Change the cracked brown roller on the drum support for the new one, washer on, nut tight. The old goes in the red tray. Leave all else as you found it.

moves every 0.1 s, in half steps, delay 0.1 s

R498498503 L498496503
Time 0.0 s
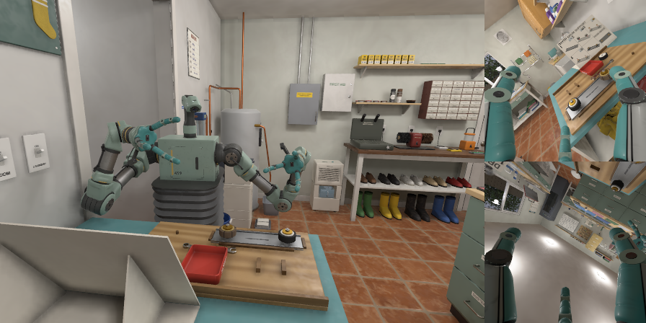C513 R442532444588507453547498588142t500418647i571541647m429541647e365593471 L544564480454507411412512546142t500582647i571459647m429459647e557624554

R500496504
R504494509497498501500
R513486517491494504500e496486495
R525480528485488505500e492476493
R536472541479482509500e487462490
R547470555473476510500e481450489
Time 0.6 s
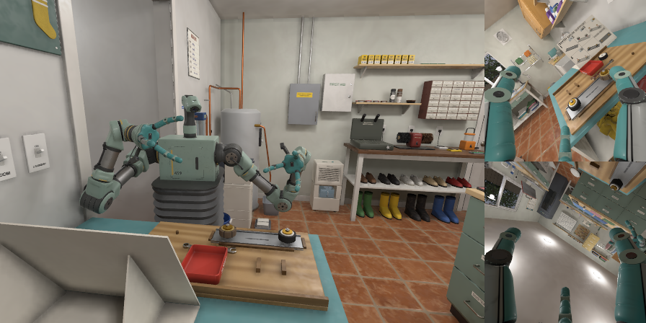C513 R445530447590507457543504590142t500418647i571541647m429541647e364590470 L544564480454507411412512546142t500582647i571459647m429459647e558624554

R558466568468470512500e482438487 L497498501
R565468581467466513500e477426487
R569470590466462515500e475418488
R566476598466460515500e470406492
R494496506500500500500
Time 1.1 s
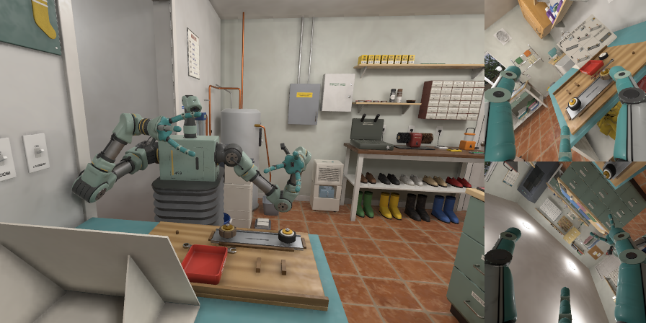C513 R456525459595508471526523594142t500418647i571541647m429541647e361578468 L545564480454507411412512546142t500582647i571459647m429459647e558624554

hold
hold
hold
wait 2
Re510510499
Re532520497
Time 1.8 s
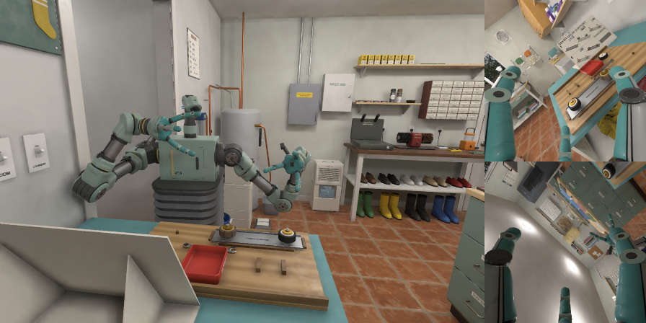C513 R456525459596508472526523594142t500418647i571541647m429541647e361578468 L544564480454507411412512546142t500582647i571459647m429459647e558624554

Re553532496
Re569536496
Re561532498
hold
hold
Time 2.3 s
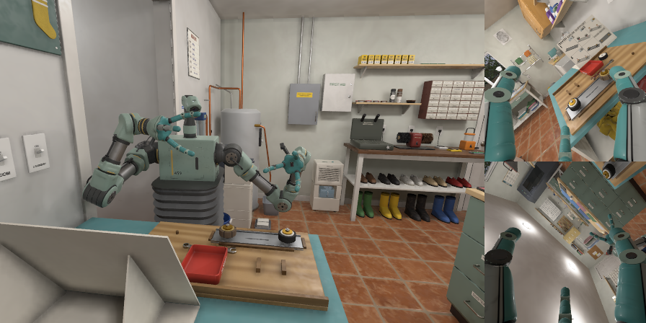C513 R456525459596508472526523594142t500418647i571541647m429541647e371584467 L544564480454507411412512546142t500582647i571459647m429459647e557624554

hold
hold
hold
hold
R499480502498500492500
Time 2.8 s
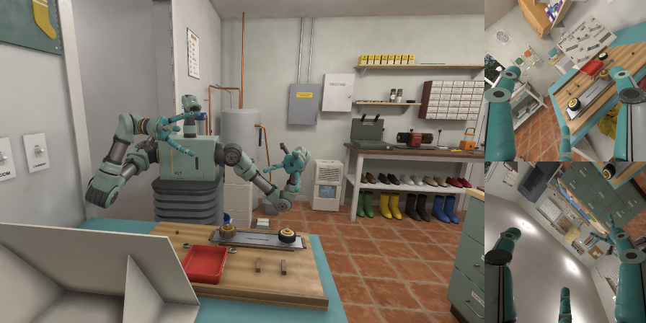C513 R456525459596508472526523594142t500418647i571541647m429541647e372584467 L544564480454507411412512546142t500582647i571459647m429459647e557624554

R499458502496500484500
R496426502491500472500
R495404504489500464500
R490388506487500458500
R484384507486500455500
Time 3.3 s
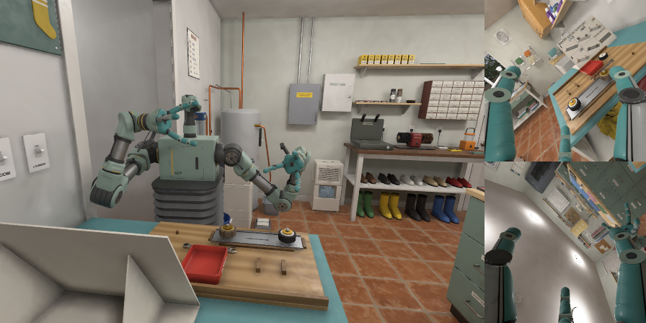C513 R456512459595489472530523593142t500418647i571541647m429541647e378583467 L544564480454507411412512546142t500582647i571459647m429459647e557624554

R479382509487500454500
R472384509486500453500
R466386511486500453500
R463390513487502454500
R464406514489500459500e549486503
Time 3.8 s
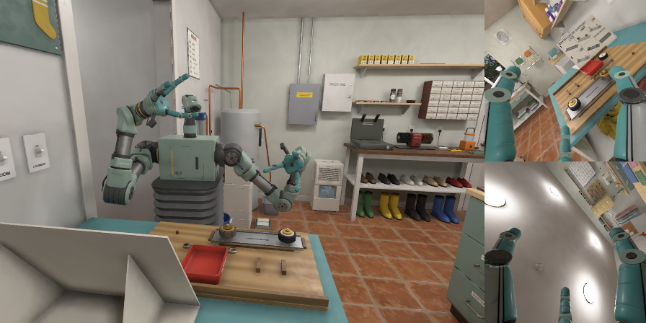C513 R450488461587458475537522590142t500418647i571541647m429541647e389581466 L544564480454507411412512546142t500582647i571459647m429459647e557624554

R470426513491500467500e525490500
R479456509e507496500
R486476504497500489500e498500499
Re500502500
R496496502
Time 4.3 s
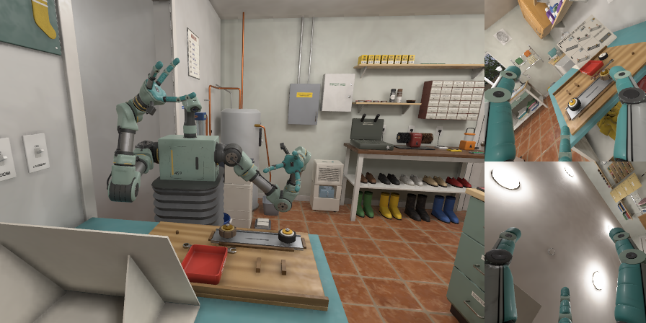C513 R446478462580445477540519590142t500418647i571541647m429541647e392579466 L544564480454507411412512546142t500582647i571459647m429459647e558624554

hold
hold
hold
hold
R496496507
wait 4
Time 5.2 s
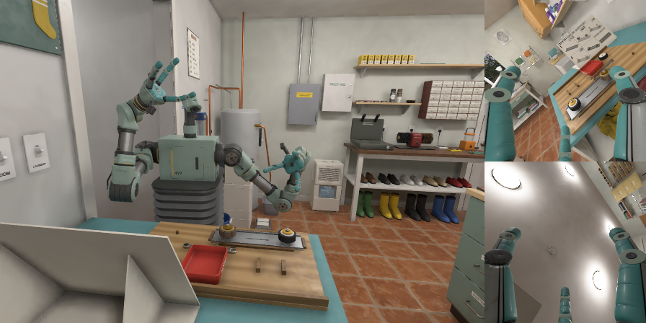C513 R446478462580445477540519590142t500418647i571541647m429541647e392579466 L544564480454507411412512546142t500582647i571459647m429459647e558624554

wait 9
L487500495504504505500t500492500i493504500m507504500
L472506484509508508500t500488500i489506500m511506500
L450512467519516515500t500489500i490506500m510506500
L432518454525522521500t500491500i491505500m509505500
L418522446531526527500t500494500i490506500m510506500
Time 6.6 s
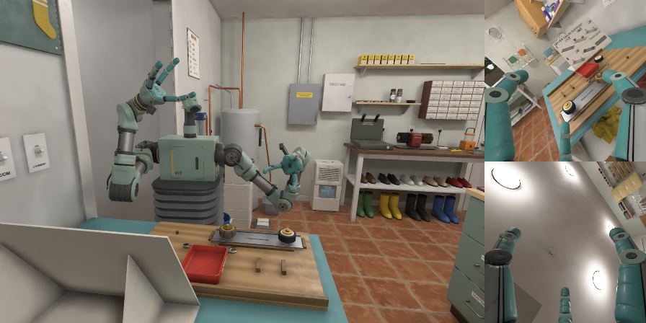C513 R446478462580445477540519590142t500418647i571541647m429541647e392579466 L538566476448511416415502553121t500569647i559466647m441466647e558623551

L411524442533528528500t500495500i490506500m510506500
L411524442535526527500t500495500i491506500m509506500e506488441
L411522442538526522500t500493500i490506500m510506500e511480437
L412522445543524518500t500492500i490506500m510506500
L411520447546522512500t500492500i490505499m510505499
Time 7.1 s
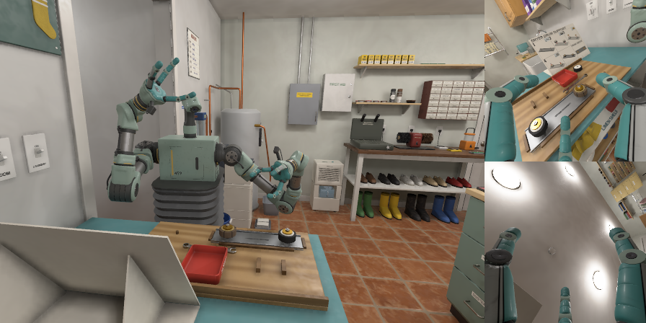C513 R446478462580445476540519590142t500418647i571541647m429541647e392579466 L520571464431520431428473564091t500558647i544475647m456475647e560620540

L415520451548520509500t500492500i490506494m510506494
L422518455550516505500t500491500i489506490m511506490
L431514463553512500500t500491499i489506487m511506487
L442510469554508494500t500489495i491505491m509505491e527418428
L449508476555502488500t500488490i497502495m503502495
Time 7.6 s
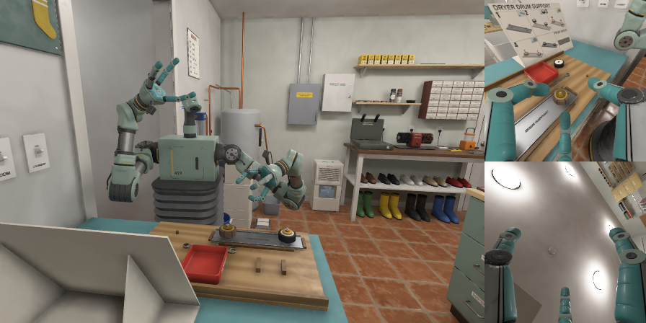C513 R446478462580444476540519590142t500418647i571541647m429541647e392579466 L505576455423539450437449558055t500544645i527484634m473484634e566607526

L455506479556496483500t500488488i497502499m503502499
L459506483553488480500t500488491
L462506485552482474500t500490498i492504497m508504497
L465508485548474472500t500505504i499500500m501500500
L467508486545470470500t500503500
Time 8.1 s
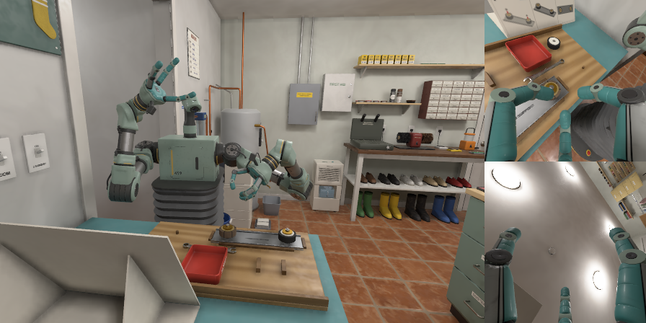C513 R446478462580444477540519590142t500418647i571541647m429541647e392579466 L497579452434566464425442532037t500529636i521487631m479487631e568588511

L469508485538464469500t500500496
L473508487534458469500
L476508486530454467500t500498498i497502498m503502498
L477506487526452466500t500492497i487508493m513508493
L481506489523448467500t500501501i499501500m501501500
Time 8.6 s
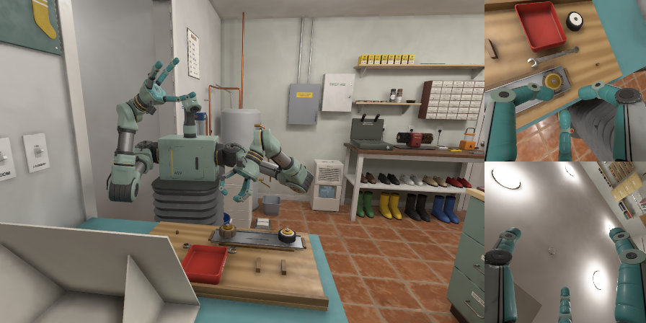C513 R446478462580444477540519590142t500418647i571541647m429541647e392579466 L493582448460586468410456495034t500528632i520488630m480488630e562575496

L484506488518444469500t500500501i504498502m496498502
L485506489512440470500e457428446
Re500504500 L485506489510440471500e460422454
L489504491505450475500e466422467
L492500493502462480500e474440476
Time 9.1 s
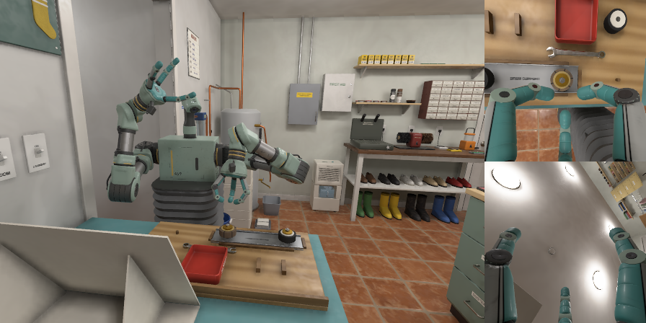C513 R446478462580444477540519590142t500418647i571541647m429541647e392579466 L491584446492594468413477456039t500528633i523486632m477486632e554560486

L495500497500476488500e485464487
hold
hold
hold
hold
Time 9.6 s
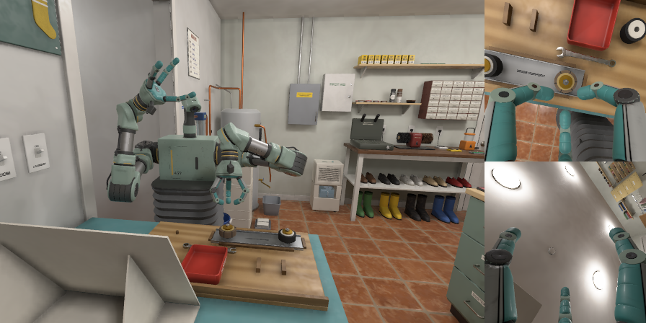C513 R446478462580445477540519590142t500418647i571541647m429541647e392579466 L491584445500594467417481447039t500528633i524486632m476486632e552556484

hold
hold
hold
L497494505
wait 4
L497498501504518493500t500493499i496502500m504502500e499484502
L497500498508538486500
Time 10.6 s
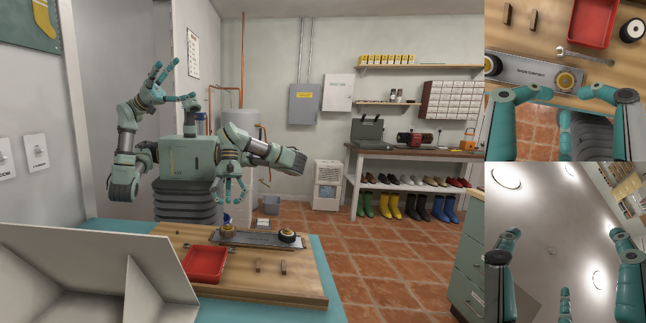C513 R446478462580445477540519590142t500418647i571541647m429541647e392579466 L490584445500594467417482447039t500528633i524486632m476486632e552555484

L497504494515572478500t500494500i496502500m504502500
L498506492519600471500t500497500i496502500m504502500
L497508489521620471500i496502500m504502500
L498510487523630472500t500501500i499501500m501501500
L498510487523632476500t500496497i493504496m507504496
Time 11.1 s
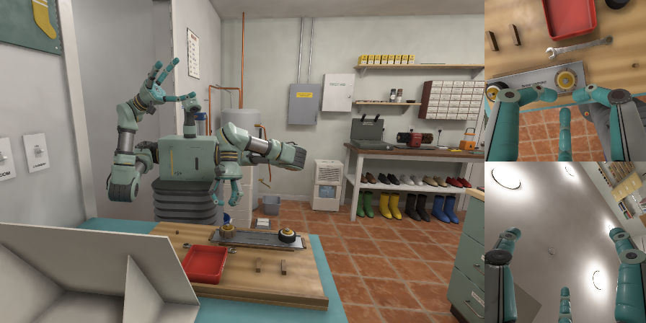C513 R446478462580445477540519590142t500418647i571541647m429541647e392579466 L490586444500597478400500500025t500520632i517490632m483490632e551548484

L498510487524634479500t500498500i499501500m501501500
L498510487523634483500t500495498i493504496m507504496
L497510489523632488500t500500502i502499502m498499502
L498508492520612493500i502499502m498499502e480486486
L499504495514586496500
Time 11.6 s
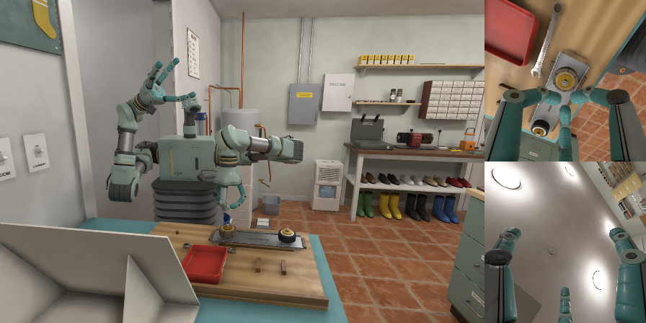C513 R446478462580444477540519590142t500418647i571541647m429541647e392579466 L490588441500600495440504580016t500517632i514492631m486492631e547542483

L499502497507552500500
L498500499504526500500
hold
hold
hold
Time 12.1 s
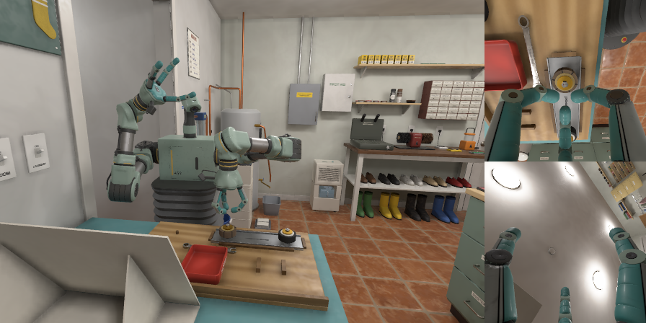C513 R446478462580445477540519590142t500418647i571541647m429541647e392579466 L490589440500600500467500594020t500518633i516491633m484491633e546542482

hold
L498514503
L498532503
L498550503498498499500
L497554501
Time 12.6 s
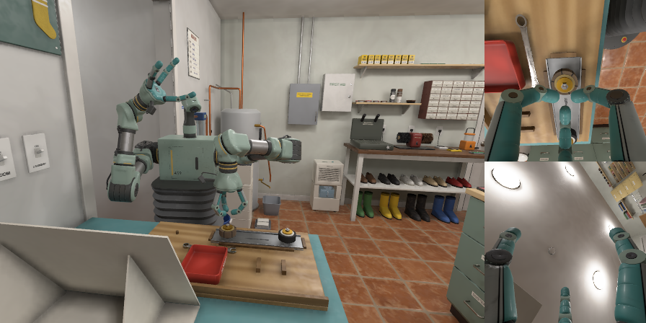C513 R446478462580444477540519590142t500418647i571541647m429541647e392579466 L490593441500600500466500594021t500518633i516491633m484491633e546544482

L497548501
L497538501
L498528503
L498522503500500500500
L498514503
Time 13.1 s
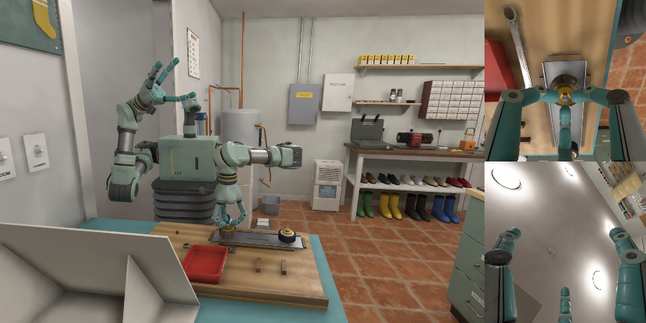C513 R446478462580445477540519590142t500418647i571541647m429541647e392579466 L490602440500600499466501594021t500518633i516491633m484491633e547549481

hold
hold
hold
L499500502
L499502502t500501500
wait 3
L498498503t500495500i496502500m504502500
L498494503500496500500
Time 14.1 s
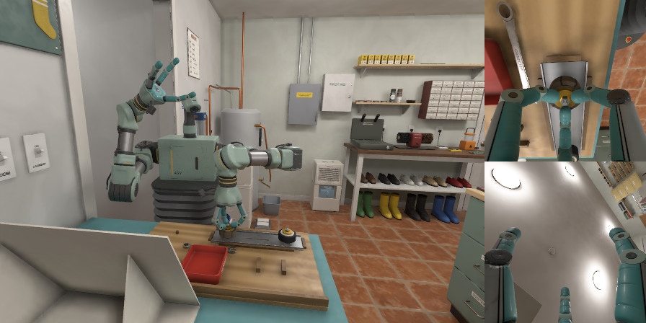C513 R446478462580444477540519590142t500418647i571541647m429541647e392579466 L490603440500600500466500594019t500518632i515491632m485491632e547550481

L498494503500476500500i496502500
L499494502500450500500t500496500i496502500m504502500
L499494502500414500500t500496500i496502500m504502500
L499496502500384500500t500496500i500500501m500501500
L496496502500364500500t500500499i498501498m501502498e495528493
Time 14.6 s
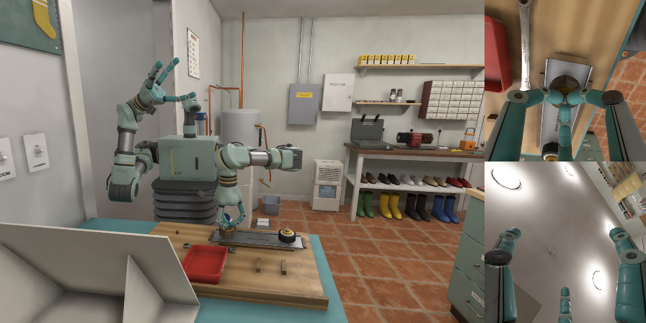C513 R446478462580444477540519590142t500418647i571541647m429541647e392579466 L490602440500600500433500574009t500512633i512494633m489493633e547551481

L499498502500356500500t500498497i495502495m504503496
L499498502500352500500
L499498502500352500500i494502497m505502498e493534492
L498498503500352500500t500497498
L498498503500352500500t500496498i494503497m506502498
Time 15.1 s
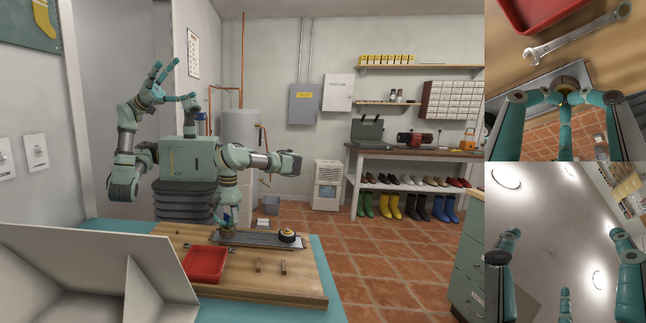C513 R446478462580445477540519590142t500418647i571541647m429541647e392579466 L490602440500600500401500483009t500512632i511494632m489494632e547557480

L498500503500352500500i493503496m506502497
L498500503500352500500t500495497i492504495m507503496
L498500503501352498500
L498500503501352498500e494514494
L498500503502352501500e496506495
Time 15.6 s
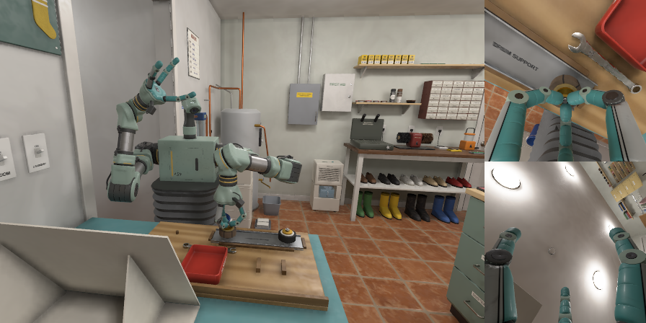C513 R446478462580445477540519590142t500418647i571541647m429541647e392579466 L490602440500600500463500407008t500512632i511494632m489495632e546562479

L498500503500352500500
L498500503500352500500e499504497
L498500503500352500500e498500496
L498500503500352500500e498500499
L498500503500352500500e498506499
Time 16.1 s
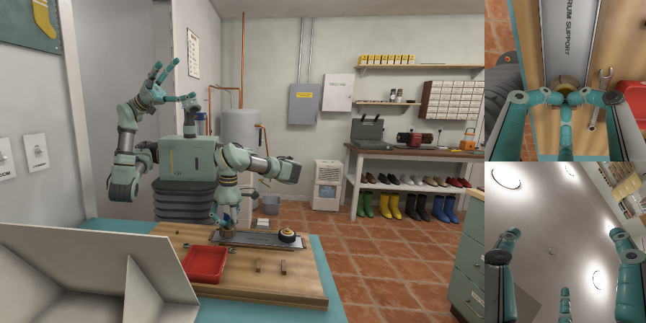C513 R446478462580445477540519590142t500418647i571541647m429541647e392579466 L490602440499600500560500420008t500512632i510494632m489495632e546562479

L498500503500352500500e498504496
L498500503502352501500m508501496e498500496
L498500503502352501500
L498500503502352501500e498502496
L498500503500352500500i494505495e498498496
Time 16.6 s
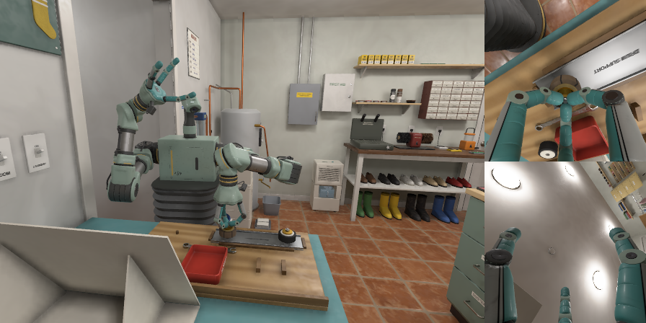C513 R446478462580445477540519590142t500418647i571541647m429541647e392579466 L490602440499600500600501509008t500512632i510494632m489495632e546563479

L498500503500360500500
L498502503500398500500
L498502503500442500500
hold
hold
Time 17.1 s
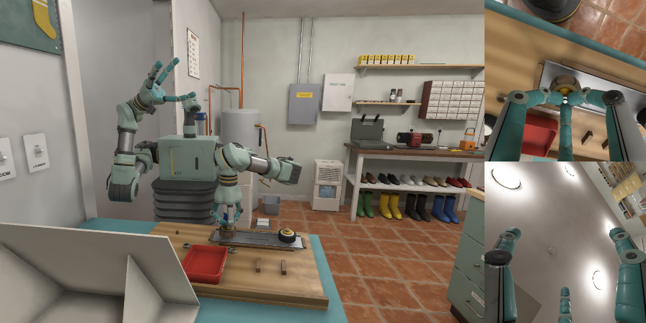C513 R446478462580444477540519590142t500418647i571541647m429541647e392579466 L490602440500600499573501568008t500512632i510494632m489495632e546563479

hold
hold
L499498502500500500500
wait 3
L499498502500500500500
Li494506495m508501496
hold
hold
L498500503500508500500t500497498i495504496m505501497
L498502503501522498500t500499499i499501499m501501499
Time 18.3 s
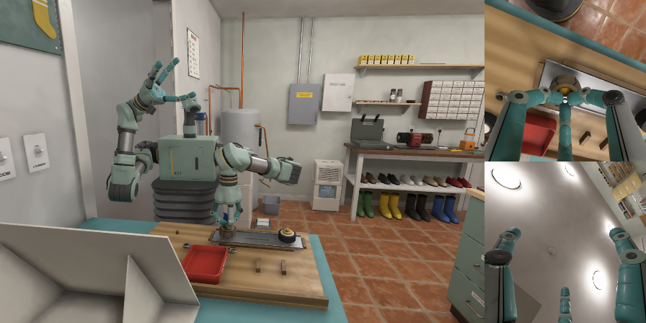C513 R446478462580444477540519590142t500418647i571541647m429541647e392579466 L490602440499600499573501568008t500512632i511494632m490494632e546563479

L498502503501554498500t500501500i501500500m499500500
L498502503501588498500t500503500i502499500m498499500
L498500503500620500500t500504501i503498501m497498501
L498500503500638500500t500503500
L498496503500648500500i502499500
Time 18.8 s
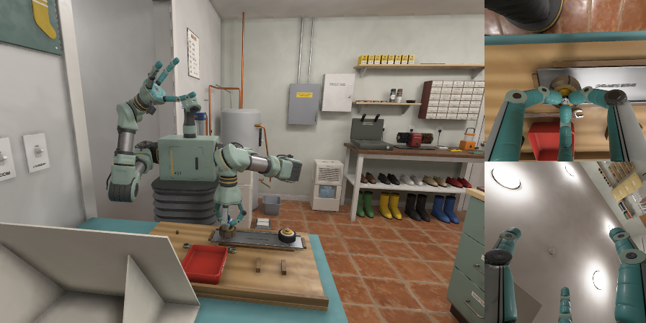C513 R446478462580445477540519590142t500418647i571541647m429541647e392579466 L490602440500600500599500517014t500515632i513492633m487493632e547560479

L498496503498650499500m499499500
L496496502498652499500
L496496502500652500500
L499498502500652500500t500500501
L499496502500652500500t500501501
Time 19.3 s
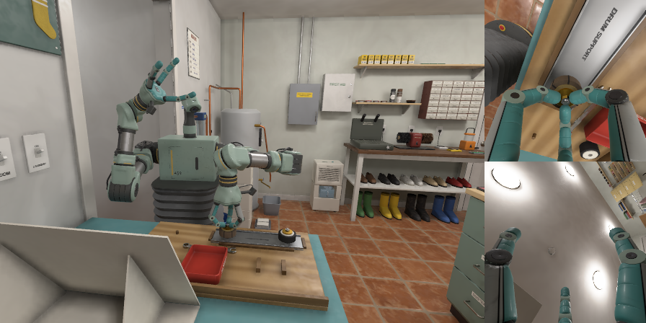C513 R446478462580444477540519590142t500418647i571541647m429541647e392579466 L490602441500600500564500423016t500516632i514492632m486492632e547553480

L499496502500652500500
L498496503498652499500
L498498503498652499500
L498498503500650500500
L499498502500650500500
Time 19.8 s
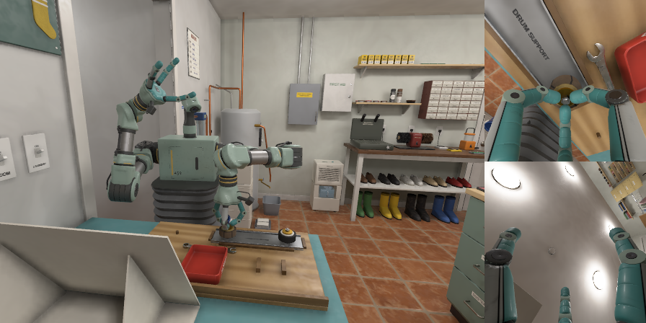C513 R446478462580444477540519590142t500418647i571541647m429541647e392579466 L490602441500600500465500406017t500516632i514492632m486492632e547547482

L497496501500652500500
L497496501500652500500
L498496503500652500500
L498496503500652500500
L498496503500652500500
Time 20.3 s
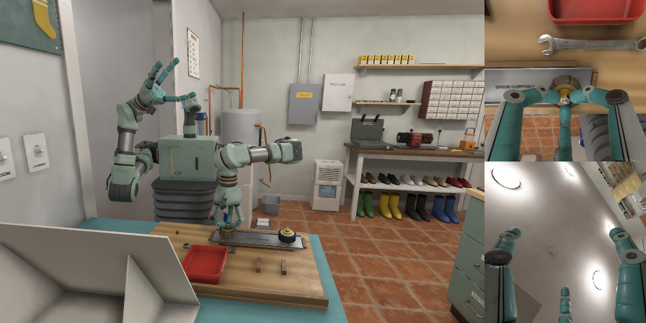C513 R446478462580444477540519590142t500418647i571541647m429541647e392579466 L490602441500600500401500483017t500516632i514492632m486492632e547543482

L499496502498652499500
L497498501498652499500
L499498502500652500500
L496496502500652500500
L498496503500652500500
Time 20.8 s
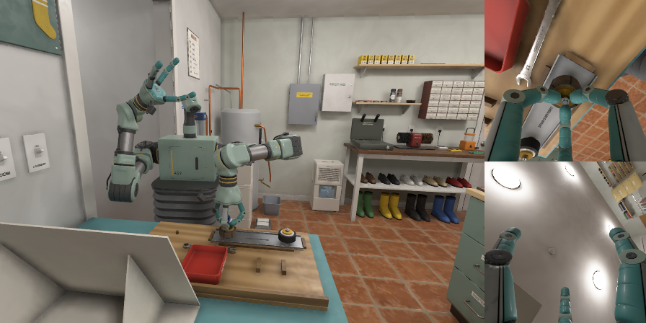C513 R446478462580444477540519590142t500418647i571541647m429541647e392579466 L490602440500600500436500577017t500516632i514492632m486492632e546539483

L499496502500644500500
L498498503500604500500
L499498502500560500500
hold
hold
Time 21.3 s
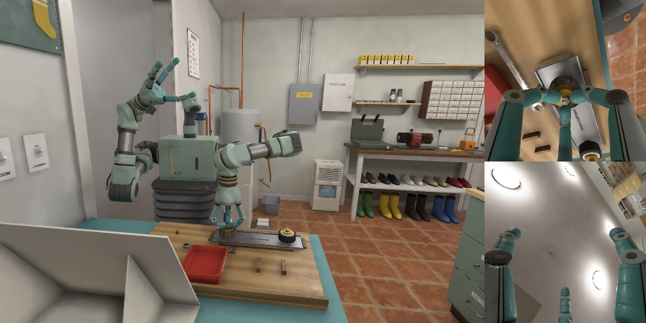C513 R446478462580444477540519590142t500418647i571541647m429541647e392579466 L490602440500600500498500600017t500516632i514492632m486492632e546537484

hold
hold
L498496503500492500500t500495500i496502500m504502500
L498496503500478500500
L498496503500446500500t500495500i496502500m504502500
L499498502500412500500t500496500i501500500m504503500
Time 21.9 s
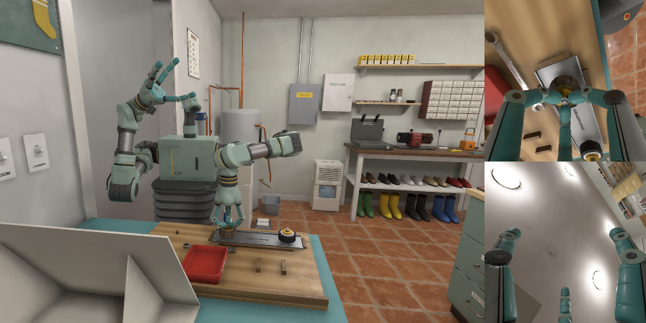C513 R446478462580445477540519590142t500418647i571541647m429541647e392579466 L490602441500600500492500600010t500512633i512493633m489493633e546537484

L499498502500384500500t500499499i498502498m502502498
L499498502500370500500t500498497i494503496m504503496
L497498501500364500500t500496496i491504494m506504494
L496498502500362500500i492503495m505504496
L498498503500360500500
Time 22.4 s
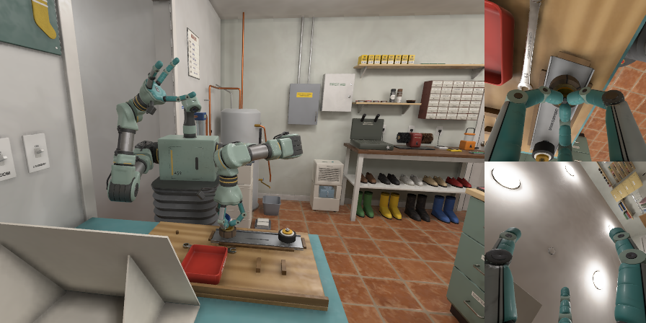C513 R446478462580445477540519590142t500418647i571541647m429541647e392579466 L490602440500600500423500564008t500512632i511494632m490494632e547540483

L498498503500360500500
L498498503500360500500i494503496
L498498503500360500500
L498498503500360500500
L499498502500360500500
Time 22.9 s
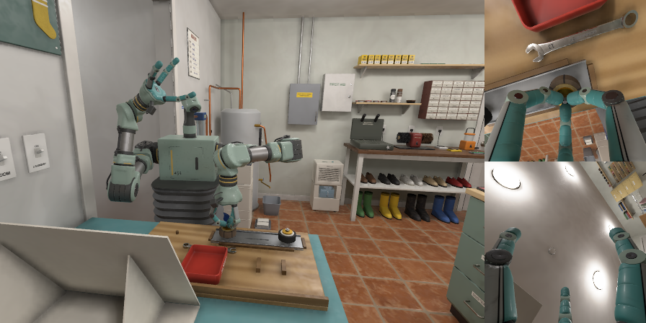C513 R446478462580445477540519590142t500418647i571541647m429541647e392579466 L490602440500600500404500473008t500512632i511494632m490495632e547543482

L498498503502360501500
L498498503502360501500
L498498503500360500500
L498500503500360500500
L498500503500360500500
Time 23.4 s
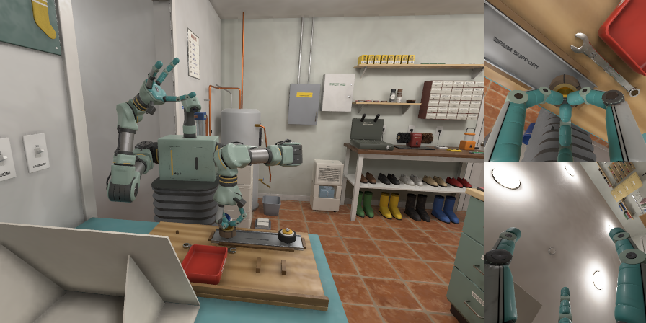C513 R446478462580445477540519590142t500418647i571541647m429541647e392579466 L490602440500600500467500406008t500512632i511494632m490495632e547548482

L500500504500358500500
L500500504502358501500
L498500503502360501500e494536490
L498500503502360501500
L498500503501360498500m506502496
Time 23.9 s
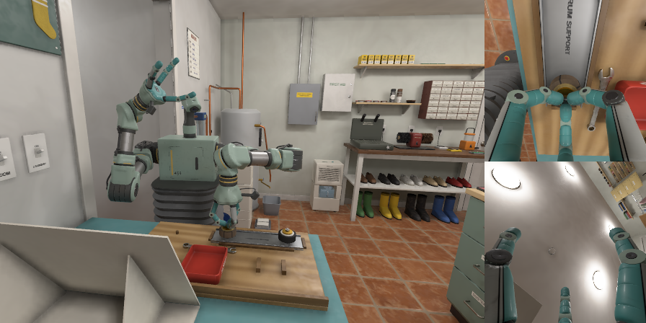C513 R446478462580444477540519590142t500418647i571541647m429541647e392579466 L490602440499600500560500420008t500512632i510494632m489495632e547553481

L498500503501360498500
L498500503500360500500
L498500503500360500500
L498500503500360500500
L498500503502360501500
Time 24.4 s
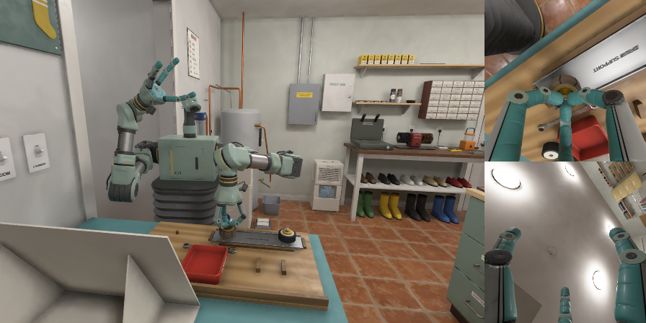C513 R446478462580444477540519590142t500418647i571541647m429541647e392579466 L490602440500600499600500503008t500512632i510494632m489494631e547559480

L498500503502366501500
L498500503500402500500
hold
hold
hold
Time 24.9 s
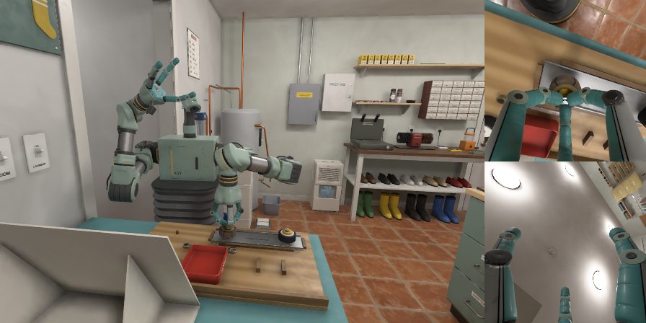C513 R446478462580445477540519590142t500418647i571541647m429541647e392579466 L490602440500600500573501568008t500511631i510493632m489494631e546563479

hold
hold
L499498502500500500500
hold
hold
hold
L499498502500500500500
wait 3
L498498503500508500500t500497499i496503498m505501498
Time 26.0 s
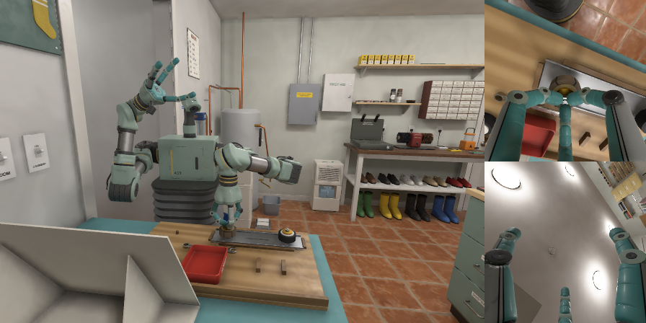C513 R446478462580444477540519590142t500418647i571541647m429541647e392579466 L490602440500600500572500569008t500511631i511493632m489494631e546563479

L498500503500522500500t500499499i499501499m501500499
L498500503500556500500t500501500i501500500m499500500
L498500503500588500500t500503500i502499500m498499500
L496500502498620499500t500503500i503499500m498499500
L496498502498638499500i502499500
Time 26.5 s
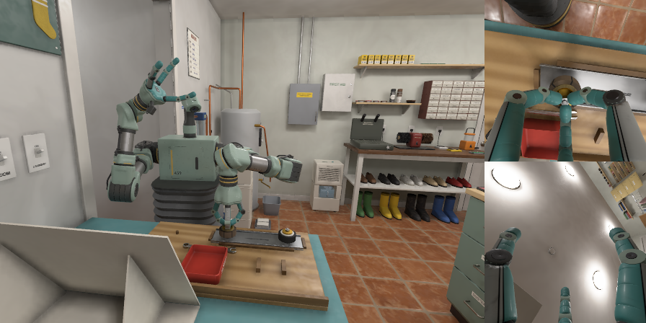C513 R446478462580445477540519590142t500418647i571541647m429541647e392579466 L490602440499600500593500536012t500514632i512492632m487493632e547560479

L496498502498648499500m499499500
L498496503500650500500
L498496503500650500500
L499496502500650500500
L499496502498652499500t500501500
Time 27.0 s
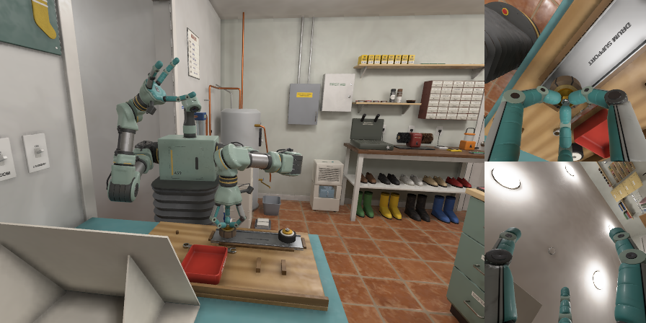C513 R446478462580444477540519590142t500418647i571541647m429541647e392579466 L490602441500600500579501438015t500515631i513492632m486493632e547554480

L499496502498652499500
L498496503498652499500
L498496503500652500500
L499498502500652500500t500501501m500500501
L497498501500652500500i501500501
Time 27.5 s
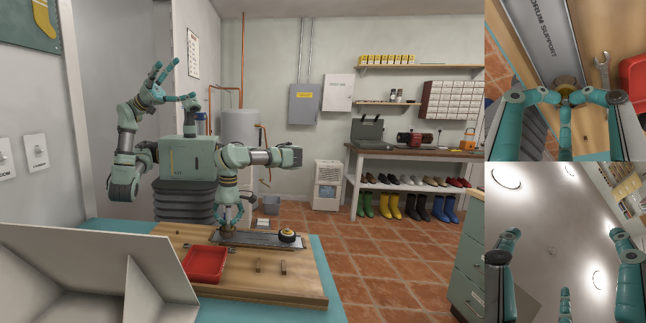C513 R446478462580444477540519590142t500418647i571541647m429541647e392579466 L490602441500600500486500401015t500516632i513492632m486492632e547548481

L497496501498652499500m500499501
L498496503498652499500
L498496503498652499500
L498498503500652500500m499500500
L499496502500652500500
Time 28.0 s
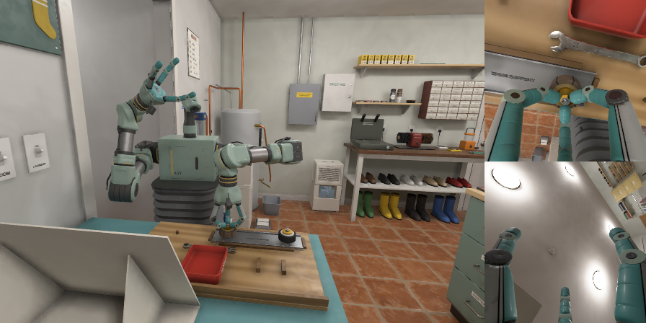C513 R446478462580444477540519590142t500418647i571541647m429541647e392579466 L490602441500600500407500463016t500516632i514492633m486492633e547543482

L499498502500652500500
L499496502500650500500
L496498502500650500500
L496496502498652499500
L496496502498652499500
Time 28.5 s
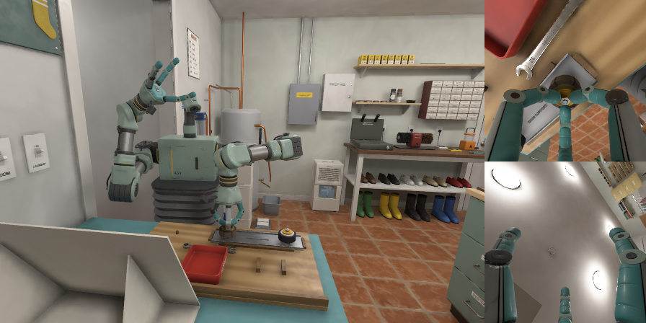C513 R446478462580444477540519590142t500418647i571541647m429541647e392579466 L490602440500600500421500561017t500516632i514492633m486492633e546539483

L499496502498652499500
L499496502500644500500
L499498502500606500500
hold
hold
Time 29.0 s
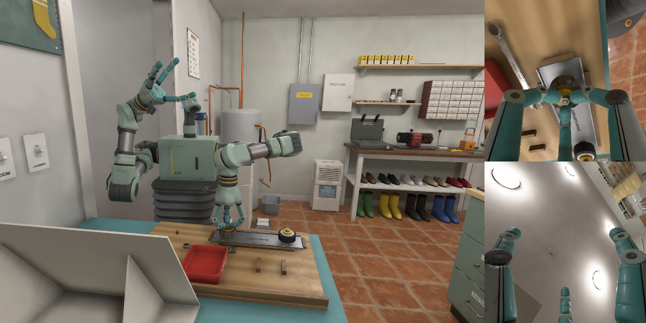C513 R446478462580444477540519590142t500418647i571541647m429541647e392579466 L490602440500600500495500600017t500516632i514492633m486492633e546537484

hold
hold
hold
L498496503500492500500t500495500i496503500m504502500
L498496503500480500500
L498496503500448500500i495503500m504502500
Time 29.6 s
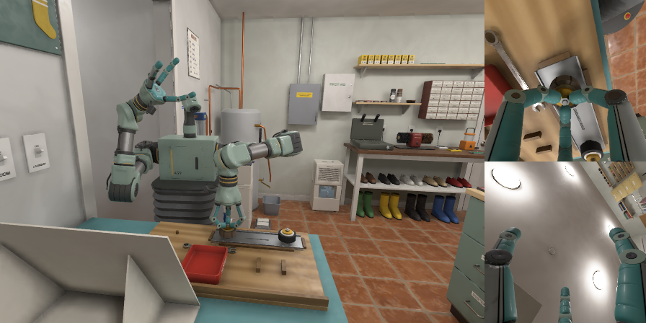C513 R446478462580445477540519590142t500418647i571541647m429541647e392579466 L490602440500600500494500600011t500513633i512493633m488493633e546537484

L499498502500414500500t500501500i500500499
L499498502500382500500t500499499i497502497m503502498
L499498502500362500500t500496497i494503495m505504495
L498498503500352500500t500494496i492504494m506505494
L498498503500348500500t500495497i492503496
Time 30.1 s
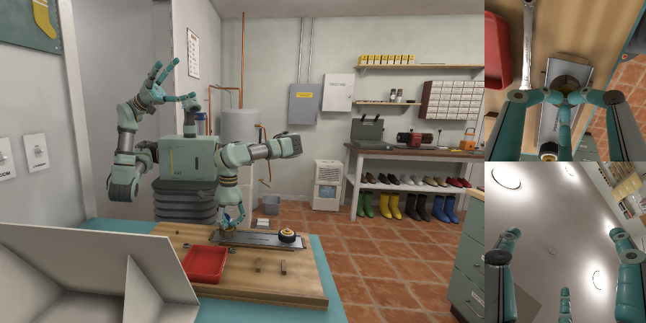C513 R446478462580445477540519590142t500418647i571541647m429541647e392579466 L490602440500600500427500569009t500512632i511495632m490494632e547539483

L498498503502348501500m505504496
L498498503502348501500
L498498503502348501500
L498498503500348500500
L498498503500348500500
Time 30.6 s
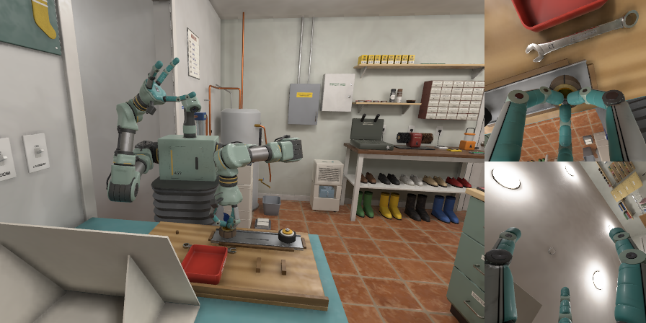C513 R446478462580445477540519590142t500418647i571541647m429541647e392579466 L490602440499600500404500471008t500512632i511494632m490494632e547543482

L498498503500348500500
L498498503500348500500
L498498503500348500500
L498498503500348500500
L498498503502348501500
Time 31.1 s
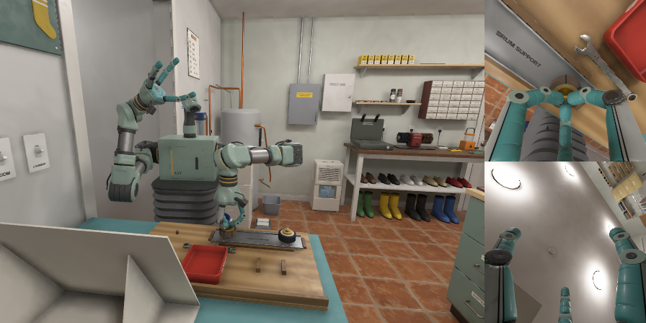C513 R446478462580445477540519590142t500418647i571541647m429541647e392579466 L490602440500600500477499403008t500512632i510494632m489494632e548547482

L498498503502348501500
L498498503502348501500
L498498503500348500500
L498498503500348500500
L498498503500348500500
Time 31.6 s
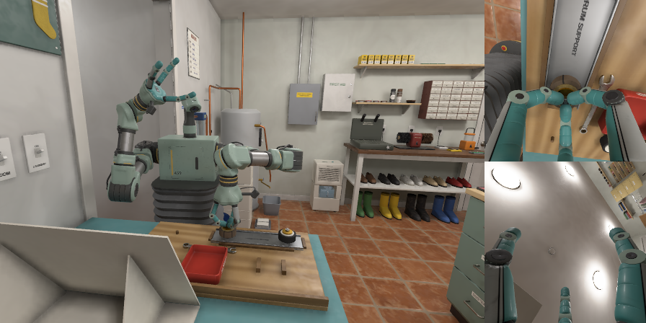C513 R446478462580445477540519590142t500418647i571541647m429541647e392579466 L490602440499600500573500431008t500512632i510494632m489494632e548553481

L499498502502348501500
L499498502502348501500
L499500502502348501500t500495497i495504496e492538491
L499500502501348498500
L499500502501356498500
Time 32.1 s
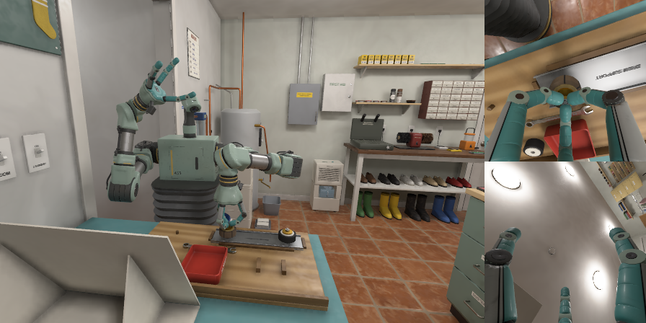C513 R446478462580445477540519590142t500418647i571541647m429541647e392579466 L490602440499600500596501529008t500512632i510494632m489494632e547559480

L499498502500396500500
L498498503500440500500
hold
hold
hold
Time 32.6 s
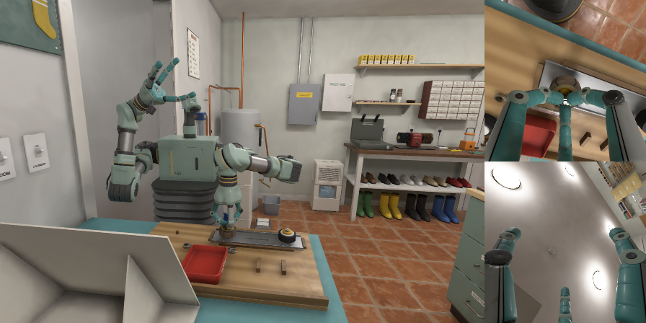C513 R446478462580445477540519590142t500418647i571541647m429541647e392579466 L490602440500600500573500569008t500512631i510494632m489494632e546562479

hold
L499498502500508500500t500498499i497502498m503502498
L499498502500522500500t500501500i499500500m501500500
L499498502500554500500t500502500i501499500m499499500
L499498502498588499500t500503500i503499500m498499500
L498498503498618499500m498499500
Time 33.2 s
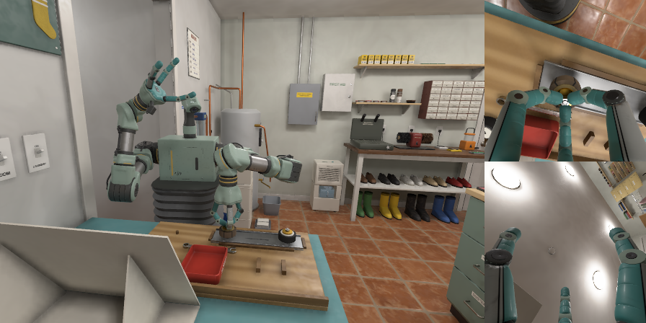C513 R446478462580444477540519590142t500418647i571541647m429541647e392579466 L490602440500600500583500557011t500513632i511493633m488493632e546560479

L498498503498638499500
L498496503500646500500
L498496503500650500500
L497496501500652500500
L497496501500652500500i501499500
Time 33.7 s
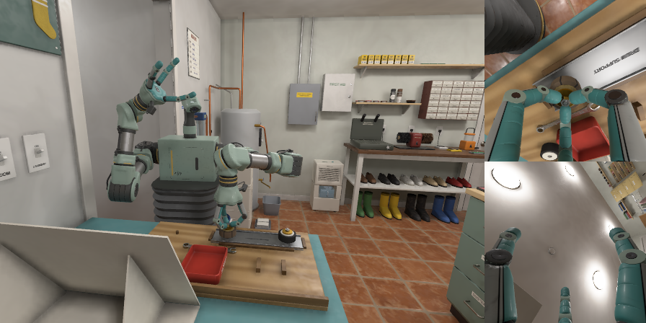C513 R446478462580444477540519590142t500418647i571541647m429541647e392579466 L490602441500600500594500466015t500515632i514493632m486492632e547554481

L499496502500652500500t500501500
L498496503500652500500t500501501
L498496503498652499500
L498496503498652499500
L499496502498652499500
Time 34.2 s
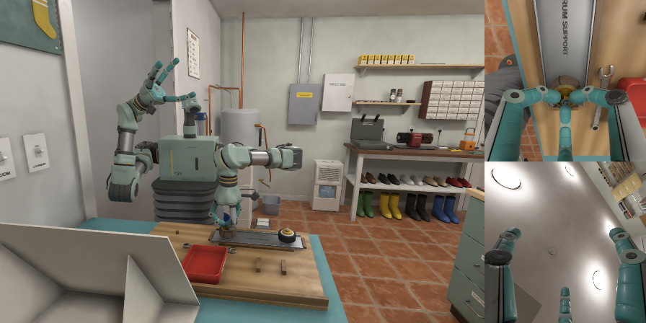C513 R446478462580444477540519590142t500418647i571541647m429541647e392579466 L490602441500600500517500401016t500516633i514492632m486492632e547548481

L499496502500652500500
L497498501500652500500
L496496502500650500500
L496496502500650500500
L498496503500652500500
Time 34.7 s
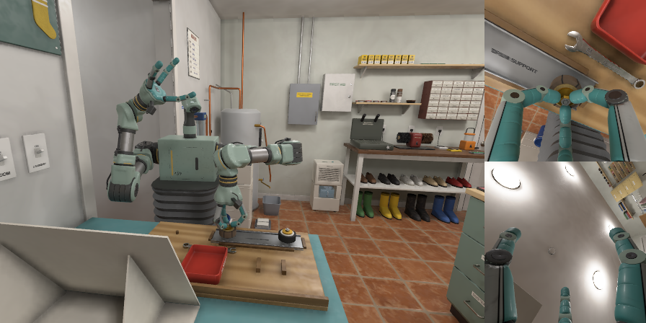C513 R446478462580445477540519590142t500418647i571541647m429541647e392579466 L490602440500600500423500436016t500516633i514492632m486492632e547544482

L498498503500652500500
L499496502498652499500
L499496502498652499500
L499496502498652499500
L498496503500652500500
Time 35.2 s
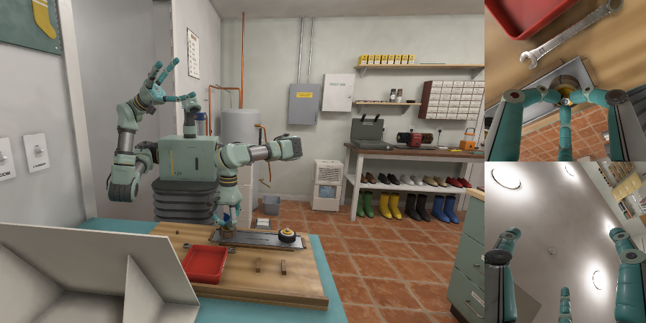C513 R446478462580444477540519590142t500418647i571541647m429541647e392579466 L490602440500600500406500534016t500516633i514492632m486492632e546539483

L498496503500652500500
L499496502500652500500
L499498502500644500500
L497498501500606500500
hold
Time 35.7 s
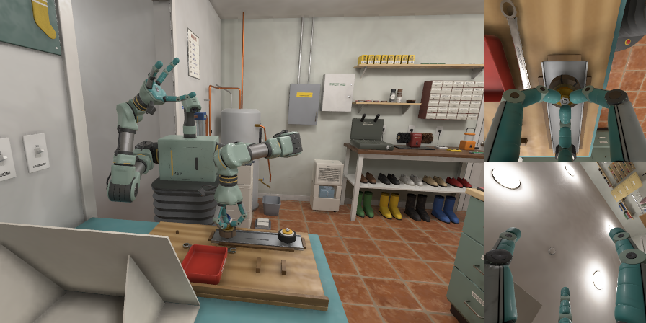C513 R446478462580444477540519590142t500418647i571541647m429541647e392579466 L490602440500600500481500598016t500516633i514492632m486492632e546537484

hold
hold
hold
hold
L498496503498492499500t500495500i496502500m504502500
L498496503500480500500
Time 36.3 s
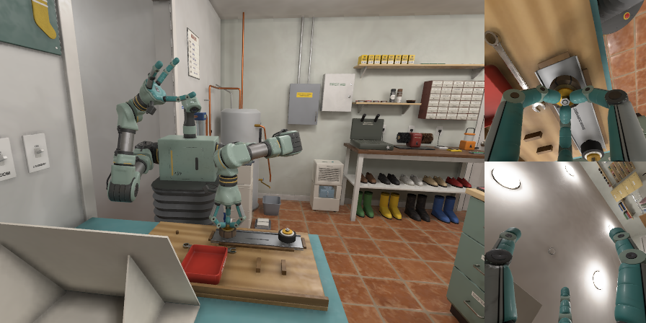C513 R446478462580445477540519590142t500418647i571541647m429541647e392579466 L490602440500600500498500600016t500516633i514492632m486492632e546536484

L498496503500448500500t500495500i496502500m504502500
L499496502500414500500t500500499i499500500m501500500
L499498502500380500500t500498498i497502497m503502497
L499498502500362500500t500496497i494503496m505504496
L498498503500352500500t500494497i493504495m507505495
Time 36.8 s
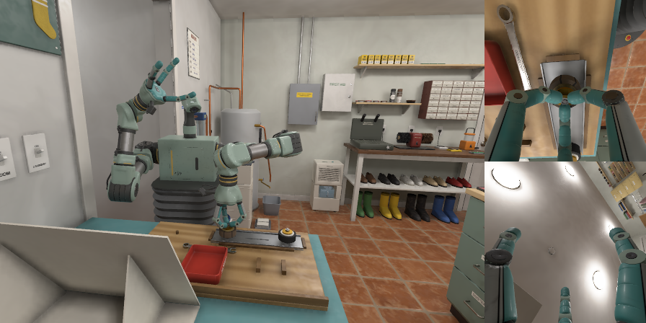C513 R446478462580444477540519590142t500418647i571541647m429541647e392579466 L490602440500600500451500587010t500512632i512494632m489493632e546538483

L498496503500350500500t500495497
L498498503500348500500i494503496m506504496
L499498502500348500500
L498498503500348500500
L499498502500348500500
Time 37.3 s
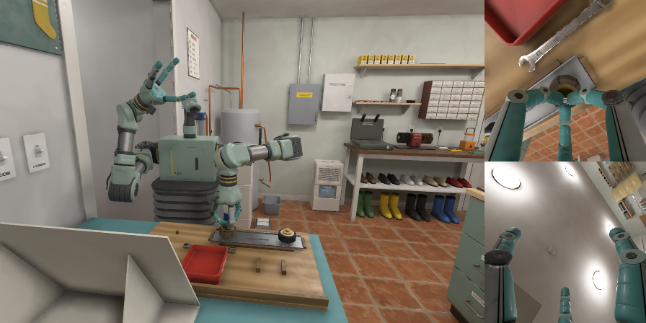C513 R446478462580445477540519590142t500418647i571541647m429541647e392579466 L490602440500600500400500503008t500512632i511494632m490494632e547542483

L499498502500348500500
L499498502502348501500
L498498503500348500500
L498498503500348500500
L498498503500348500500
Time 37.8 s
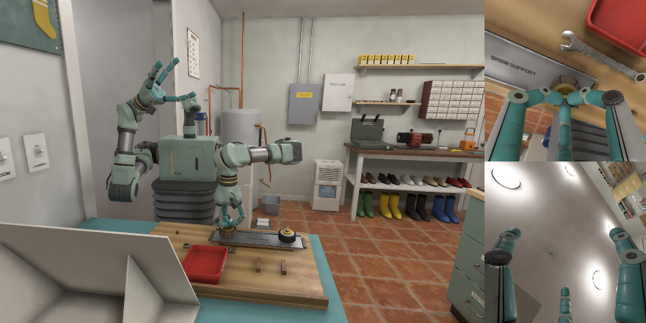C513 R446478462580445477540519590142t500418647i571541647m429541647e392579466 L490602440500600500448500415008t500512632i511494632m490494632e547546482

L498498503500348500500
L498498503500348500500
L498498503500348500500
L500498504500348500500m505505496
L498498503502348501500
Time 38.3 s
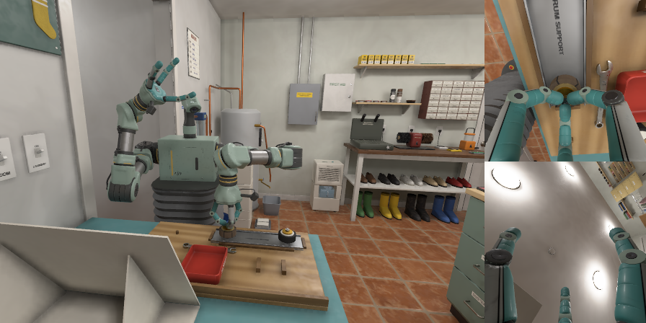C513 R446478462580445477540519590142t500418647i571541647m429541647e392579466 L490602440500600500548500412008t500512632i511494632m490494632e547551481

L498498503502348501500
L498498503500348500500
L498498503500348500500
L498498503500348500500e495538493
L498500503500348500500
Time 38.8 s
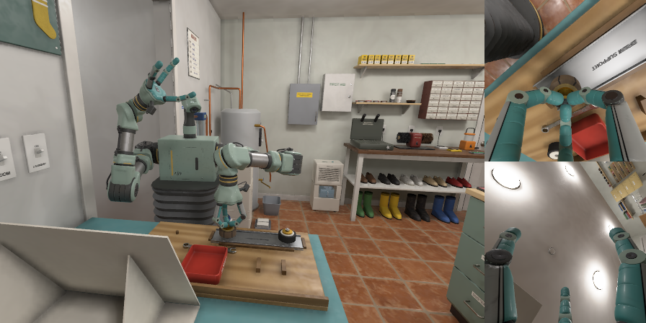C513 R446478462580445477540519590142t500418647i571541647m429541647e392579466 L490602440500600500600500498008t500512632i510494632m489494632e547556480

L498500503500356500500
L498498503500396500500
L498498503500440500500
hold
hold
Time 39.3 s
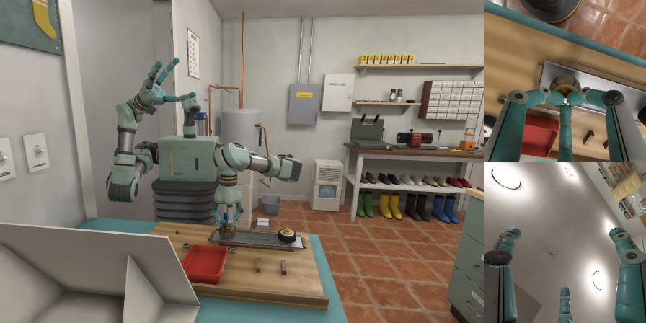C513 R446478462580445477540519590142t500418647i571541647m429541647e392579466 L490602440500600499573501568008t500512632i510494632m489494632e546561479

hold
hold
L498498503500508500500t500498499i498502499m503502498
L498498503500522500500t500501500i499500500m501500500
L499498502500554500500t500502500i501499500m499499500
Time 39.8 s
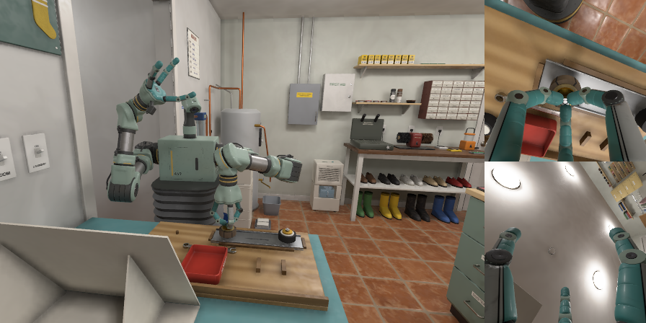C513 R446478462580445477540519590142t500418647i571541647m429541647e392579466 L490602440500600500575501566009t500512632i510494632m488494632e546561479

L499498502500588500500t500503500i503499500m498499500
L499498502500618500500
L499498502498638499500i502500500m499499500
L498496503498646499500m499499500
L498496503498650499500
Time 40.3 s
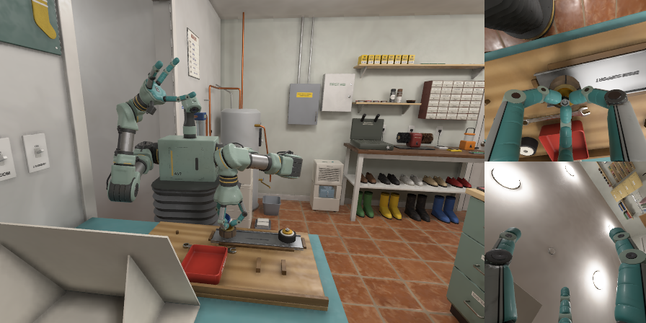C513 R446478462580445477540519590142t500418647i571541647m429541647e392579466 L490602440500600500600500496015t500515632i513492632m486493633e547556480

L498496503500652500500t500501500
L499496502500652500500
L497496501500652500500i501499500
L497496501498650499500
L496496502498652499500
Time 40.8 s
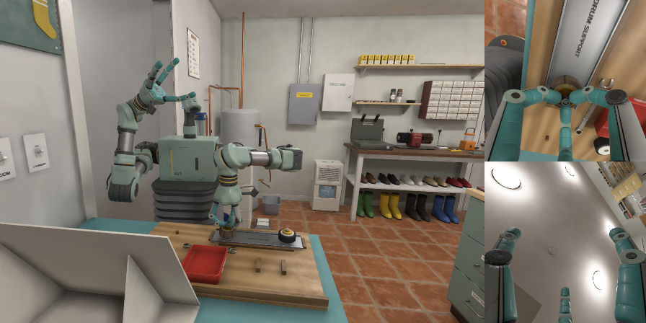C513 R446478462580444477540519590142t500418647i571541647m429541647e392579466 L490602440500600500547500412016t500516632i514492632m486492633e547550481

L498494503498652499500
L499496502500652500500m500499500
L499496502500652500500
L499496502500652500500
L499496502498652499500
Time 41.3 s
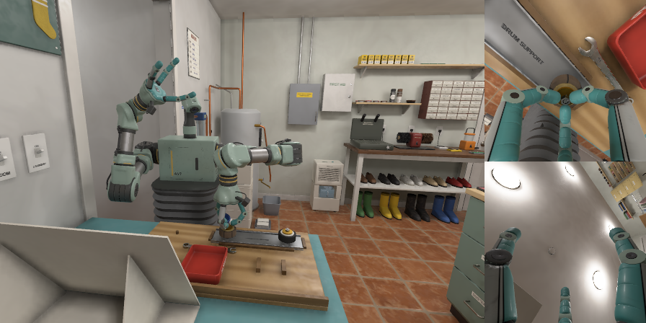C513 R446478462580444477540519590142t500418647i571541647m429541647e392579466 L490602440500600500447500415017t500516632i514492632m486492633e547545482

L498496503498652499500
L498496503500652500500
L496496502500652500500
L498496503500652500500
L497496501498652499500
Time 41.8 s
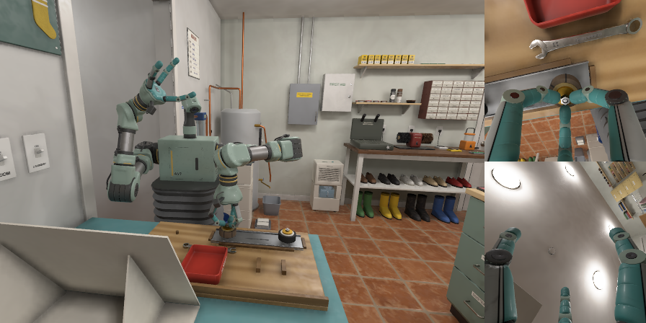C513 R446478462580444477540519590142t500418647i571541647m429541647e392579466 L490602440500600500400500504017t500516632i514492632m486492633e547541483

L499496502498652499500
L499496502500652500500
L498496503500650500500
L498498503500650500500
L496496502498644499500
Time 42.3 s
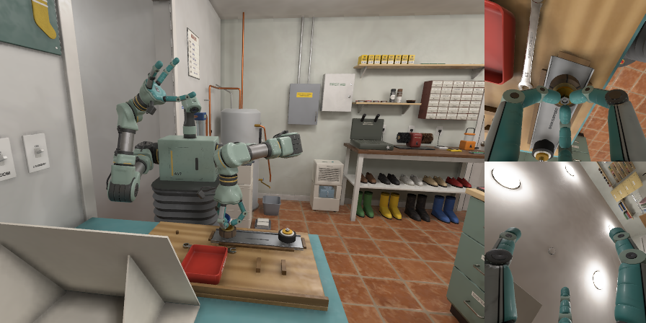C513 R446478462580444477540519590142t500418647i571541647m429541647e392579466 L490601440500600500453500588017t500516632i514492632m486492633e546537484

L499496502498606499500
L499496502500560500500
hold
hold
hold
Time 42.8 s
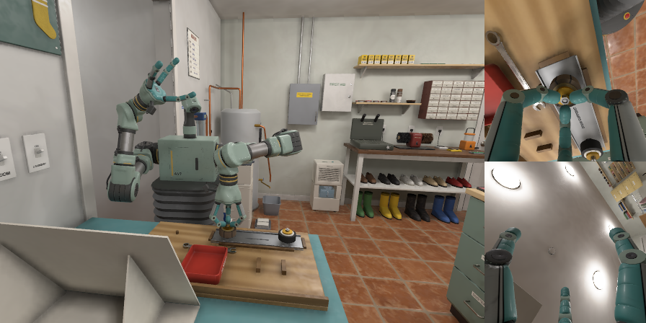C513 R446478462580445477540519590142t500418647i571541647m429541647e392579466 L490601440499600500498500600017t500516632i514492632m486492633e546536484

hold
L496498502500492500500t500496501i496502501m504503500
L496498502500480500500
L496498502500448500500t500495500i496503500m504503500
L498496503500414500500t500500499m502501500
L499496502500380500500t500498498i497502497m503501497
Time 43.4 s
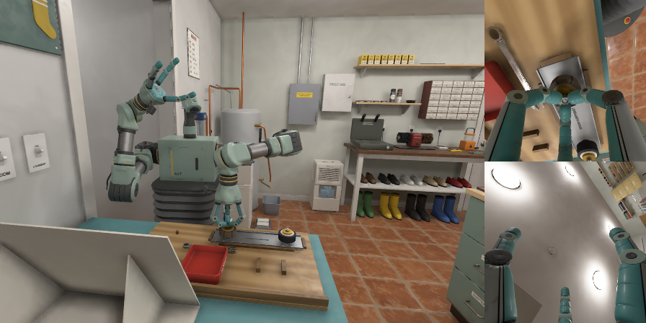C513 R446478462580445477540519590142t500418647i571541647m429541647e392579466 L490601440499600500483500598010t500512633i511493633m488494633e546537484

L498498503500362500500t500497497i494502496m505503495
L498498503500352500500t500495497i493503495m507505494
L498498503500350500500t500497498i496501497m504503497
L498498503502348501500t500497499i495502497m504503497
L498498503502348501500m505504497
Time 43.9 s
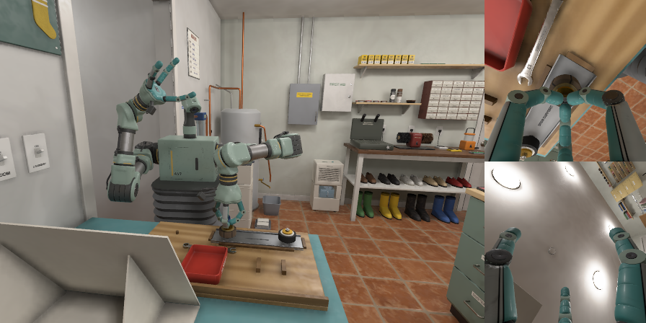C513 R446478462580445477540519590142t500418647i571541647m429541647e392579466 L490601440500600499410500543008t500512632i511494632m489494632e547540483

L498498503502348501500
L498498503500348500500
L498498503501348498500
L498498503501348498500
L498498503502348501500
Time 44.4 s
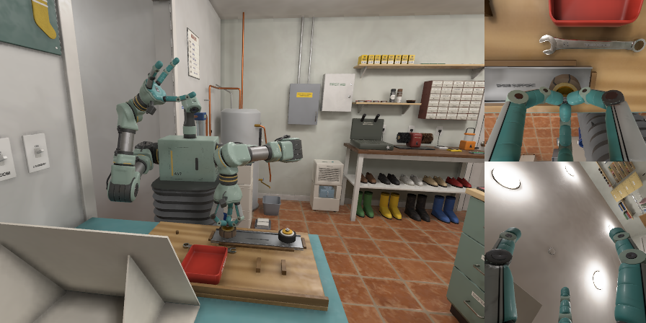C513 R446478462580445477540519590142t500418647i571541647m429541647e392579466 L490601440500600500418500443008t500512632i511494632m490494632e547543482

L498498503500348500500
L498500503500348500500
L498500503500348500500
L498500503500348500500
L498500503502348501500
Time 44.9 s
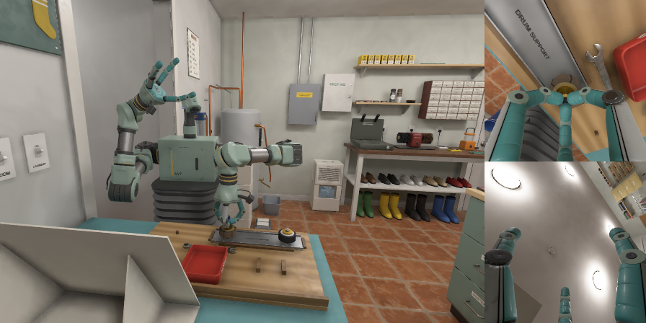C513 R446478462580445477540519590142t500418647i571541647m429541647e392579466 L490601440500600500508500400008t500512632i510494632m489495632e547548482

L498500503502348501500
L498500503502348501500
L498500503500348500500
L498500503500348500500
L498500503502348501500
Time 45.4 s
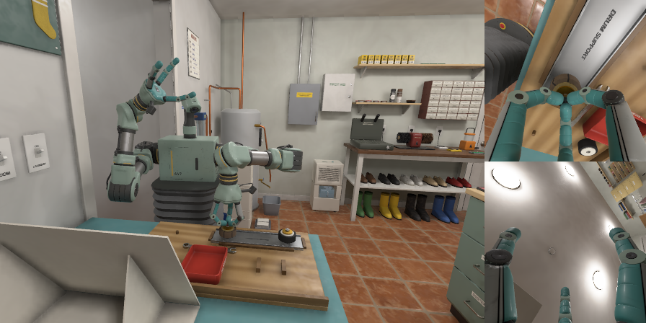C513 R446478462580445477540519590142t500418647i571541647m429541647e392579466 L490601440499600499590500457008t500512632i510494632m489495632e547553481

L498500503502348501500
L498500503502348501500
L499498502500356500500
L499492502500396500500
L498484503500440500500t500496498i496504497
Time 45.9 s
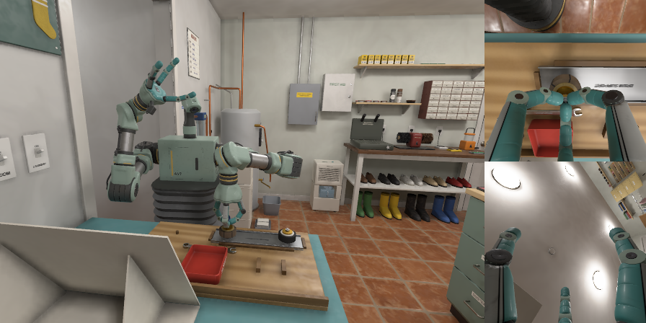C513 R446478462580445477540519590142t500418647i571541647m429541647e392579466 L490601440499600499583501555008t500512632i510493632m489495632e547559480

L498476503i495504496m506503495
L498472503
L496478502500500500500
hold
hold
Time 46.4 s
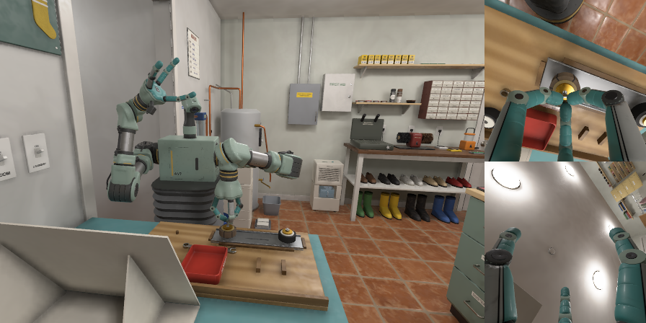C513 R446478462580444477540519590142t500418647i571541647m429541647e392579466 L490597441499600499573501569008t500512632i510494632m489495632e546557479

L499496502
hold
hold
L494490503500506500500
L484484504500514500500
L467484506500524500500
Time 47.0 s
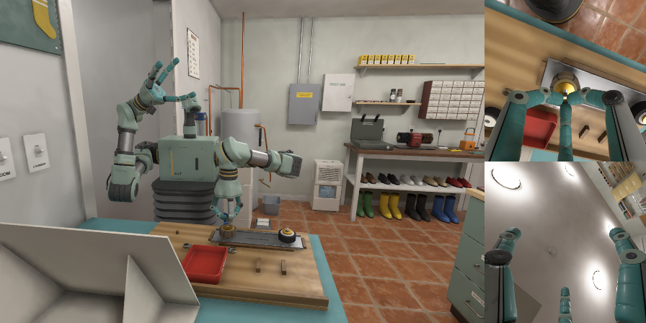C513 R446478462580445477540519590142t500418647i571541647m429541647e392579466 L490596441499600500575501567008t500512632i510494632m489495632e546556479

L452492507500534500500
L439502509500540500500
L432508510500546500500
L428512509498546499500e448508466
L427514511498548499500e450514467
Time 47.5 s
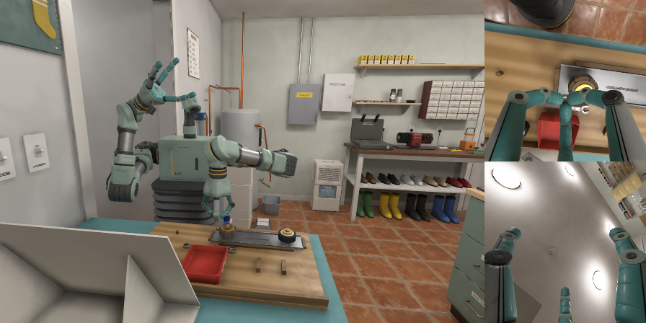C513 R446478462580444477540519590142t500418647i571541647m429541647e392579466 L479597442499600500590501544008t500512632i510494632m489495632e539555474

L431518511498548499500e449514469
L437522510500548500500
L447536509500548500500
L455546506500546500500
R498496503 L469548505500542500500
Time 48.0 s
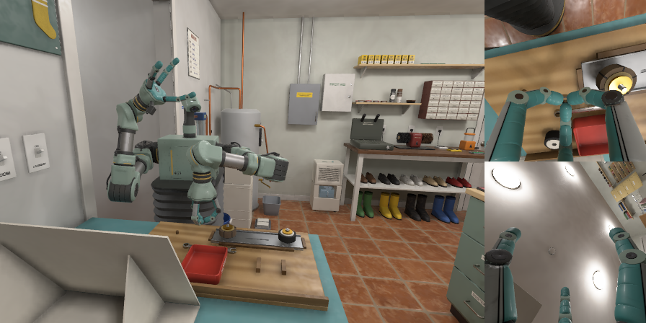C513 R446478462580444477540519590142t500418647i571541647m429541647e392579466 L467603443500600500599500513008t500512632i510494632m489495632e530558469

L481544505500534500500
L491536504500522500500t500496497i495505496m507502496
L494530503
L496526502
L496522502
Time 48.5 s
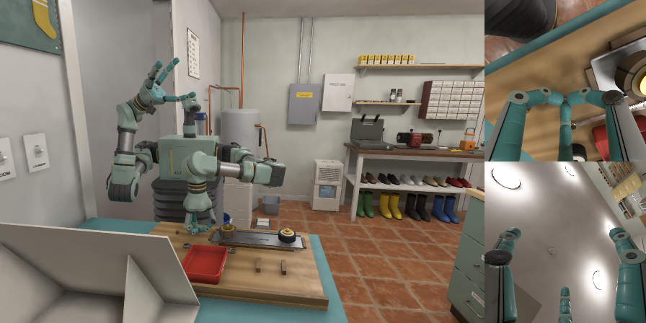C513 R446478462580444477540519590142t500418647i571541647m429541647e392579466 L464611444500600500600500497008t500512632i510494632m490495632e529563468

L499516502
L499506502
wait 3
Lt500498499i498503498m503501498
Lt500500501i499500500m501500500
L499498502t500502500i501499500m499499500
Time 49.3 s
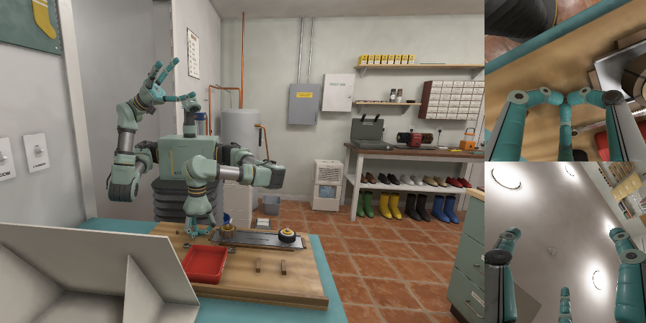C513 R446478462580444477540519590142t500418647i571541647m429541647e392579466 L464613444500600500600500497008t500512632i510494632m490495632e529564469

L499494502t500503500i503498500m497498500
L499484502t500505500i504498500m496498500
L499468502500506500500t500508500i507496500m493496500
L498452503496528500500t500513500i512494500m488493500
L500442504493556500500
L504436505491578500500
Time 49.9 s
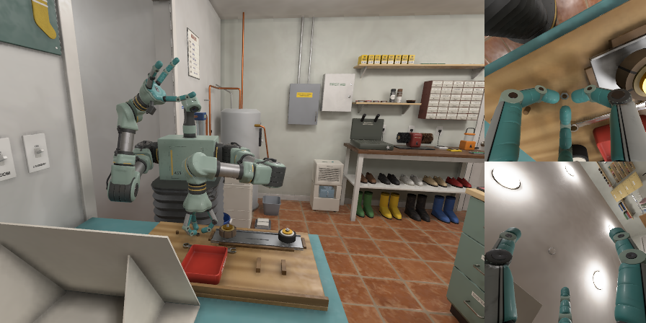C513 R446478462580444477540519590142t500418647i571541647m429541647e392579466 L464608444500600499600500490030t500524632i519488632m480489632e529560469

L511432501489590499500
L523438499489594496500
L538446498490594494500
L552460497488594493500
L562468496489594491500
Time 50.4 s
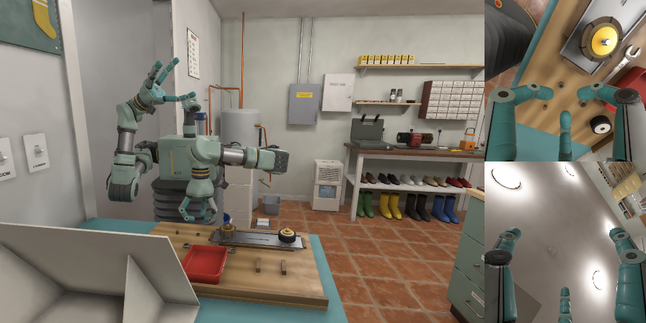C513 R446478462580444477540519590142t500418647i571541647m429541647e392579466 L468596443499600492576496435040t500528632i524486632m476486632e535548473

L569474496487596490500
L575476494488594489500
L575478494488594489500
L573478493489590487500
L560482495490576490500
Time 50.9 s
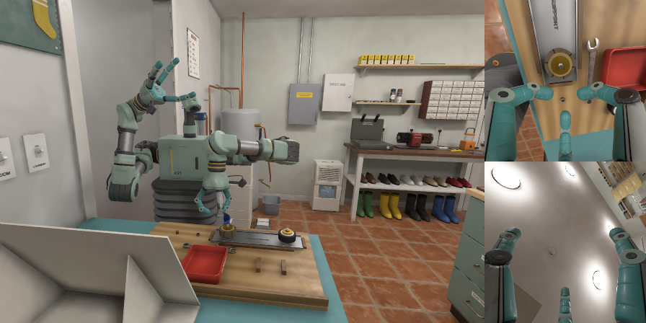C513 R446478462580445477540519590142t500418647i571541647m429541647e392579466 L483592441498599485520486403040t500528632i524486632m475486632e547543483

L545484498492558491500
L525492500494534494500
hold
hold
hold
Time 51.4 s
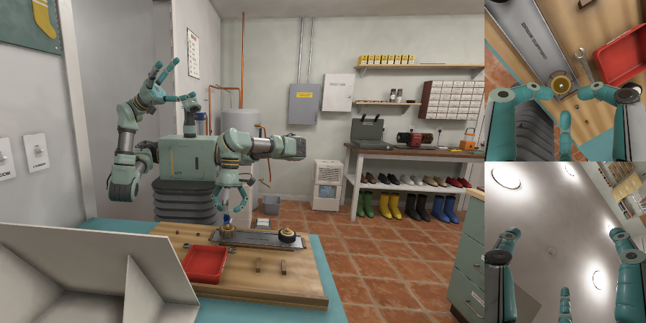C513 R446478462580445477540519590142t500418647i571541647m429541647e392579466 L490590440497598481487481403040t500528632i524486632m475486632e552542487

L499496502
hold
Lt500502502i502499502m498499502
Lt500513510i512493510m489493510
Lt500531516i529483516m472483516
Lt500543512i538478512m462478512
Lt500540504i534480504m466480504
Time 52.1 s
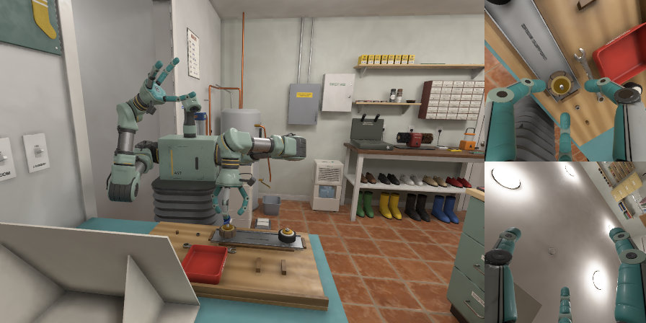C513 R446478462580445477540519590142t500418647i571541647m429541647e392579466 L491590440497598481488481403099t500557648i550471648m450471648e552542487

Lm479488499
Li509495498
Lt500503499i503498499
hold
L497500501t500494500i496502500m504502500
L496504502t500494500
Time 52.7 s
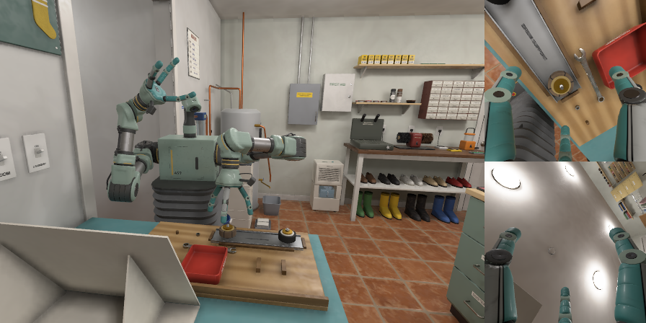C513 R446478462580445477540519590142t500418647i571541647m429541647e392579466 L491590440497598481488481403142t500582647i570459647m429459647e552542487

L498506503i496502500
L498510503t500497499i497502499m503502499
L499510502i497502500m503502500
L499510502t500498500i496502500m504502500
L499510502t500497500i496502500m504502500
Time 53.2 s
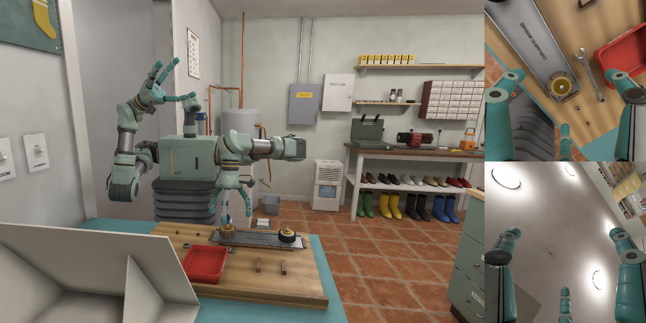C513 R446478462580445477540519590142t500418647i571541647m429541647e392579466 L490592440497598481487481403132t500574646i564463647m436463647e552543487

L498510503t500497500i496502500m504502500
L498510503t500497500i496502500m504502500
L498510503t500497500i496502500m503502500
L498510503t500497500i496503500m503502500
L498512503t500497500i496503500m504502500
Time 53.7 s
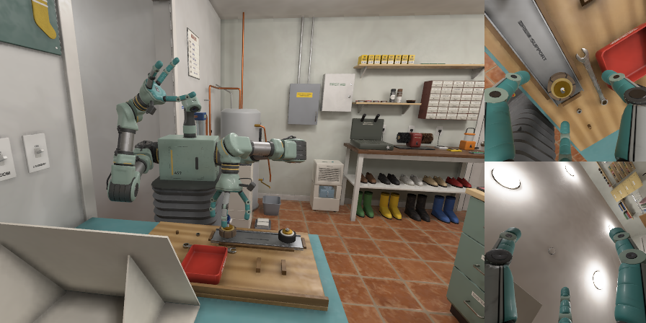C513 R446478462580445477540519590142t500418647i571541647m429541647e392579466 L491594440497598481488481403120t500569647i558466647m441466647e552544487

L498512503t500497500i496503500m504502500
L498510503t500497500i496502500m504502500
L499510502t500496500i496502500m504502500
L499510502t500496500i496502500m504503500
L499510502t500496500i496502500m504503500
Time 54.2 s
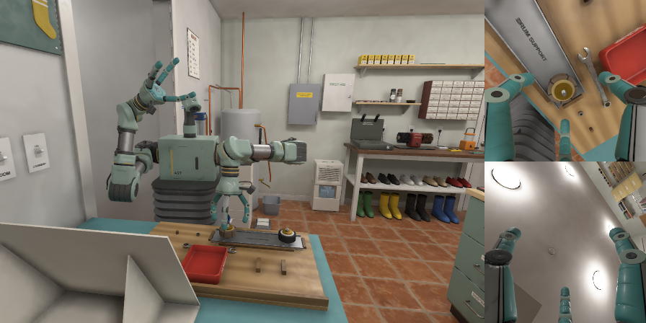C513 R446478462580445477540519590142t500418647i571541647m429541647e392579466 L491597440497598481488481403107t500564647i552470647m447469647e553546487

L496510502t500496500i496502500m504503500
L496510502t500496500i496503500m504502500
L496510502t500496500i496503500m504502500
L498508503t500496500i496503500m504502500
L498506503t500496500i496502500m504502500
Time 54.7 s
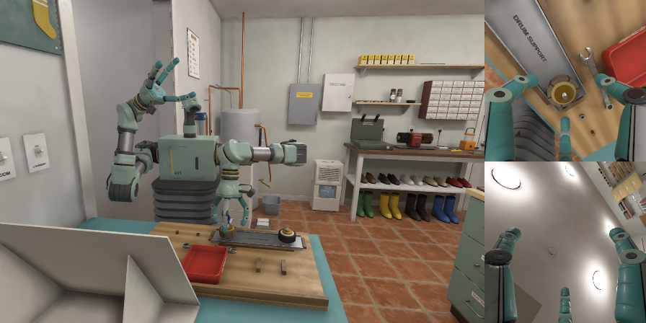C513 R446478462580445477540519590142t500418647i571541647m429541647e392579466 L490600440497598481488481403094t500558646i546474647m453473647e553547486

L498506503t500496500i495502500m504502500
L499506502t500497500i496502500m504503500
L499506502t500497500i496502500m504503500
L499506502t500496500i496503500m504503500
L498506503t500495500i496503500m504502500
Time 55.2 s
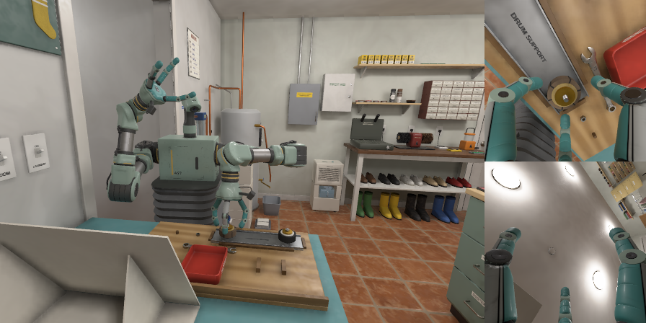C513 R446478462580445477540519590142t500418647i571541647m429541647e392579466 L491602440497598481488481403082t500552646i540477647m458476647e553548486

L498506503t500495500i496503500m504502500
L498504503t500495500i496502500m504502500
L497504501t500495500i495502500m504502500
L497504501t500495500i495502500m505502500
L497506501t500495500i496502500m505502500
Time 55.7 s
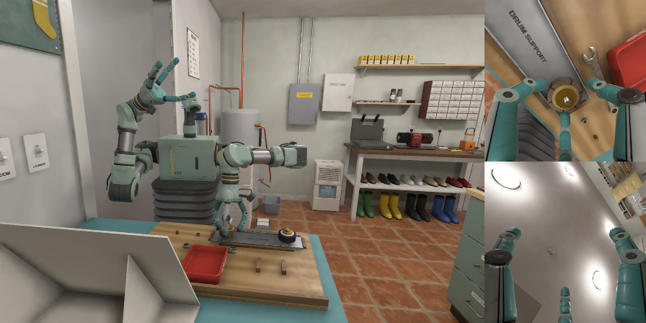C513 R446478462580445477540519590142t500418647i571541647m429541647e392579466 L491603441497598481488481403068t500545646i534480647m464479647e553549486

Lt500495500i496503500m505503500
Lt500495500i496503500m504503500
Lt500495500i496503500m505503500
L498498503t500495500i500499500m500500499
Lt500495500i500499500
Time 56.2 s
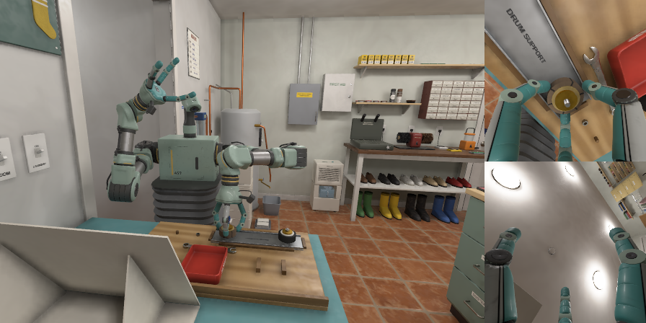C513 R446478462580445477540519590142t500418647i571541647m429541647e392579466 L490604440497598481488481403056t500537647i531483647m468482647e553550486

Lt500498500i495502499m505503499
Lt500494498i487507496m513507497
Lt500489496i481511493m519511494
Lt500487496i481511493m519510494
hold
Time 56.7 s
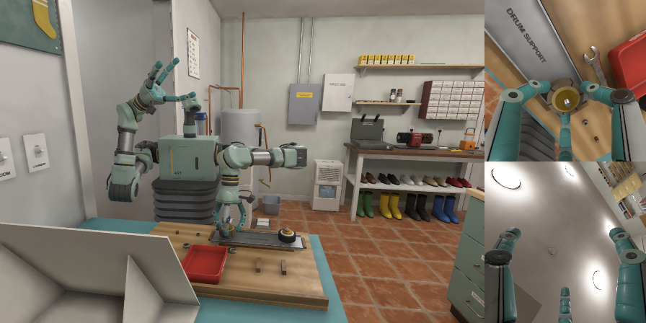C513 R446478462580445477540519590142t500418647i571541647m429541647e392579466 L490604441497598481488481403053t500535646i530484646m469483646e553550486

L499494502i482509493
L499486502
L499476502i481509493
L496462502
L496454502
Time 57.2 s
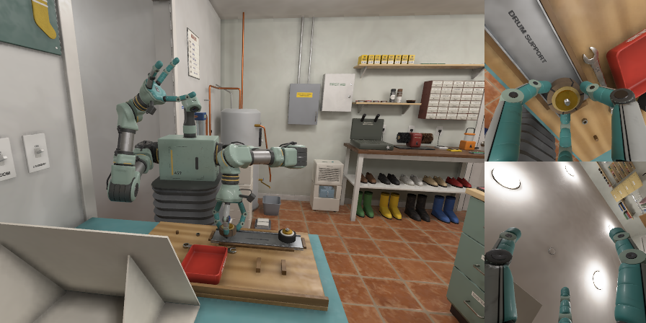C513 R446478462580445477540519590142t500418647i571541647m429541647e392579466 L491602440497598481488481403053t500535646i529484646m469483646e553549486

L496446502
L497446498501502498500
L490448481501508498500
L480458459501516498500
L467472428500526500500
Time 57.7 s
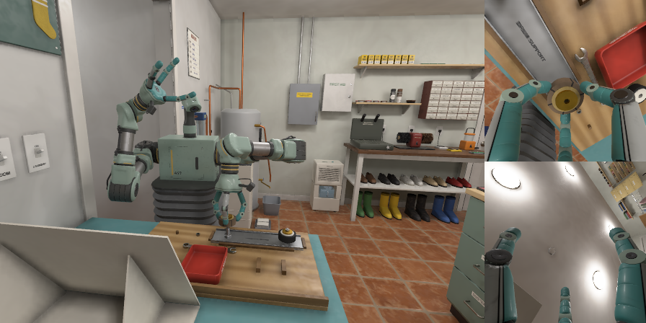C513 R446478462580444477540519590142t500418647i571541647m429541647e392579466 L489592438497598482484481403053t500535646i529484646m469483646e550543485

L455486405500536500500
L449496388500542500500
L446502381500544500500i481508493
L445504379498544499500
L446504381497544501500
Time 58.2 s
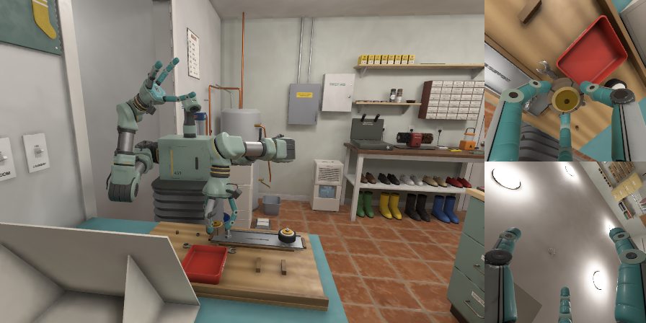C513 R446478462580444476540519590142t500418647i571541647m429541647e392579466 L480592416492598484459483411053t500535646i529484646m469483647e535542474

L450508393496540500500
L458514412497534501500
L473522443497522501500m520509493
L486526471497512501500
L495520493
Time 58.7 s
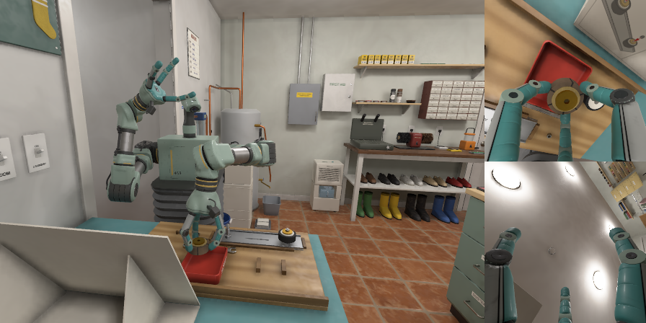C513 R446478462580444476540519590142t500418647i571541647m429541647e392579466 L472595400489598486441482422053t500534646i529483646m469482647e519544466

hold
hold
hold
hold
L500508507
L503520511
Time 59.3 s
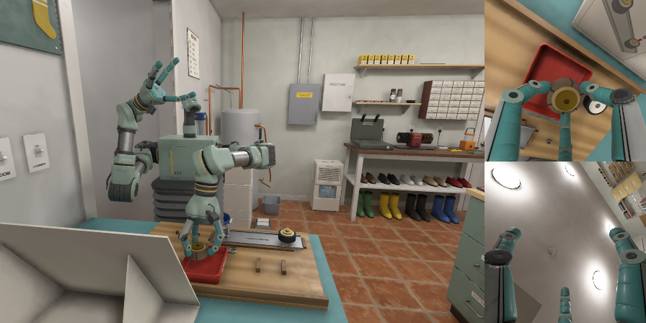C513 R446478462580444477540519590142t500418647i571541647m429541647e392579466 L472597399488598485440481422053t500534646i529483646m469482647e520545466

L503538511i481508493m519508493
L502546508
L500544504
L498534503
L498518503
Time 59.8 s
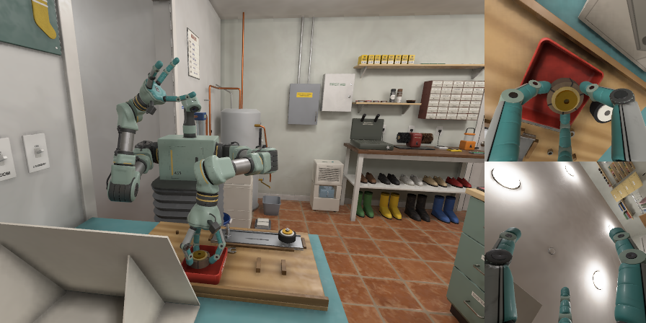C513 R446478462580445477540519590142t500418647i571541647m429541647e392579466 L473606400488598485440481422053t500534646i529483646m470482647e522550466

hold
hold
L498498503
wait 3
Lt500491498i485505496m515506496
Lt500497499i495502499m505502499
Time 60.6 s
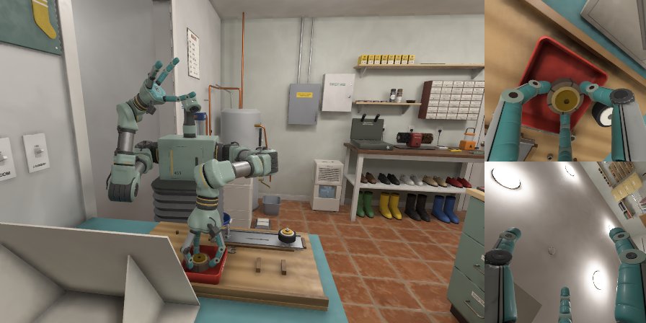C513 R446478462580444477540519590142t500418647i571541647m429541647e392579466 L473607400488598485440481422053t500534646i529483646m470482646e522551466

Lt500501500i501500500m499500500
L499494502t500502500i502499500m498499500
L499482502t500503500i502498500m497498500
L498466503t500503500i502498500
L496440502500490500500t500502500
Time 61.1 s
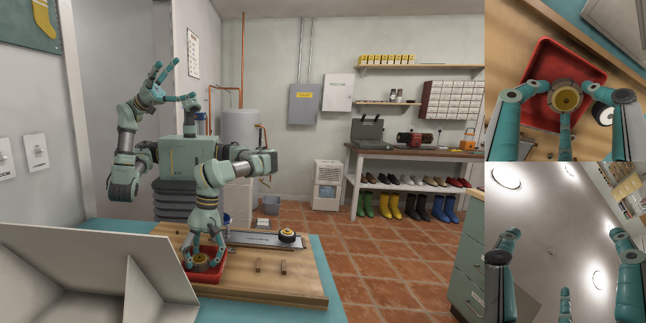C513 R446478462580445477540519590142t500418647i571541647m429541647e392579466 L473605400488598485440481422060t500538646i532481647m466480647e522550466

L490424506501480498500i502499500
L471430506501468498500t500501500
L448448510501460498500
L424474512500456500500
L409490515500454500500
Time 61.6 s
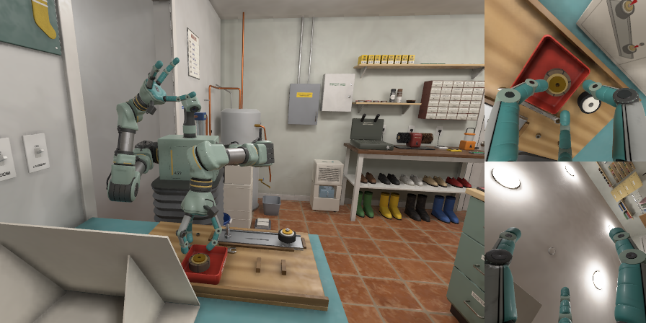C513 R446478462580444477540519590142t500418647i571541647m429541647e392579466 L467594401492598484457482411063t500539646i534480647m466480647e516542466

L400500514500454500500
L401504517500456500500
L416504514498462499500
L436502512498472499500
L464500507
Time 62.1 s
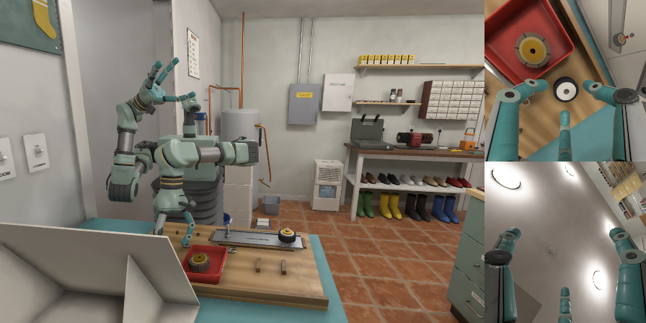C513 R446478462580444477540519590142t500418647i571541647m429541647e392579466 L449595404497598482484481403063t500539646i534480647m466480647e502542463

L484498504499492502500
L495498504
hold
L501498503500500500500
hold
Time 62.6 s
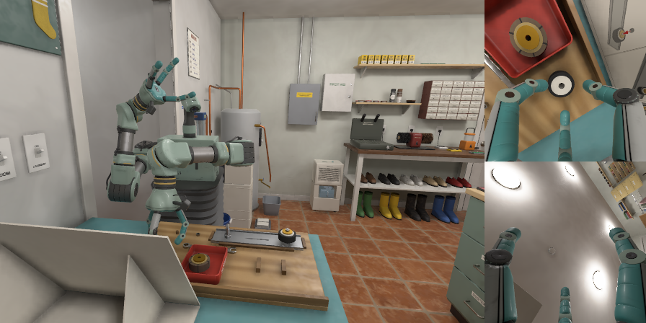C513 R446478462580444477540519590142t500418647i571541647m429541647e392579466 L447595404497598481488481403063t500539646i534480647m466480647e501542463

hold
hold
L500508504t500502500i502499500m498499500
L500520504
L500540504
L501552503
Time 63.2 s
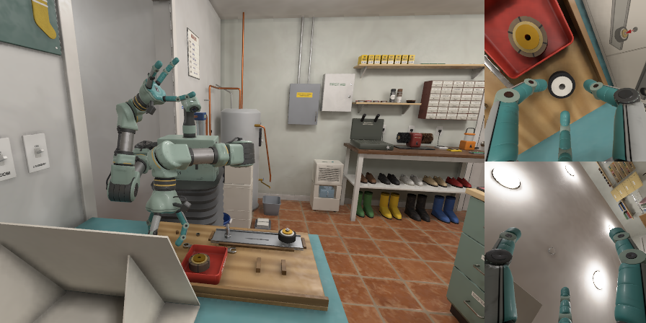C513 R446478462580444477540519590142t500418647i571541647m429541647e392579466 L447598404498598481487481403066t500541646i535480647m464479647e501544462

L501552503
L501544503
L499532502
L498524503
L498516503
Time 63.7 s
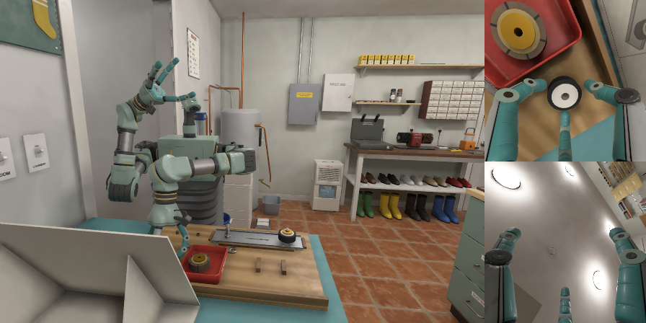C513 R446478462580444477540519590142t500418647i571541647m429541647e392579466 L447607404498598481488481403067t500541646i536480647m464479647e502549461

hold
hold
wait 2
Lt500496500i495503500m504503500
hold
Lt500496500m504503500
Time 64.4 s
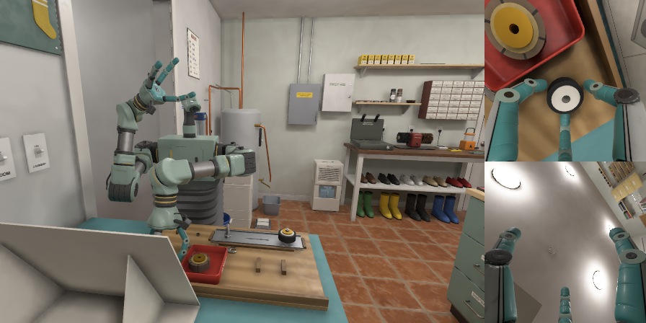C513 R446478462580444477540519590142t500418647i571541647m429541647e392579466 L447608404498598481487481403061t500539646i533481647m466481647e502550461

Lt500496500i495503500m504502500
Lt500496500i495503500m504502500
Lt500496500i499500500m504502500
Lt500499500i497501499m501501500
Lt500494499i491505497m507504498
Lt500489497i484510494m514508495
Lt500486496i481511493m518510494
L500488504i482511493m517509494
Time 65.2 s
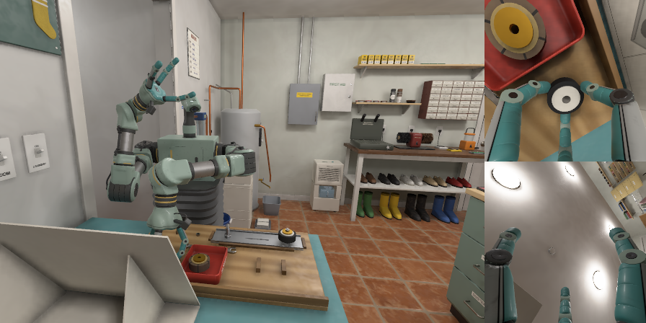C513 R446478462580444477540519590142t500418647i571541647m429541647e392579466 L447608404498598481487481403052t500535647i529483647m470483646e502550461

L500470504
L507440508
L514408515
L536398534
L564414557e577456526
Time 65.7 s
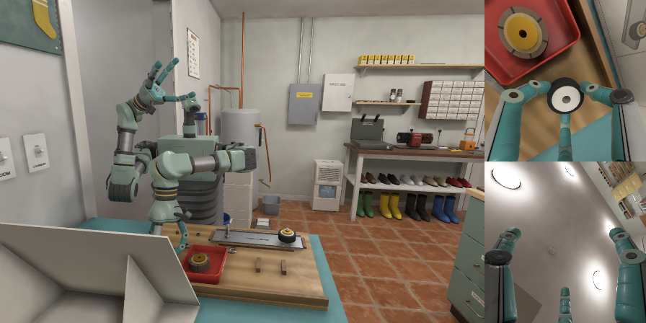C513 R446478462580444477540519590142t500418647i571541647m429541647e392579466 L448599405498598481487481403052t500534646i529483647m471483646e504543463

L591446579
L608474594
L615490598
L615496600
L614496599
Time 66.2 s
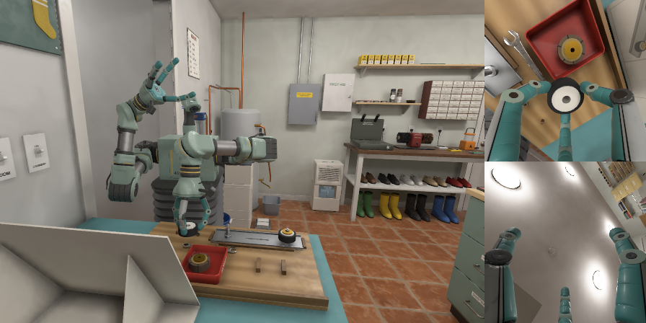C513 R446478462580445477540519590142t500418647i571541647m429541647e392579466 L467590420497598481487480403052t500534646i529483647m471483646e529540472

L609498599
L597500588
L578504572
L555508552
L534518533
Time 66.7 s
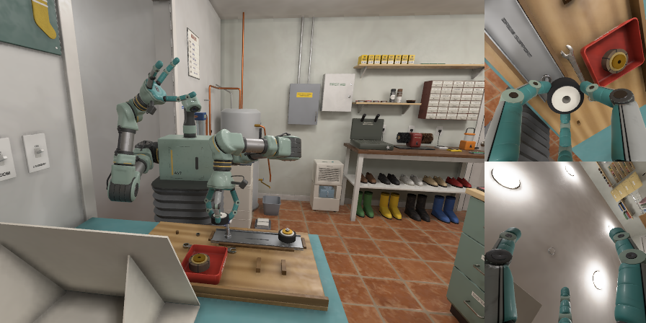C513 R447478462580445477540520590142t500418647i571541647m429541647e392579466 L487591438497598481488480403052t500534646i529483647m471483646e550541485

L517518519
hold
L501504505
hold
hold
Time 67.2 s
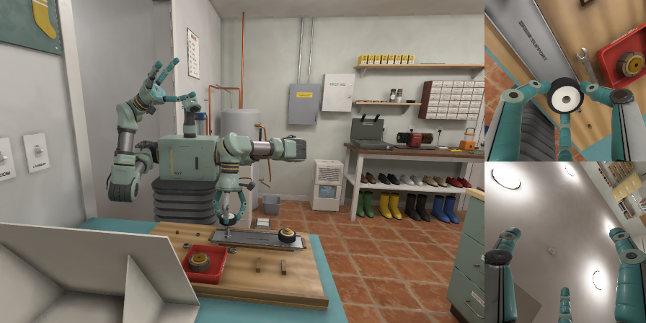C513 R446478462580445476540519590142t500418647i571541647m429541647e392579466 L491594441498598481487481403052t500534646i529483647m471483646e552543487

hold
hold
L497498501
L496502500
L496506500
L496508502
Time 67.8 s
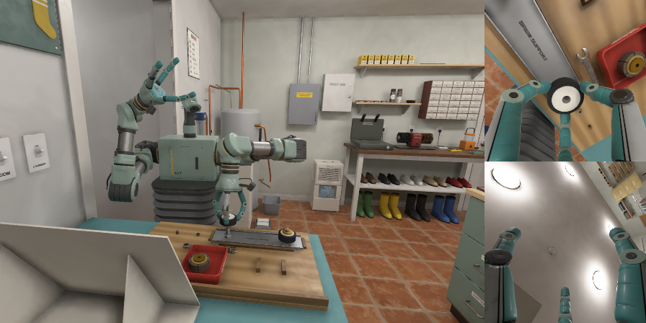C513 R446478462580445477540519590142t500418647i571541647m429541647e392579466 L490595440498598481487481403052t500534646i529483647m471483646e552544487

L498510503
L498510503
L498510503
L499510502
L499510502
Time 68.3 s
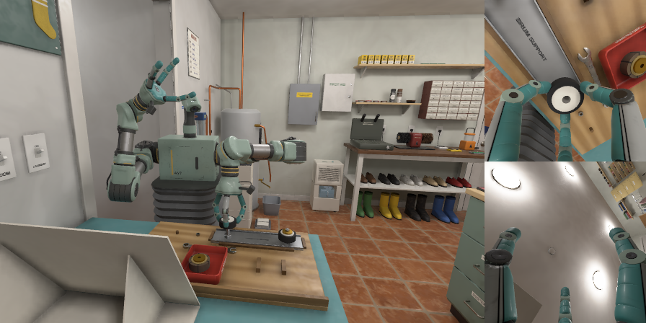C513 R446478462580445477540519590142t500418647i571541647m429541647e392579466 L490597441498598481487481403052t500534646i529483647m471483646e552545486

L499510502
L496510502
L496512502
L497512501
L499512502
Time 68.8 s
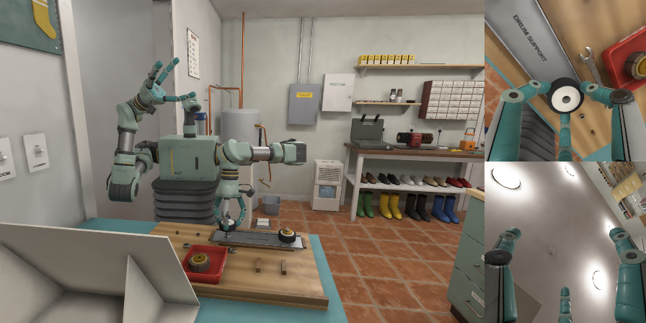C513 R446478462580444477540519590142t500418647i571541647m429541647e392579466 L490600440498598481487481403052t500534646i529483647m471483646e553547486

L499510502
L499510502
L499512502
L499512502
L499512502t500487496i483510494m516510494
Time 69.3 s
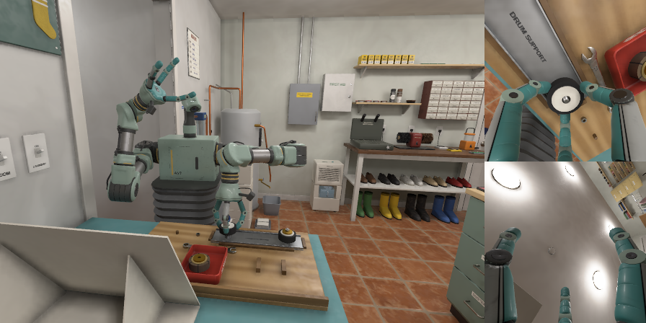C513 R446478462580444477540519590142t500418647i571541647m429541647e392579466 L490603440498598481488481403052t500534646i529483647m471483646e553548486

L497510501
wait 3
L498498503
hold
hold
Lt500493498i491505497m508505497
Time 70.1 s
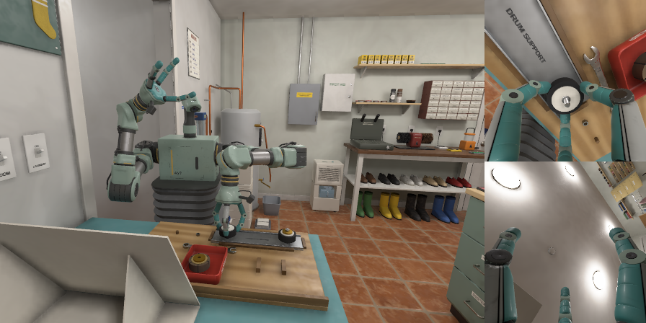C513 R446478462580445477540519590142t500418647i571541647m429541647e392579466 L490605440498598481487481403051t500534646i529483647m471483646e553549486

Lt500499500i499500500m501500500
Lt500502500i501499500m499499500
L497492501t500503500i502499500m498499500
L497482501t500504500i503498500m497498500
L497468501t500507500i507496500m493496500
L494444494t500510500i510494500m490494500
L491428488
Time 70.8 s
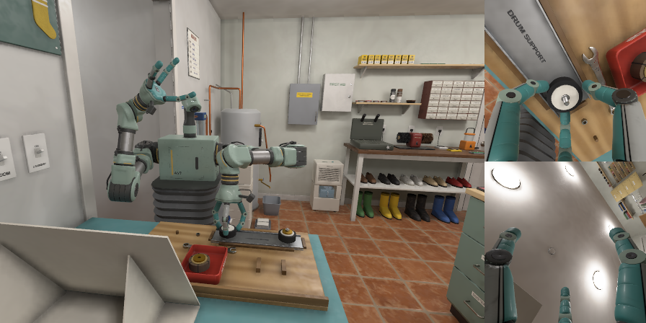C513 R446478462580445477540519590142t500418647i571541647m429541647e392579466 L490602440498598481487481403065t500541647i535480647m465480647e552547486

L489428482t500505500i505497500m495497500
L490442485
L493464492
hold
hold
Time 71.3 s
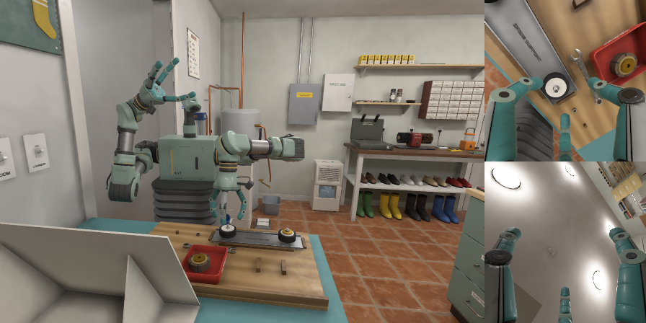C513 R446478462580444477540519590142t500418647i571541647m429541647e392579466 L489591437498598481487481403079t500548647i541476647m459476647e550541485

hold
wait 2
Lt500502500i502499500m498499500
Lt500510502i509495502m491495502
Lt500522503i519489502m481489502
Lt500526501i525486500m475486500
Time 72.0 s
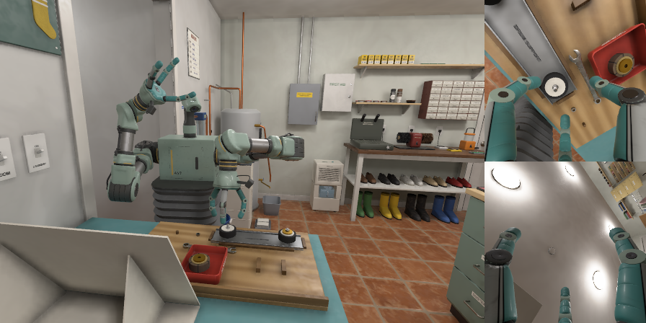C513 R446478462580444477540519590142t500418647i571541647m429541647e392579466 L489591437498598481487481403100t500559649i550471649m450471649e550541485

Lt500522498i521488498m479488498
Lt500514497
Lt500508498
hold
Lt500500499
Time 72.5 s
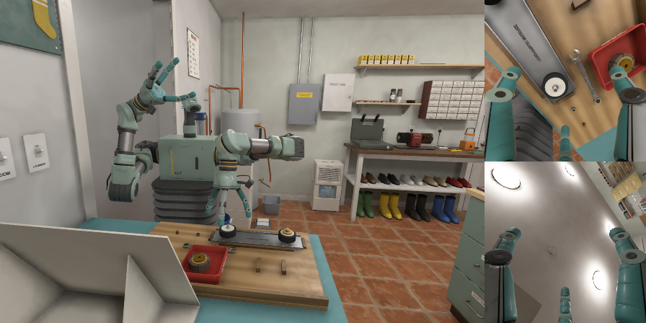C513 R446478462580445477540519590142t500418647i571541647m429541647e392579466 L489591437498598481487481403142t500583646i570459647m429459647e550541485

L495496497t500486500i493504500m507504500
L492498486503500499500i490506499m510506499
L487500474t500488500m509505499
L483502465505500499500t500493500i492505499m509505499
L479502460505500499500t500495500i490506500m510506500
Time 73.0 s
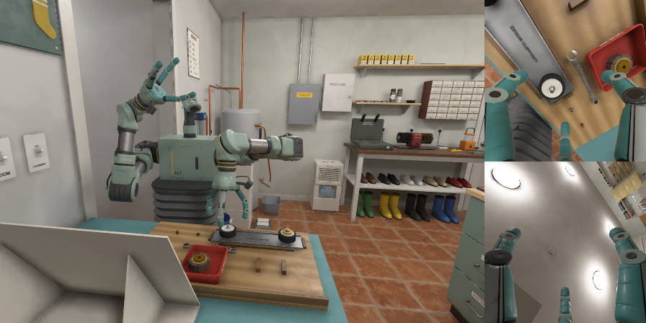C513 R446478462580445477540519590142t500418647i571541647m429541647e392579466 L488591434498599483487483402120t500567647i559465646m441466646e547541483

L477500459505500499500t500496500i489506500m511506500
L478500458505500499500t500495500i489506500m511506500
L480502459505500499500t500493500i490506500m511506500
L480502459505500499500t500492500i490506500m511506500
L480502459504500500500t500492500i490506498m511506497
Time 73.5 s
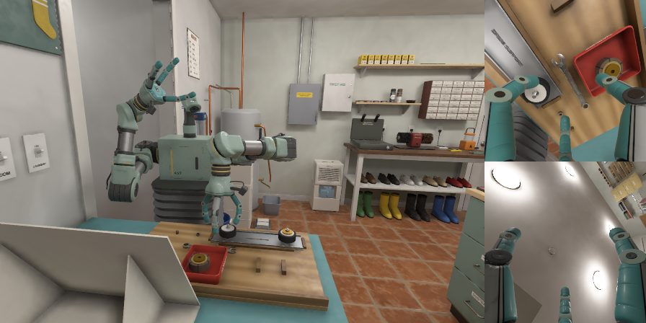C513 R446478462580444477540519590142t500418647i571541647m429541647e392579466 L484592425499599488487488402089t500558647i544475647m457475646e539540477

L478500458504500500500t500492500i490506494m510506493
L478502458504500500500t500492500i490506490m511507488
L478502458505500499500t500492500i489506488m510506489
L478502458505500499500t500488494i492505492m503502494
L480502459505500499500t500488490i497502496m503502497
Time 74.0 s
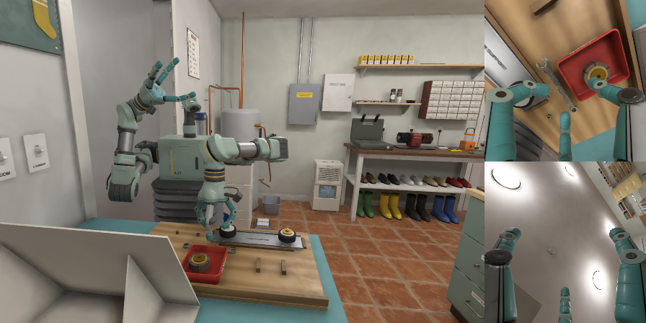C513 R446478462580445477540519590142t500418647i571541647m429541647e392579466 L480593416499600492487492401055t500544646i527484634m473484633e529540472

L480502459505500499500t500488488i498501499m502501499
L480502459505500499500t500490492m500500499
L479500460505500499500t500496500i495503498m503502498
L477500459505500499500t500504503i499501500m501501500
L477500459505500499500t500500498
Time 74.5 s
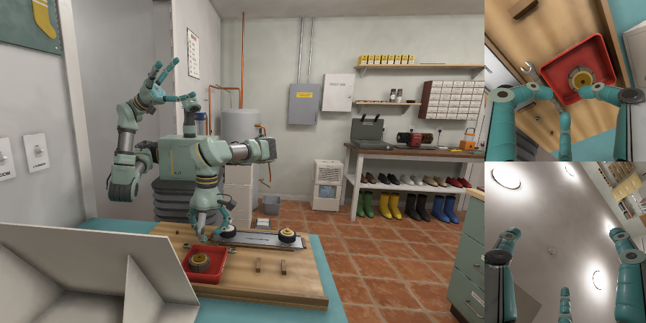C513 R446478462580444477540519590142t500418647i571541647m429541647e392579466 L476594408500600496487496401043t500532637i523486632m475486632e518540467

L479502460505500499500t500497496m500500501
L482502462504500500500t500497497i497501499m504502499
L485500473t500498499i501499500m500499500
Lm499499500
L496498495500500500500
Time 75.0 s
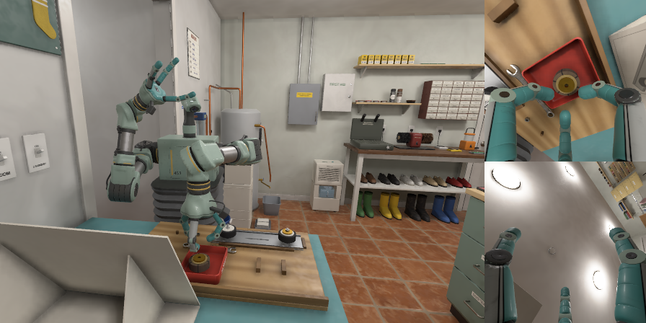C513 R446478462580444476540519590142t500418647i571541647m429541647e392579466 L473594400500600500487500401041t500530633i524486632m476486632e505541464

hold
hold
hold
L500508504
L499520506
L499532506
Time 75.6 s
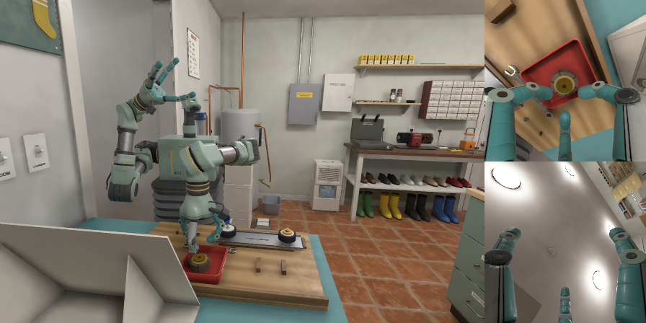C513 R446478462580444477540519590142t500418647i571541647m429541647e392579466 L472595400500600500487500401043t500530633i525485633m475485632e505542463

L500536504
L500534504
L500528504
L500522504
L500518504
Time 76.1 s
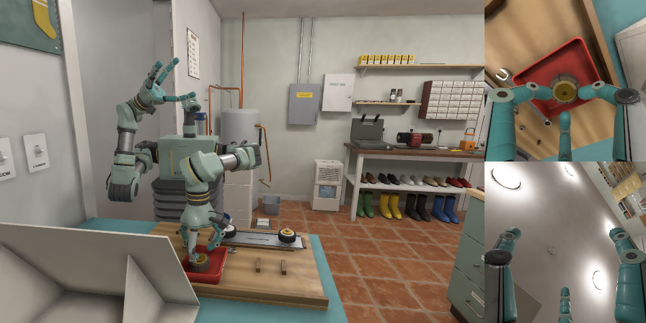C513 R446478462580444477540519590142t500418647i571541647m429541647e392579466 L473602400500600500487500401043t500530633i525485633m475485632e507546463

L500518504
L498516503
L498510503
hold
hold
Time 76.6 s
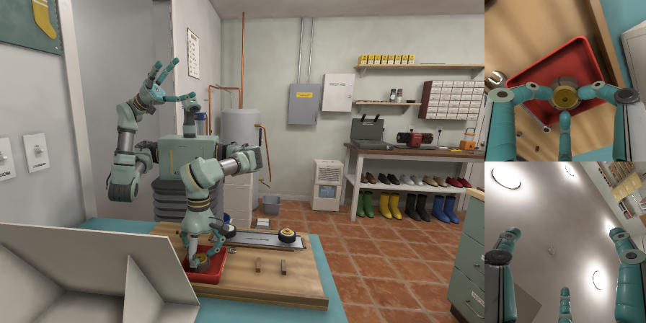C513 R446478462580444477540519590142t500418647i571541647m429541647e392579466 L473606400500600500487500401043t500530633i525485633m475485632e507548463

hold
Lt500495499i496502500m503502500
L500498504t500494499i496503500m504502500
Lt500495500i496503500m504502500
Lt500497500i496503500m504502500
Lt500497500i496502500m504503500
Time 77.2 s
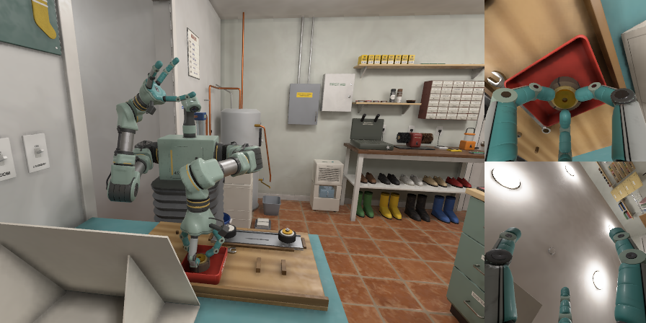C513 R446478462580444477540519590142t500418647i571541647m429541647e392579466 L473606400500600500487500401033t500524633i521488633m478487632e507548463

Lt500497500i495502500m504503500
Lt500497500i495502500m504503500
Lt500501500i499500500m501500500
Lt500499499i497502498m503502498
Lt500497497i494503495m506503496
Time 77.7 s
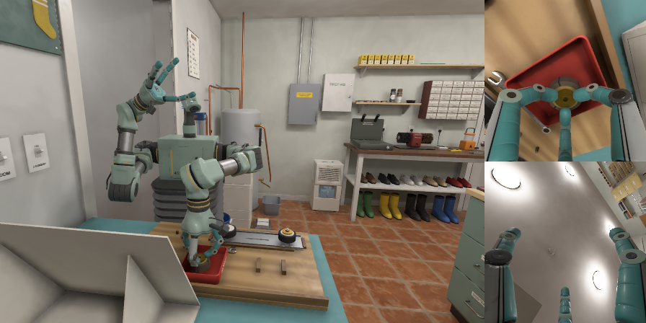C513 R446478462580444477540519590142t500418647i571541647m429541647e392579466 L473606400500600500487500401027t500522633i518490633m481489633e507548463

Lt500495497i492504495m507504495
hold
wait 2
L499488506
L500476509
L503458515
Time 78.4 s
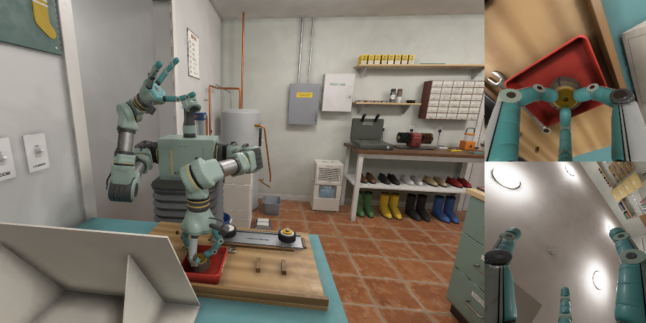C513 R446478462580444477540519590142t500418647i571541647m429541647e392579466 L473605400500600500487500401027t500522632i518490633m481490632e507547463

L507444527
L523444557
L537454588
L551470617
L556484631
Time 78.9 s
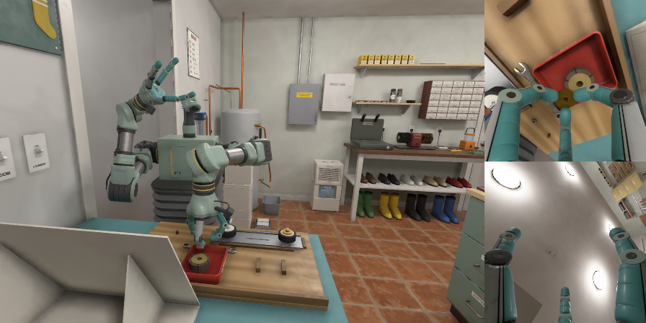C513 R446478462580444477540519590142t500418647i571541647m429541647e392579466 L478596412500600499487499401027t500522632i518490633m481490632e521541468

L558492637
L555498633
L546502614503500499500
L535506589
L524512560
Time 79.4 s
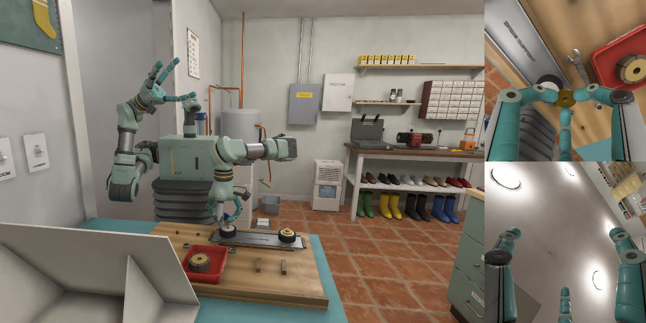C513 R447478462580445477540520590142t500418647i571541647m429541647e392579466 L488596436500600499487499401027t500522632i518490633m481490632e543541480

L513518537
L507516520
L501510510
hold
hold
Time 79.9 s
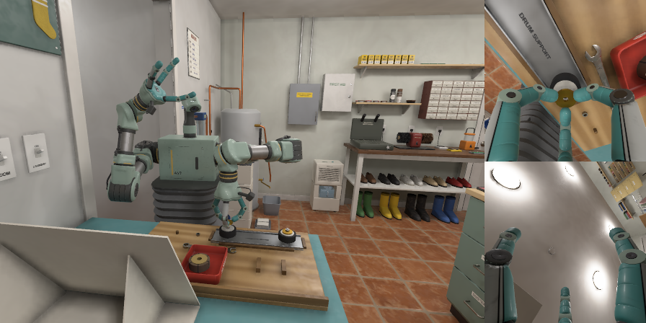C513 R446478462580445477540519590142t500418647i571541647m429541647e392579466 L490599440500600500487500401027t500522632i518490633m481490632e547543482

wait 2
L499500502
L499502502
L499506502
L498510503
L498512503
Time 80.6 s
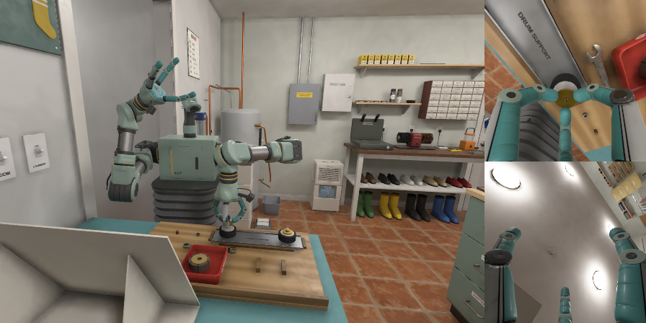C513 R446478462580445477540519590142t500418647i571541647m429541647e392579466 L490600440500600500487500401027t500522632i518490633m481490632e547544482

L499514502
L499512502
L499512502
hold
hold
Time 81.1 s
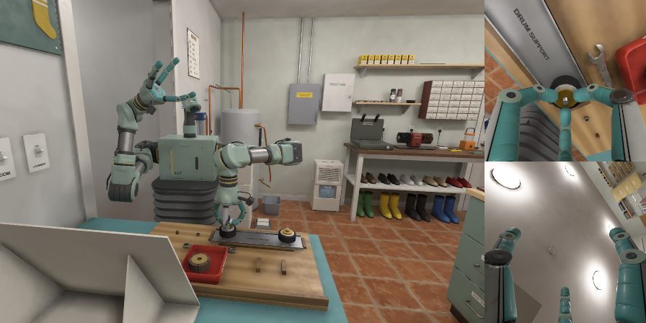C513 R446478462580445477540519590142t500418647i571541647m429541647e392579466 L490603440500600500487500401027t500522632i518489633m481489632e547545482

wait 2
Lt500497499i496503498m504502498
Lt500499500i499500500m501500500
Lt500502500i501499500m499499500
L499494502t500503500i503499500m497499500
L498484503t500504500i504498500m496498500
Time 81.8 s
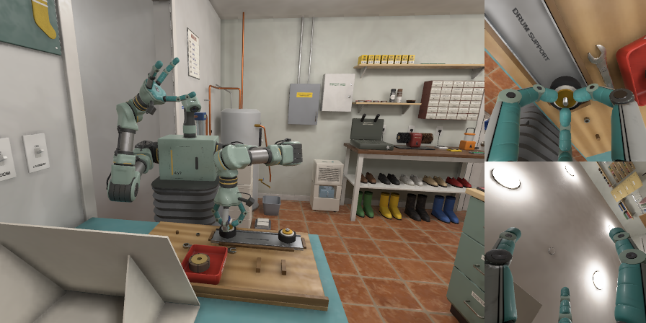C513 R446478462580445477540519590142t500418647i571541647m429541647e392579466 L491603440500600500487500401029t500523632i518489633m480489632e547546482

L494472503500498500500i504498500m497499500
L475464507500488500500m499499500
L451464509500474500500
L420478512500454500500
L395498514498436499500
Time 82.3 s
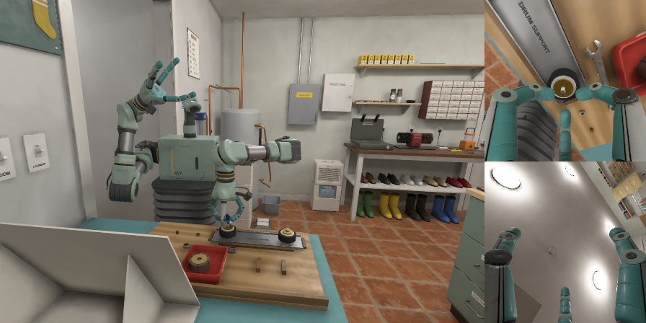C513 R446478462580444477540519590142t500418647i571541647m429541647e392579466 L485598441500600500499500400036t500526632i522487633m478487633e544543480

L383522516500424500500
L385538515500422500500
L414552513500428500500e436556454
L447560509500440500500e460560470
L475554507500458500500e484556484
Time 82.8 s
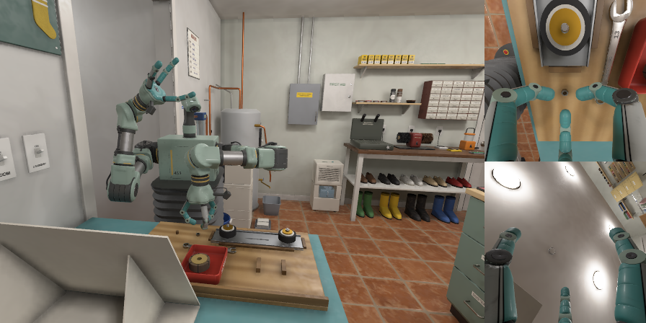C513 R446478462580444477540519590142t500418647i571541647m429541647e392579466 L465605443501600500546500411036t500526632i522487633m478487633e530550470

L491542504
L495528504
L498522503
L498514503
L499506502
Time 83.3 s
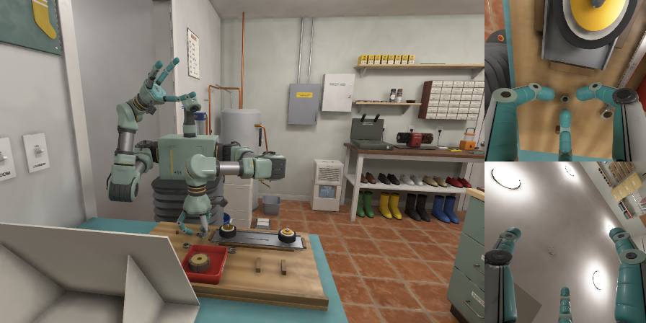C513 R446478462580444477540519590142t500418647i571541647m429541647e392579466 L464613444500600500555500416036t500526632i522487633m478487633e530556469

hold
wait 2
L498498503500502500500t500494500i495503500m504502500
L498498503500504500500
L498498503500506500500t500495500m504502500
L498496503500506500500t500497500i495503499m504502500
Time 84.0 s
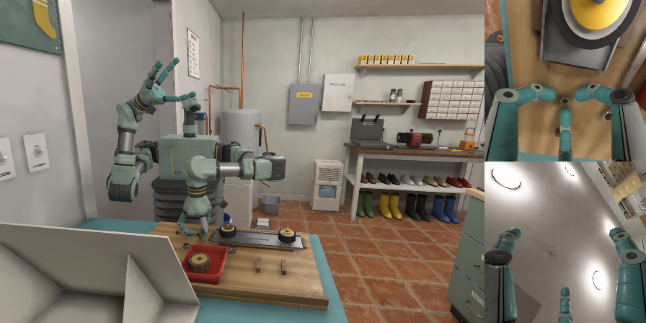C513 R446478462580444477540519590142t500418647i571541647m429541647e392579466 L464613444500600500554500416027t500521632i519489633m481489633e530557469

L496496502500508500500t500497500i495503499m504502500
L496496502498508499500m504502500
L496498502498508499500t500497500i496502500m504503500
L499498502498506499500t500496500i496502500m504503500
L499498502500504500500t500496500i496502500m504503500
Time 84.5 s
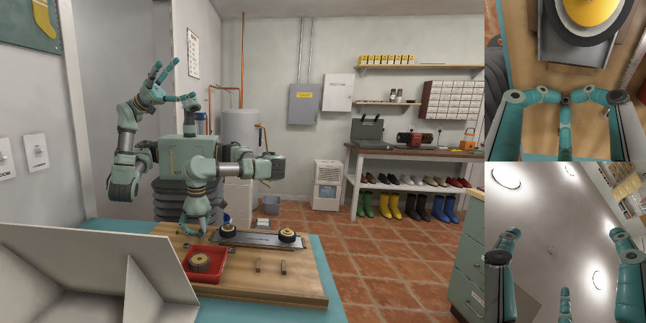C513 R446478462580444477540519590142t500418647i571541647m429541647e392579466 L464613444501600500550500413016t500517633i513492632m486492633e529556469

Lt500496500i496503500m505502500
Lt500496500i496503500m505502500
Lt500500499i500501499m501500499
Lt500498498i497502497m503502497
Li495502496m505503496
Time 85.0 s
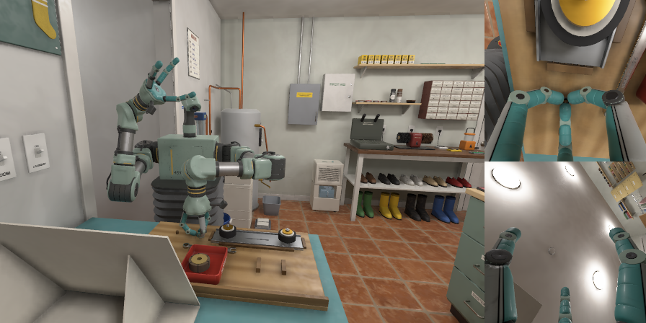C513 R446478462580444477540519590142t500418647i571541647m429541647e392579466 L464613444500600500548500412009t500513633i510494633m489494633e529556469

Lt500497498
L498496503
L499488502
L499476502
L501466503499488502500i495503497m505503497
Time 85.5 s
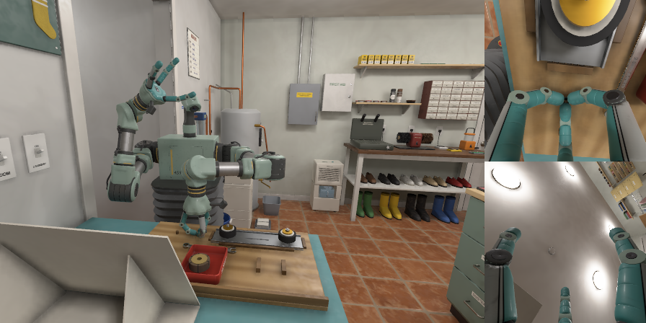C513 R446478462580444477540519590142t500418647i571541647m429541647e392579466 L464612444500600500548500412008t500513632i509494632m490494632e529555469

L501460503499470502500
L505450503500440500500t500496498i494504496m506504496
L509440500500414500500i493504495m507504495
L519436499500398500500
L529442498500390500500
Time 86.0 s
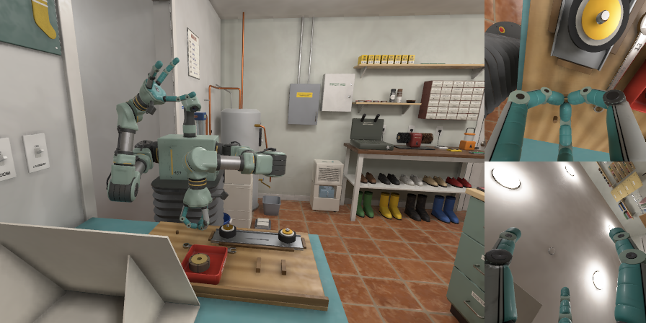C513 R446478462580444477540519590142t500418647i571541647m429541647e392579466 L465603444500600500574500433007t500513632i509495632m490495633e530552470

L541454496500388500500
L553468496501386498500
L563482495501388498500
L573490493501388498500
L573496493500388500500
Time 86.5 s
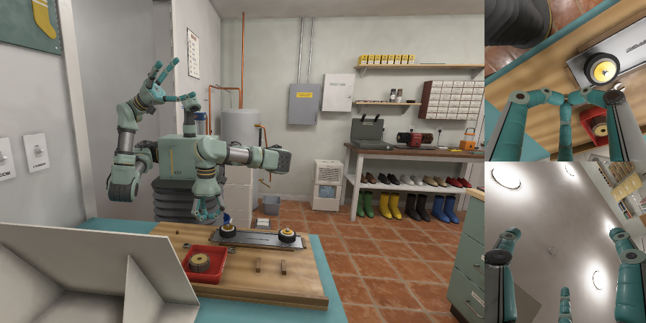C513 R446478462580444477540519590142t500418647i571541647m429541647e392579466 L475596442500600500600500504007t500513632i509495632m490495633e537552474

L570498494500390500500
L559502494500406500500
L548504497500428500500
L534510497501458498500
L526516499
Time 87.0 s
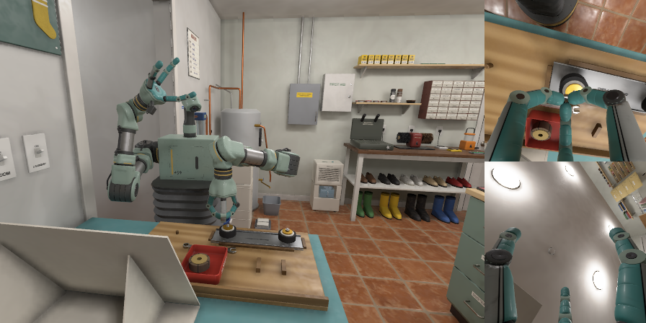C513 R446478462580445477540519590142t500418647i571541647m429541647e392579466 L488597441500600500576500564007t500513632i509495632m490495633e545556478

L514514499
L506508501498498499500
hold
hold
hold
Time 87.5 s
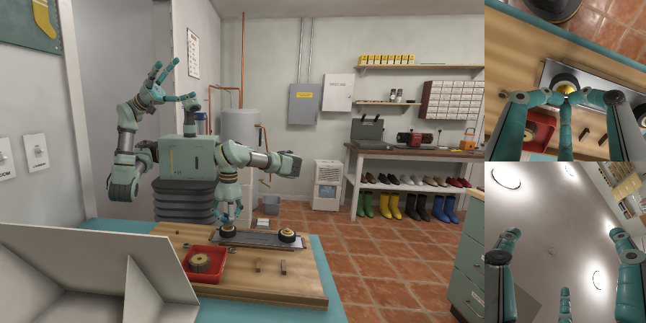C513 R446478462580445477540519590142t500418647i571541647m429541647e392579466 L491599440500600500573500569007t500513632i509495632m490495633e546557479

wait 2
L495498501
L495500501
L495502501
hold
L498504503
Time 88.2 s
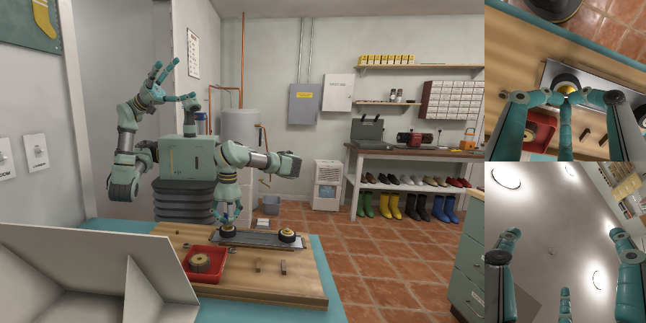C513 R446478462580444477540519590142t500418647i571541647m429541647e392579466 L490600440500600500573500569007t500513632i509495632m490495633e546557479

L498504503
L499504502
L499502502
hold
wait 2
L501500503500516500500
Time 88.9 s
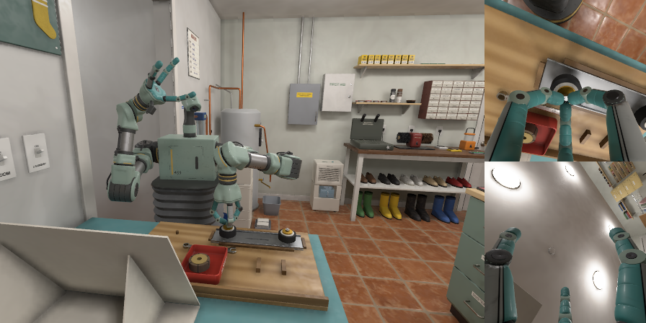C513 R446478462580444477540519590142t500418647i571541647m429541647e392579466 L490601440500600500573500569007t500513632i509495632m490495633e546558479

L502500504500536500500
L502500504500576500500
L501500503500610500500
L502500501500634500500
L502500501500644500500
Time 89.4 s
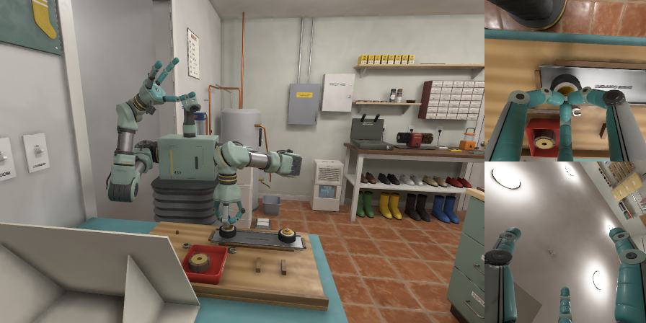C513 R446478462580444477540519590142t500418647i571541647m429541647e392579466 L490601440500600500597500524007t500513632i509494632m490495633e547555480

L502500501500646500500
L502500501500648500500
L502500501500648500500
L502500501500646500500
L500500500498646499500
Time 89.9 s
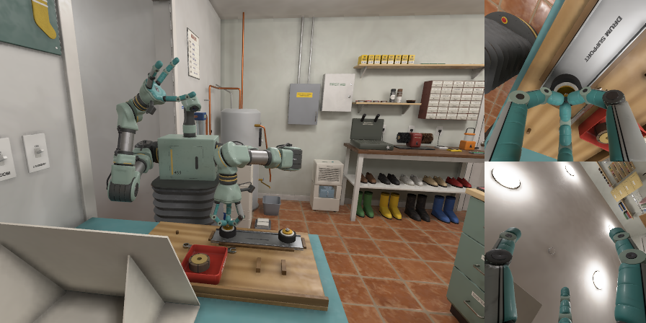C513 R446478462580444477540519590142t500418647i571541647m429541647e392579466 L490601441500600500572500431007t500513632i509494632m490494633e547549481

L500500500498646499500
L500500500500648500500
L500500500500648500500
L500500500500646500500
L500500500499646502500
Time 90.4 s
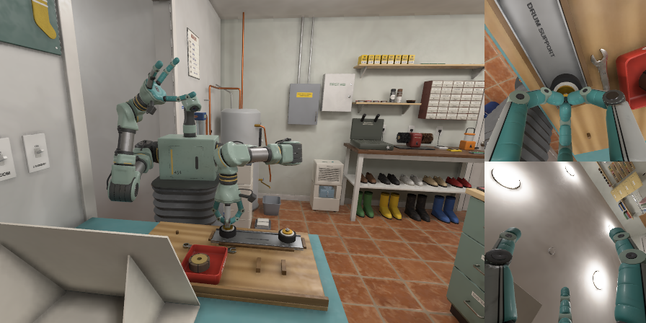C513 R446478462580444477540519590142t500418647i571541647m429541647e392579466 L490601441500600500481500402007t500513632i509494632m490494633e547544482

L498500499500646500500
L498500499500646500500
L497500501498646499500
L497500501500646500500
L497500501500646500500
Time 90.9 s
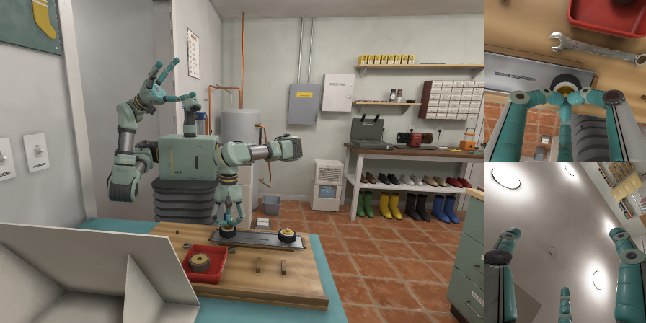C513 R446478462580444477540519590142t500418647i571541647m429541647e392579466 L491601440500600500407500463007t500513632i509494632m490494633e547540483

L497500501500646500500
L496500502500646500500
L498500503500646500500
L498500503500646500500
L498500503500646500500
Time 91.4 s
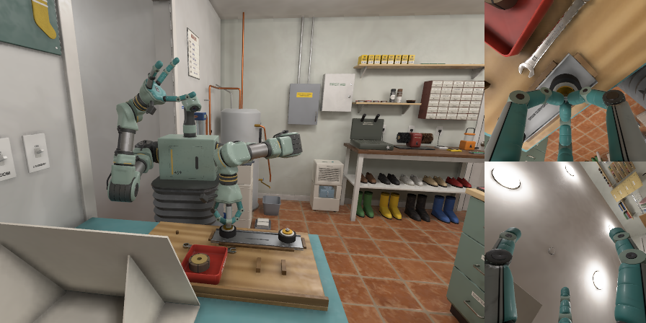C513 R446478462580444477540519590142t500418647i571541647m429541647e392579466 L490601440500600500419500559007t500513632i509494632m490494633e546537483

L498500503500646500500
L498500503500640500500
L498500503500602500500
L500500504500558500500
hold
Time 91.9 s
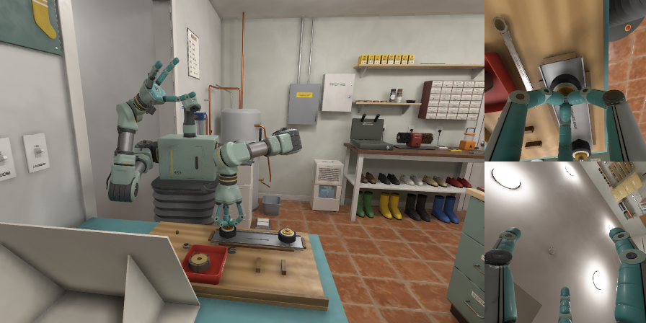C513 R446478462580444477540519590142t500418647i571541647m429541647e392579466 L490601440500600500488500599007t500513632i509494632m490494633e545535484

hold
hold
hold
L499498502500500500500
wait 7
L500498504500492500500t500497499i495504496m505503496
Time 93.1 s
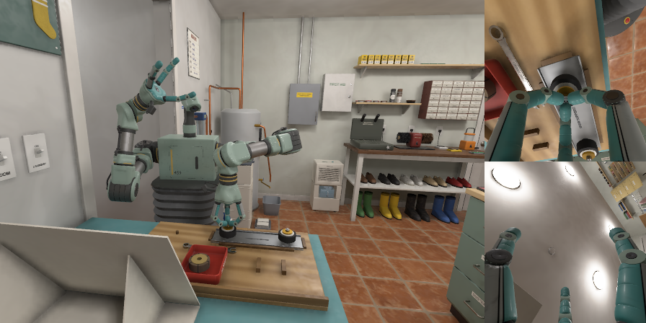C513 R446478462580444477540519590142t500418647i571541647m429541647e392579466 L490601440500600500491500600007t500513632i509494632m490495633e545535484

L500500504500478500500t500499500i498501499m502501499
L500500504500446500500t500501500i501500500m499500500
L500502504500412500500t500503500i502499500m498499500
L500502504500380500500t500504500i503498500m496498500
L499500502500362500500
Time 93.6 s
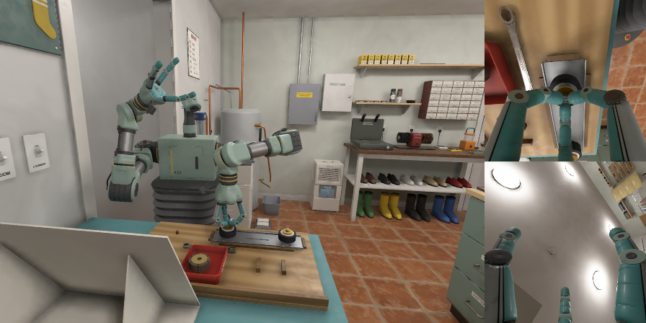C513 R446478462580445477540519590142t500418647i571541647m429541647e392579466 L490601440500600500453500589012t500515632i512494632m488493632e546536484

L499498502500354500500t500501500
L497496501500350500500i501499500
L498496503500348500500i502499500
L498498503500348500500
L498498503500348500500
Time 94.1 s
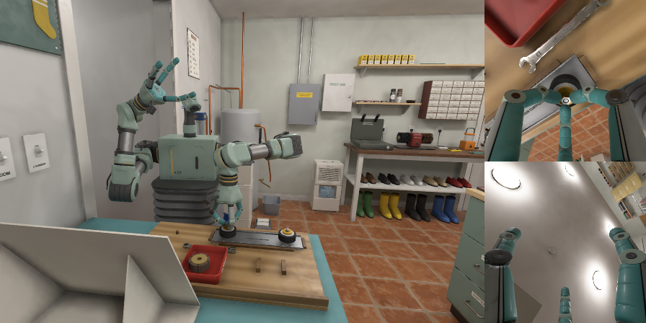C513 R446478462580445477540519590142t500418647i571541647m429541647e392579466 L491601440500600500400500506016t500516632i514492632m486492633e547539483

L498498503500348500500
L497496501500348500500
L496498502500348500500
L497498501500348500500
L498498503500348500500
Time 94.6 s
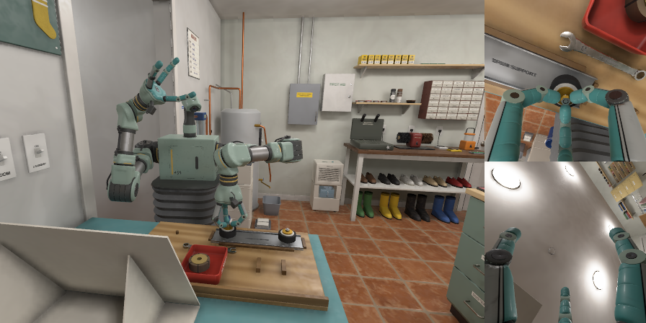C513 R446478462580445477540519590142t500418647i571541647m429541647e392579466 L490601440500600500445500417017t500516632i514492632m486492633e547544482

L499498502500348500500
L498498503500348500500
L498498503501348498500
L498496503500348500500
L499496502500350500500
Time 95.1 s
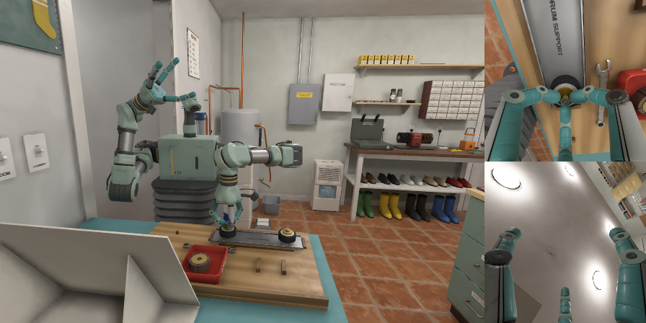C513 R446478462580445477540519590142t500418647i571541647m429541647e392579466 L490602440500600500545500411017t500516632i514492632m486492633e547548481

L499498502500350500500
L498498503500348500500
L496498502500348500500
L496498502500348500500
L497498501500348500500
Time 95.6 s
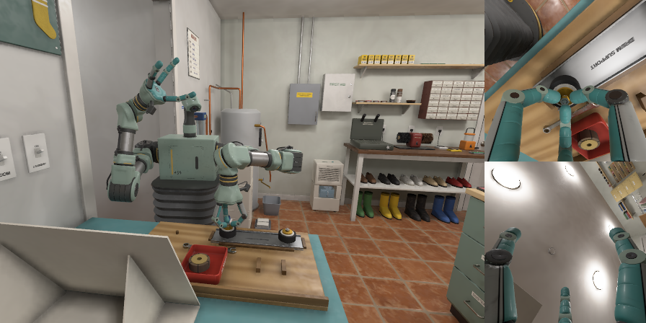C513 R446478462580445477540519590142t500418647i571541647m429541647e392579466 L490602440500600500600500494017t500516632i514492632m486492633e547554480

L499498502500348500500
L499496502500356500500
L498498503500396500500
L498498503500440500500
hold
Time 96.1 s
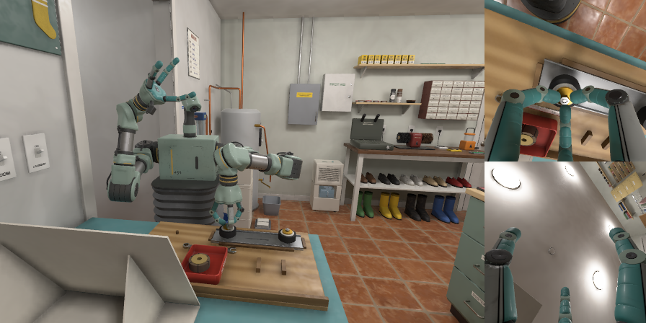C513 R446478462580445477540519590142t500418647i571541647m429541647e392579466 L491602440500600500570500572017t500516632i514492632m486492633e547559479

hold
hold
hold
L496496502500508500500t500495500i496502500m505502500
L496496502500522500500
L497496501500554500500t500495500i496502500m505502500
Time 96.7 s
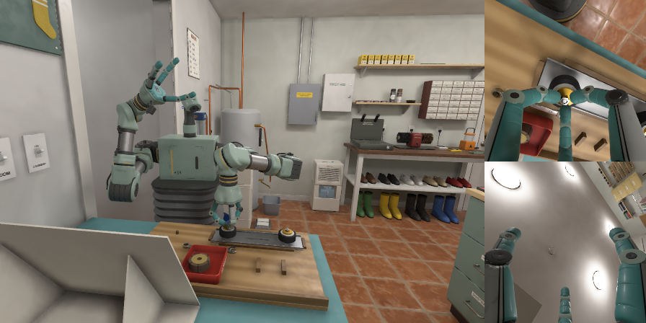C513 R446478462580445477540519590142t500418647i571541647m429541647e392579466 L491602440500600500569500572013t500514632i513492633m488493633e546559479

L499496502500588500500t500501500i499501499m501501499
L499498502500618500500t500499499i497502498m503502497
L498498503500636500500t500496497i495504496m506503495
L498498503500646500500t500495497i493505495m508503495
L498498503500650500500
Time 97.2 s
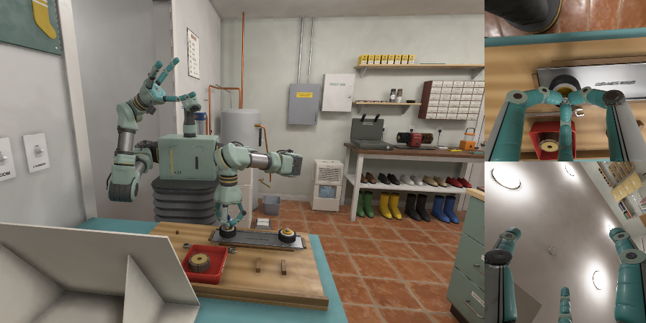C513 R446478462580444477540519590142t500418647i571541647m429541647e392579466 L490602440500600500599500514009t500512632i511493632m490495632e547554480

L499498502500652500500
L499498502500652500500i494504496
L501498503500652500500
L501498503498652499500
L501498503498652499500
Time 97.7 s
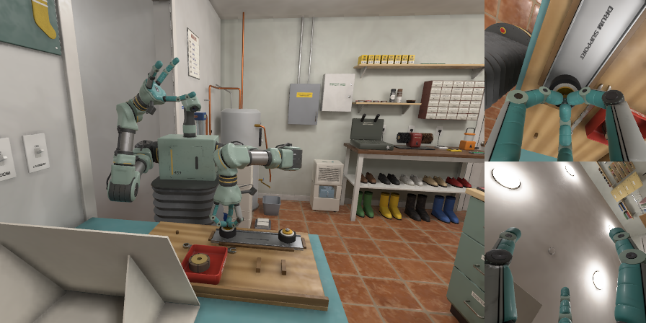C513 R446478462580444477540519590142t500418647i571541647m429541647e392579466 L490602440500600500561500421008t500512632i511494632m490494632e547548481

L501498503500652500500
L501498503500652500500
L501498503500652500500
L501498503499652502500
L499498502500652500500
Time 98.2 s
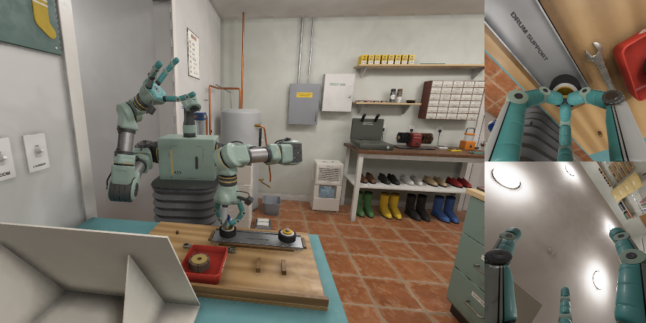C513 R446478462580444477540519590142t500418647i571541647m429541647e392579466 L490602440500600500462500407008t500512632i511494632m490494632e547544482

L499498502500652500500
L500498500500652500500
L500498500500652500500
L500498500500650500500
L500498500498650499500
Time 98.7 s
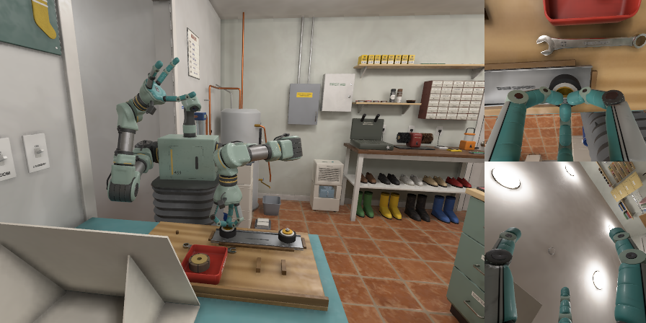C513 R446478462580444477540519590142t500418647i571541647m429541647e392579466 L490602440500600501401500487008t500512632i511494632m490494632e546540483

L499498502499652502500
L499498502499652502500
L499498502500652500500
L499498502500652500500
L497498501498644499500
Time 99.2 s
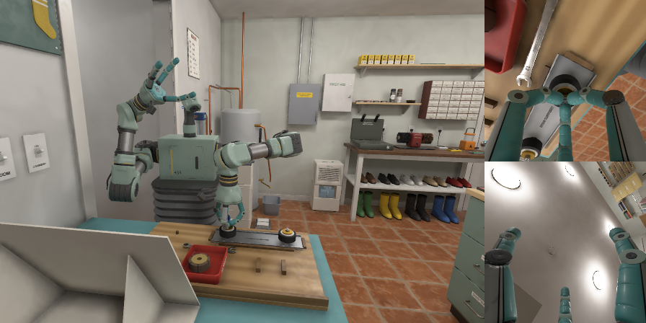C513 R446478462580445477540519590142t500418647i571541647m429541647e392579466 L491602440500600500438500579008t500512632i511494632m490495632e546536483

L497498501500606500500
L499498502500560500500
hold
Li495502497m505503497
Lt500497498i496502497m503502497
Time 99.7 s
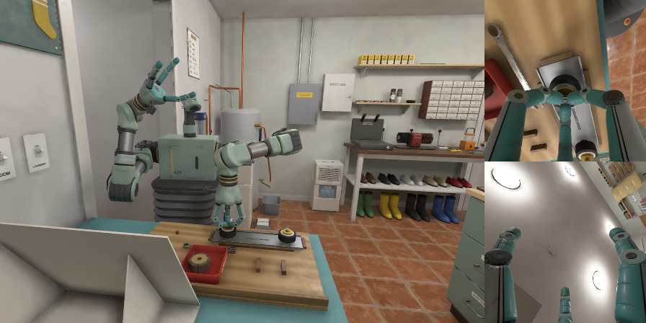C513 R446478462580444477540519590142t500418647i571541647m429541647e392579466 L491602440500600500491500600008t500512632i511494632m490494632e546535484

hold
L497498501500496500500t500499499i498501499m502501499
L497498501500488500500t500500501i499500500m500500501
L497498501500464500500t500502500i501499500m499499500
L498498503500430500500t500503500i502499500m498498500
L498498503500396500500i503499500m498498500
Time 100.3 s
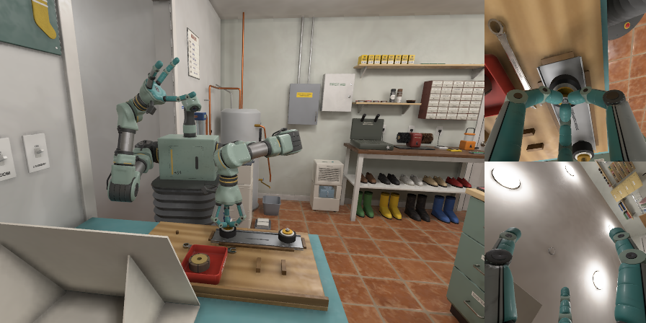C513 R446478462580445477540519590142t500418647i571541647m429541647e392579466 L490602440500600501475499597011t500514632i512493632m489494632e546536483

L498498503500372500500i502499500m498499500
L499498502498358499500
L498496503500352500500
L498498503500348500500m499499500
L498496503500348500500m499499500
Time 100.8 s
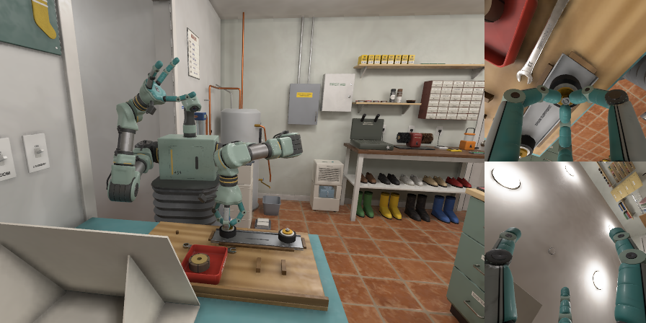C513 R446478462580445477540519590142t500418647i571541647m429541647e392579466 L491602440500600500407499537015t500516632i514493632m487493632e547539483

L499498502500348500500m499499500
L497496501500348500500t500501500i500499500
L496498502500348500500
L496496502500348500500
L498498503500348500500
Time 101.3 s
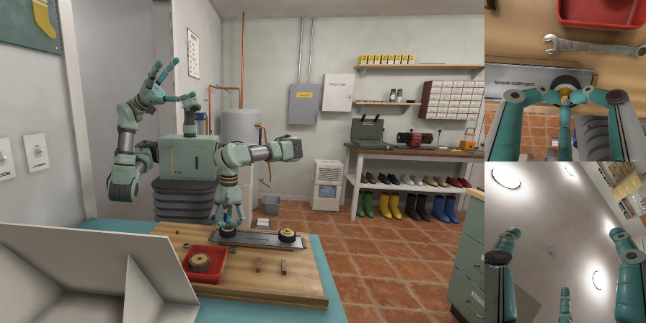C513 R446478462580445477540519590142t500418647i571541647m429541647e392579466 L490602440500600500422500438017t500517632i514492632m486492632e547543482

L499496502500348500500
L499498502501348498500
L499496502500348500500
L498498503500348500500
L498498503500348500500
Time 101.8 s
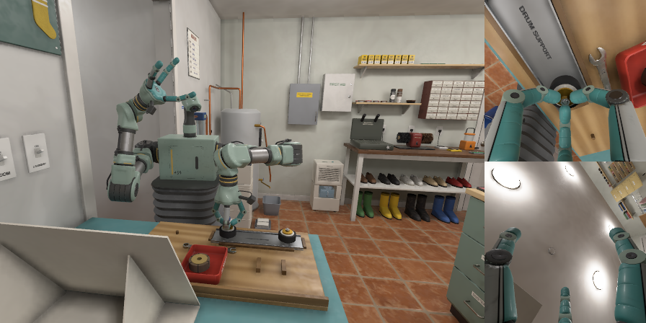C513 R446478462580445477540519590142t500418647i571541647m429541647e392579466 L491602440500600500515500401017t500517632i514492632m486492632e547547482

L498498503500348500500
L496496502500348500500
L497498501500348500500
L499498502500348500500
L499498502500348500500
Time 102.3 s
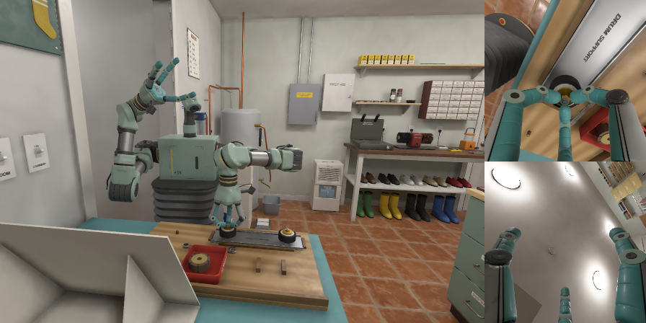C513 R446478462580445477540519590142t500418647i571541647m429541647e392579466 L490602440500600500593500464017t500517632i514492632m486492632e547552481

L498498503500348500500
L498496503500350500500
L498498503500350500500
L498496503500374500500
L497498501500418500500
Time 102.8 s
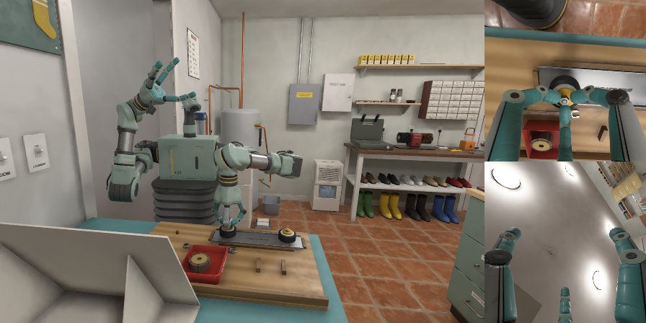C513 R446478462580445477540519590142t500418647i571541647m429541647e392579466 L491602440500600500580500561017t500517632i514492632m486492632e547558480

hold
L497496501500488500500
hold
L498496503
Lt500496500i497502500m503502500
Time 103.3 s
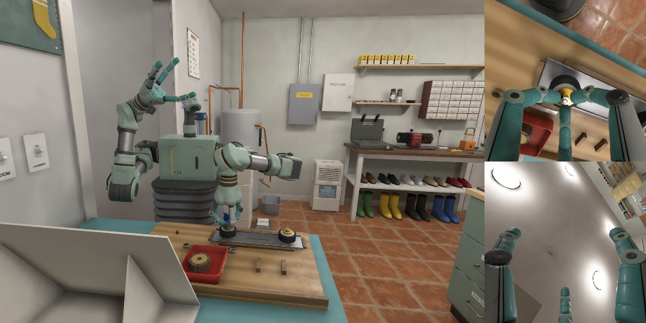C513 R446478462580445477540519590142t500418647i571541647m429541647e392579466 L490602440500600500568500573017t500517632i514492632m486492632e546559479

L498498503500508500500t500495500i496502500m504503500
L499498502500520500500i496502500
L499498502500554500500t500496500i500501500m504503500
L499498502500586500500t500500499i498501498m502501498
L498498503500618500500t500498498i495503496m504502496
L498498503500638500500m505502496
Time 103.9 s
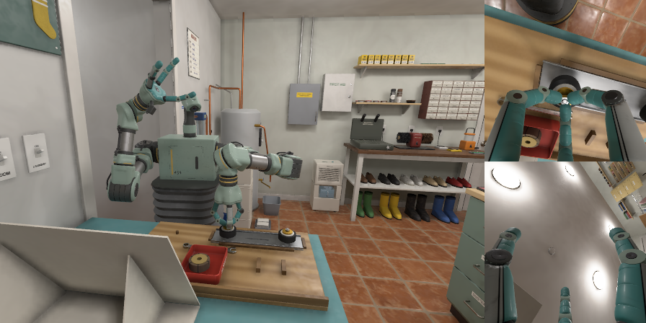C513 R446478462580444477540519590142t500418647i571541647m429541647e392579466 L491602440500600500587500549010t500512632i512493633m489494632e547557480

L498498503500648500500t500497498i495504496
L498498503500650500500t500497498i495504497m506502497
L499498502500650500500t500496498i494505496m506502496
L499498502500650500500
L499498502500652500500m507502496
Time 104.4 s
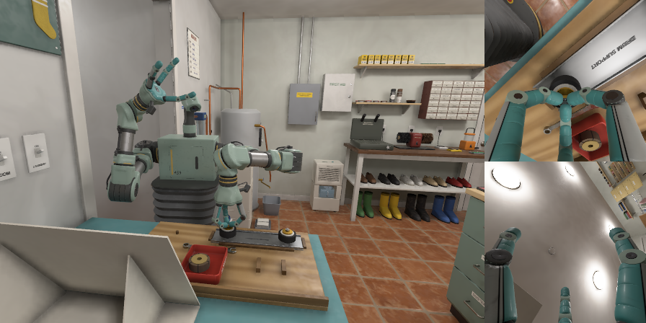C513 R446478462580444477540519590142t500418647i571541647m429541647e392579466 L490602440500600500588500453008t500512631i511493632m489495632e547551481

L499498502500652500500t500497498
L499498502500652500500
L499498502499652502500
L501498503499652502500
L501498503499652502500
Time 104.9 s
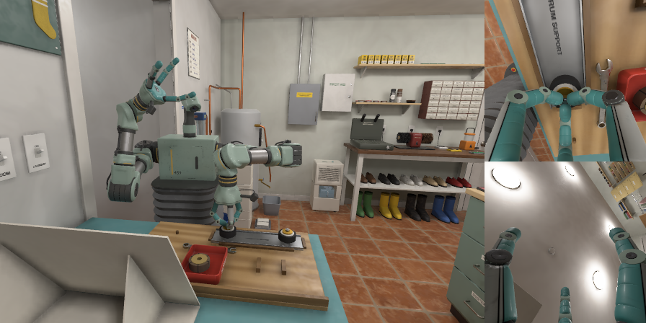C513 R446478462580444477540519590142t500418647i571541647m429541647e392579466 L490602440500600501503501400008t500512631i511494632m490494632e547546482

L501498503498652499500
L499498502498652499500
L499498502498652499500
L499498502500652500500
L499498502500652500500
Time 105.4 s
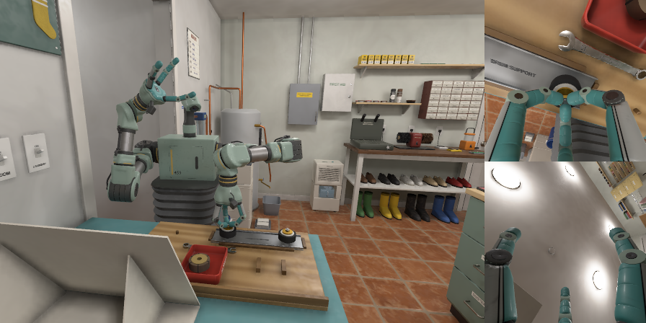C513 R446478462580444477540519590142t500418647i571541647m429541647e392579466 L490602440500600500415500447008t500512631i511494632m490495632e547541482

L499498502500652500500
L499498502500652500500
L499498502500652500500
L499498502500652500500
L499498502500652500500
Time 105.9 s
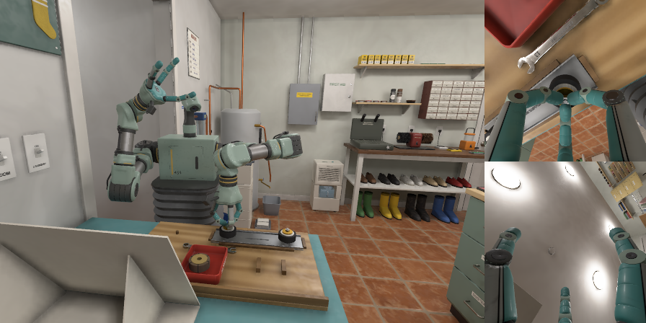C513 R446478462580444477540519590142t500418647i571541647m429541647e392579466 L490602440500600500412500547008t500512632i511494632m490495632e546538483

L499498502500652500500
L499498502500644500500
L499498502500606500500
hold
hold
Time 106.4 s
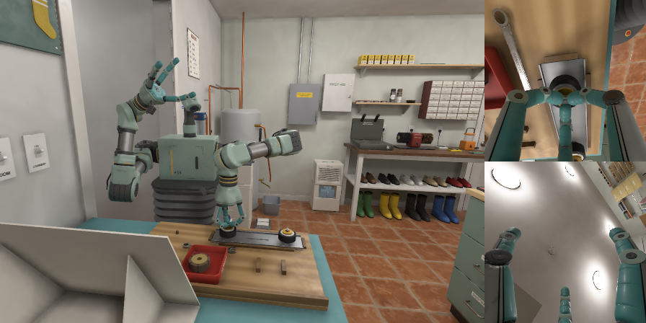C513 R446478462580444477540519590142t500418647i571541647m429541647e392579466 L491602440500600500486500599008t500512632i511494632m490495632e546535484

hold
hold
hold
L499498502500492500500t500498499i497502498m503501498
L499498502500480500500t500499500i499500500m501500500
L499498502500448500500t500502500i501499500m499499500
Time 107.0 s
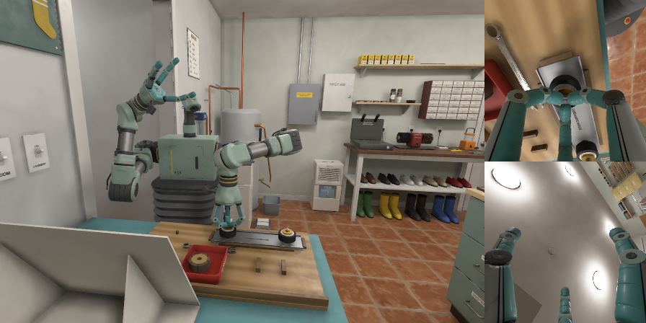C513 R446478462580444477540519590142t500418647i571541647m429541647e392579466 L491602440500600500489500599008t500512632i511494632m490495632e546535484

L496498502500414500500t500503500i502499500m497498500
L496498502500382500500
L496498502500362500500
L498496503500352500500i501499500m499500500
L499496502500348500500
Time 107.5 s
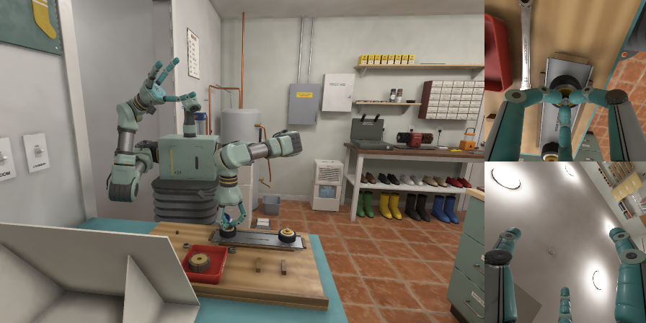C513 R446478462580445477540519590142t500418647i571541647m429541647e392579466 L490602440500600500430500571014t500515632i513493632m487492632e546538483

L499498502500348500500m499500500
L499498502500348500500
L498498503500348500500t500501501m499499501
L498498503500348500500
L498496503500348500500
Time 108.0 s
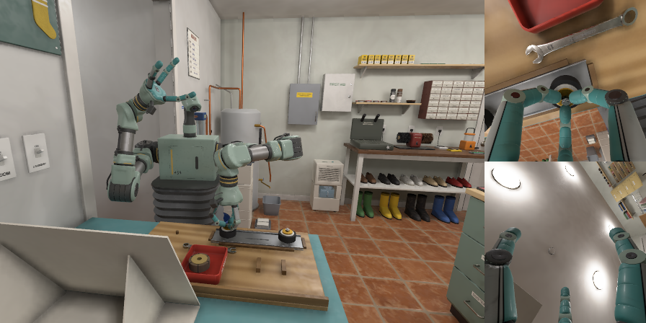C513 R446478462580445477540519590142t500418647i571541647m429541647e392579466 L491602440499600500403500475016t500516632i514493632m487492632e547541483

L498496503501348498500i500499500
L497496501501350498500
L496498502501348498500
L497498501500348500500
L498498503500348500500
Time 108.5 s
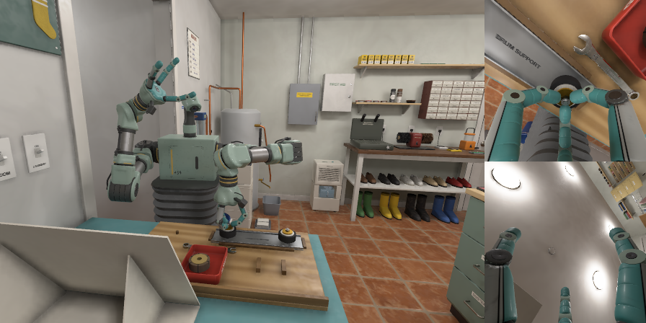C513 R446478462580445477540519590142t500418647i571541647m429541647e392579466 L490602440500600500473500404016t500516633i514492632m486492632e547546482

L499496502498348499500
L498498503500348500500
L499496502500348500500
L498498503500348500500
L499496502500350500500
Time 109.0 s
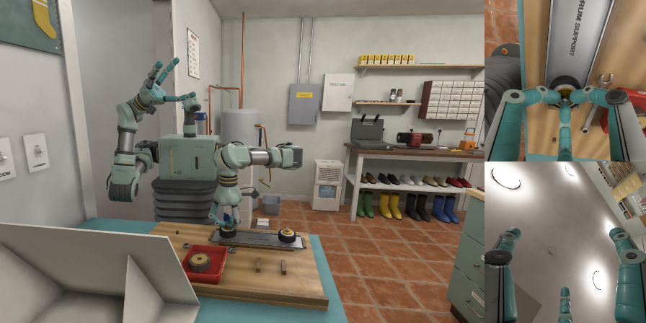C513 R446478462580445477540519590142t500418647i571541647m429541647e392579466 L490602440500600500570500429016t500516633i514492632m486492632e548551481

L498498503500348500500
L496498502500348500500
L498498503500348500500
L498498503500348500500
L499496502500356500500
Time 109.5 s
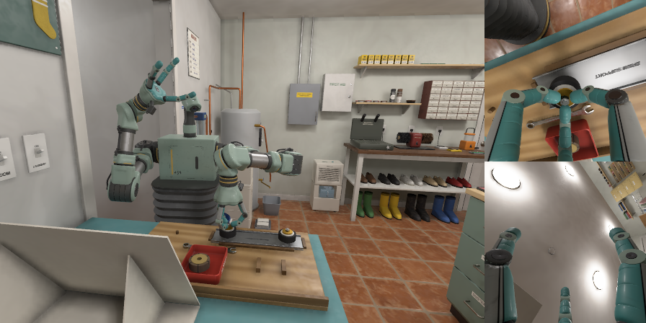C513 R446478462580445477540519590142t500418647i571541647m429541647e392579466 L491602440500600500597500525016t500516633i514492632m486492632e547557480

L496498502500396500500
L497498501500440500500
hold
L498496503
L498496503
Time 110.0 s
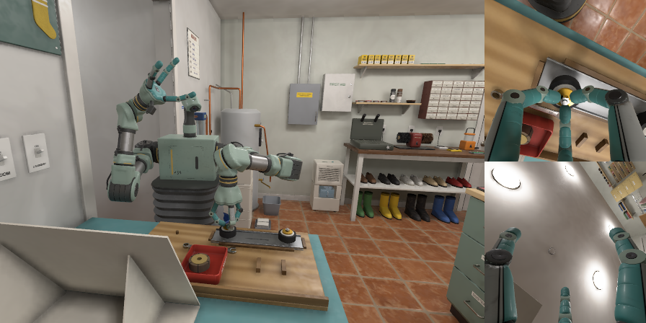C513 R446478462580445477540519590142t500418647i571541647m429541647e392579466 L490602440500600500568500574016t500516633i514492632m486492632e547559479

hold
L499496502500506500500t500495500i496502500m504503500
L499498502500512500500
L499498502500536500500t500495500i496503500m504503500
L498498503500570500500t500500499i499501499m501500499
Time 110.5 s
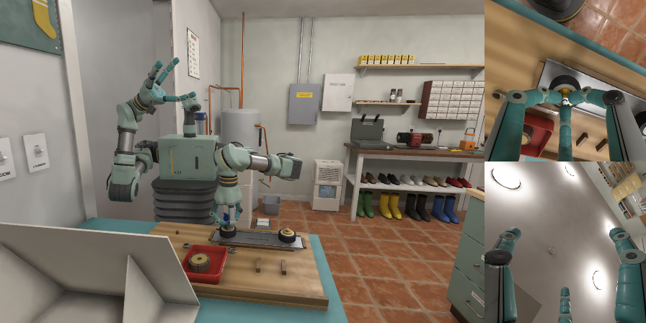C513 R446478462580444477540519590142t500418647i571541647m429541647e392579466 L491602440500600500572500569010t500513633i512493633m489494633e547559480

L498498503500604500500t500498498i497502497m503502497
L499498502500630500500t500496496i494504495m506503495
L499498502500642500500t500495497i493505495m507503495
L499496502500648500500i494504496
L498496503498650499500
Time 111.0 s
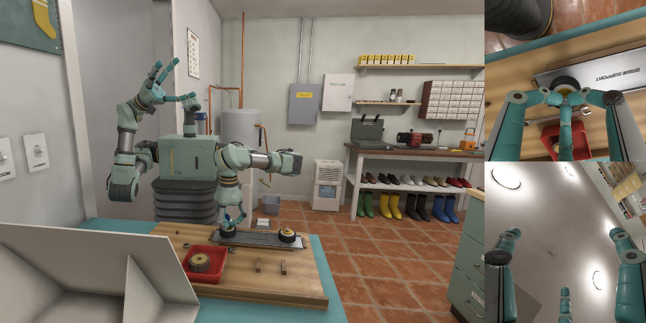C513 R446478462580444477540519590142t500418647i571541647m429541647e392579466 L490602440500600500600500493008t500512632i511493632m489494632e547554480

L498496503498652499500
L498496503498652499500
L498498503500652500500
L499498502500652500500
L499498502500652500500
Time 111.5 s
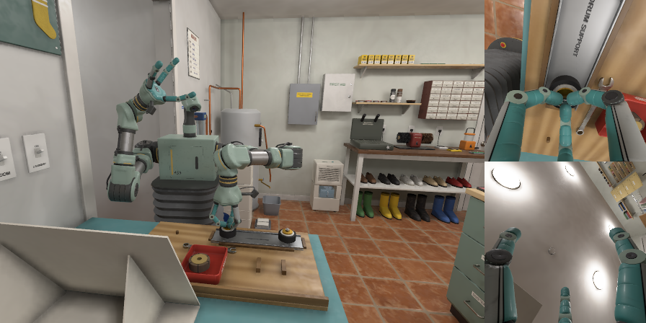C513 R446478462580444477540519590142t500418647i571541647m429541647e392579466 L490602440500600500544500410008t500512632i511493632m489494632e547548481

L499498502500652500500
L499498502500652500500
L501498503500652500500
L501498503498652499500
L501498503498652499500
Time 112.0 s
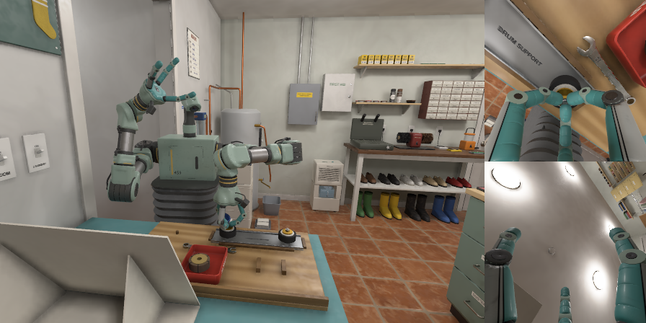C513 R446478462580444477540519590142t500418647i571541647m429541647e392579466 L490603440500600500444500417008t500512632i510493631m489495632e547544482

L499498502498652499500
L499498502500652500500
L499498502500652500500
L499498502500652500500
L499496502500652500500
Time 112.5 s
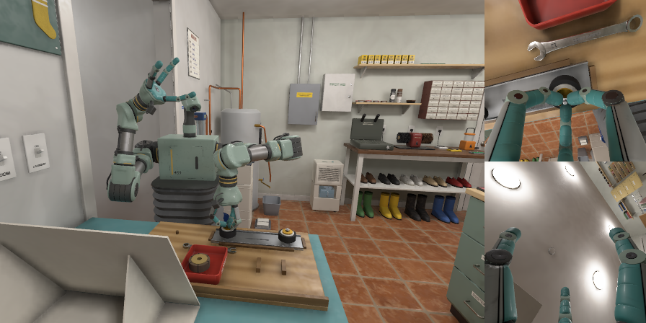C513 R446478462580444477540519590142t500418647i571541647m429541647e392579466 L490603440500600500400500507008t500512632i510493631m489495632e547540483

L499498502500652500500
L499498502500652500500
L499498502500652500500
L499498502500652500500
L499498502500626500500
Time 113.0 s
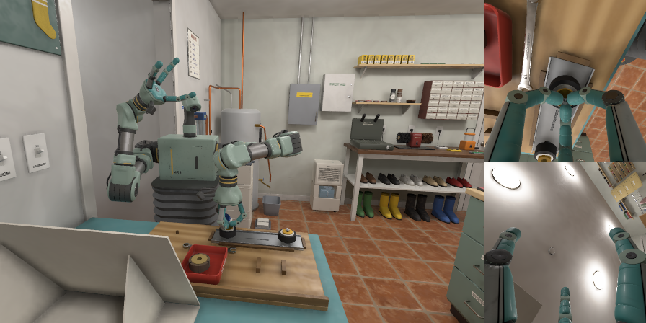C513 R446478462580444477540519590142t500418647i571541647m429541647e392579466 L490603440500600500456500590008t500512632i511494632m490495632e546536483

L499498502500582500500
hold
hold
hold
Li495504496m507502496
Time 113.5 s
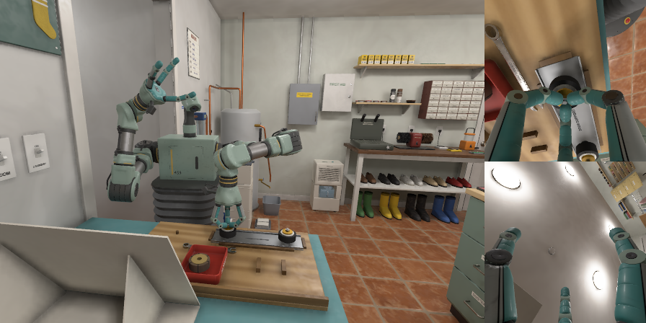C513 R446478462580444477540519590142t500418647i571541647m429541647e392579466 L490603440500600500491500600008t500512632i511494632m490495632e546535484

Lt500497498i496503497m505501497
L499496502500492500500t500499499i499501499m502500499
L497496501500480500500t500501500i500499500m499500500
L497498501500448500500t500502500i502499500m498499500
L497498501500414500500t500503500i502499500m497499500
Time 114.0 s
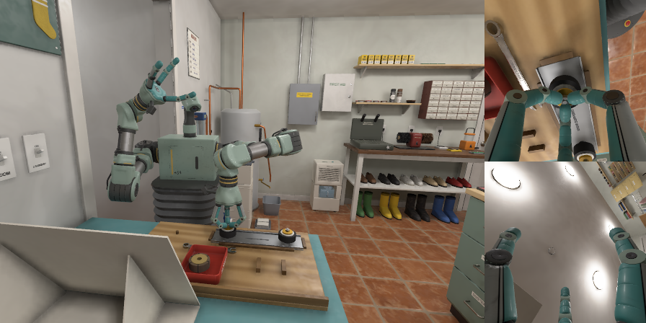C513 R446478462580445477540519590142t500418647i571541647m429541647e392579466 L490603440500600500481500598011t500514632i512493632m489494632e546536483

L499498502500382500500
L499496502500362500500i500499500
L498496503500352500500
L498496503500348500500
L498498503500348500500
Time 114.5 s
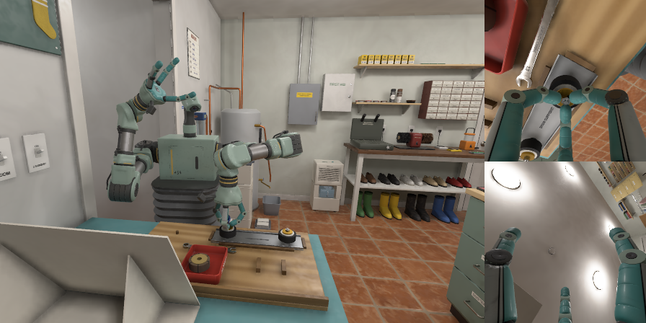C513 R446478462580445477540519590142t500418647i571541647m429541647e392579466 L491603440500600500411500546015t500516632i513492632m487493632e546539483

L498498503500348500500i501500500m499499500
L498498503500350500500
L498498503501348498500i501500501m499499501
L497496501501348498500
L497498501501348498500
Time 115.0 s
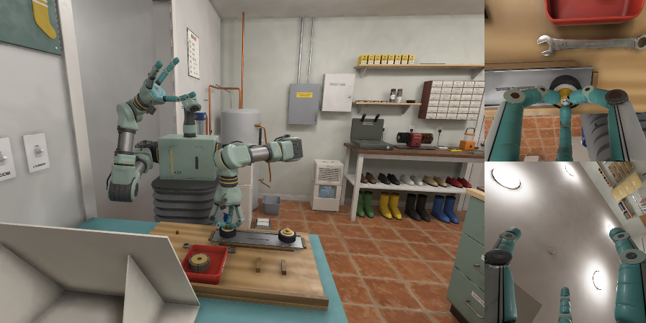C513 R446478462580445477540519590142t500418647i571541647m429541647e392579466 L491603440500600500416500446016t500516632i514492633m486492632e547542482

L497496501498348499500t500501500
L498498503498348499500
L498496503498348499500e499518495
L498498503500348500500
L498496503500348500500
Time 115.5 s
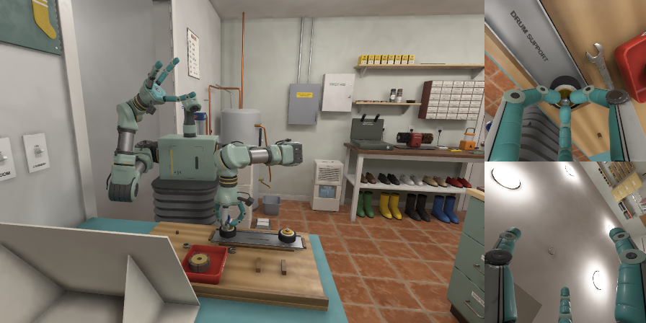C513 R446478462580445477540519590142t500418647i571541647m429541647e392579466 L490603440500600500504500400017t500517632i514492633m485492633e547546482

L498498503500348500500
L499498502500348500500
L499498502500350500500
L499498502500348500500
L498498503500348500500
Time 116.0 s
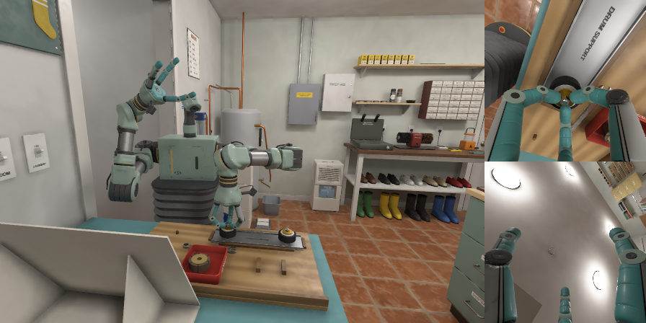C513 R446478462580445477540519590142t500418647i571541647m429541647e392579466 L491603440500600500589500454017t500517632i514492633m485492633e547551481

L496496502500348500500
L496498502500348500500
L497496501500348500500
L499498502500356500500
L499496502500396500500
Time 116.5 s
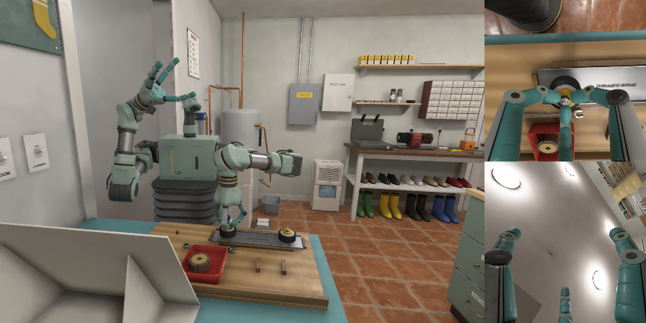C513 R446478462580445477540519590142t500418647i571541647m429541647e392579466 L490603440500600500584500553017t500517632i514492633m485492633e547557480

L498498503500440500500
hold
hold
hold
hold
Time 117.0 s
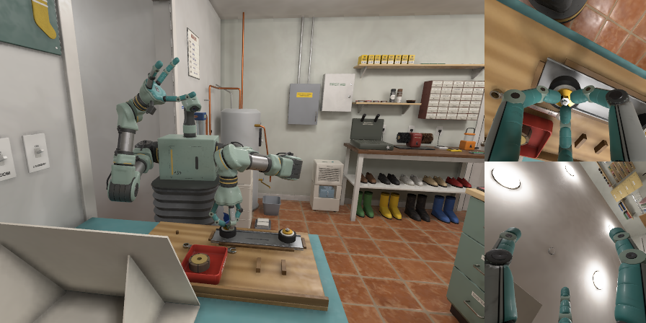C513 R446478462580444477540519590142t500418647i571541647m429541647e392579466 L490603440500600500568500574017t500517632i514492633m485492633e547559480

L499496502500510500500t500495501i496503500m505502500
L499496502500522500500
L499496502500554500500t500495500i495503500m505502500
L499498502498586499500t500500499i499501499m501501499
L499498502498616499500t500498498i496502497m503502497
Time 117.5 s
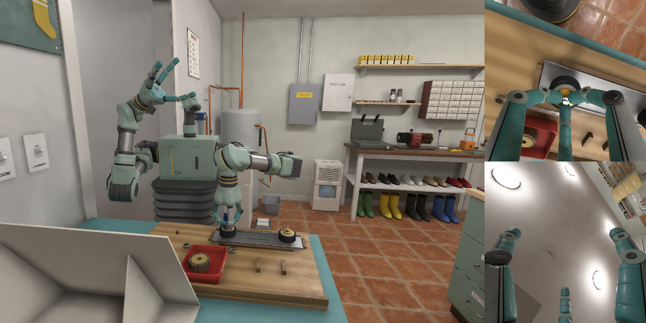C513 R446478462580444477540519590142t500418647i571541647m429541647e392579466 L490602440500600500583500556010t500513633i511493634m489494633e547557480

L499498502500632500500t500496497i494504495m506503496
L498498503500640500500t500495497i493506494m507503495
L498496503500644500500
L498496503500644500500
L499496502500644500500
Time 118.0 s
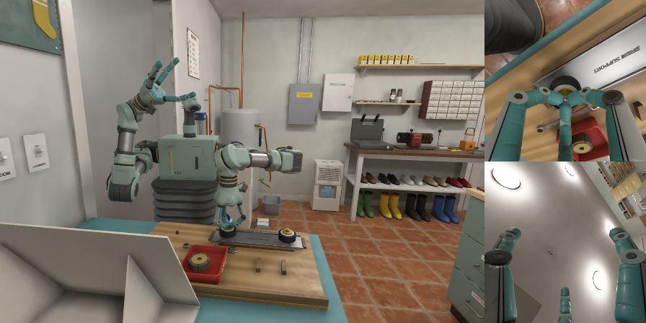C513 R446478462580444477540519590142t500418647i571541647m429541647e392579466 L490603440500600500594500466008t500512632i511493632m490494632e547552481

L499498502500644500500
L499496502500644500500
L499496502498644499500
L499496502498644499500
L499496502499644502500
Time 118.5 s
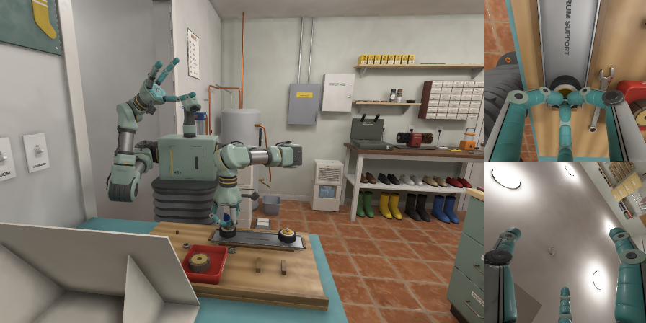C513 R446478462580444477540519590142t500418647i571541647m429541647e392579466 L490603440500600500523500403008t500512632i510494632m490494632e547547481

L499496502500644500500
L499496502500644500500
L499498502500644500500
L499496502500644500500
L499496502500644500500
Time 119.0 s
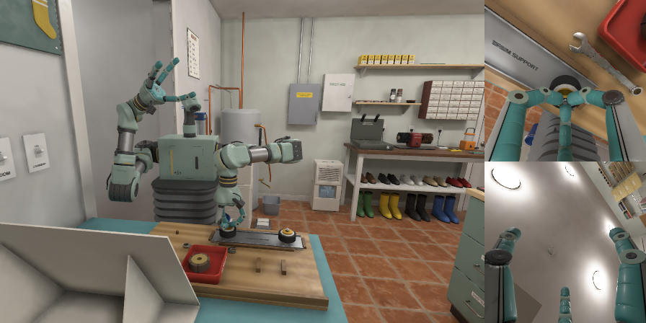C513 R446478462580444477540519590142t500418647i571541647m429541647e392579466 L490603440500600500431500428008t500512632i510494632m489494632e547542482

L499496502500644500500
L499496502499644502500
L499498502499644502500
L499498502499638502500
L499498502500600500500
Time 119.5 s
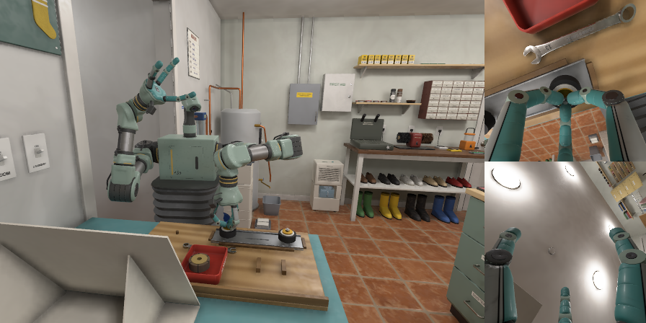C513 R446478462580444477540519590142t500418647i571541647m429541647e392579466 L490603440499600500402499518008t500512632i510494632m490495632e547539483

L499498502500558500500
hold
Lt500497498i497503498m505501498
hold
Li496503497m505501497
Lt500498499i498502499m503501499
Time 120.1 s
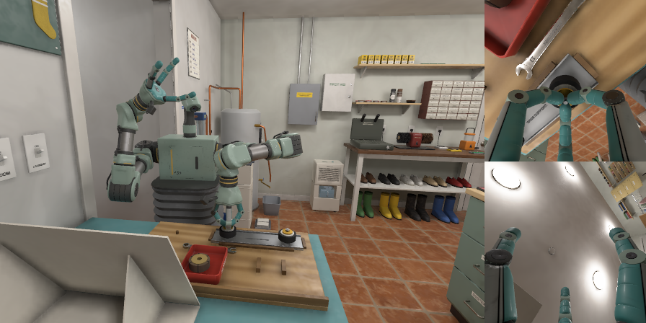C513 R446478462580444477540519590142t500418647i571541647m429541647e392579466 L491603440499600500409499542010t500513633i511494632m489494632e546538483

Lt500499500i499500500m499500500
L497496501t500501500i501499500m498499500
Lt500503500i502498500m497498500
L499490502498510499500t500504500i504498500m497498500
L498482503498528499500t500508500i507496500m493496500
L498466503498560499500t500507500i507496500m493496500
L498450503500594500500
L496444502500606500500
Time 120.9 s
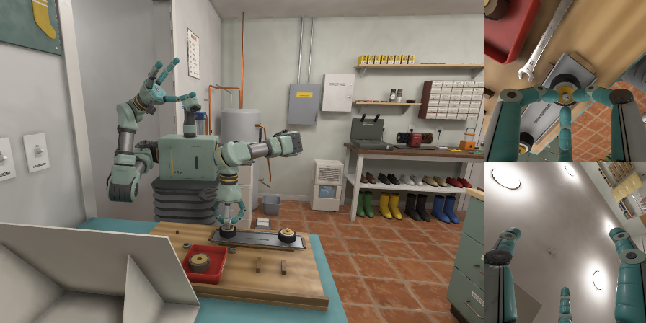C513 R446478462580445477540519590142t500418647i571541647m429541647e392579466 L491599440500600500423500564027t500522633i519490632m481490632e546535484

L498448503500598500500
L498462503500570500500
L498478503501540498500
hold
L497496501
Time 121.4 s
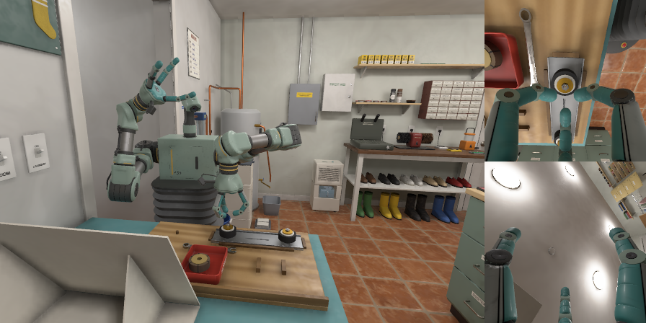C513 R446478462580444477540519590142t500418647i571541647m429541647e392579466 L491592440500600500460500592029t500523633i520489632m480489632e545530485

hold
hold
L483498497500502500500
L464500491
L430502478500506500500
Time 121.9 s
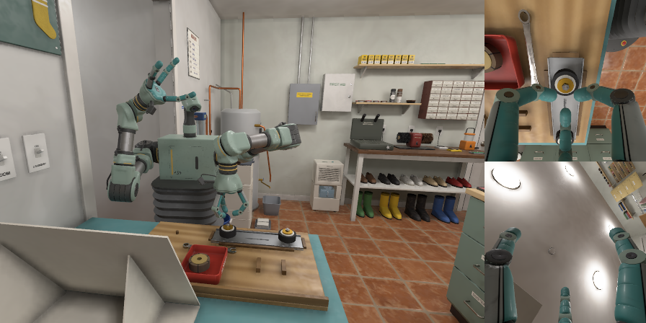C513 R447478462580445477540519590142t500418647i571541647m429541647e392579466 L489592440500600501461500592029t500523633i520489632m480489632e543530484

L399504468500508500500
L376508459500512500500
L366514456499514502500
L368526457497514501500
L378536460497512501500
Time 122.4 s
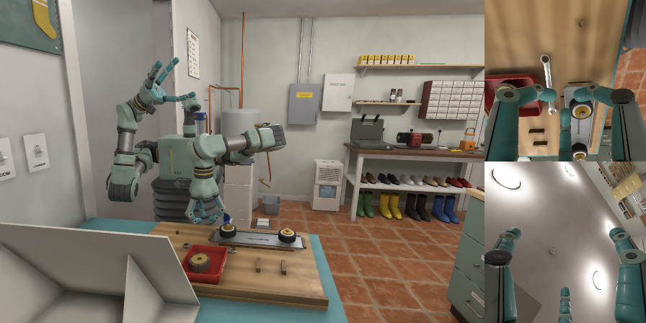C513 R446478462580444476540519590142t500418647i571541647m429541647e392579466 L466595432500600501468499595029t500523633i520489632m480489632e524531472

L402538470497510501500
L430532478
L460520489
L481510496500502500500
hold
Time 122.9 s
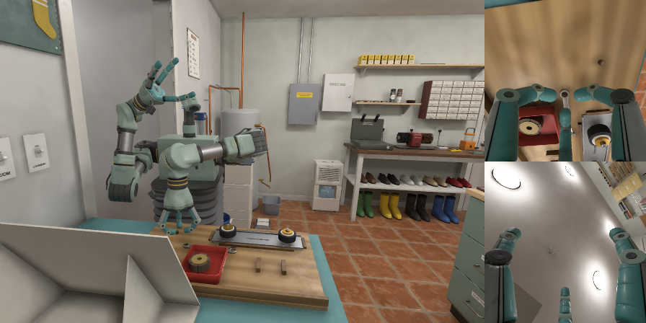C513 R446478462580444477540519590142t500418647i571541647m429541647e392579466 L452601427500600500473500596029t500523633i520489632m480489632e511535466

hold
hold
L499508502500498500500
L499520502500496500500
L499538502500494500500
L501548503500494500500
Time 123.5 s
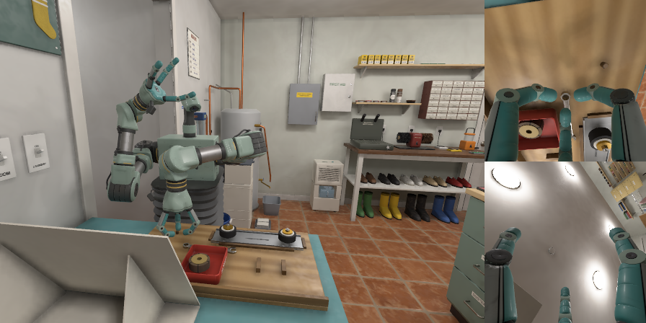C513 R446478462580444477540519590142t500418647i571541647m429541647e392579466 L452604427500600501471500596029t500523633i520489632m480489632e510536466

L501546503
L501534503
L499524502
L499516502497498501500
L499510502
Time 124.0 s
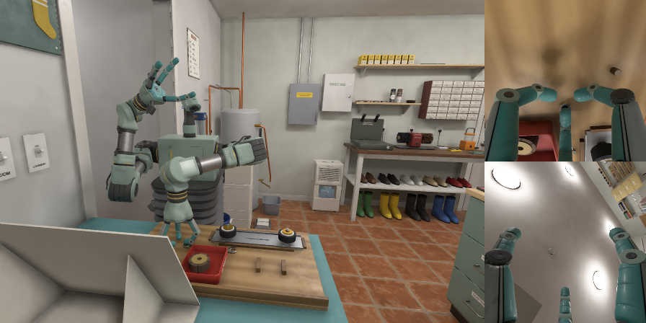C513 R446478462580444477540519590142t500418647i571541647m429541647e392579466 L452611427500600501469500595029t500523633i520489632m480489632e511541465

hold
L498500503500500500500m500499501
hold
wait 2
L493498508
L486498513
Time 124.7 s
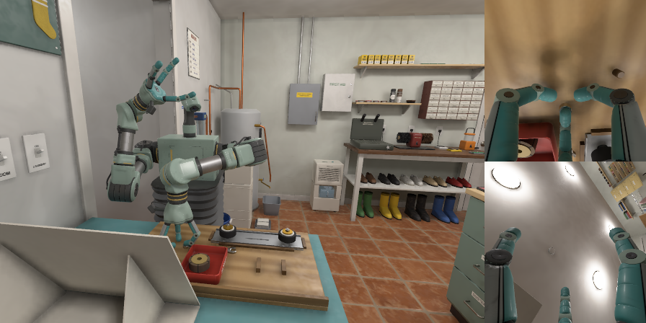C513 R446478462580444477540519590142t500418647i571541647m429541647e392579466 L452612427500600500469500595029t500523633i520489632m480489632e511541464

L478498518m500499501
L473498524
L469498526
L466498527m501502500
L466500527
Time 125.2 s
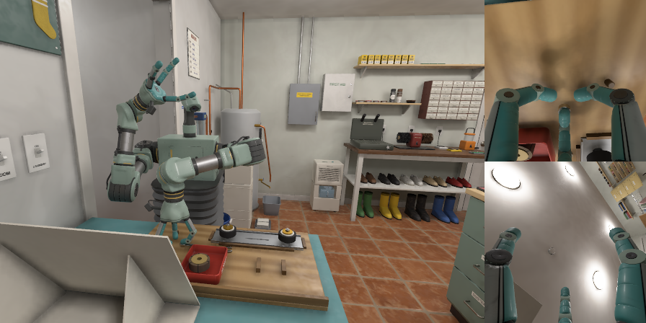C513 R446478462580444477540519590142t500418647i571541647m429541647e392579466 L448612430500600500469500595031t500523633i520489632m479487633e508541464

L469500526
L469500526m501502500
L469500526m501503499
L467498525m502503499
L467498525
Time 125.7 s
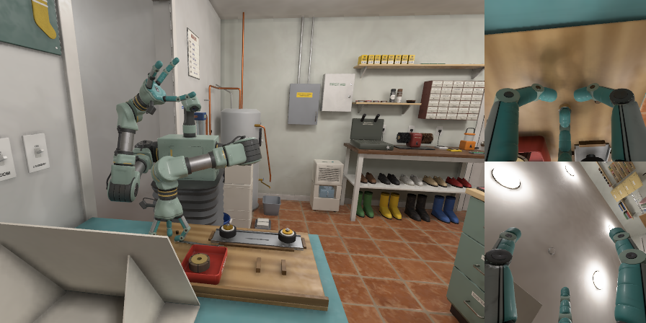C513 R446478462580444477540519590142t500418647i571541647m429541647e392579466 L442612435500600500469500595030t500523633i520489632m479488633e505541463

L467498525
L472496525
L481488517
L498478508500506500500
L528472491500532500500
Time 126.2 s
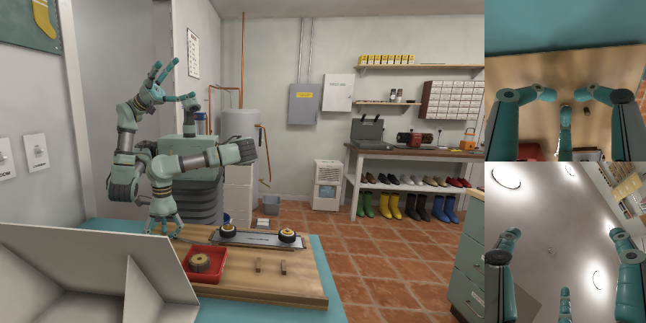C513 R446478462580444477540519590142t500418647i571541647m429541647e392579466 L437611439500600500470500595029t500523633i520489632m481490633e502540463

L560474479500562500500m500499500
L585478468500586500500m499499500
L593482466500592500500
L579486471500578500500
L558490480500558500500
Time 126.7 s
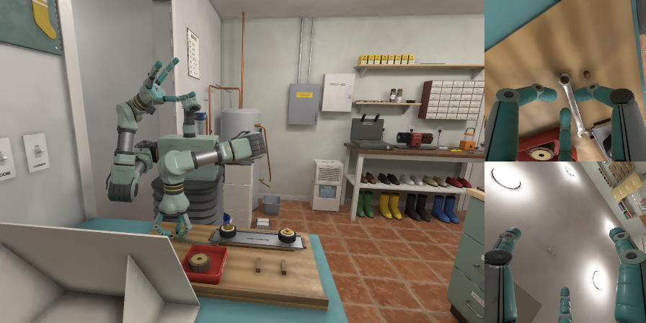C513 R446478462580445477540519590142t500418647i571541647m429541647e392579466 L451607433500600500519500598029t500523633i520489632m480489633e512536466

L531494490
L514496496500516500500
hold
L499496502
hold
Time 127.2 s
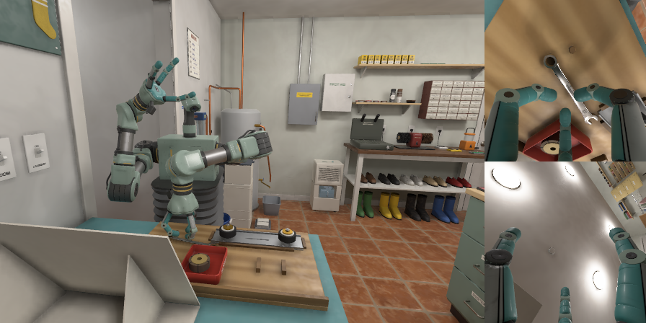C513 R446478462580444477540519590142t500418647i571541647m429541647e392579466 L455606431500600500533500594029t500523633i520489632m480489633e515536467

hold
L502508504500496500500
L504520505498492499500
L504532505
L502534504
L501530503500498500500
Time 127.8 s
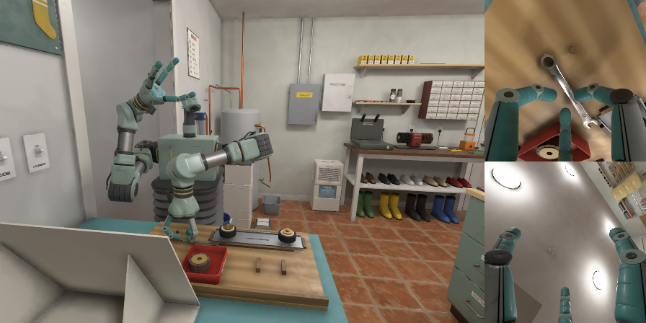C513 R446478462580444477540519590142t500418647i571541647m429541647e392579466 L456610431500600500530500595029t500523633i520489632m480489633e516538467

L499522502
hold
L498506503
hold
hold
hold
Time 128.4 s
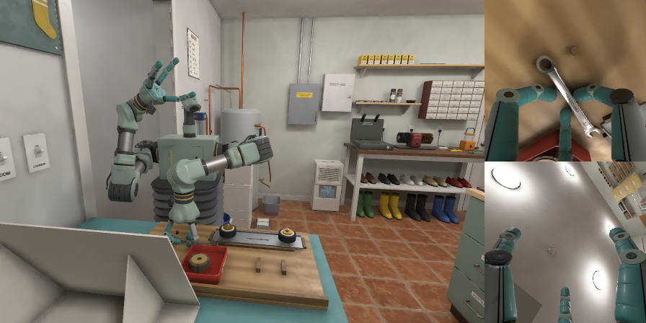C513 R446478462580444477540519590142t500418647i571541647m429541647e392579466 L456613431500600500530500595029t500522632i520489632m480489632e516540466

Lt500496500i497502500m503502500
Lt500495500i496502500m504502500
hold
L499500502t500501500i496502500m504502500
Li496502500m504502500
Li496502500m504502500
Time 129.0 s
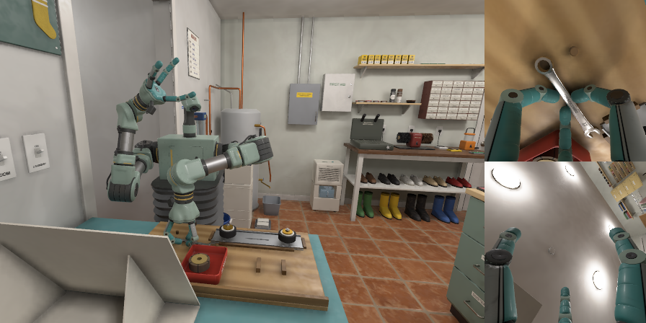C513 R446478462580444477540519590142t500418647i571541647m429541647e392579466 L456614431500600500530500595020t500520632i515492632m485491632e516540466

Li496502500m504502500
Li496502500m504502500
Li496502500m504502500
Li496502500m504502500
Li496502500m504503500
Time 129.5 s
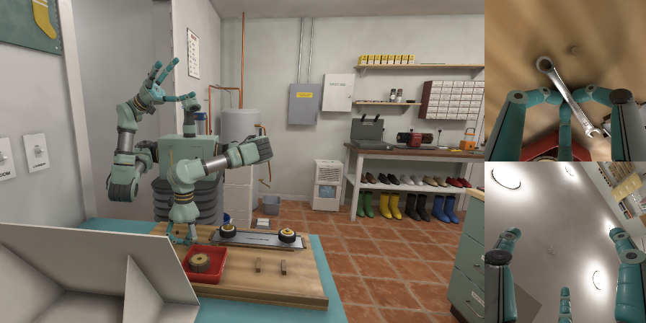C513 R446478462580444477540519590142t500418647i571541647m429541647e392579466 L456614431500600500530500595014t500521632i510494632m490494632e516540466

Li496503500m504503500
Li496503500m504503500
Li496503500m504503500
Lt500498500i498502500m502502500
Lt500495498i496503496m504503496
hold
Lt500494498i495503496m505503496
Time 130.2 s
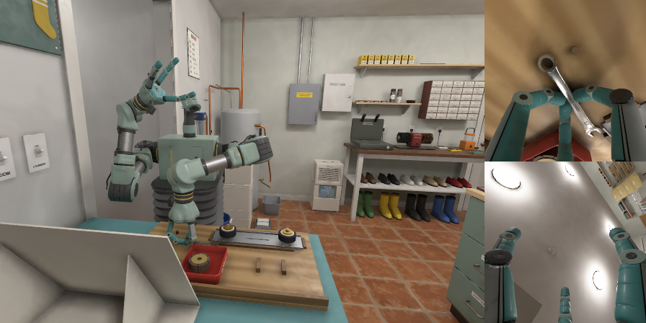C513 R446478462580444477540519590142t500418647i571541647m429541647e392579466 L456613431500600500530500595008t500520632i507496633m493496633e516540466

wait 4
L501498503
L501494503
L501486503
L500476504
L498464503
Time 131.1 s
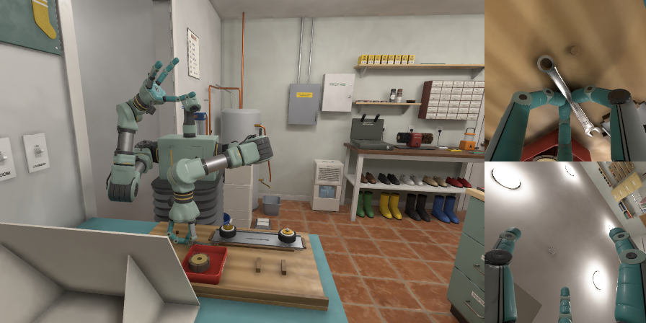C513 R446478462580444477540519590142t500418647i571541647m429541647e392579466 L456613431500600500530500595008t500519633i507496633m493495633e516539466

L498450503
L499444502
L499442502
L499458502
hold
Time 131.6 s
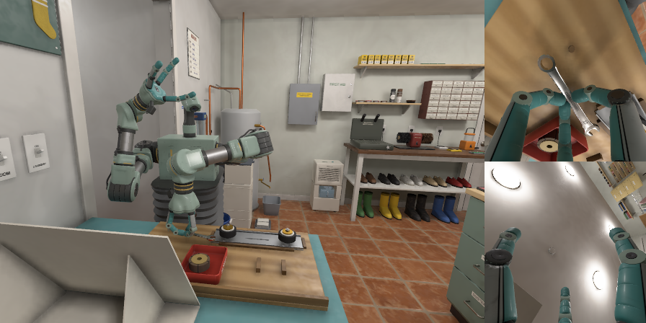C513 R446478462580444477540519590142t500418647i571541647m429541647e392579466 L456604431500600500530500595007t500519633i507496633m493495633e516533468

L498490503501500498500
hold
hold
hold
L505486503
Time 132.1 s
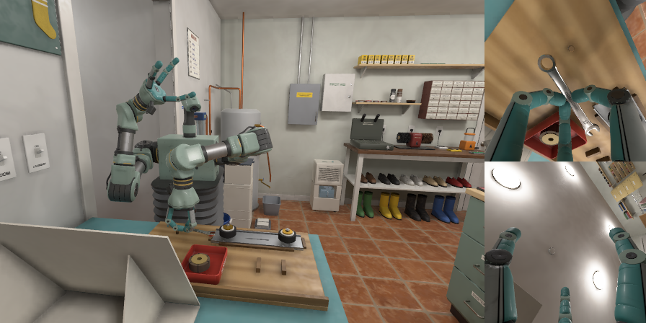C513 R446478462580444477540519590142t500418647i571541647m429541647e392579466 L456602431500600500530500595007t500519633i507496633m493495633e515533468

L514476503500498500500
L528466507500486500500
L541464509500470500500
L549470512499448502500
L552480509497430501500
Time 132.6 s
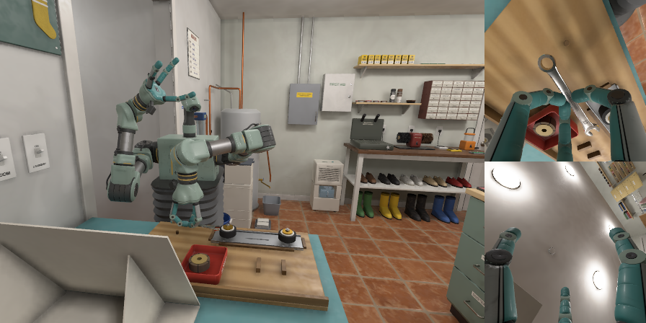C513 R446478462580444477540519590142t500418647i571541647m429541647e392579466 L461597432500600500517500599007t500519633i507496633m493495633e520530471

L552490509497418501500
L552496509498412499500
L554498510500412500500
L553498512499412502500
L554498510499412502500
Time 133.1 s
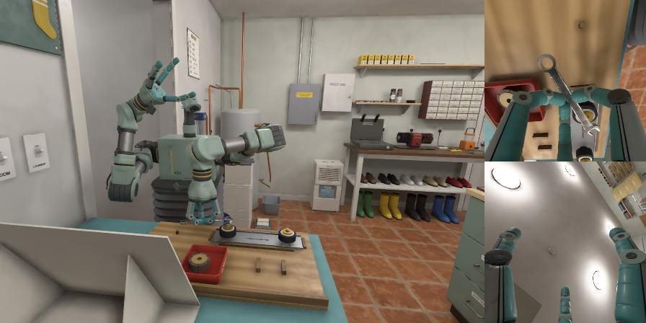C513 R446478462580444477540519590142t500418647i571541647m429541647e392579466 L472596434500600499460501592007t500519633i507496633m493495633e530531475

L554496510499412502500
L554496510499412502500
L552496509499412502500
L551498511499412502500
L552498509499410502500
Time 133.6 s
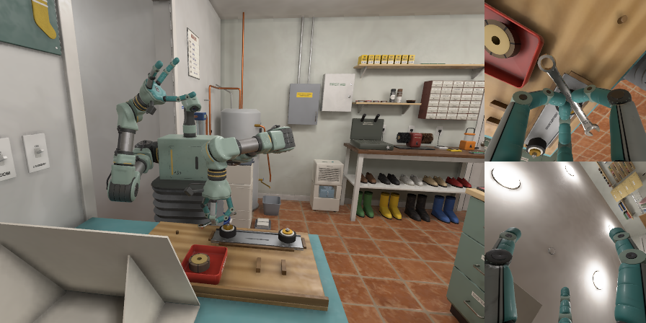C513 R446478462580445477540519590142t500418647i571541647m429541647e392579466 L483596435499600498415501552007t500519633i507496633m493495633e539533480

L553498512498410503500
L554496510498410503500
L553496512498412503500
L552496509501412503500
L552498509501412503500
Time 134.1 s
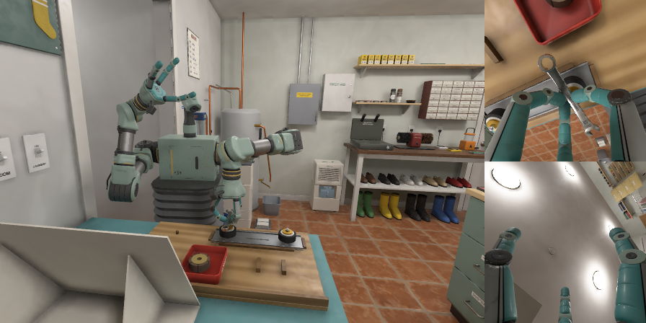C513 R446478462580445477540519590142t500418647i571541647m429541647e392579466 L495596437499600496400498493007t500519633i507496633m493495633e548536486

L552498509500412504500
L553498512500412504500
L553496512500412504500
L553496512500412504500
L552496509500412504500
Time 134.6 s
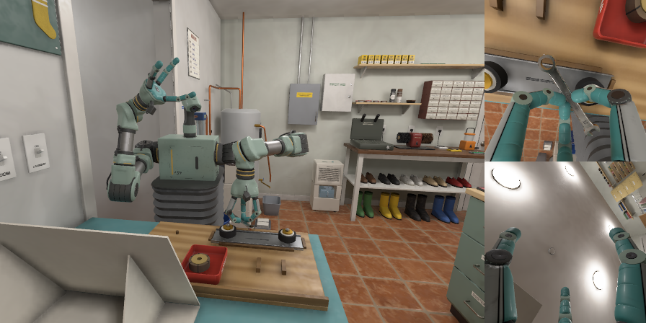C513 R446478462580445477540519590142t500418647i571541647m429541647e392579466 L506596438498600495423495437007t500519633i507496633m493495633e556539492

L552498509500412504500
L551498508500412504500
L545500510500416504500
L539500508500424504500
L530508508500444504500
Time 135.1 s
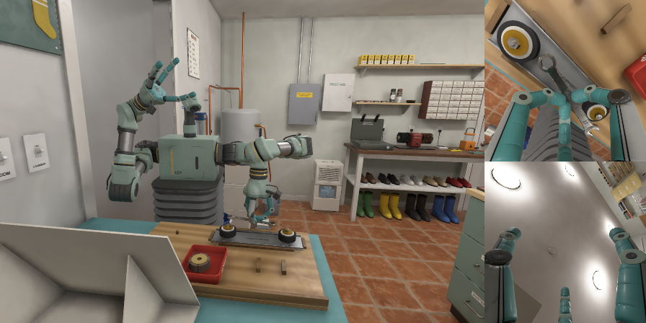C513 R446478462580445477540519590142t500418647i571541647m429541647e392579466 L516597439498600494472493404007t500519633i507496633m493495633e561542497

L522514506499466502500
L513522505
L505524503
hold
L499508502500500500500
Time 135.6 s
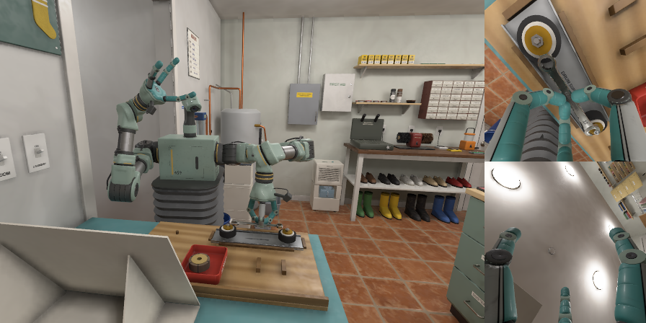C513 R446478462580445477540519590142t500418647i571541647m429541647e392579466 L519601440498600493486493401007t500519633i507496633m493495633e563545499

L498500503
hold
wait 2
L497498501
L497502501
L495504501
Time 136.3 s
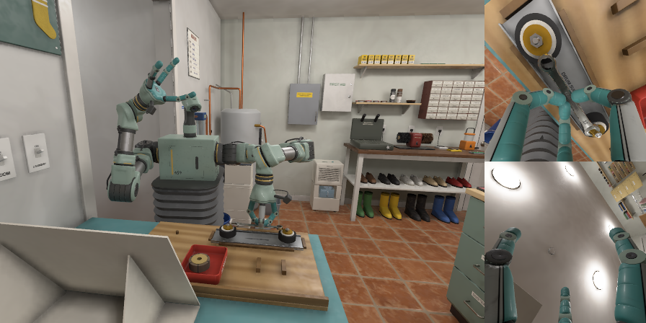C513 R446478462580445477540519590142t500418647i571541647m429541647e392579466 L519602440498600493487493401007t500519633i507496633m493495633e563546499

L490504501
L486500501
L481498501
L481496501
L481496501
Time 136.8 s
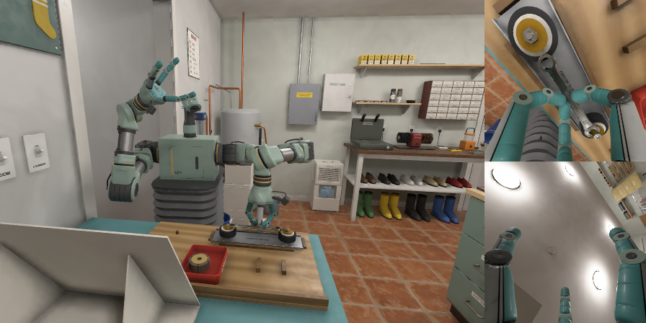C513 R446478462580445477540519590142t500418647i571541647m429541647e392579466 L517602439498600493487493401007t500519633i507496633m493495633e563546498

L484496500
L484496500
L486496501
hold
hold
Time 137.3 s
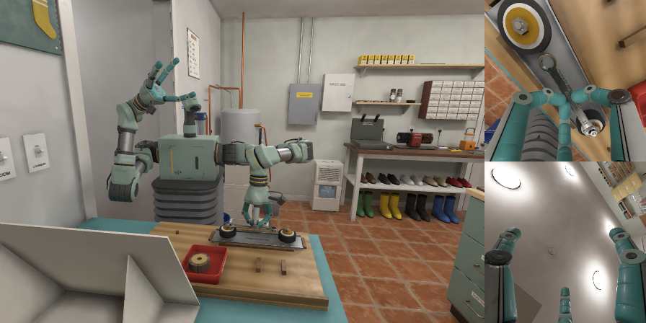C513 R446478462580445477540519590142t500418647i571541647m429541647e392579466 L514602439498600493487493401007t500519633i507496633m493495633e561546496

hold
hold
L496496491500512500500
L494496478500528500500
L491496460500552500500
L484496447500570500500
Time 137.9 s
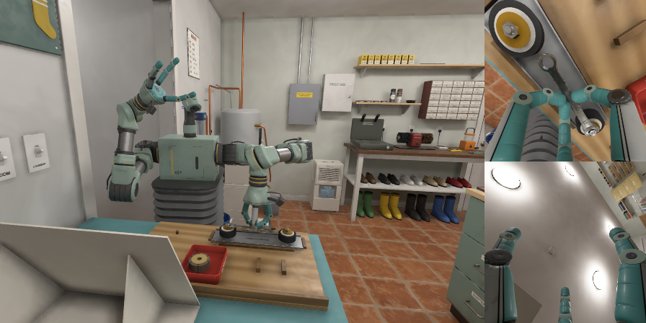C513 R446478462580445477540519590142t500418647i571541647m429541647e392579466 L513602436497600494475493403007t500519633i507496633m493495633e560545494

L475496439501584498500
L467496437501588498500
L463496444501584498500
L461496455501574498500
L464496466499562497500
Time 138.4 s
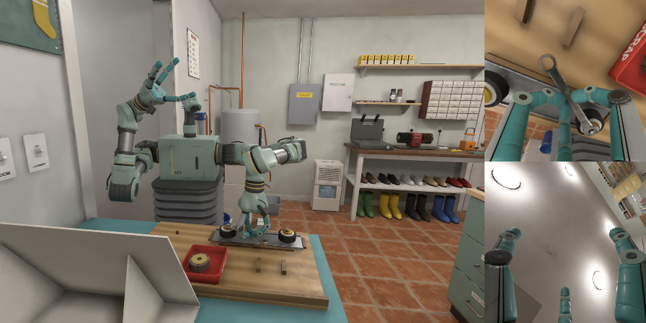C513 R446478462580444476540519590142t500418647i571541647m429541647e392579466 L508602424495600498427495432007t500519633i507496633m493495633e550543485

L465496473499554497500
L467496477499550497500
L467496481501546498500
L468496484501542498500
L468496487501540498500
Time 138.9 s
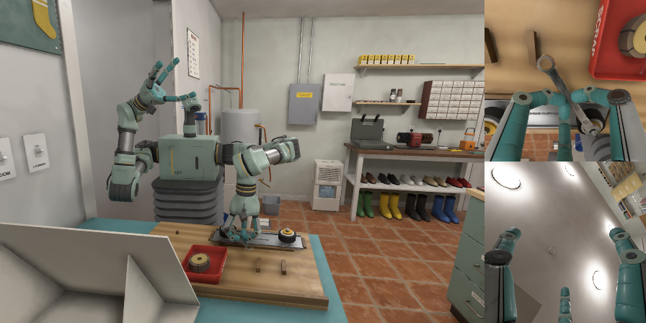C513 R446478462580445477540519590142t500418647i571541647m429541647e392579466 L501602420496600500408496461008t500518633i507495633m493495633e542541479

L468496488499538497500
L468496491499536497500
L467496493499536497500
L469496494500534496500
L470496497500532496500
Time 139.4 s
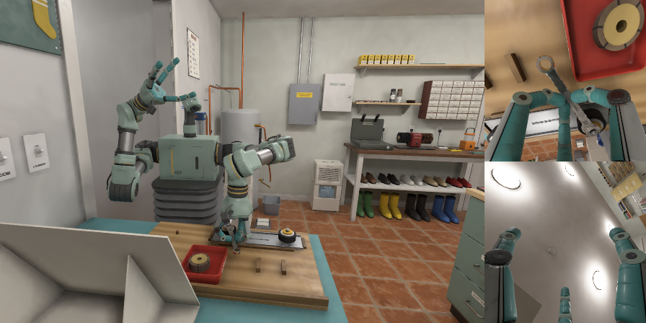C513 R447478462580445477540519590142t500418647i571541647m429541647e392579466 L496603417498600501401498486008t500518633i506495633m493494633e537540476

L470496497499532497500
L470496499499530497500
L469496501499530497500
L469496501499530497500
L468496503499528497500
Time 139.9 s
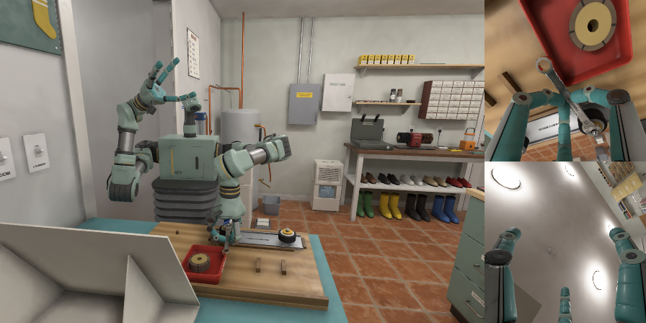C513 R447478462580445477540519590142t500418647i571541647m429541647e392579466 L492602417500600501400500507008t500518633i506494633m493494633e533539474

L470496504499528497500
L470494504499526497500
L471496506499526497500t500496498i494506496m507506496
L471496506499526497500i494507495m507506495
L470496508499526497500t500495497i493507494m508507494
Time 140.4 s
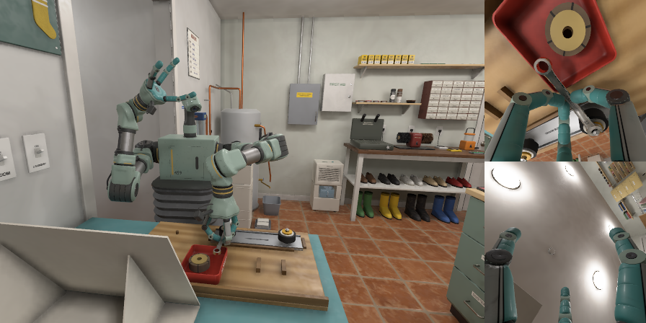C513 R447478462580445477540519590142t500418647i571541647m429541647e392579466 L488602417503600500403502525008t500517633i506493633m493494634e530538472

L472496509499526497500t500494496i492508493m509507493
L471496511499524497500m510508492
L472496512499524497500t500493496i491509492
L472496512499524497500i490510491m511509491
L471496514501524498500t500495496i492508493m509508493
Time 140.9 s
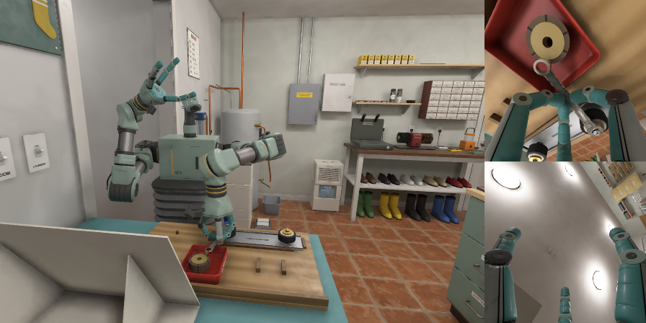C513 R447478462580445477540519590142t500418647i571541647m429541647e392579466 L484602417505600499409505541007t500516633i505493633m493493634e527537471

L473496515501522498500t500497498i495507496m507507496
L473496515499522497500
L475496516498522499500
L474496517498522499500t500496497i494508494m507507494
L474496517498522499500t500495496i492509493m509508493
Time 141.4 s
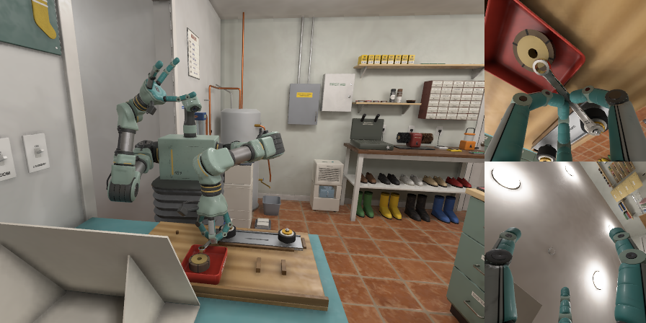C513 R447478462580445477540519590142t500418647i571541647m429541647e392579466 L481602419506600497417506555008t500516633i505492634m493493634e526536471

L474496517499522497500
L476496518499522497500t500494496i491510492m510509492
L476496518499520497500
L476496521501520498500t500493495i490511490m512510490
L476498521501520498500
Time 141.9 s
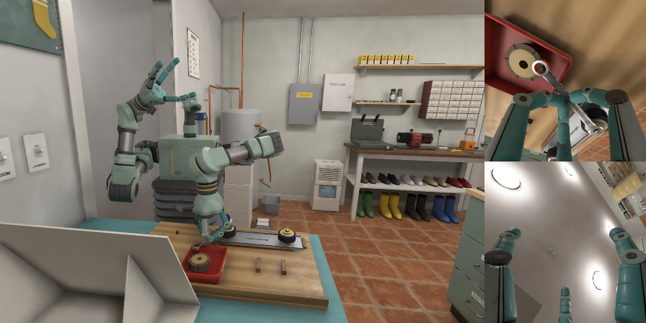C513 R447478462580445477540519590142t500418647i571541647m429541647e392579466 L478602420507600495425509566007t500516633i505492634m493493634e525535471

L476498521500520500500t500492495i488512489m513511489
L478498522498520499500
L477496524498520499500
L479496525499520497500
L479496525499518497500
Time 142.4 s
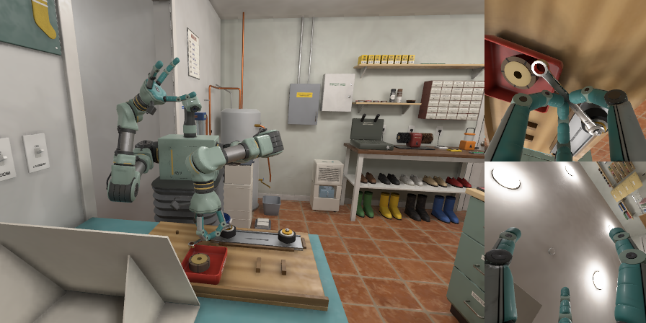C513 R447478462580445477540519590142t500418647i571541647m429541647e392579466 L475602422507599492435510575007t500515633i505492634m493492635e525534471

L480498523501518498500
L484498521
hold
L488496516
L489496515500502500500
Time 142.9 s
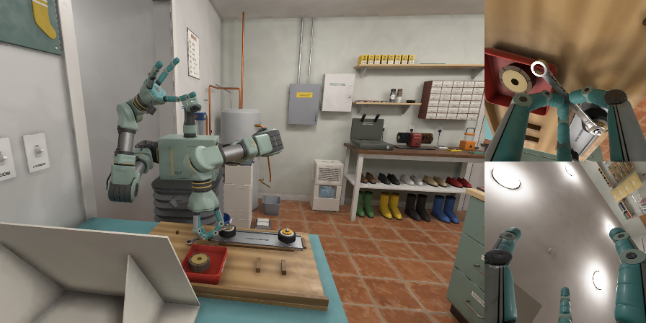C513 R447478462580445477540519590142t500418647i571541647m429541647e392579466 L474602423507599491441511580007t500515633i505492634m493492635e525534471

hold
hold
L489498515502500501500
L492498514502498501500
L494498510502494501500
L498496508502488501500
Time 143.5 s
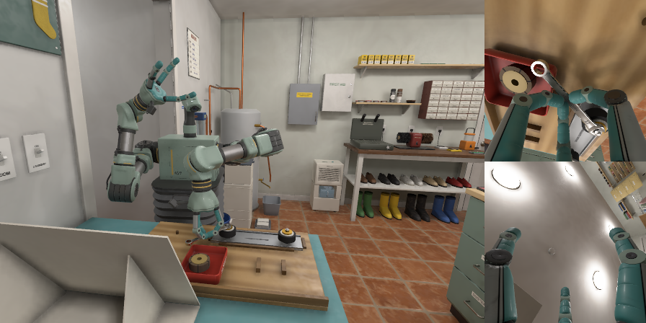C513 R447478462580445477540519590142t500418647i571541647m429541647e392578466 L474602423507599491441512580007t500515633i505492634m493492635e525534472

L502496504502480501500
L505496499502474501500
L509496496503472499500
L510496494501472498500
L510496494500478500500
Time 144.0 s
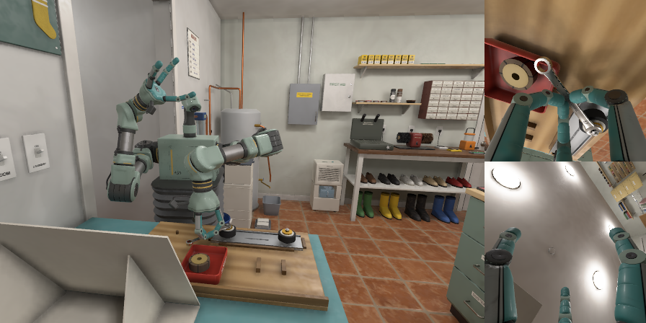C513 R446478462580444477540519590142t500418647i571541647m429541647e392579466 L475602422508599493431511572006t500516633i506494634m494494635e524534471

L507498495500484500500
hold
hold
L497496498
L494496494
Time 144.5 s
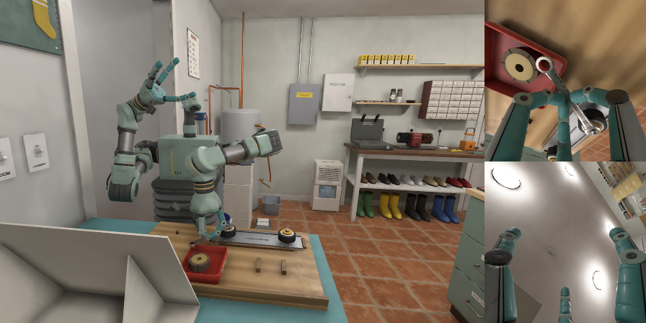C513 R446478462580445477540519590142t500418647i571541647m429541647e392579466 L477602421509599494425511566006t500517633i506494634m495494635e524534471

L491496488
L488498484
L488498481
L489498487
hold
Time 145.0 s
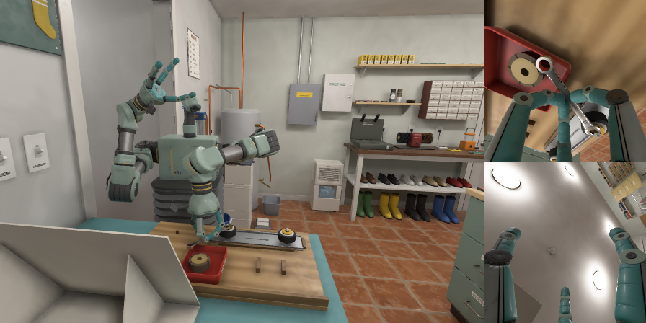C513 R446478462580445477540519590142t500418647i571541647m429541647e392579466 L475602418509599494425511565006t500517633i506494634m494494635e521535469

L497496498
hold
hold
hold
L495488497
L492476493500502500500
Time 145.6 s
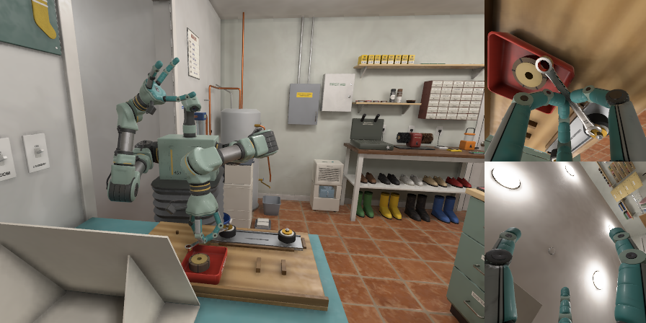C513 R446478462580444477540519590142t500418647i571541647m429541647e392579466 L474602417509599494425511565006t500517633i506494634m494494635e520535469

L488462498499514502500
L485454510497532501500
L480460528496556502500
L477474540495574501500
L477488549495584501500
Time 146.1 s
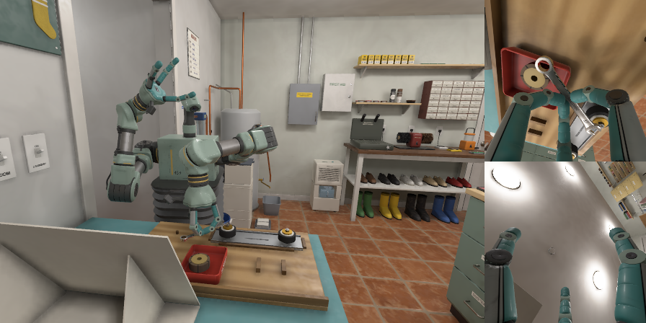C513 R446478462580444477540519590142t500418647i571541647m429541647e392579466 L471595419506599491443511581006t500517633i506494634m494494635e521531471

L477496552492590502500
L478504547491590500500
L482512540489592499500
L486524529488590498500
L494538519487588495500
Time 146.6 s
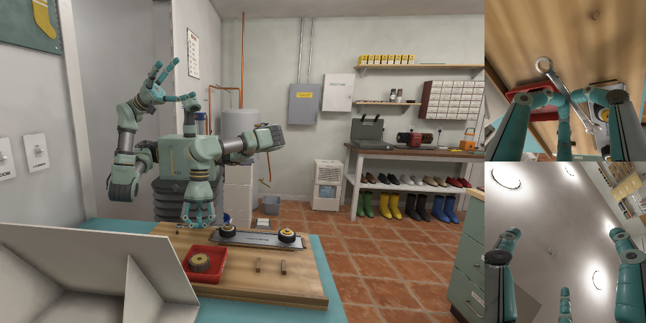C513 R446478462580444477540519590142t500418647i571541647m429541647e392579466 L467597427498598483502517598006t500517633i506494634m494494635e528531474

L496554511489570496500
L499566506492550498500
L498560503496526500500
L499550502498512499500
L499534502
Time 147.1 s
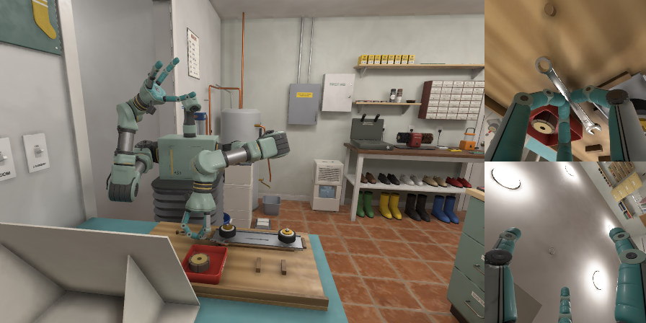C513 R446478462580445477540519590142t500418647i571541647m429541647e392579466 L467608428492597479535522591006t500517633i506494634m494494635e532537474

L498524503
L498514503
hold
hold
hold
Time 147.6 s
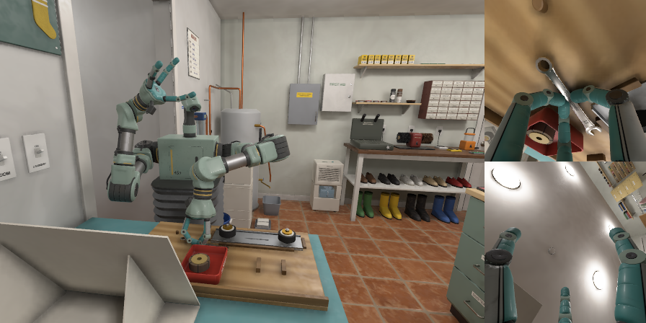C513 R446478462580444477540519590142t500418647i571541647m429541647e392579466 L467612428493597479535522591006t500517633i506494634m494494635e532539473

Lt500492497i490508492m509508492
Lt500504505i505500503m495499503
Lt500518511i524489510m476488510
L499494502t500524511i532484510m469484510
L498484503t500527509i529485507m473486507
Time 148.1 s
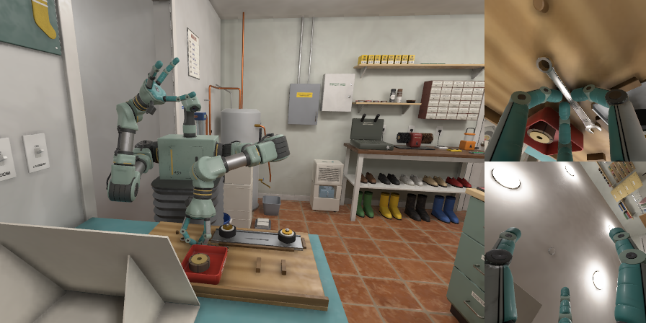C513 R446478462580444477540519590142t500418647i571541647m429541647e392579466 L467611428493597479535523591035t500522638i523486643m477486643e532539473

L500470507500498500500t500527506i515492502m486493502
L501438507498486503500t500525504i505497501m493496501
L505404507493470508500t500519501
L511374509489450512500t500506500m499500500
L519362515487438515500t500495502m501500500
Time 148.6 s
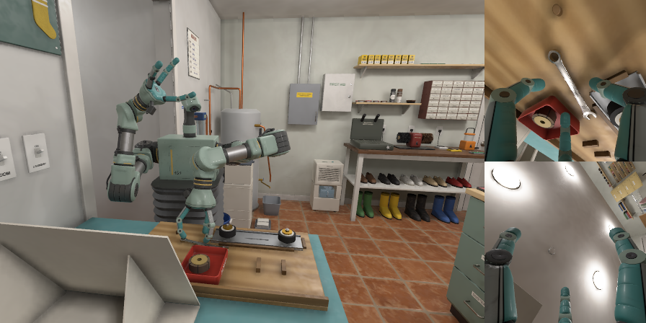C513 R446478462580445477540519590142t500418647i571541647m429541647e392579466 L468598428492597476523526594076t500551643i538478646m462478646e533532476

L527362522486432520500t500493502
L531370522486434520500t500494501m501500500
L528394520489446519500
L522422515492460514500
L511454509
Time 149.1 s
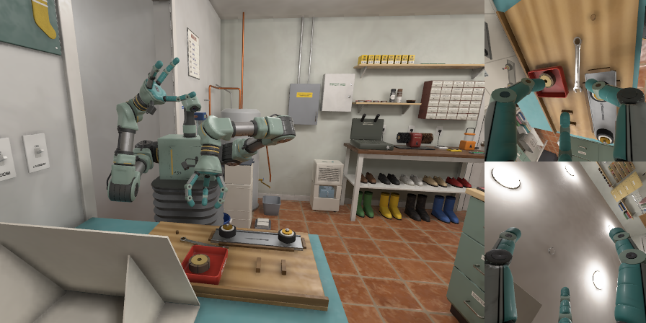C513 R446478462580444477540519590142t500418647i571541647m429541647e392579466 L473575431493593464480534592071t500543645i538478646m463478646e540522485

hold
hold
hold
L498498503
hold
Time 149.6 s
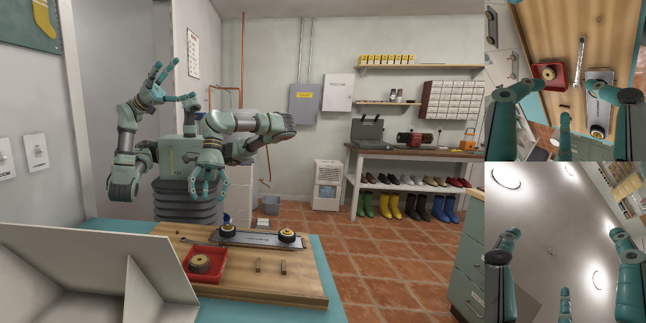C513 R446478462580445477540519590142t500418647i571541647m429541647e392579466 L474572432493593464475534591071t500543645i538478646m463478646e540521486

hold
hold
hold
hold
hold
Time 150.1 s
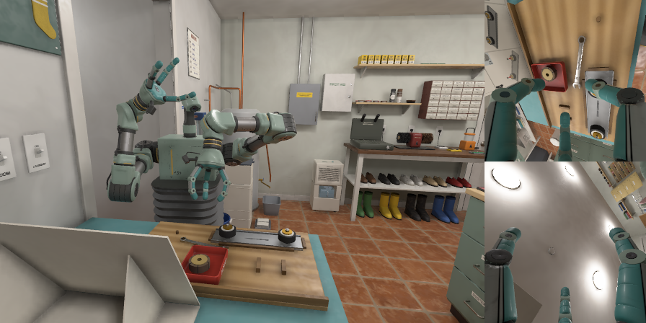C513 R446478462580445477540519590142t500418647i571541647m429541647e392579466 L474572432493593464476534591071t500543645i538478646m463478646e540521486

done
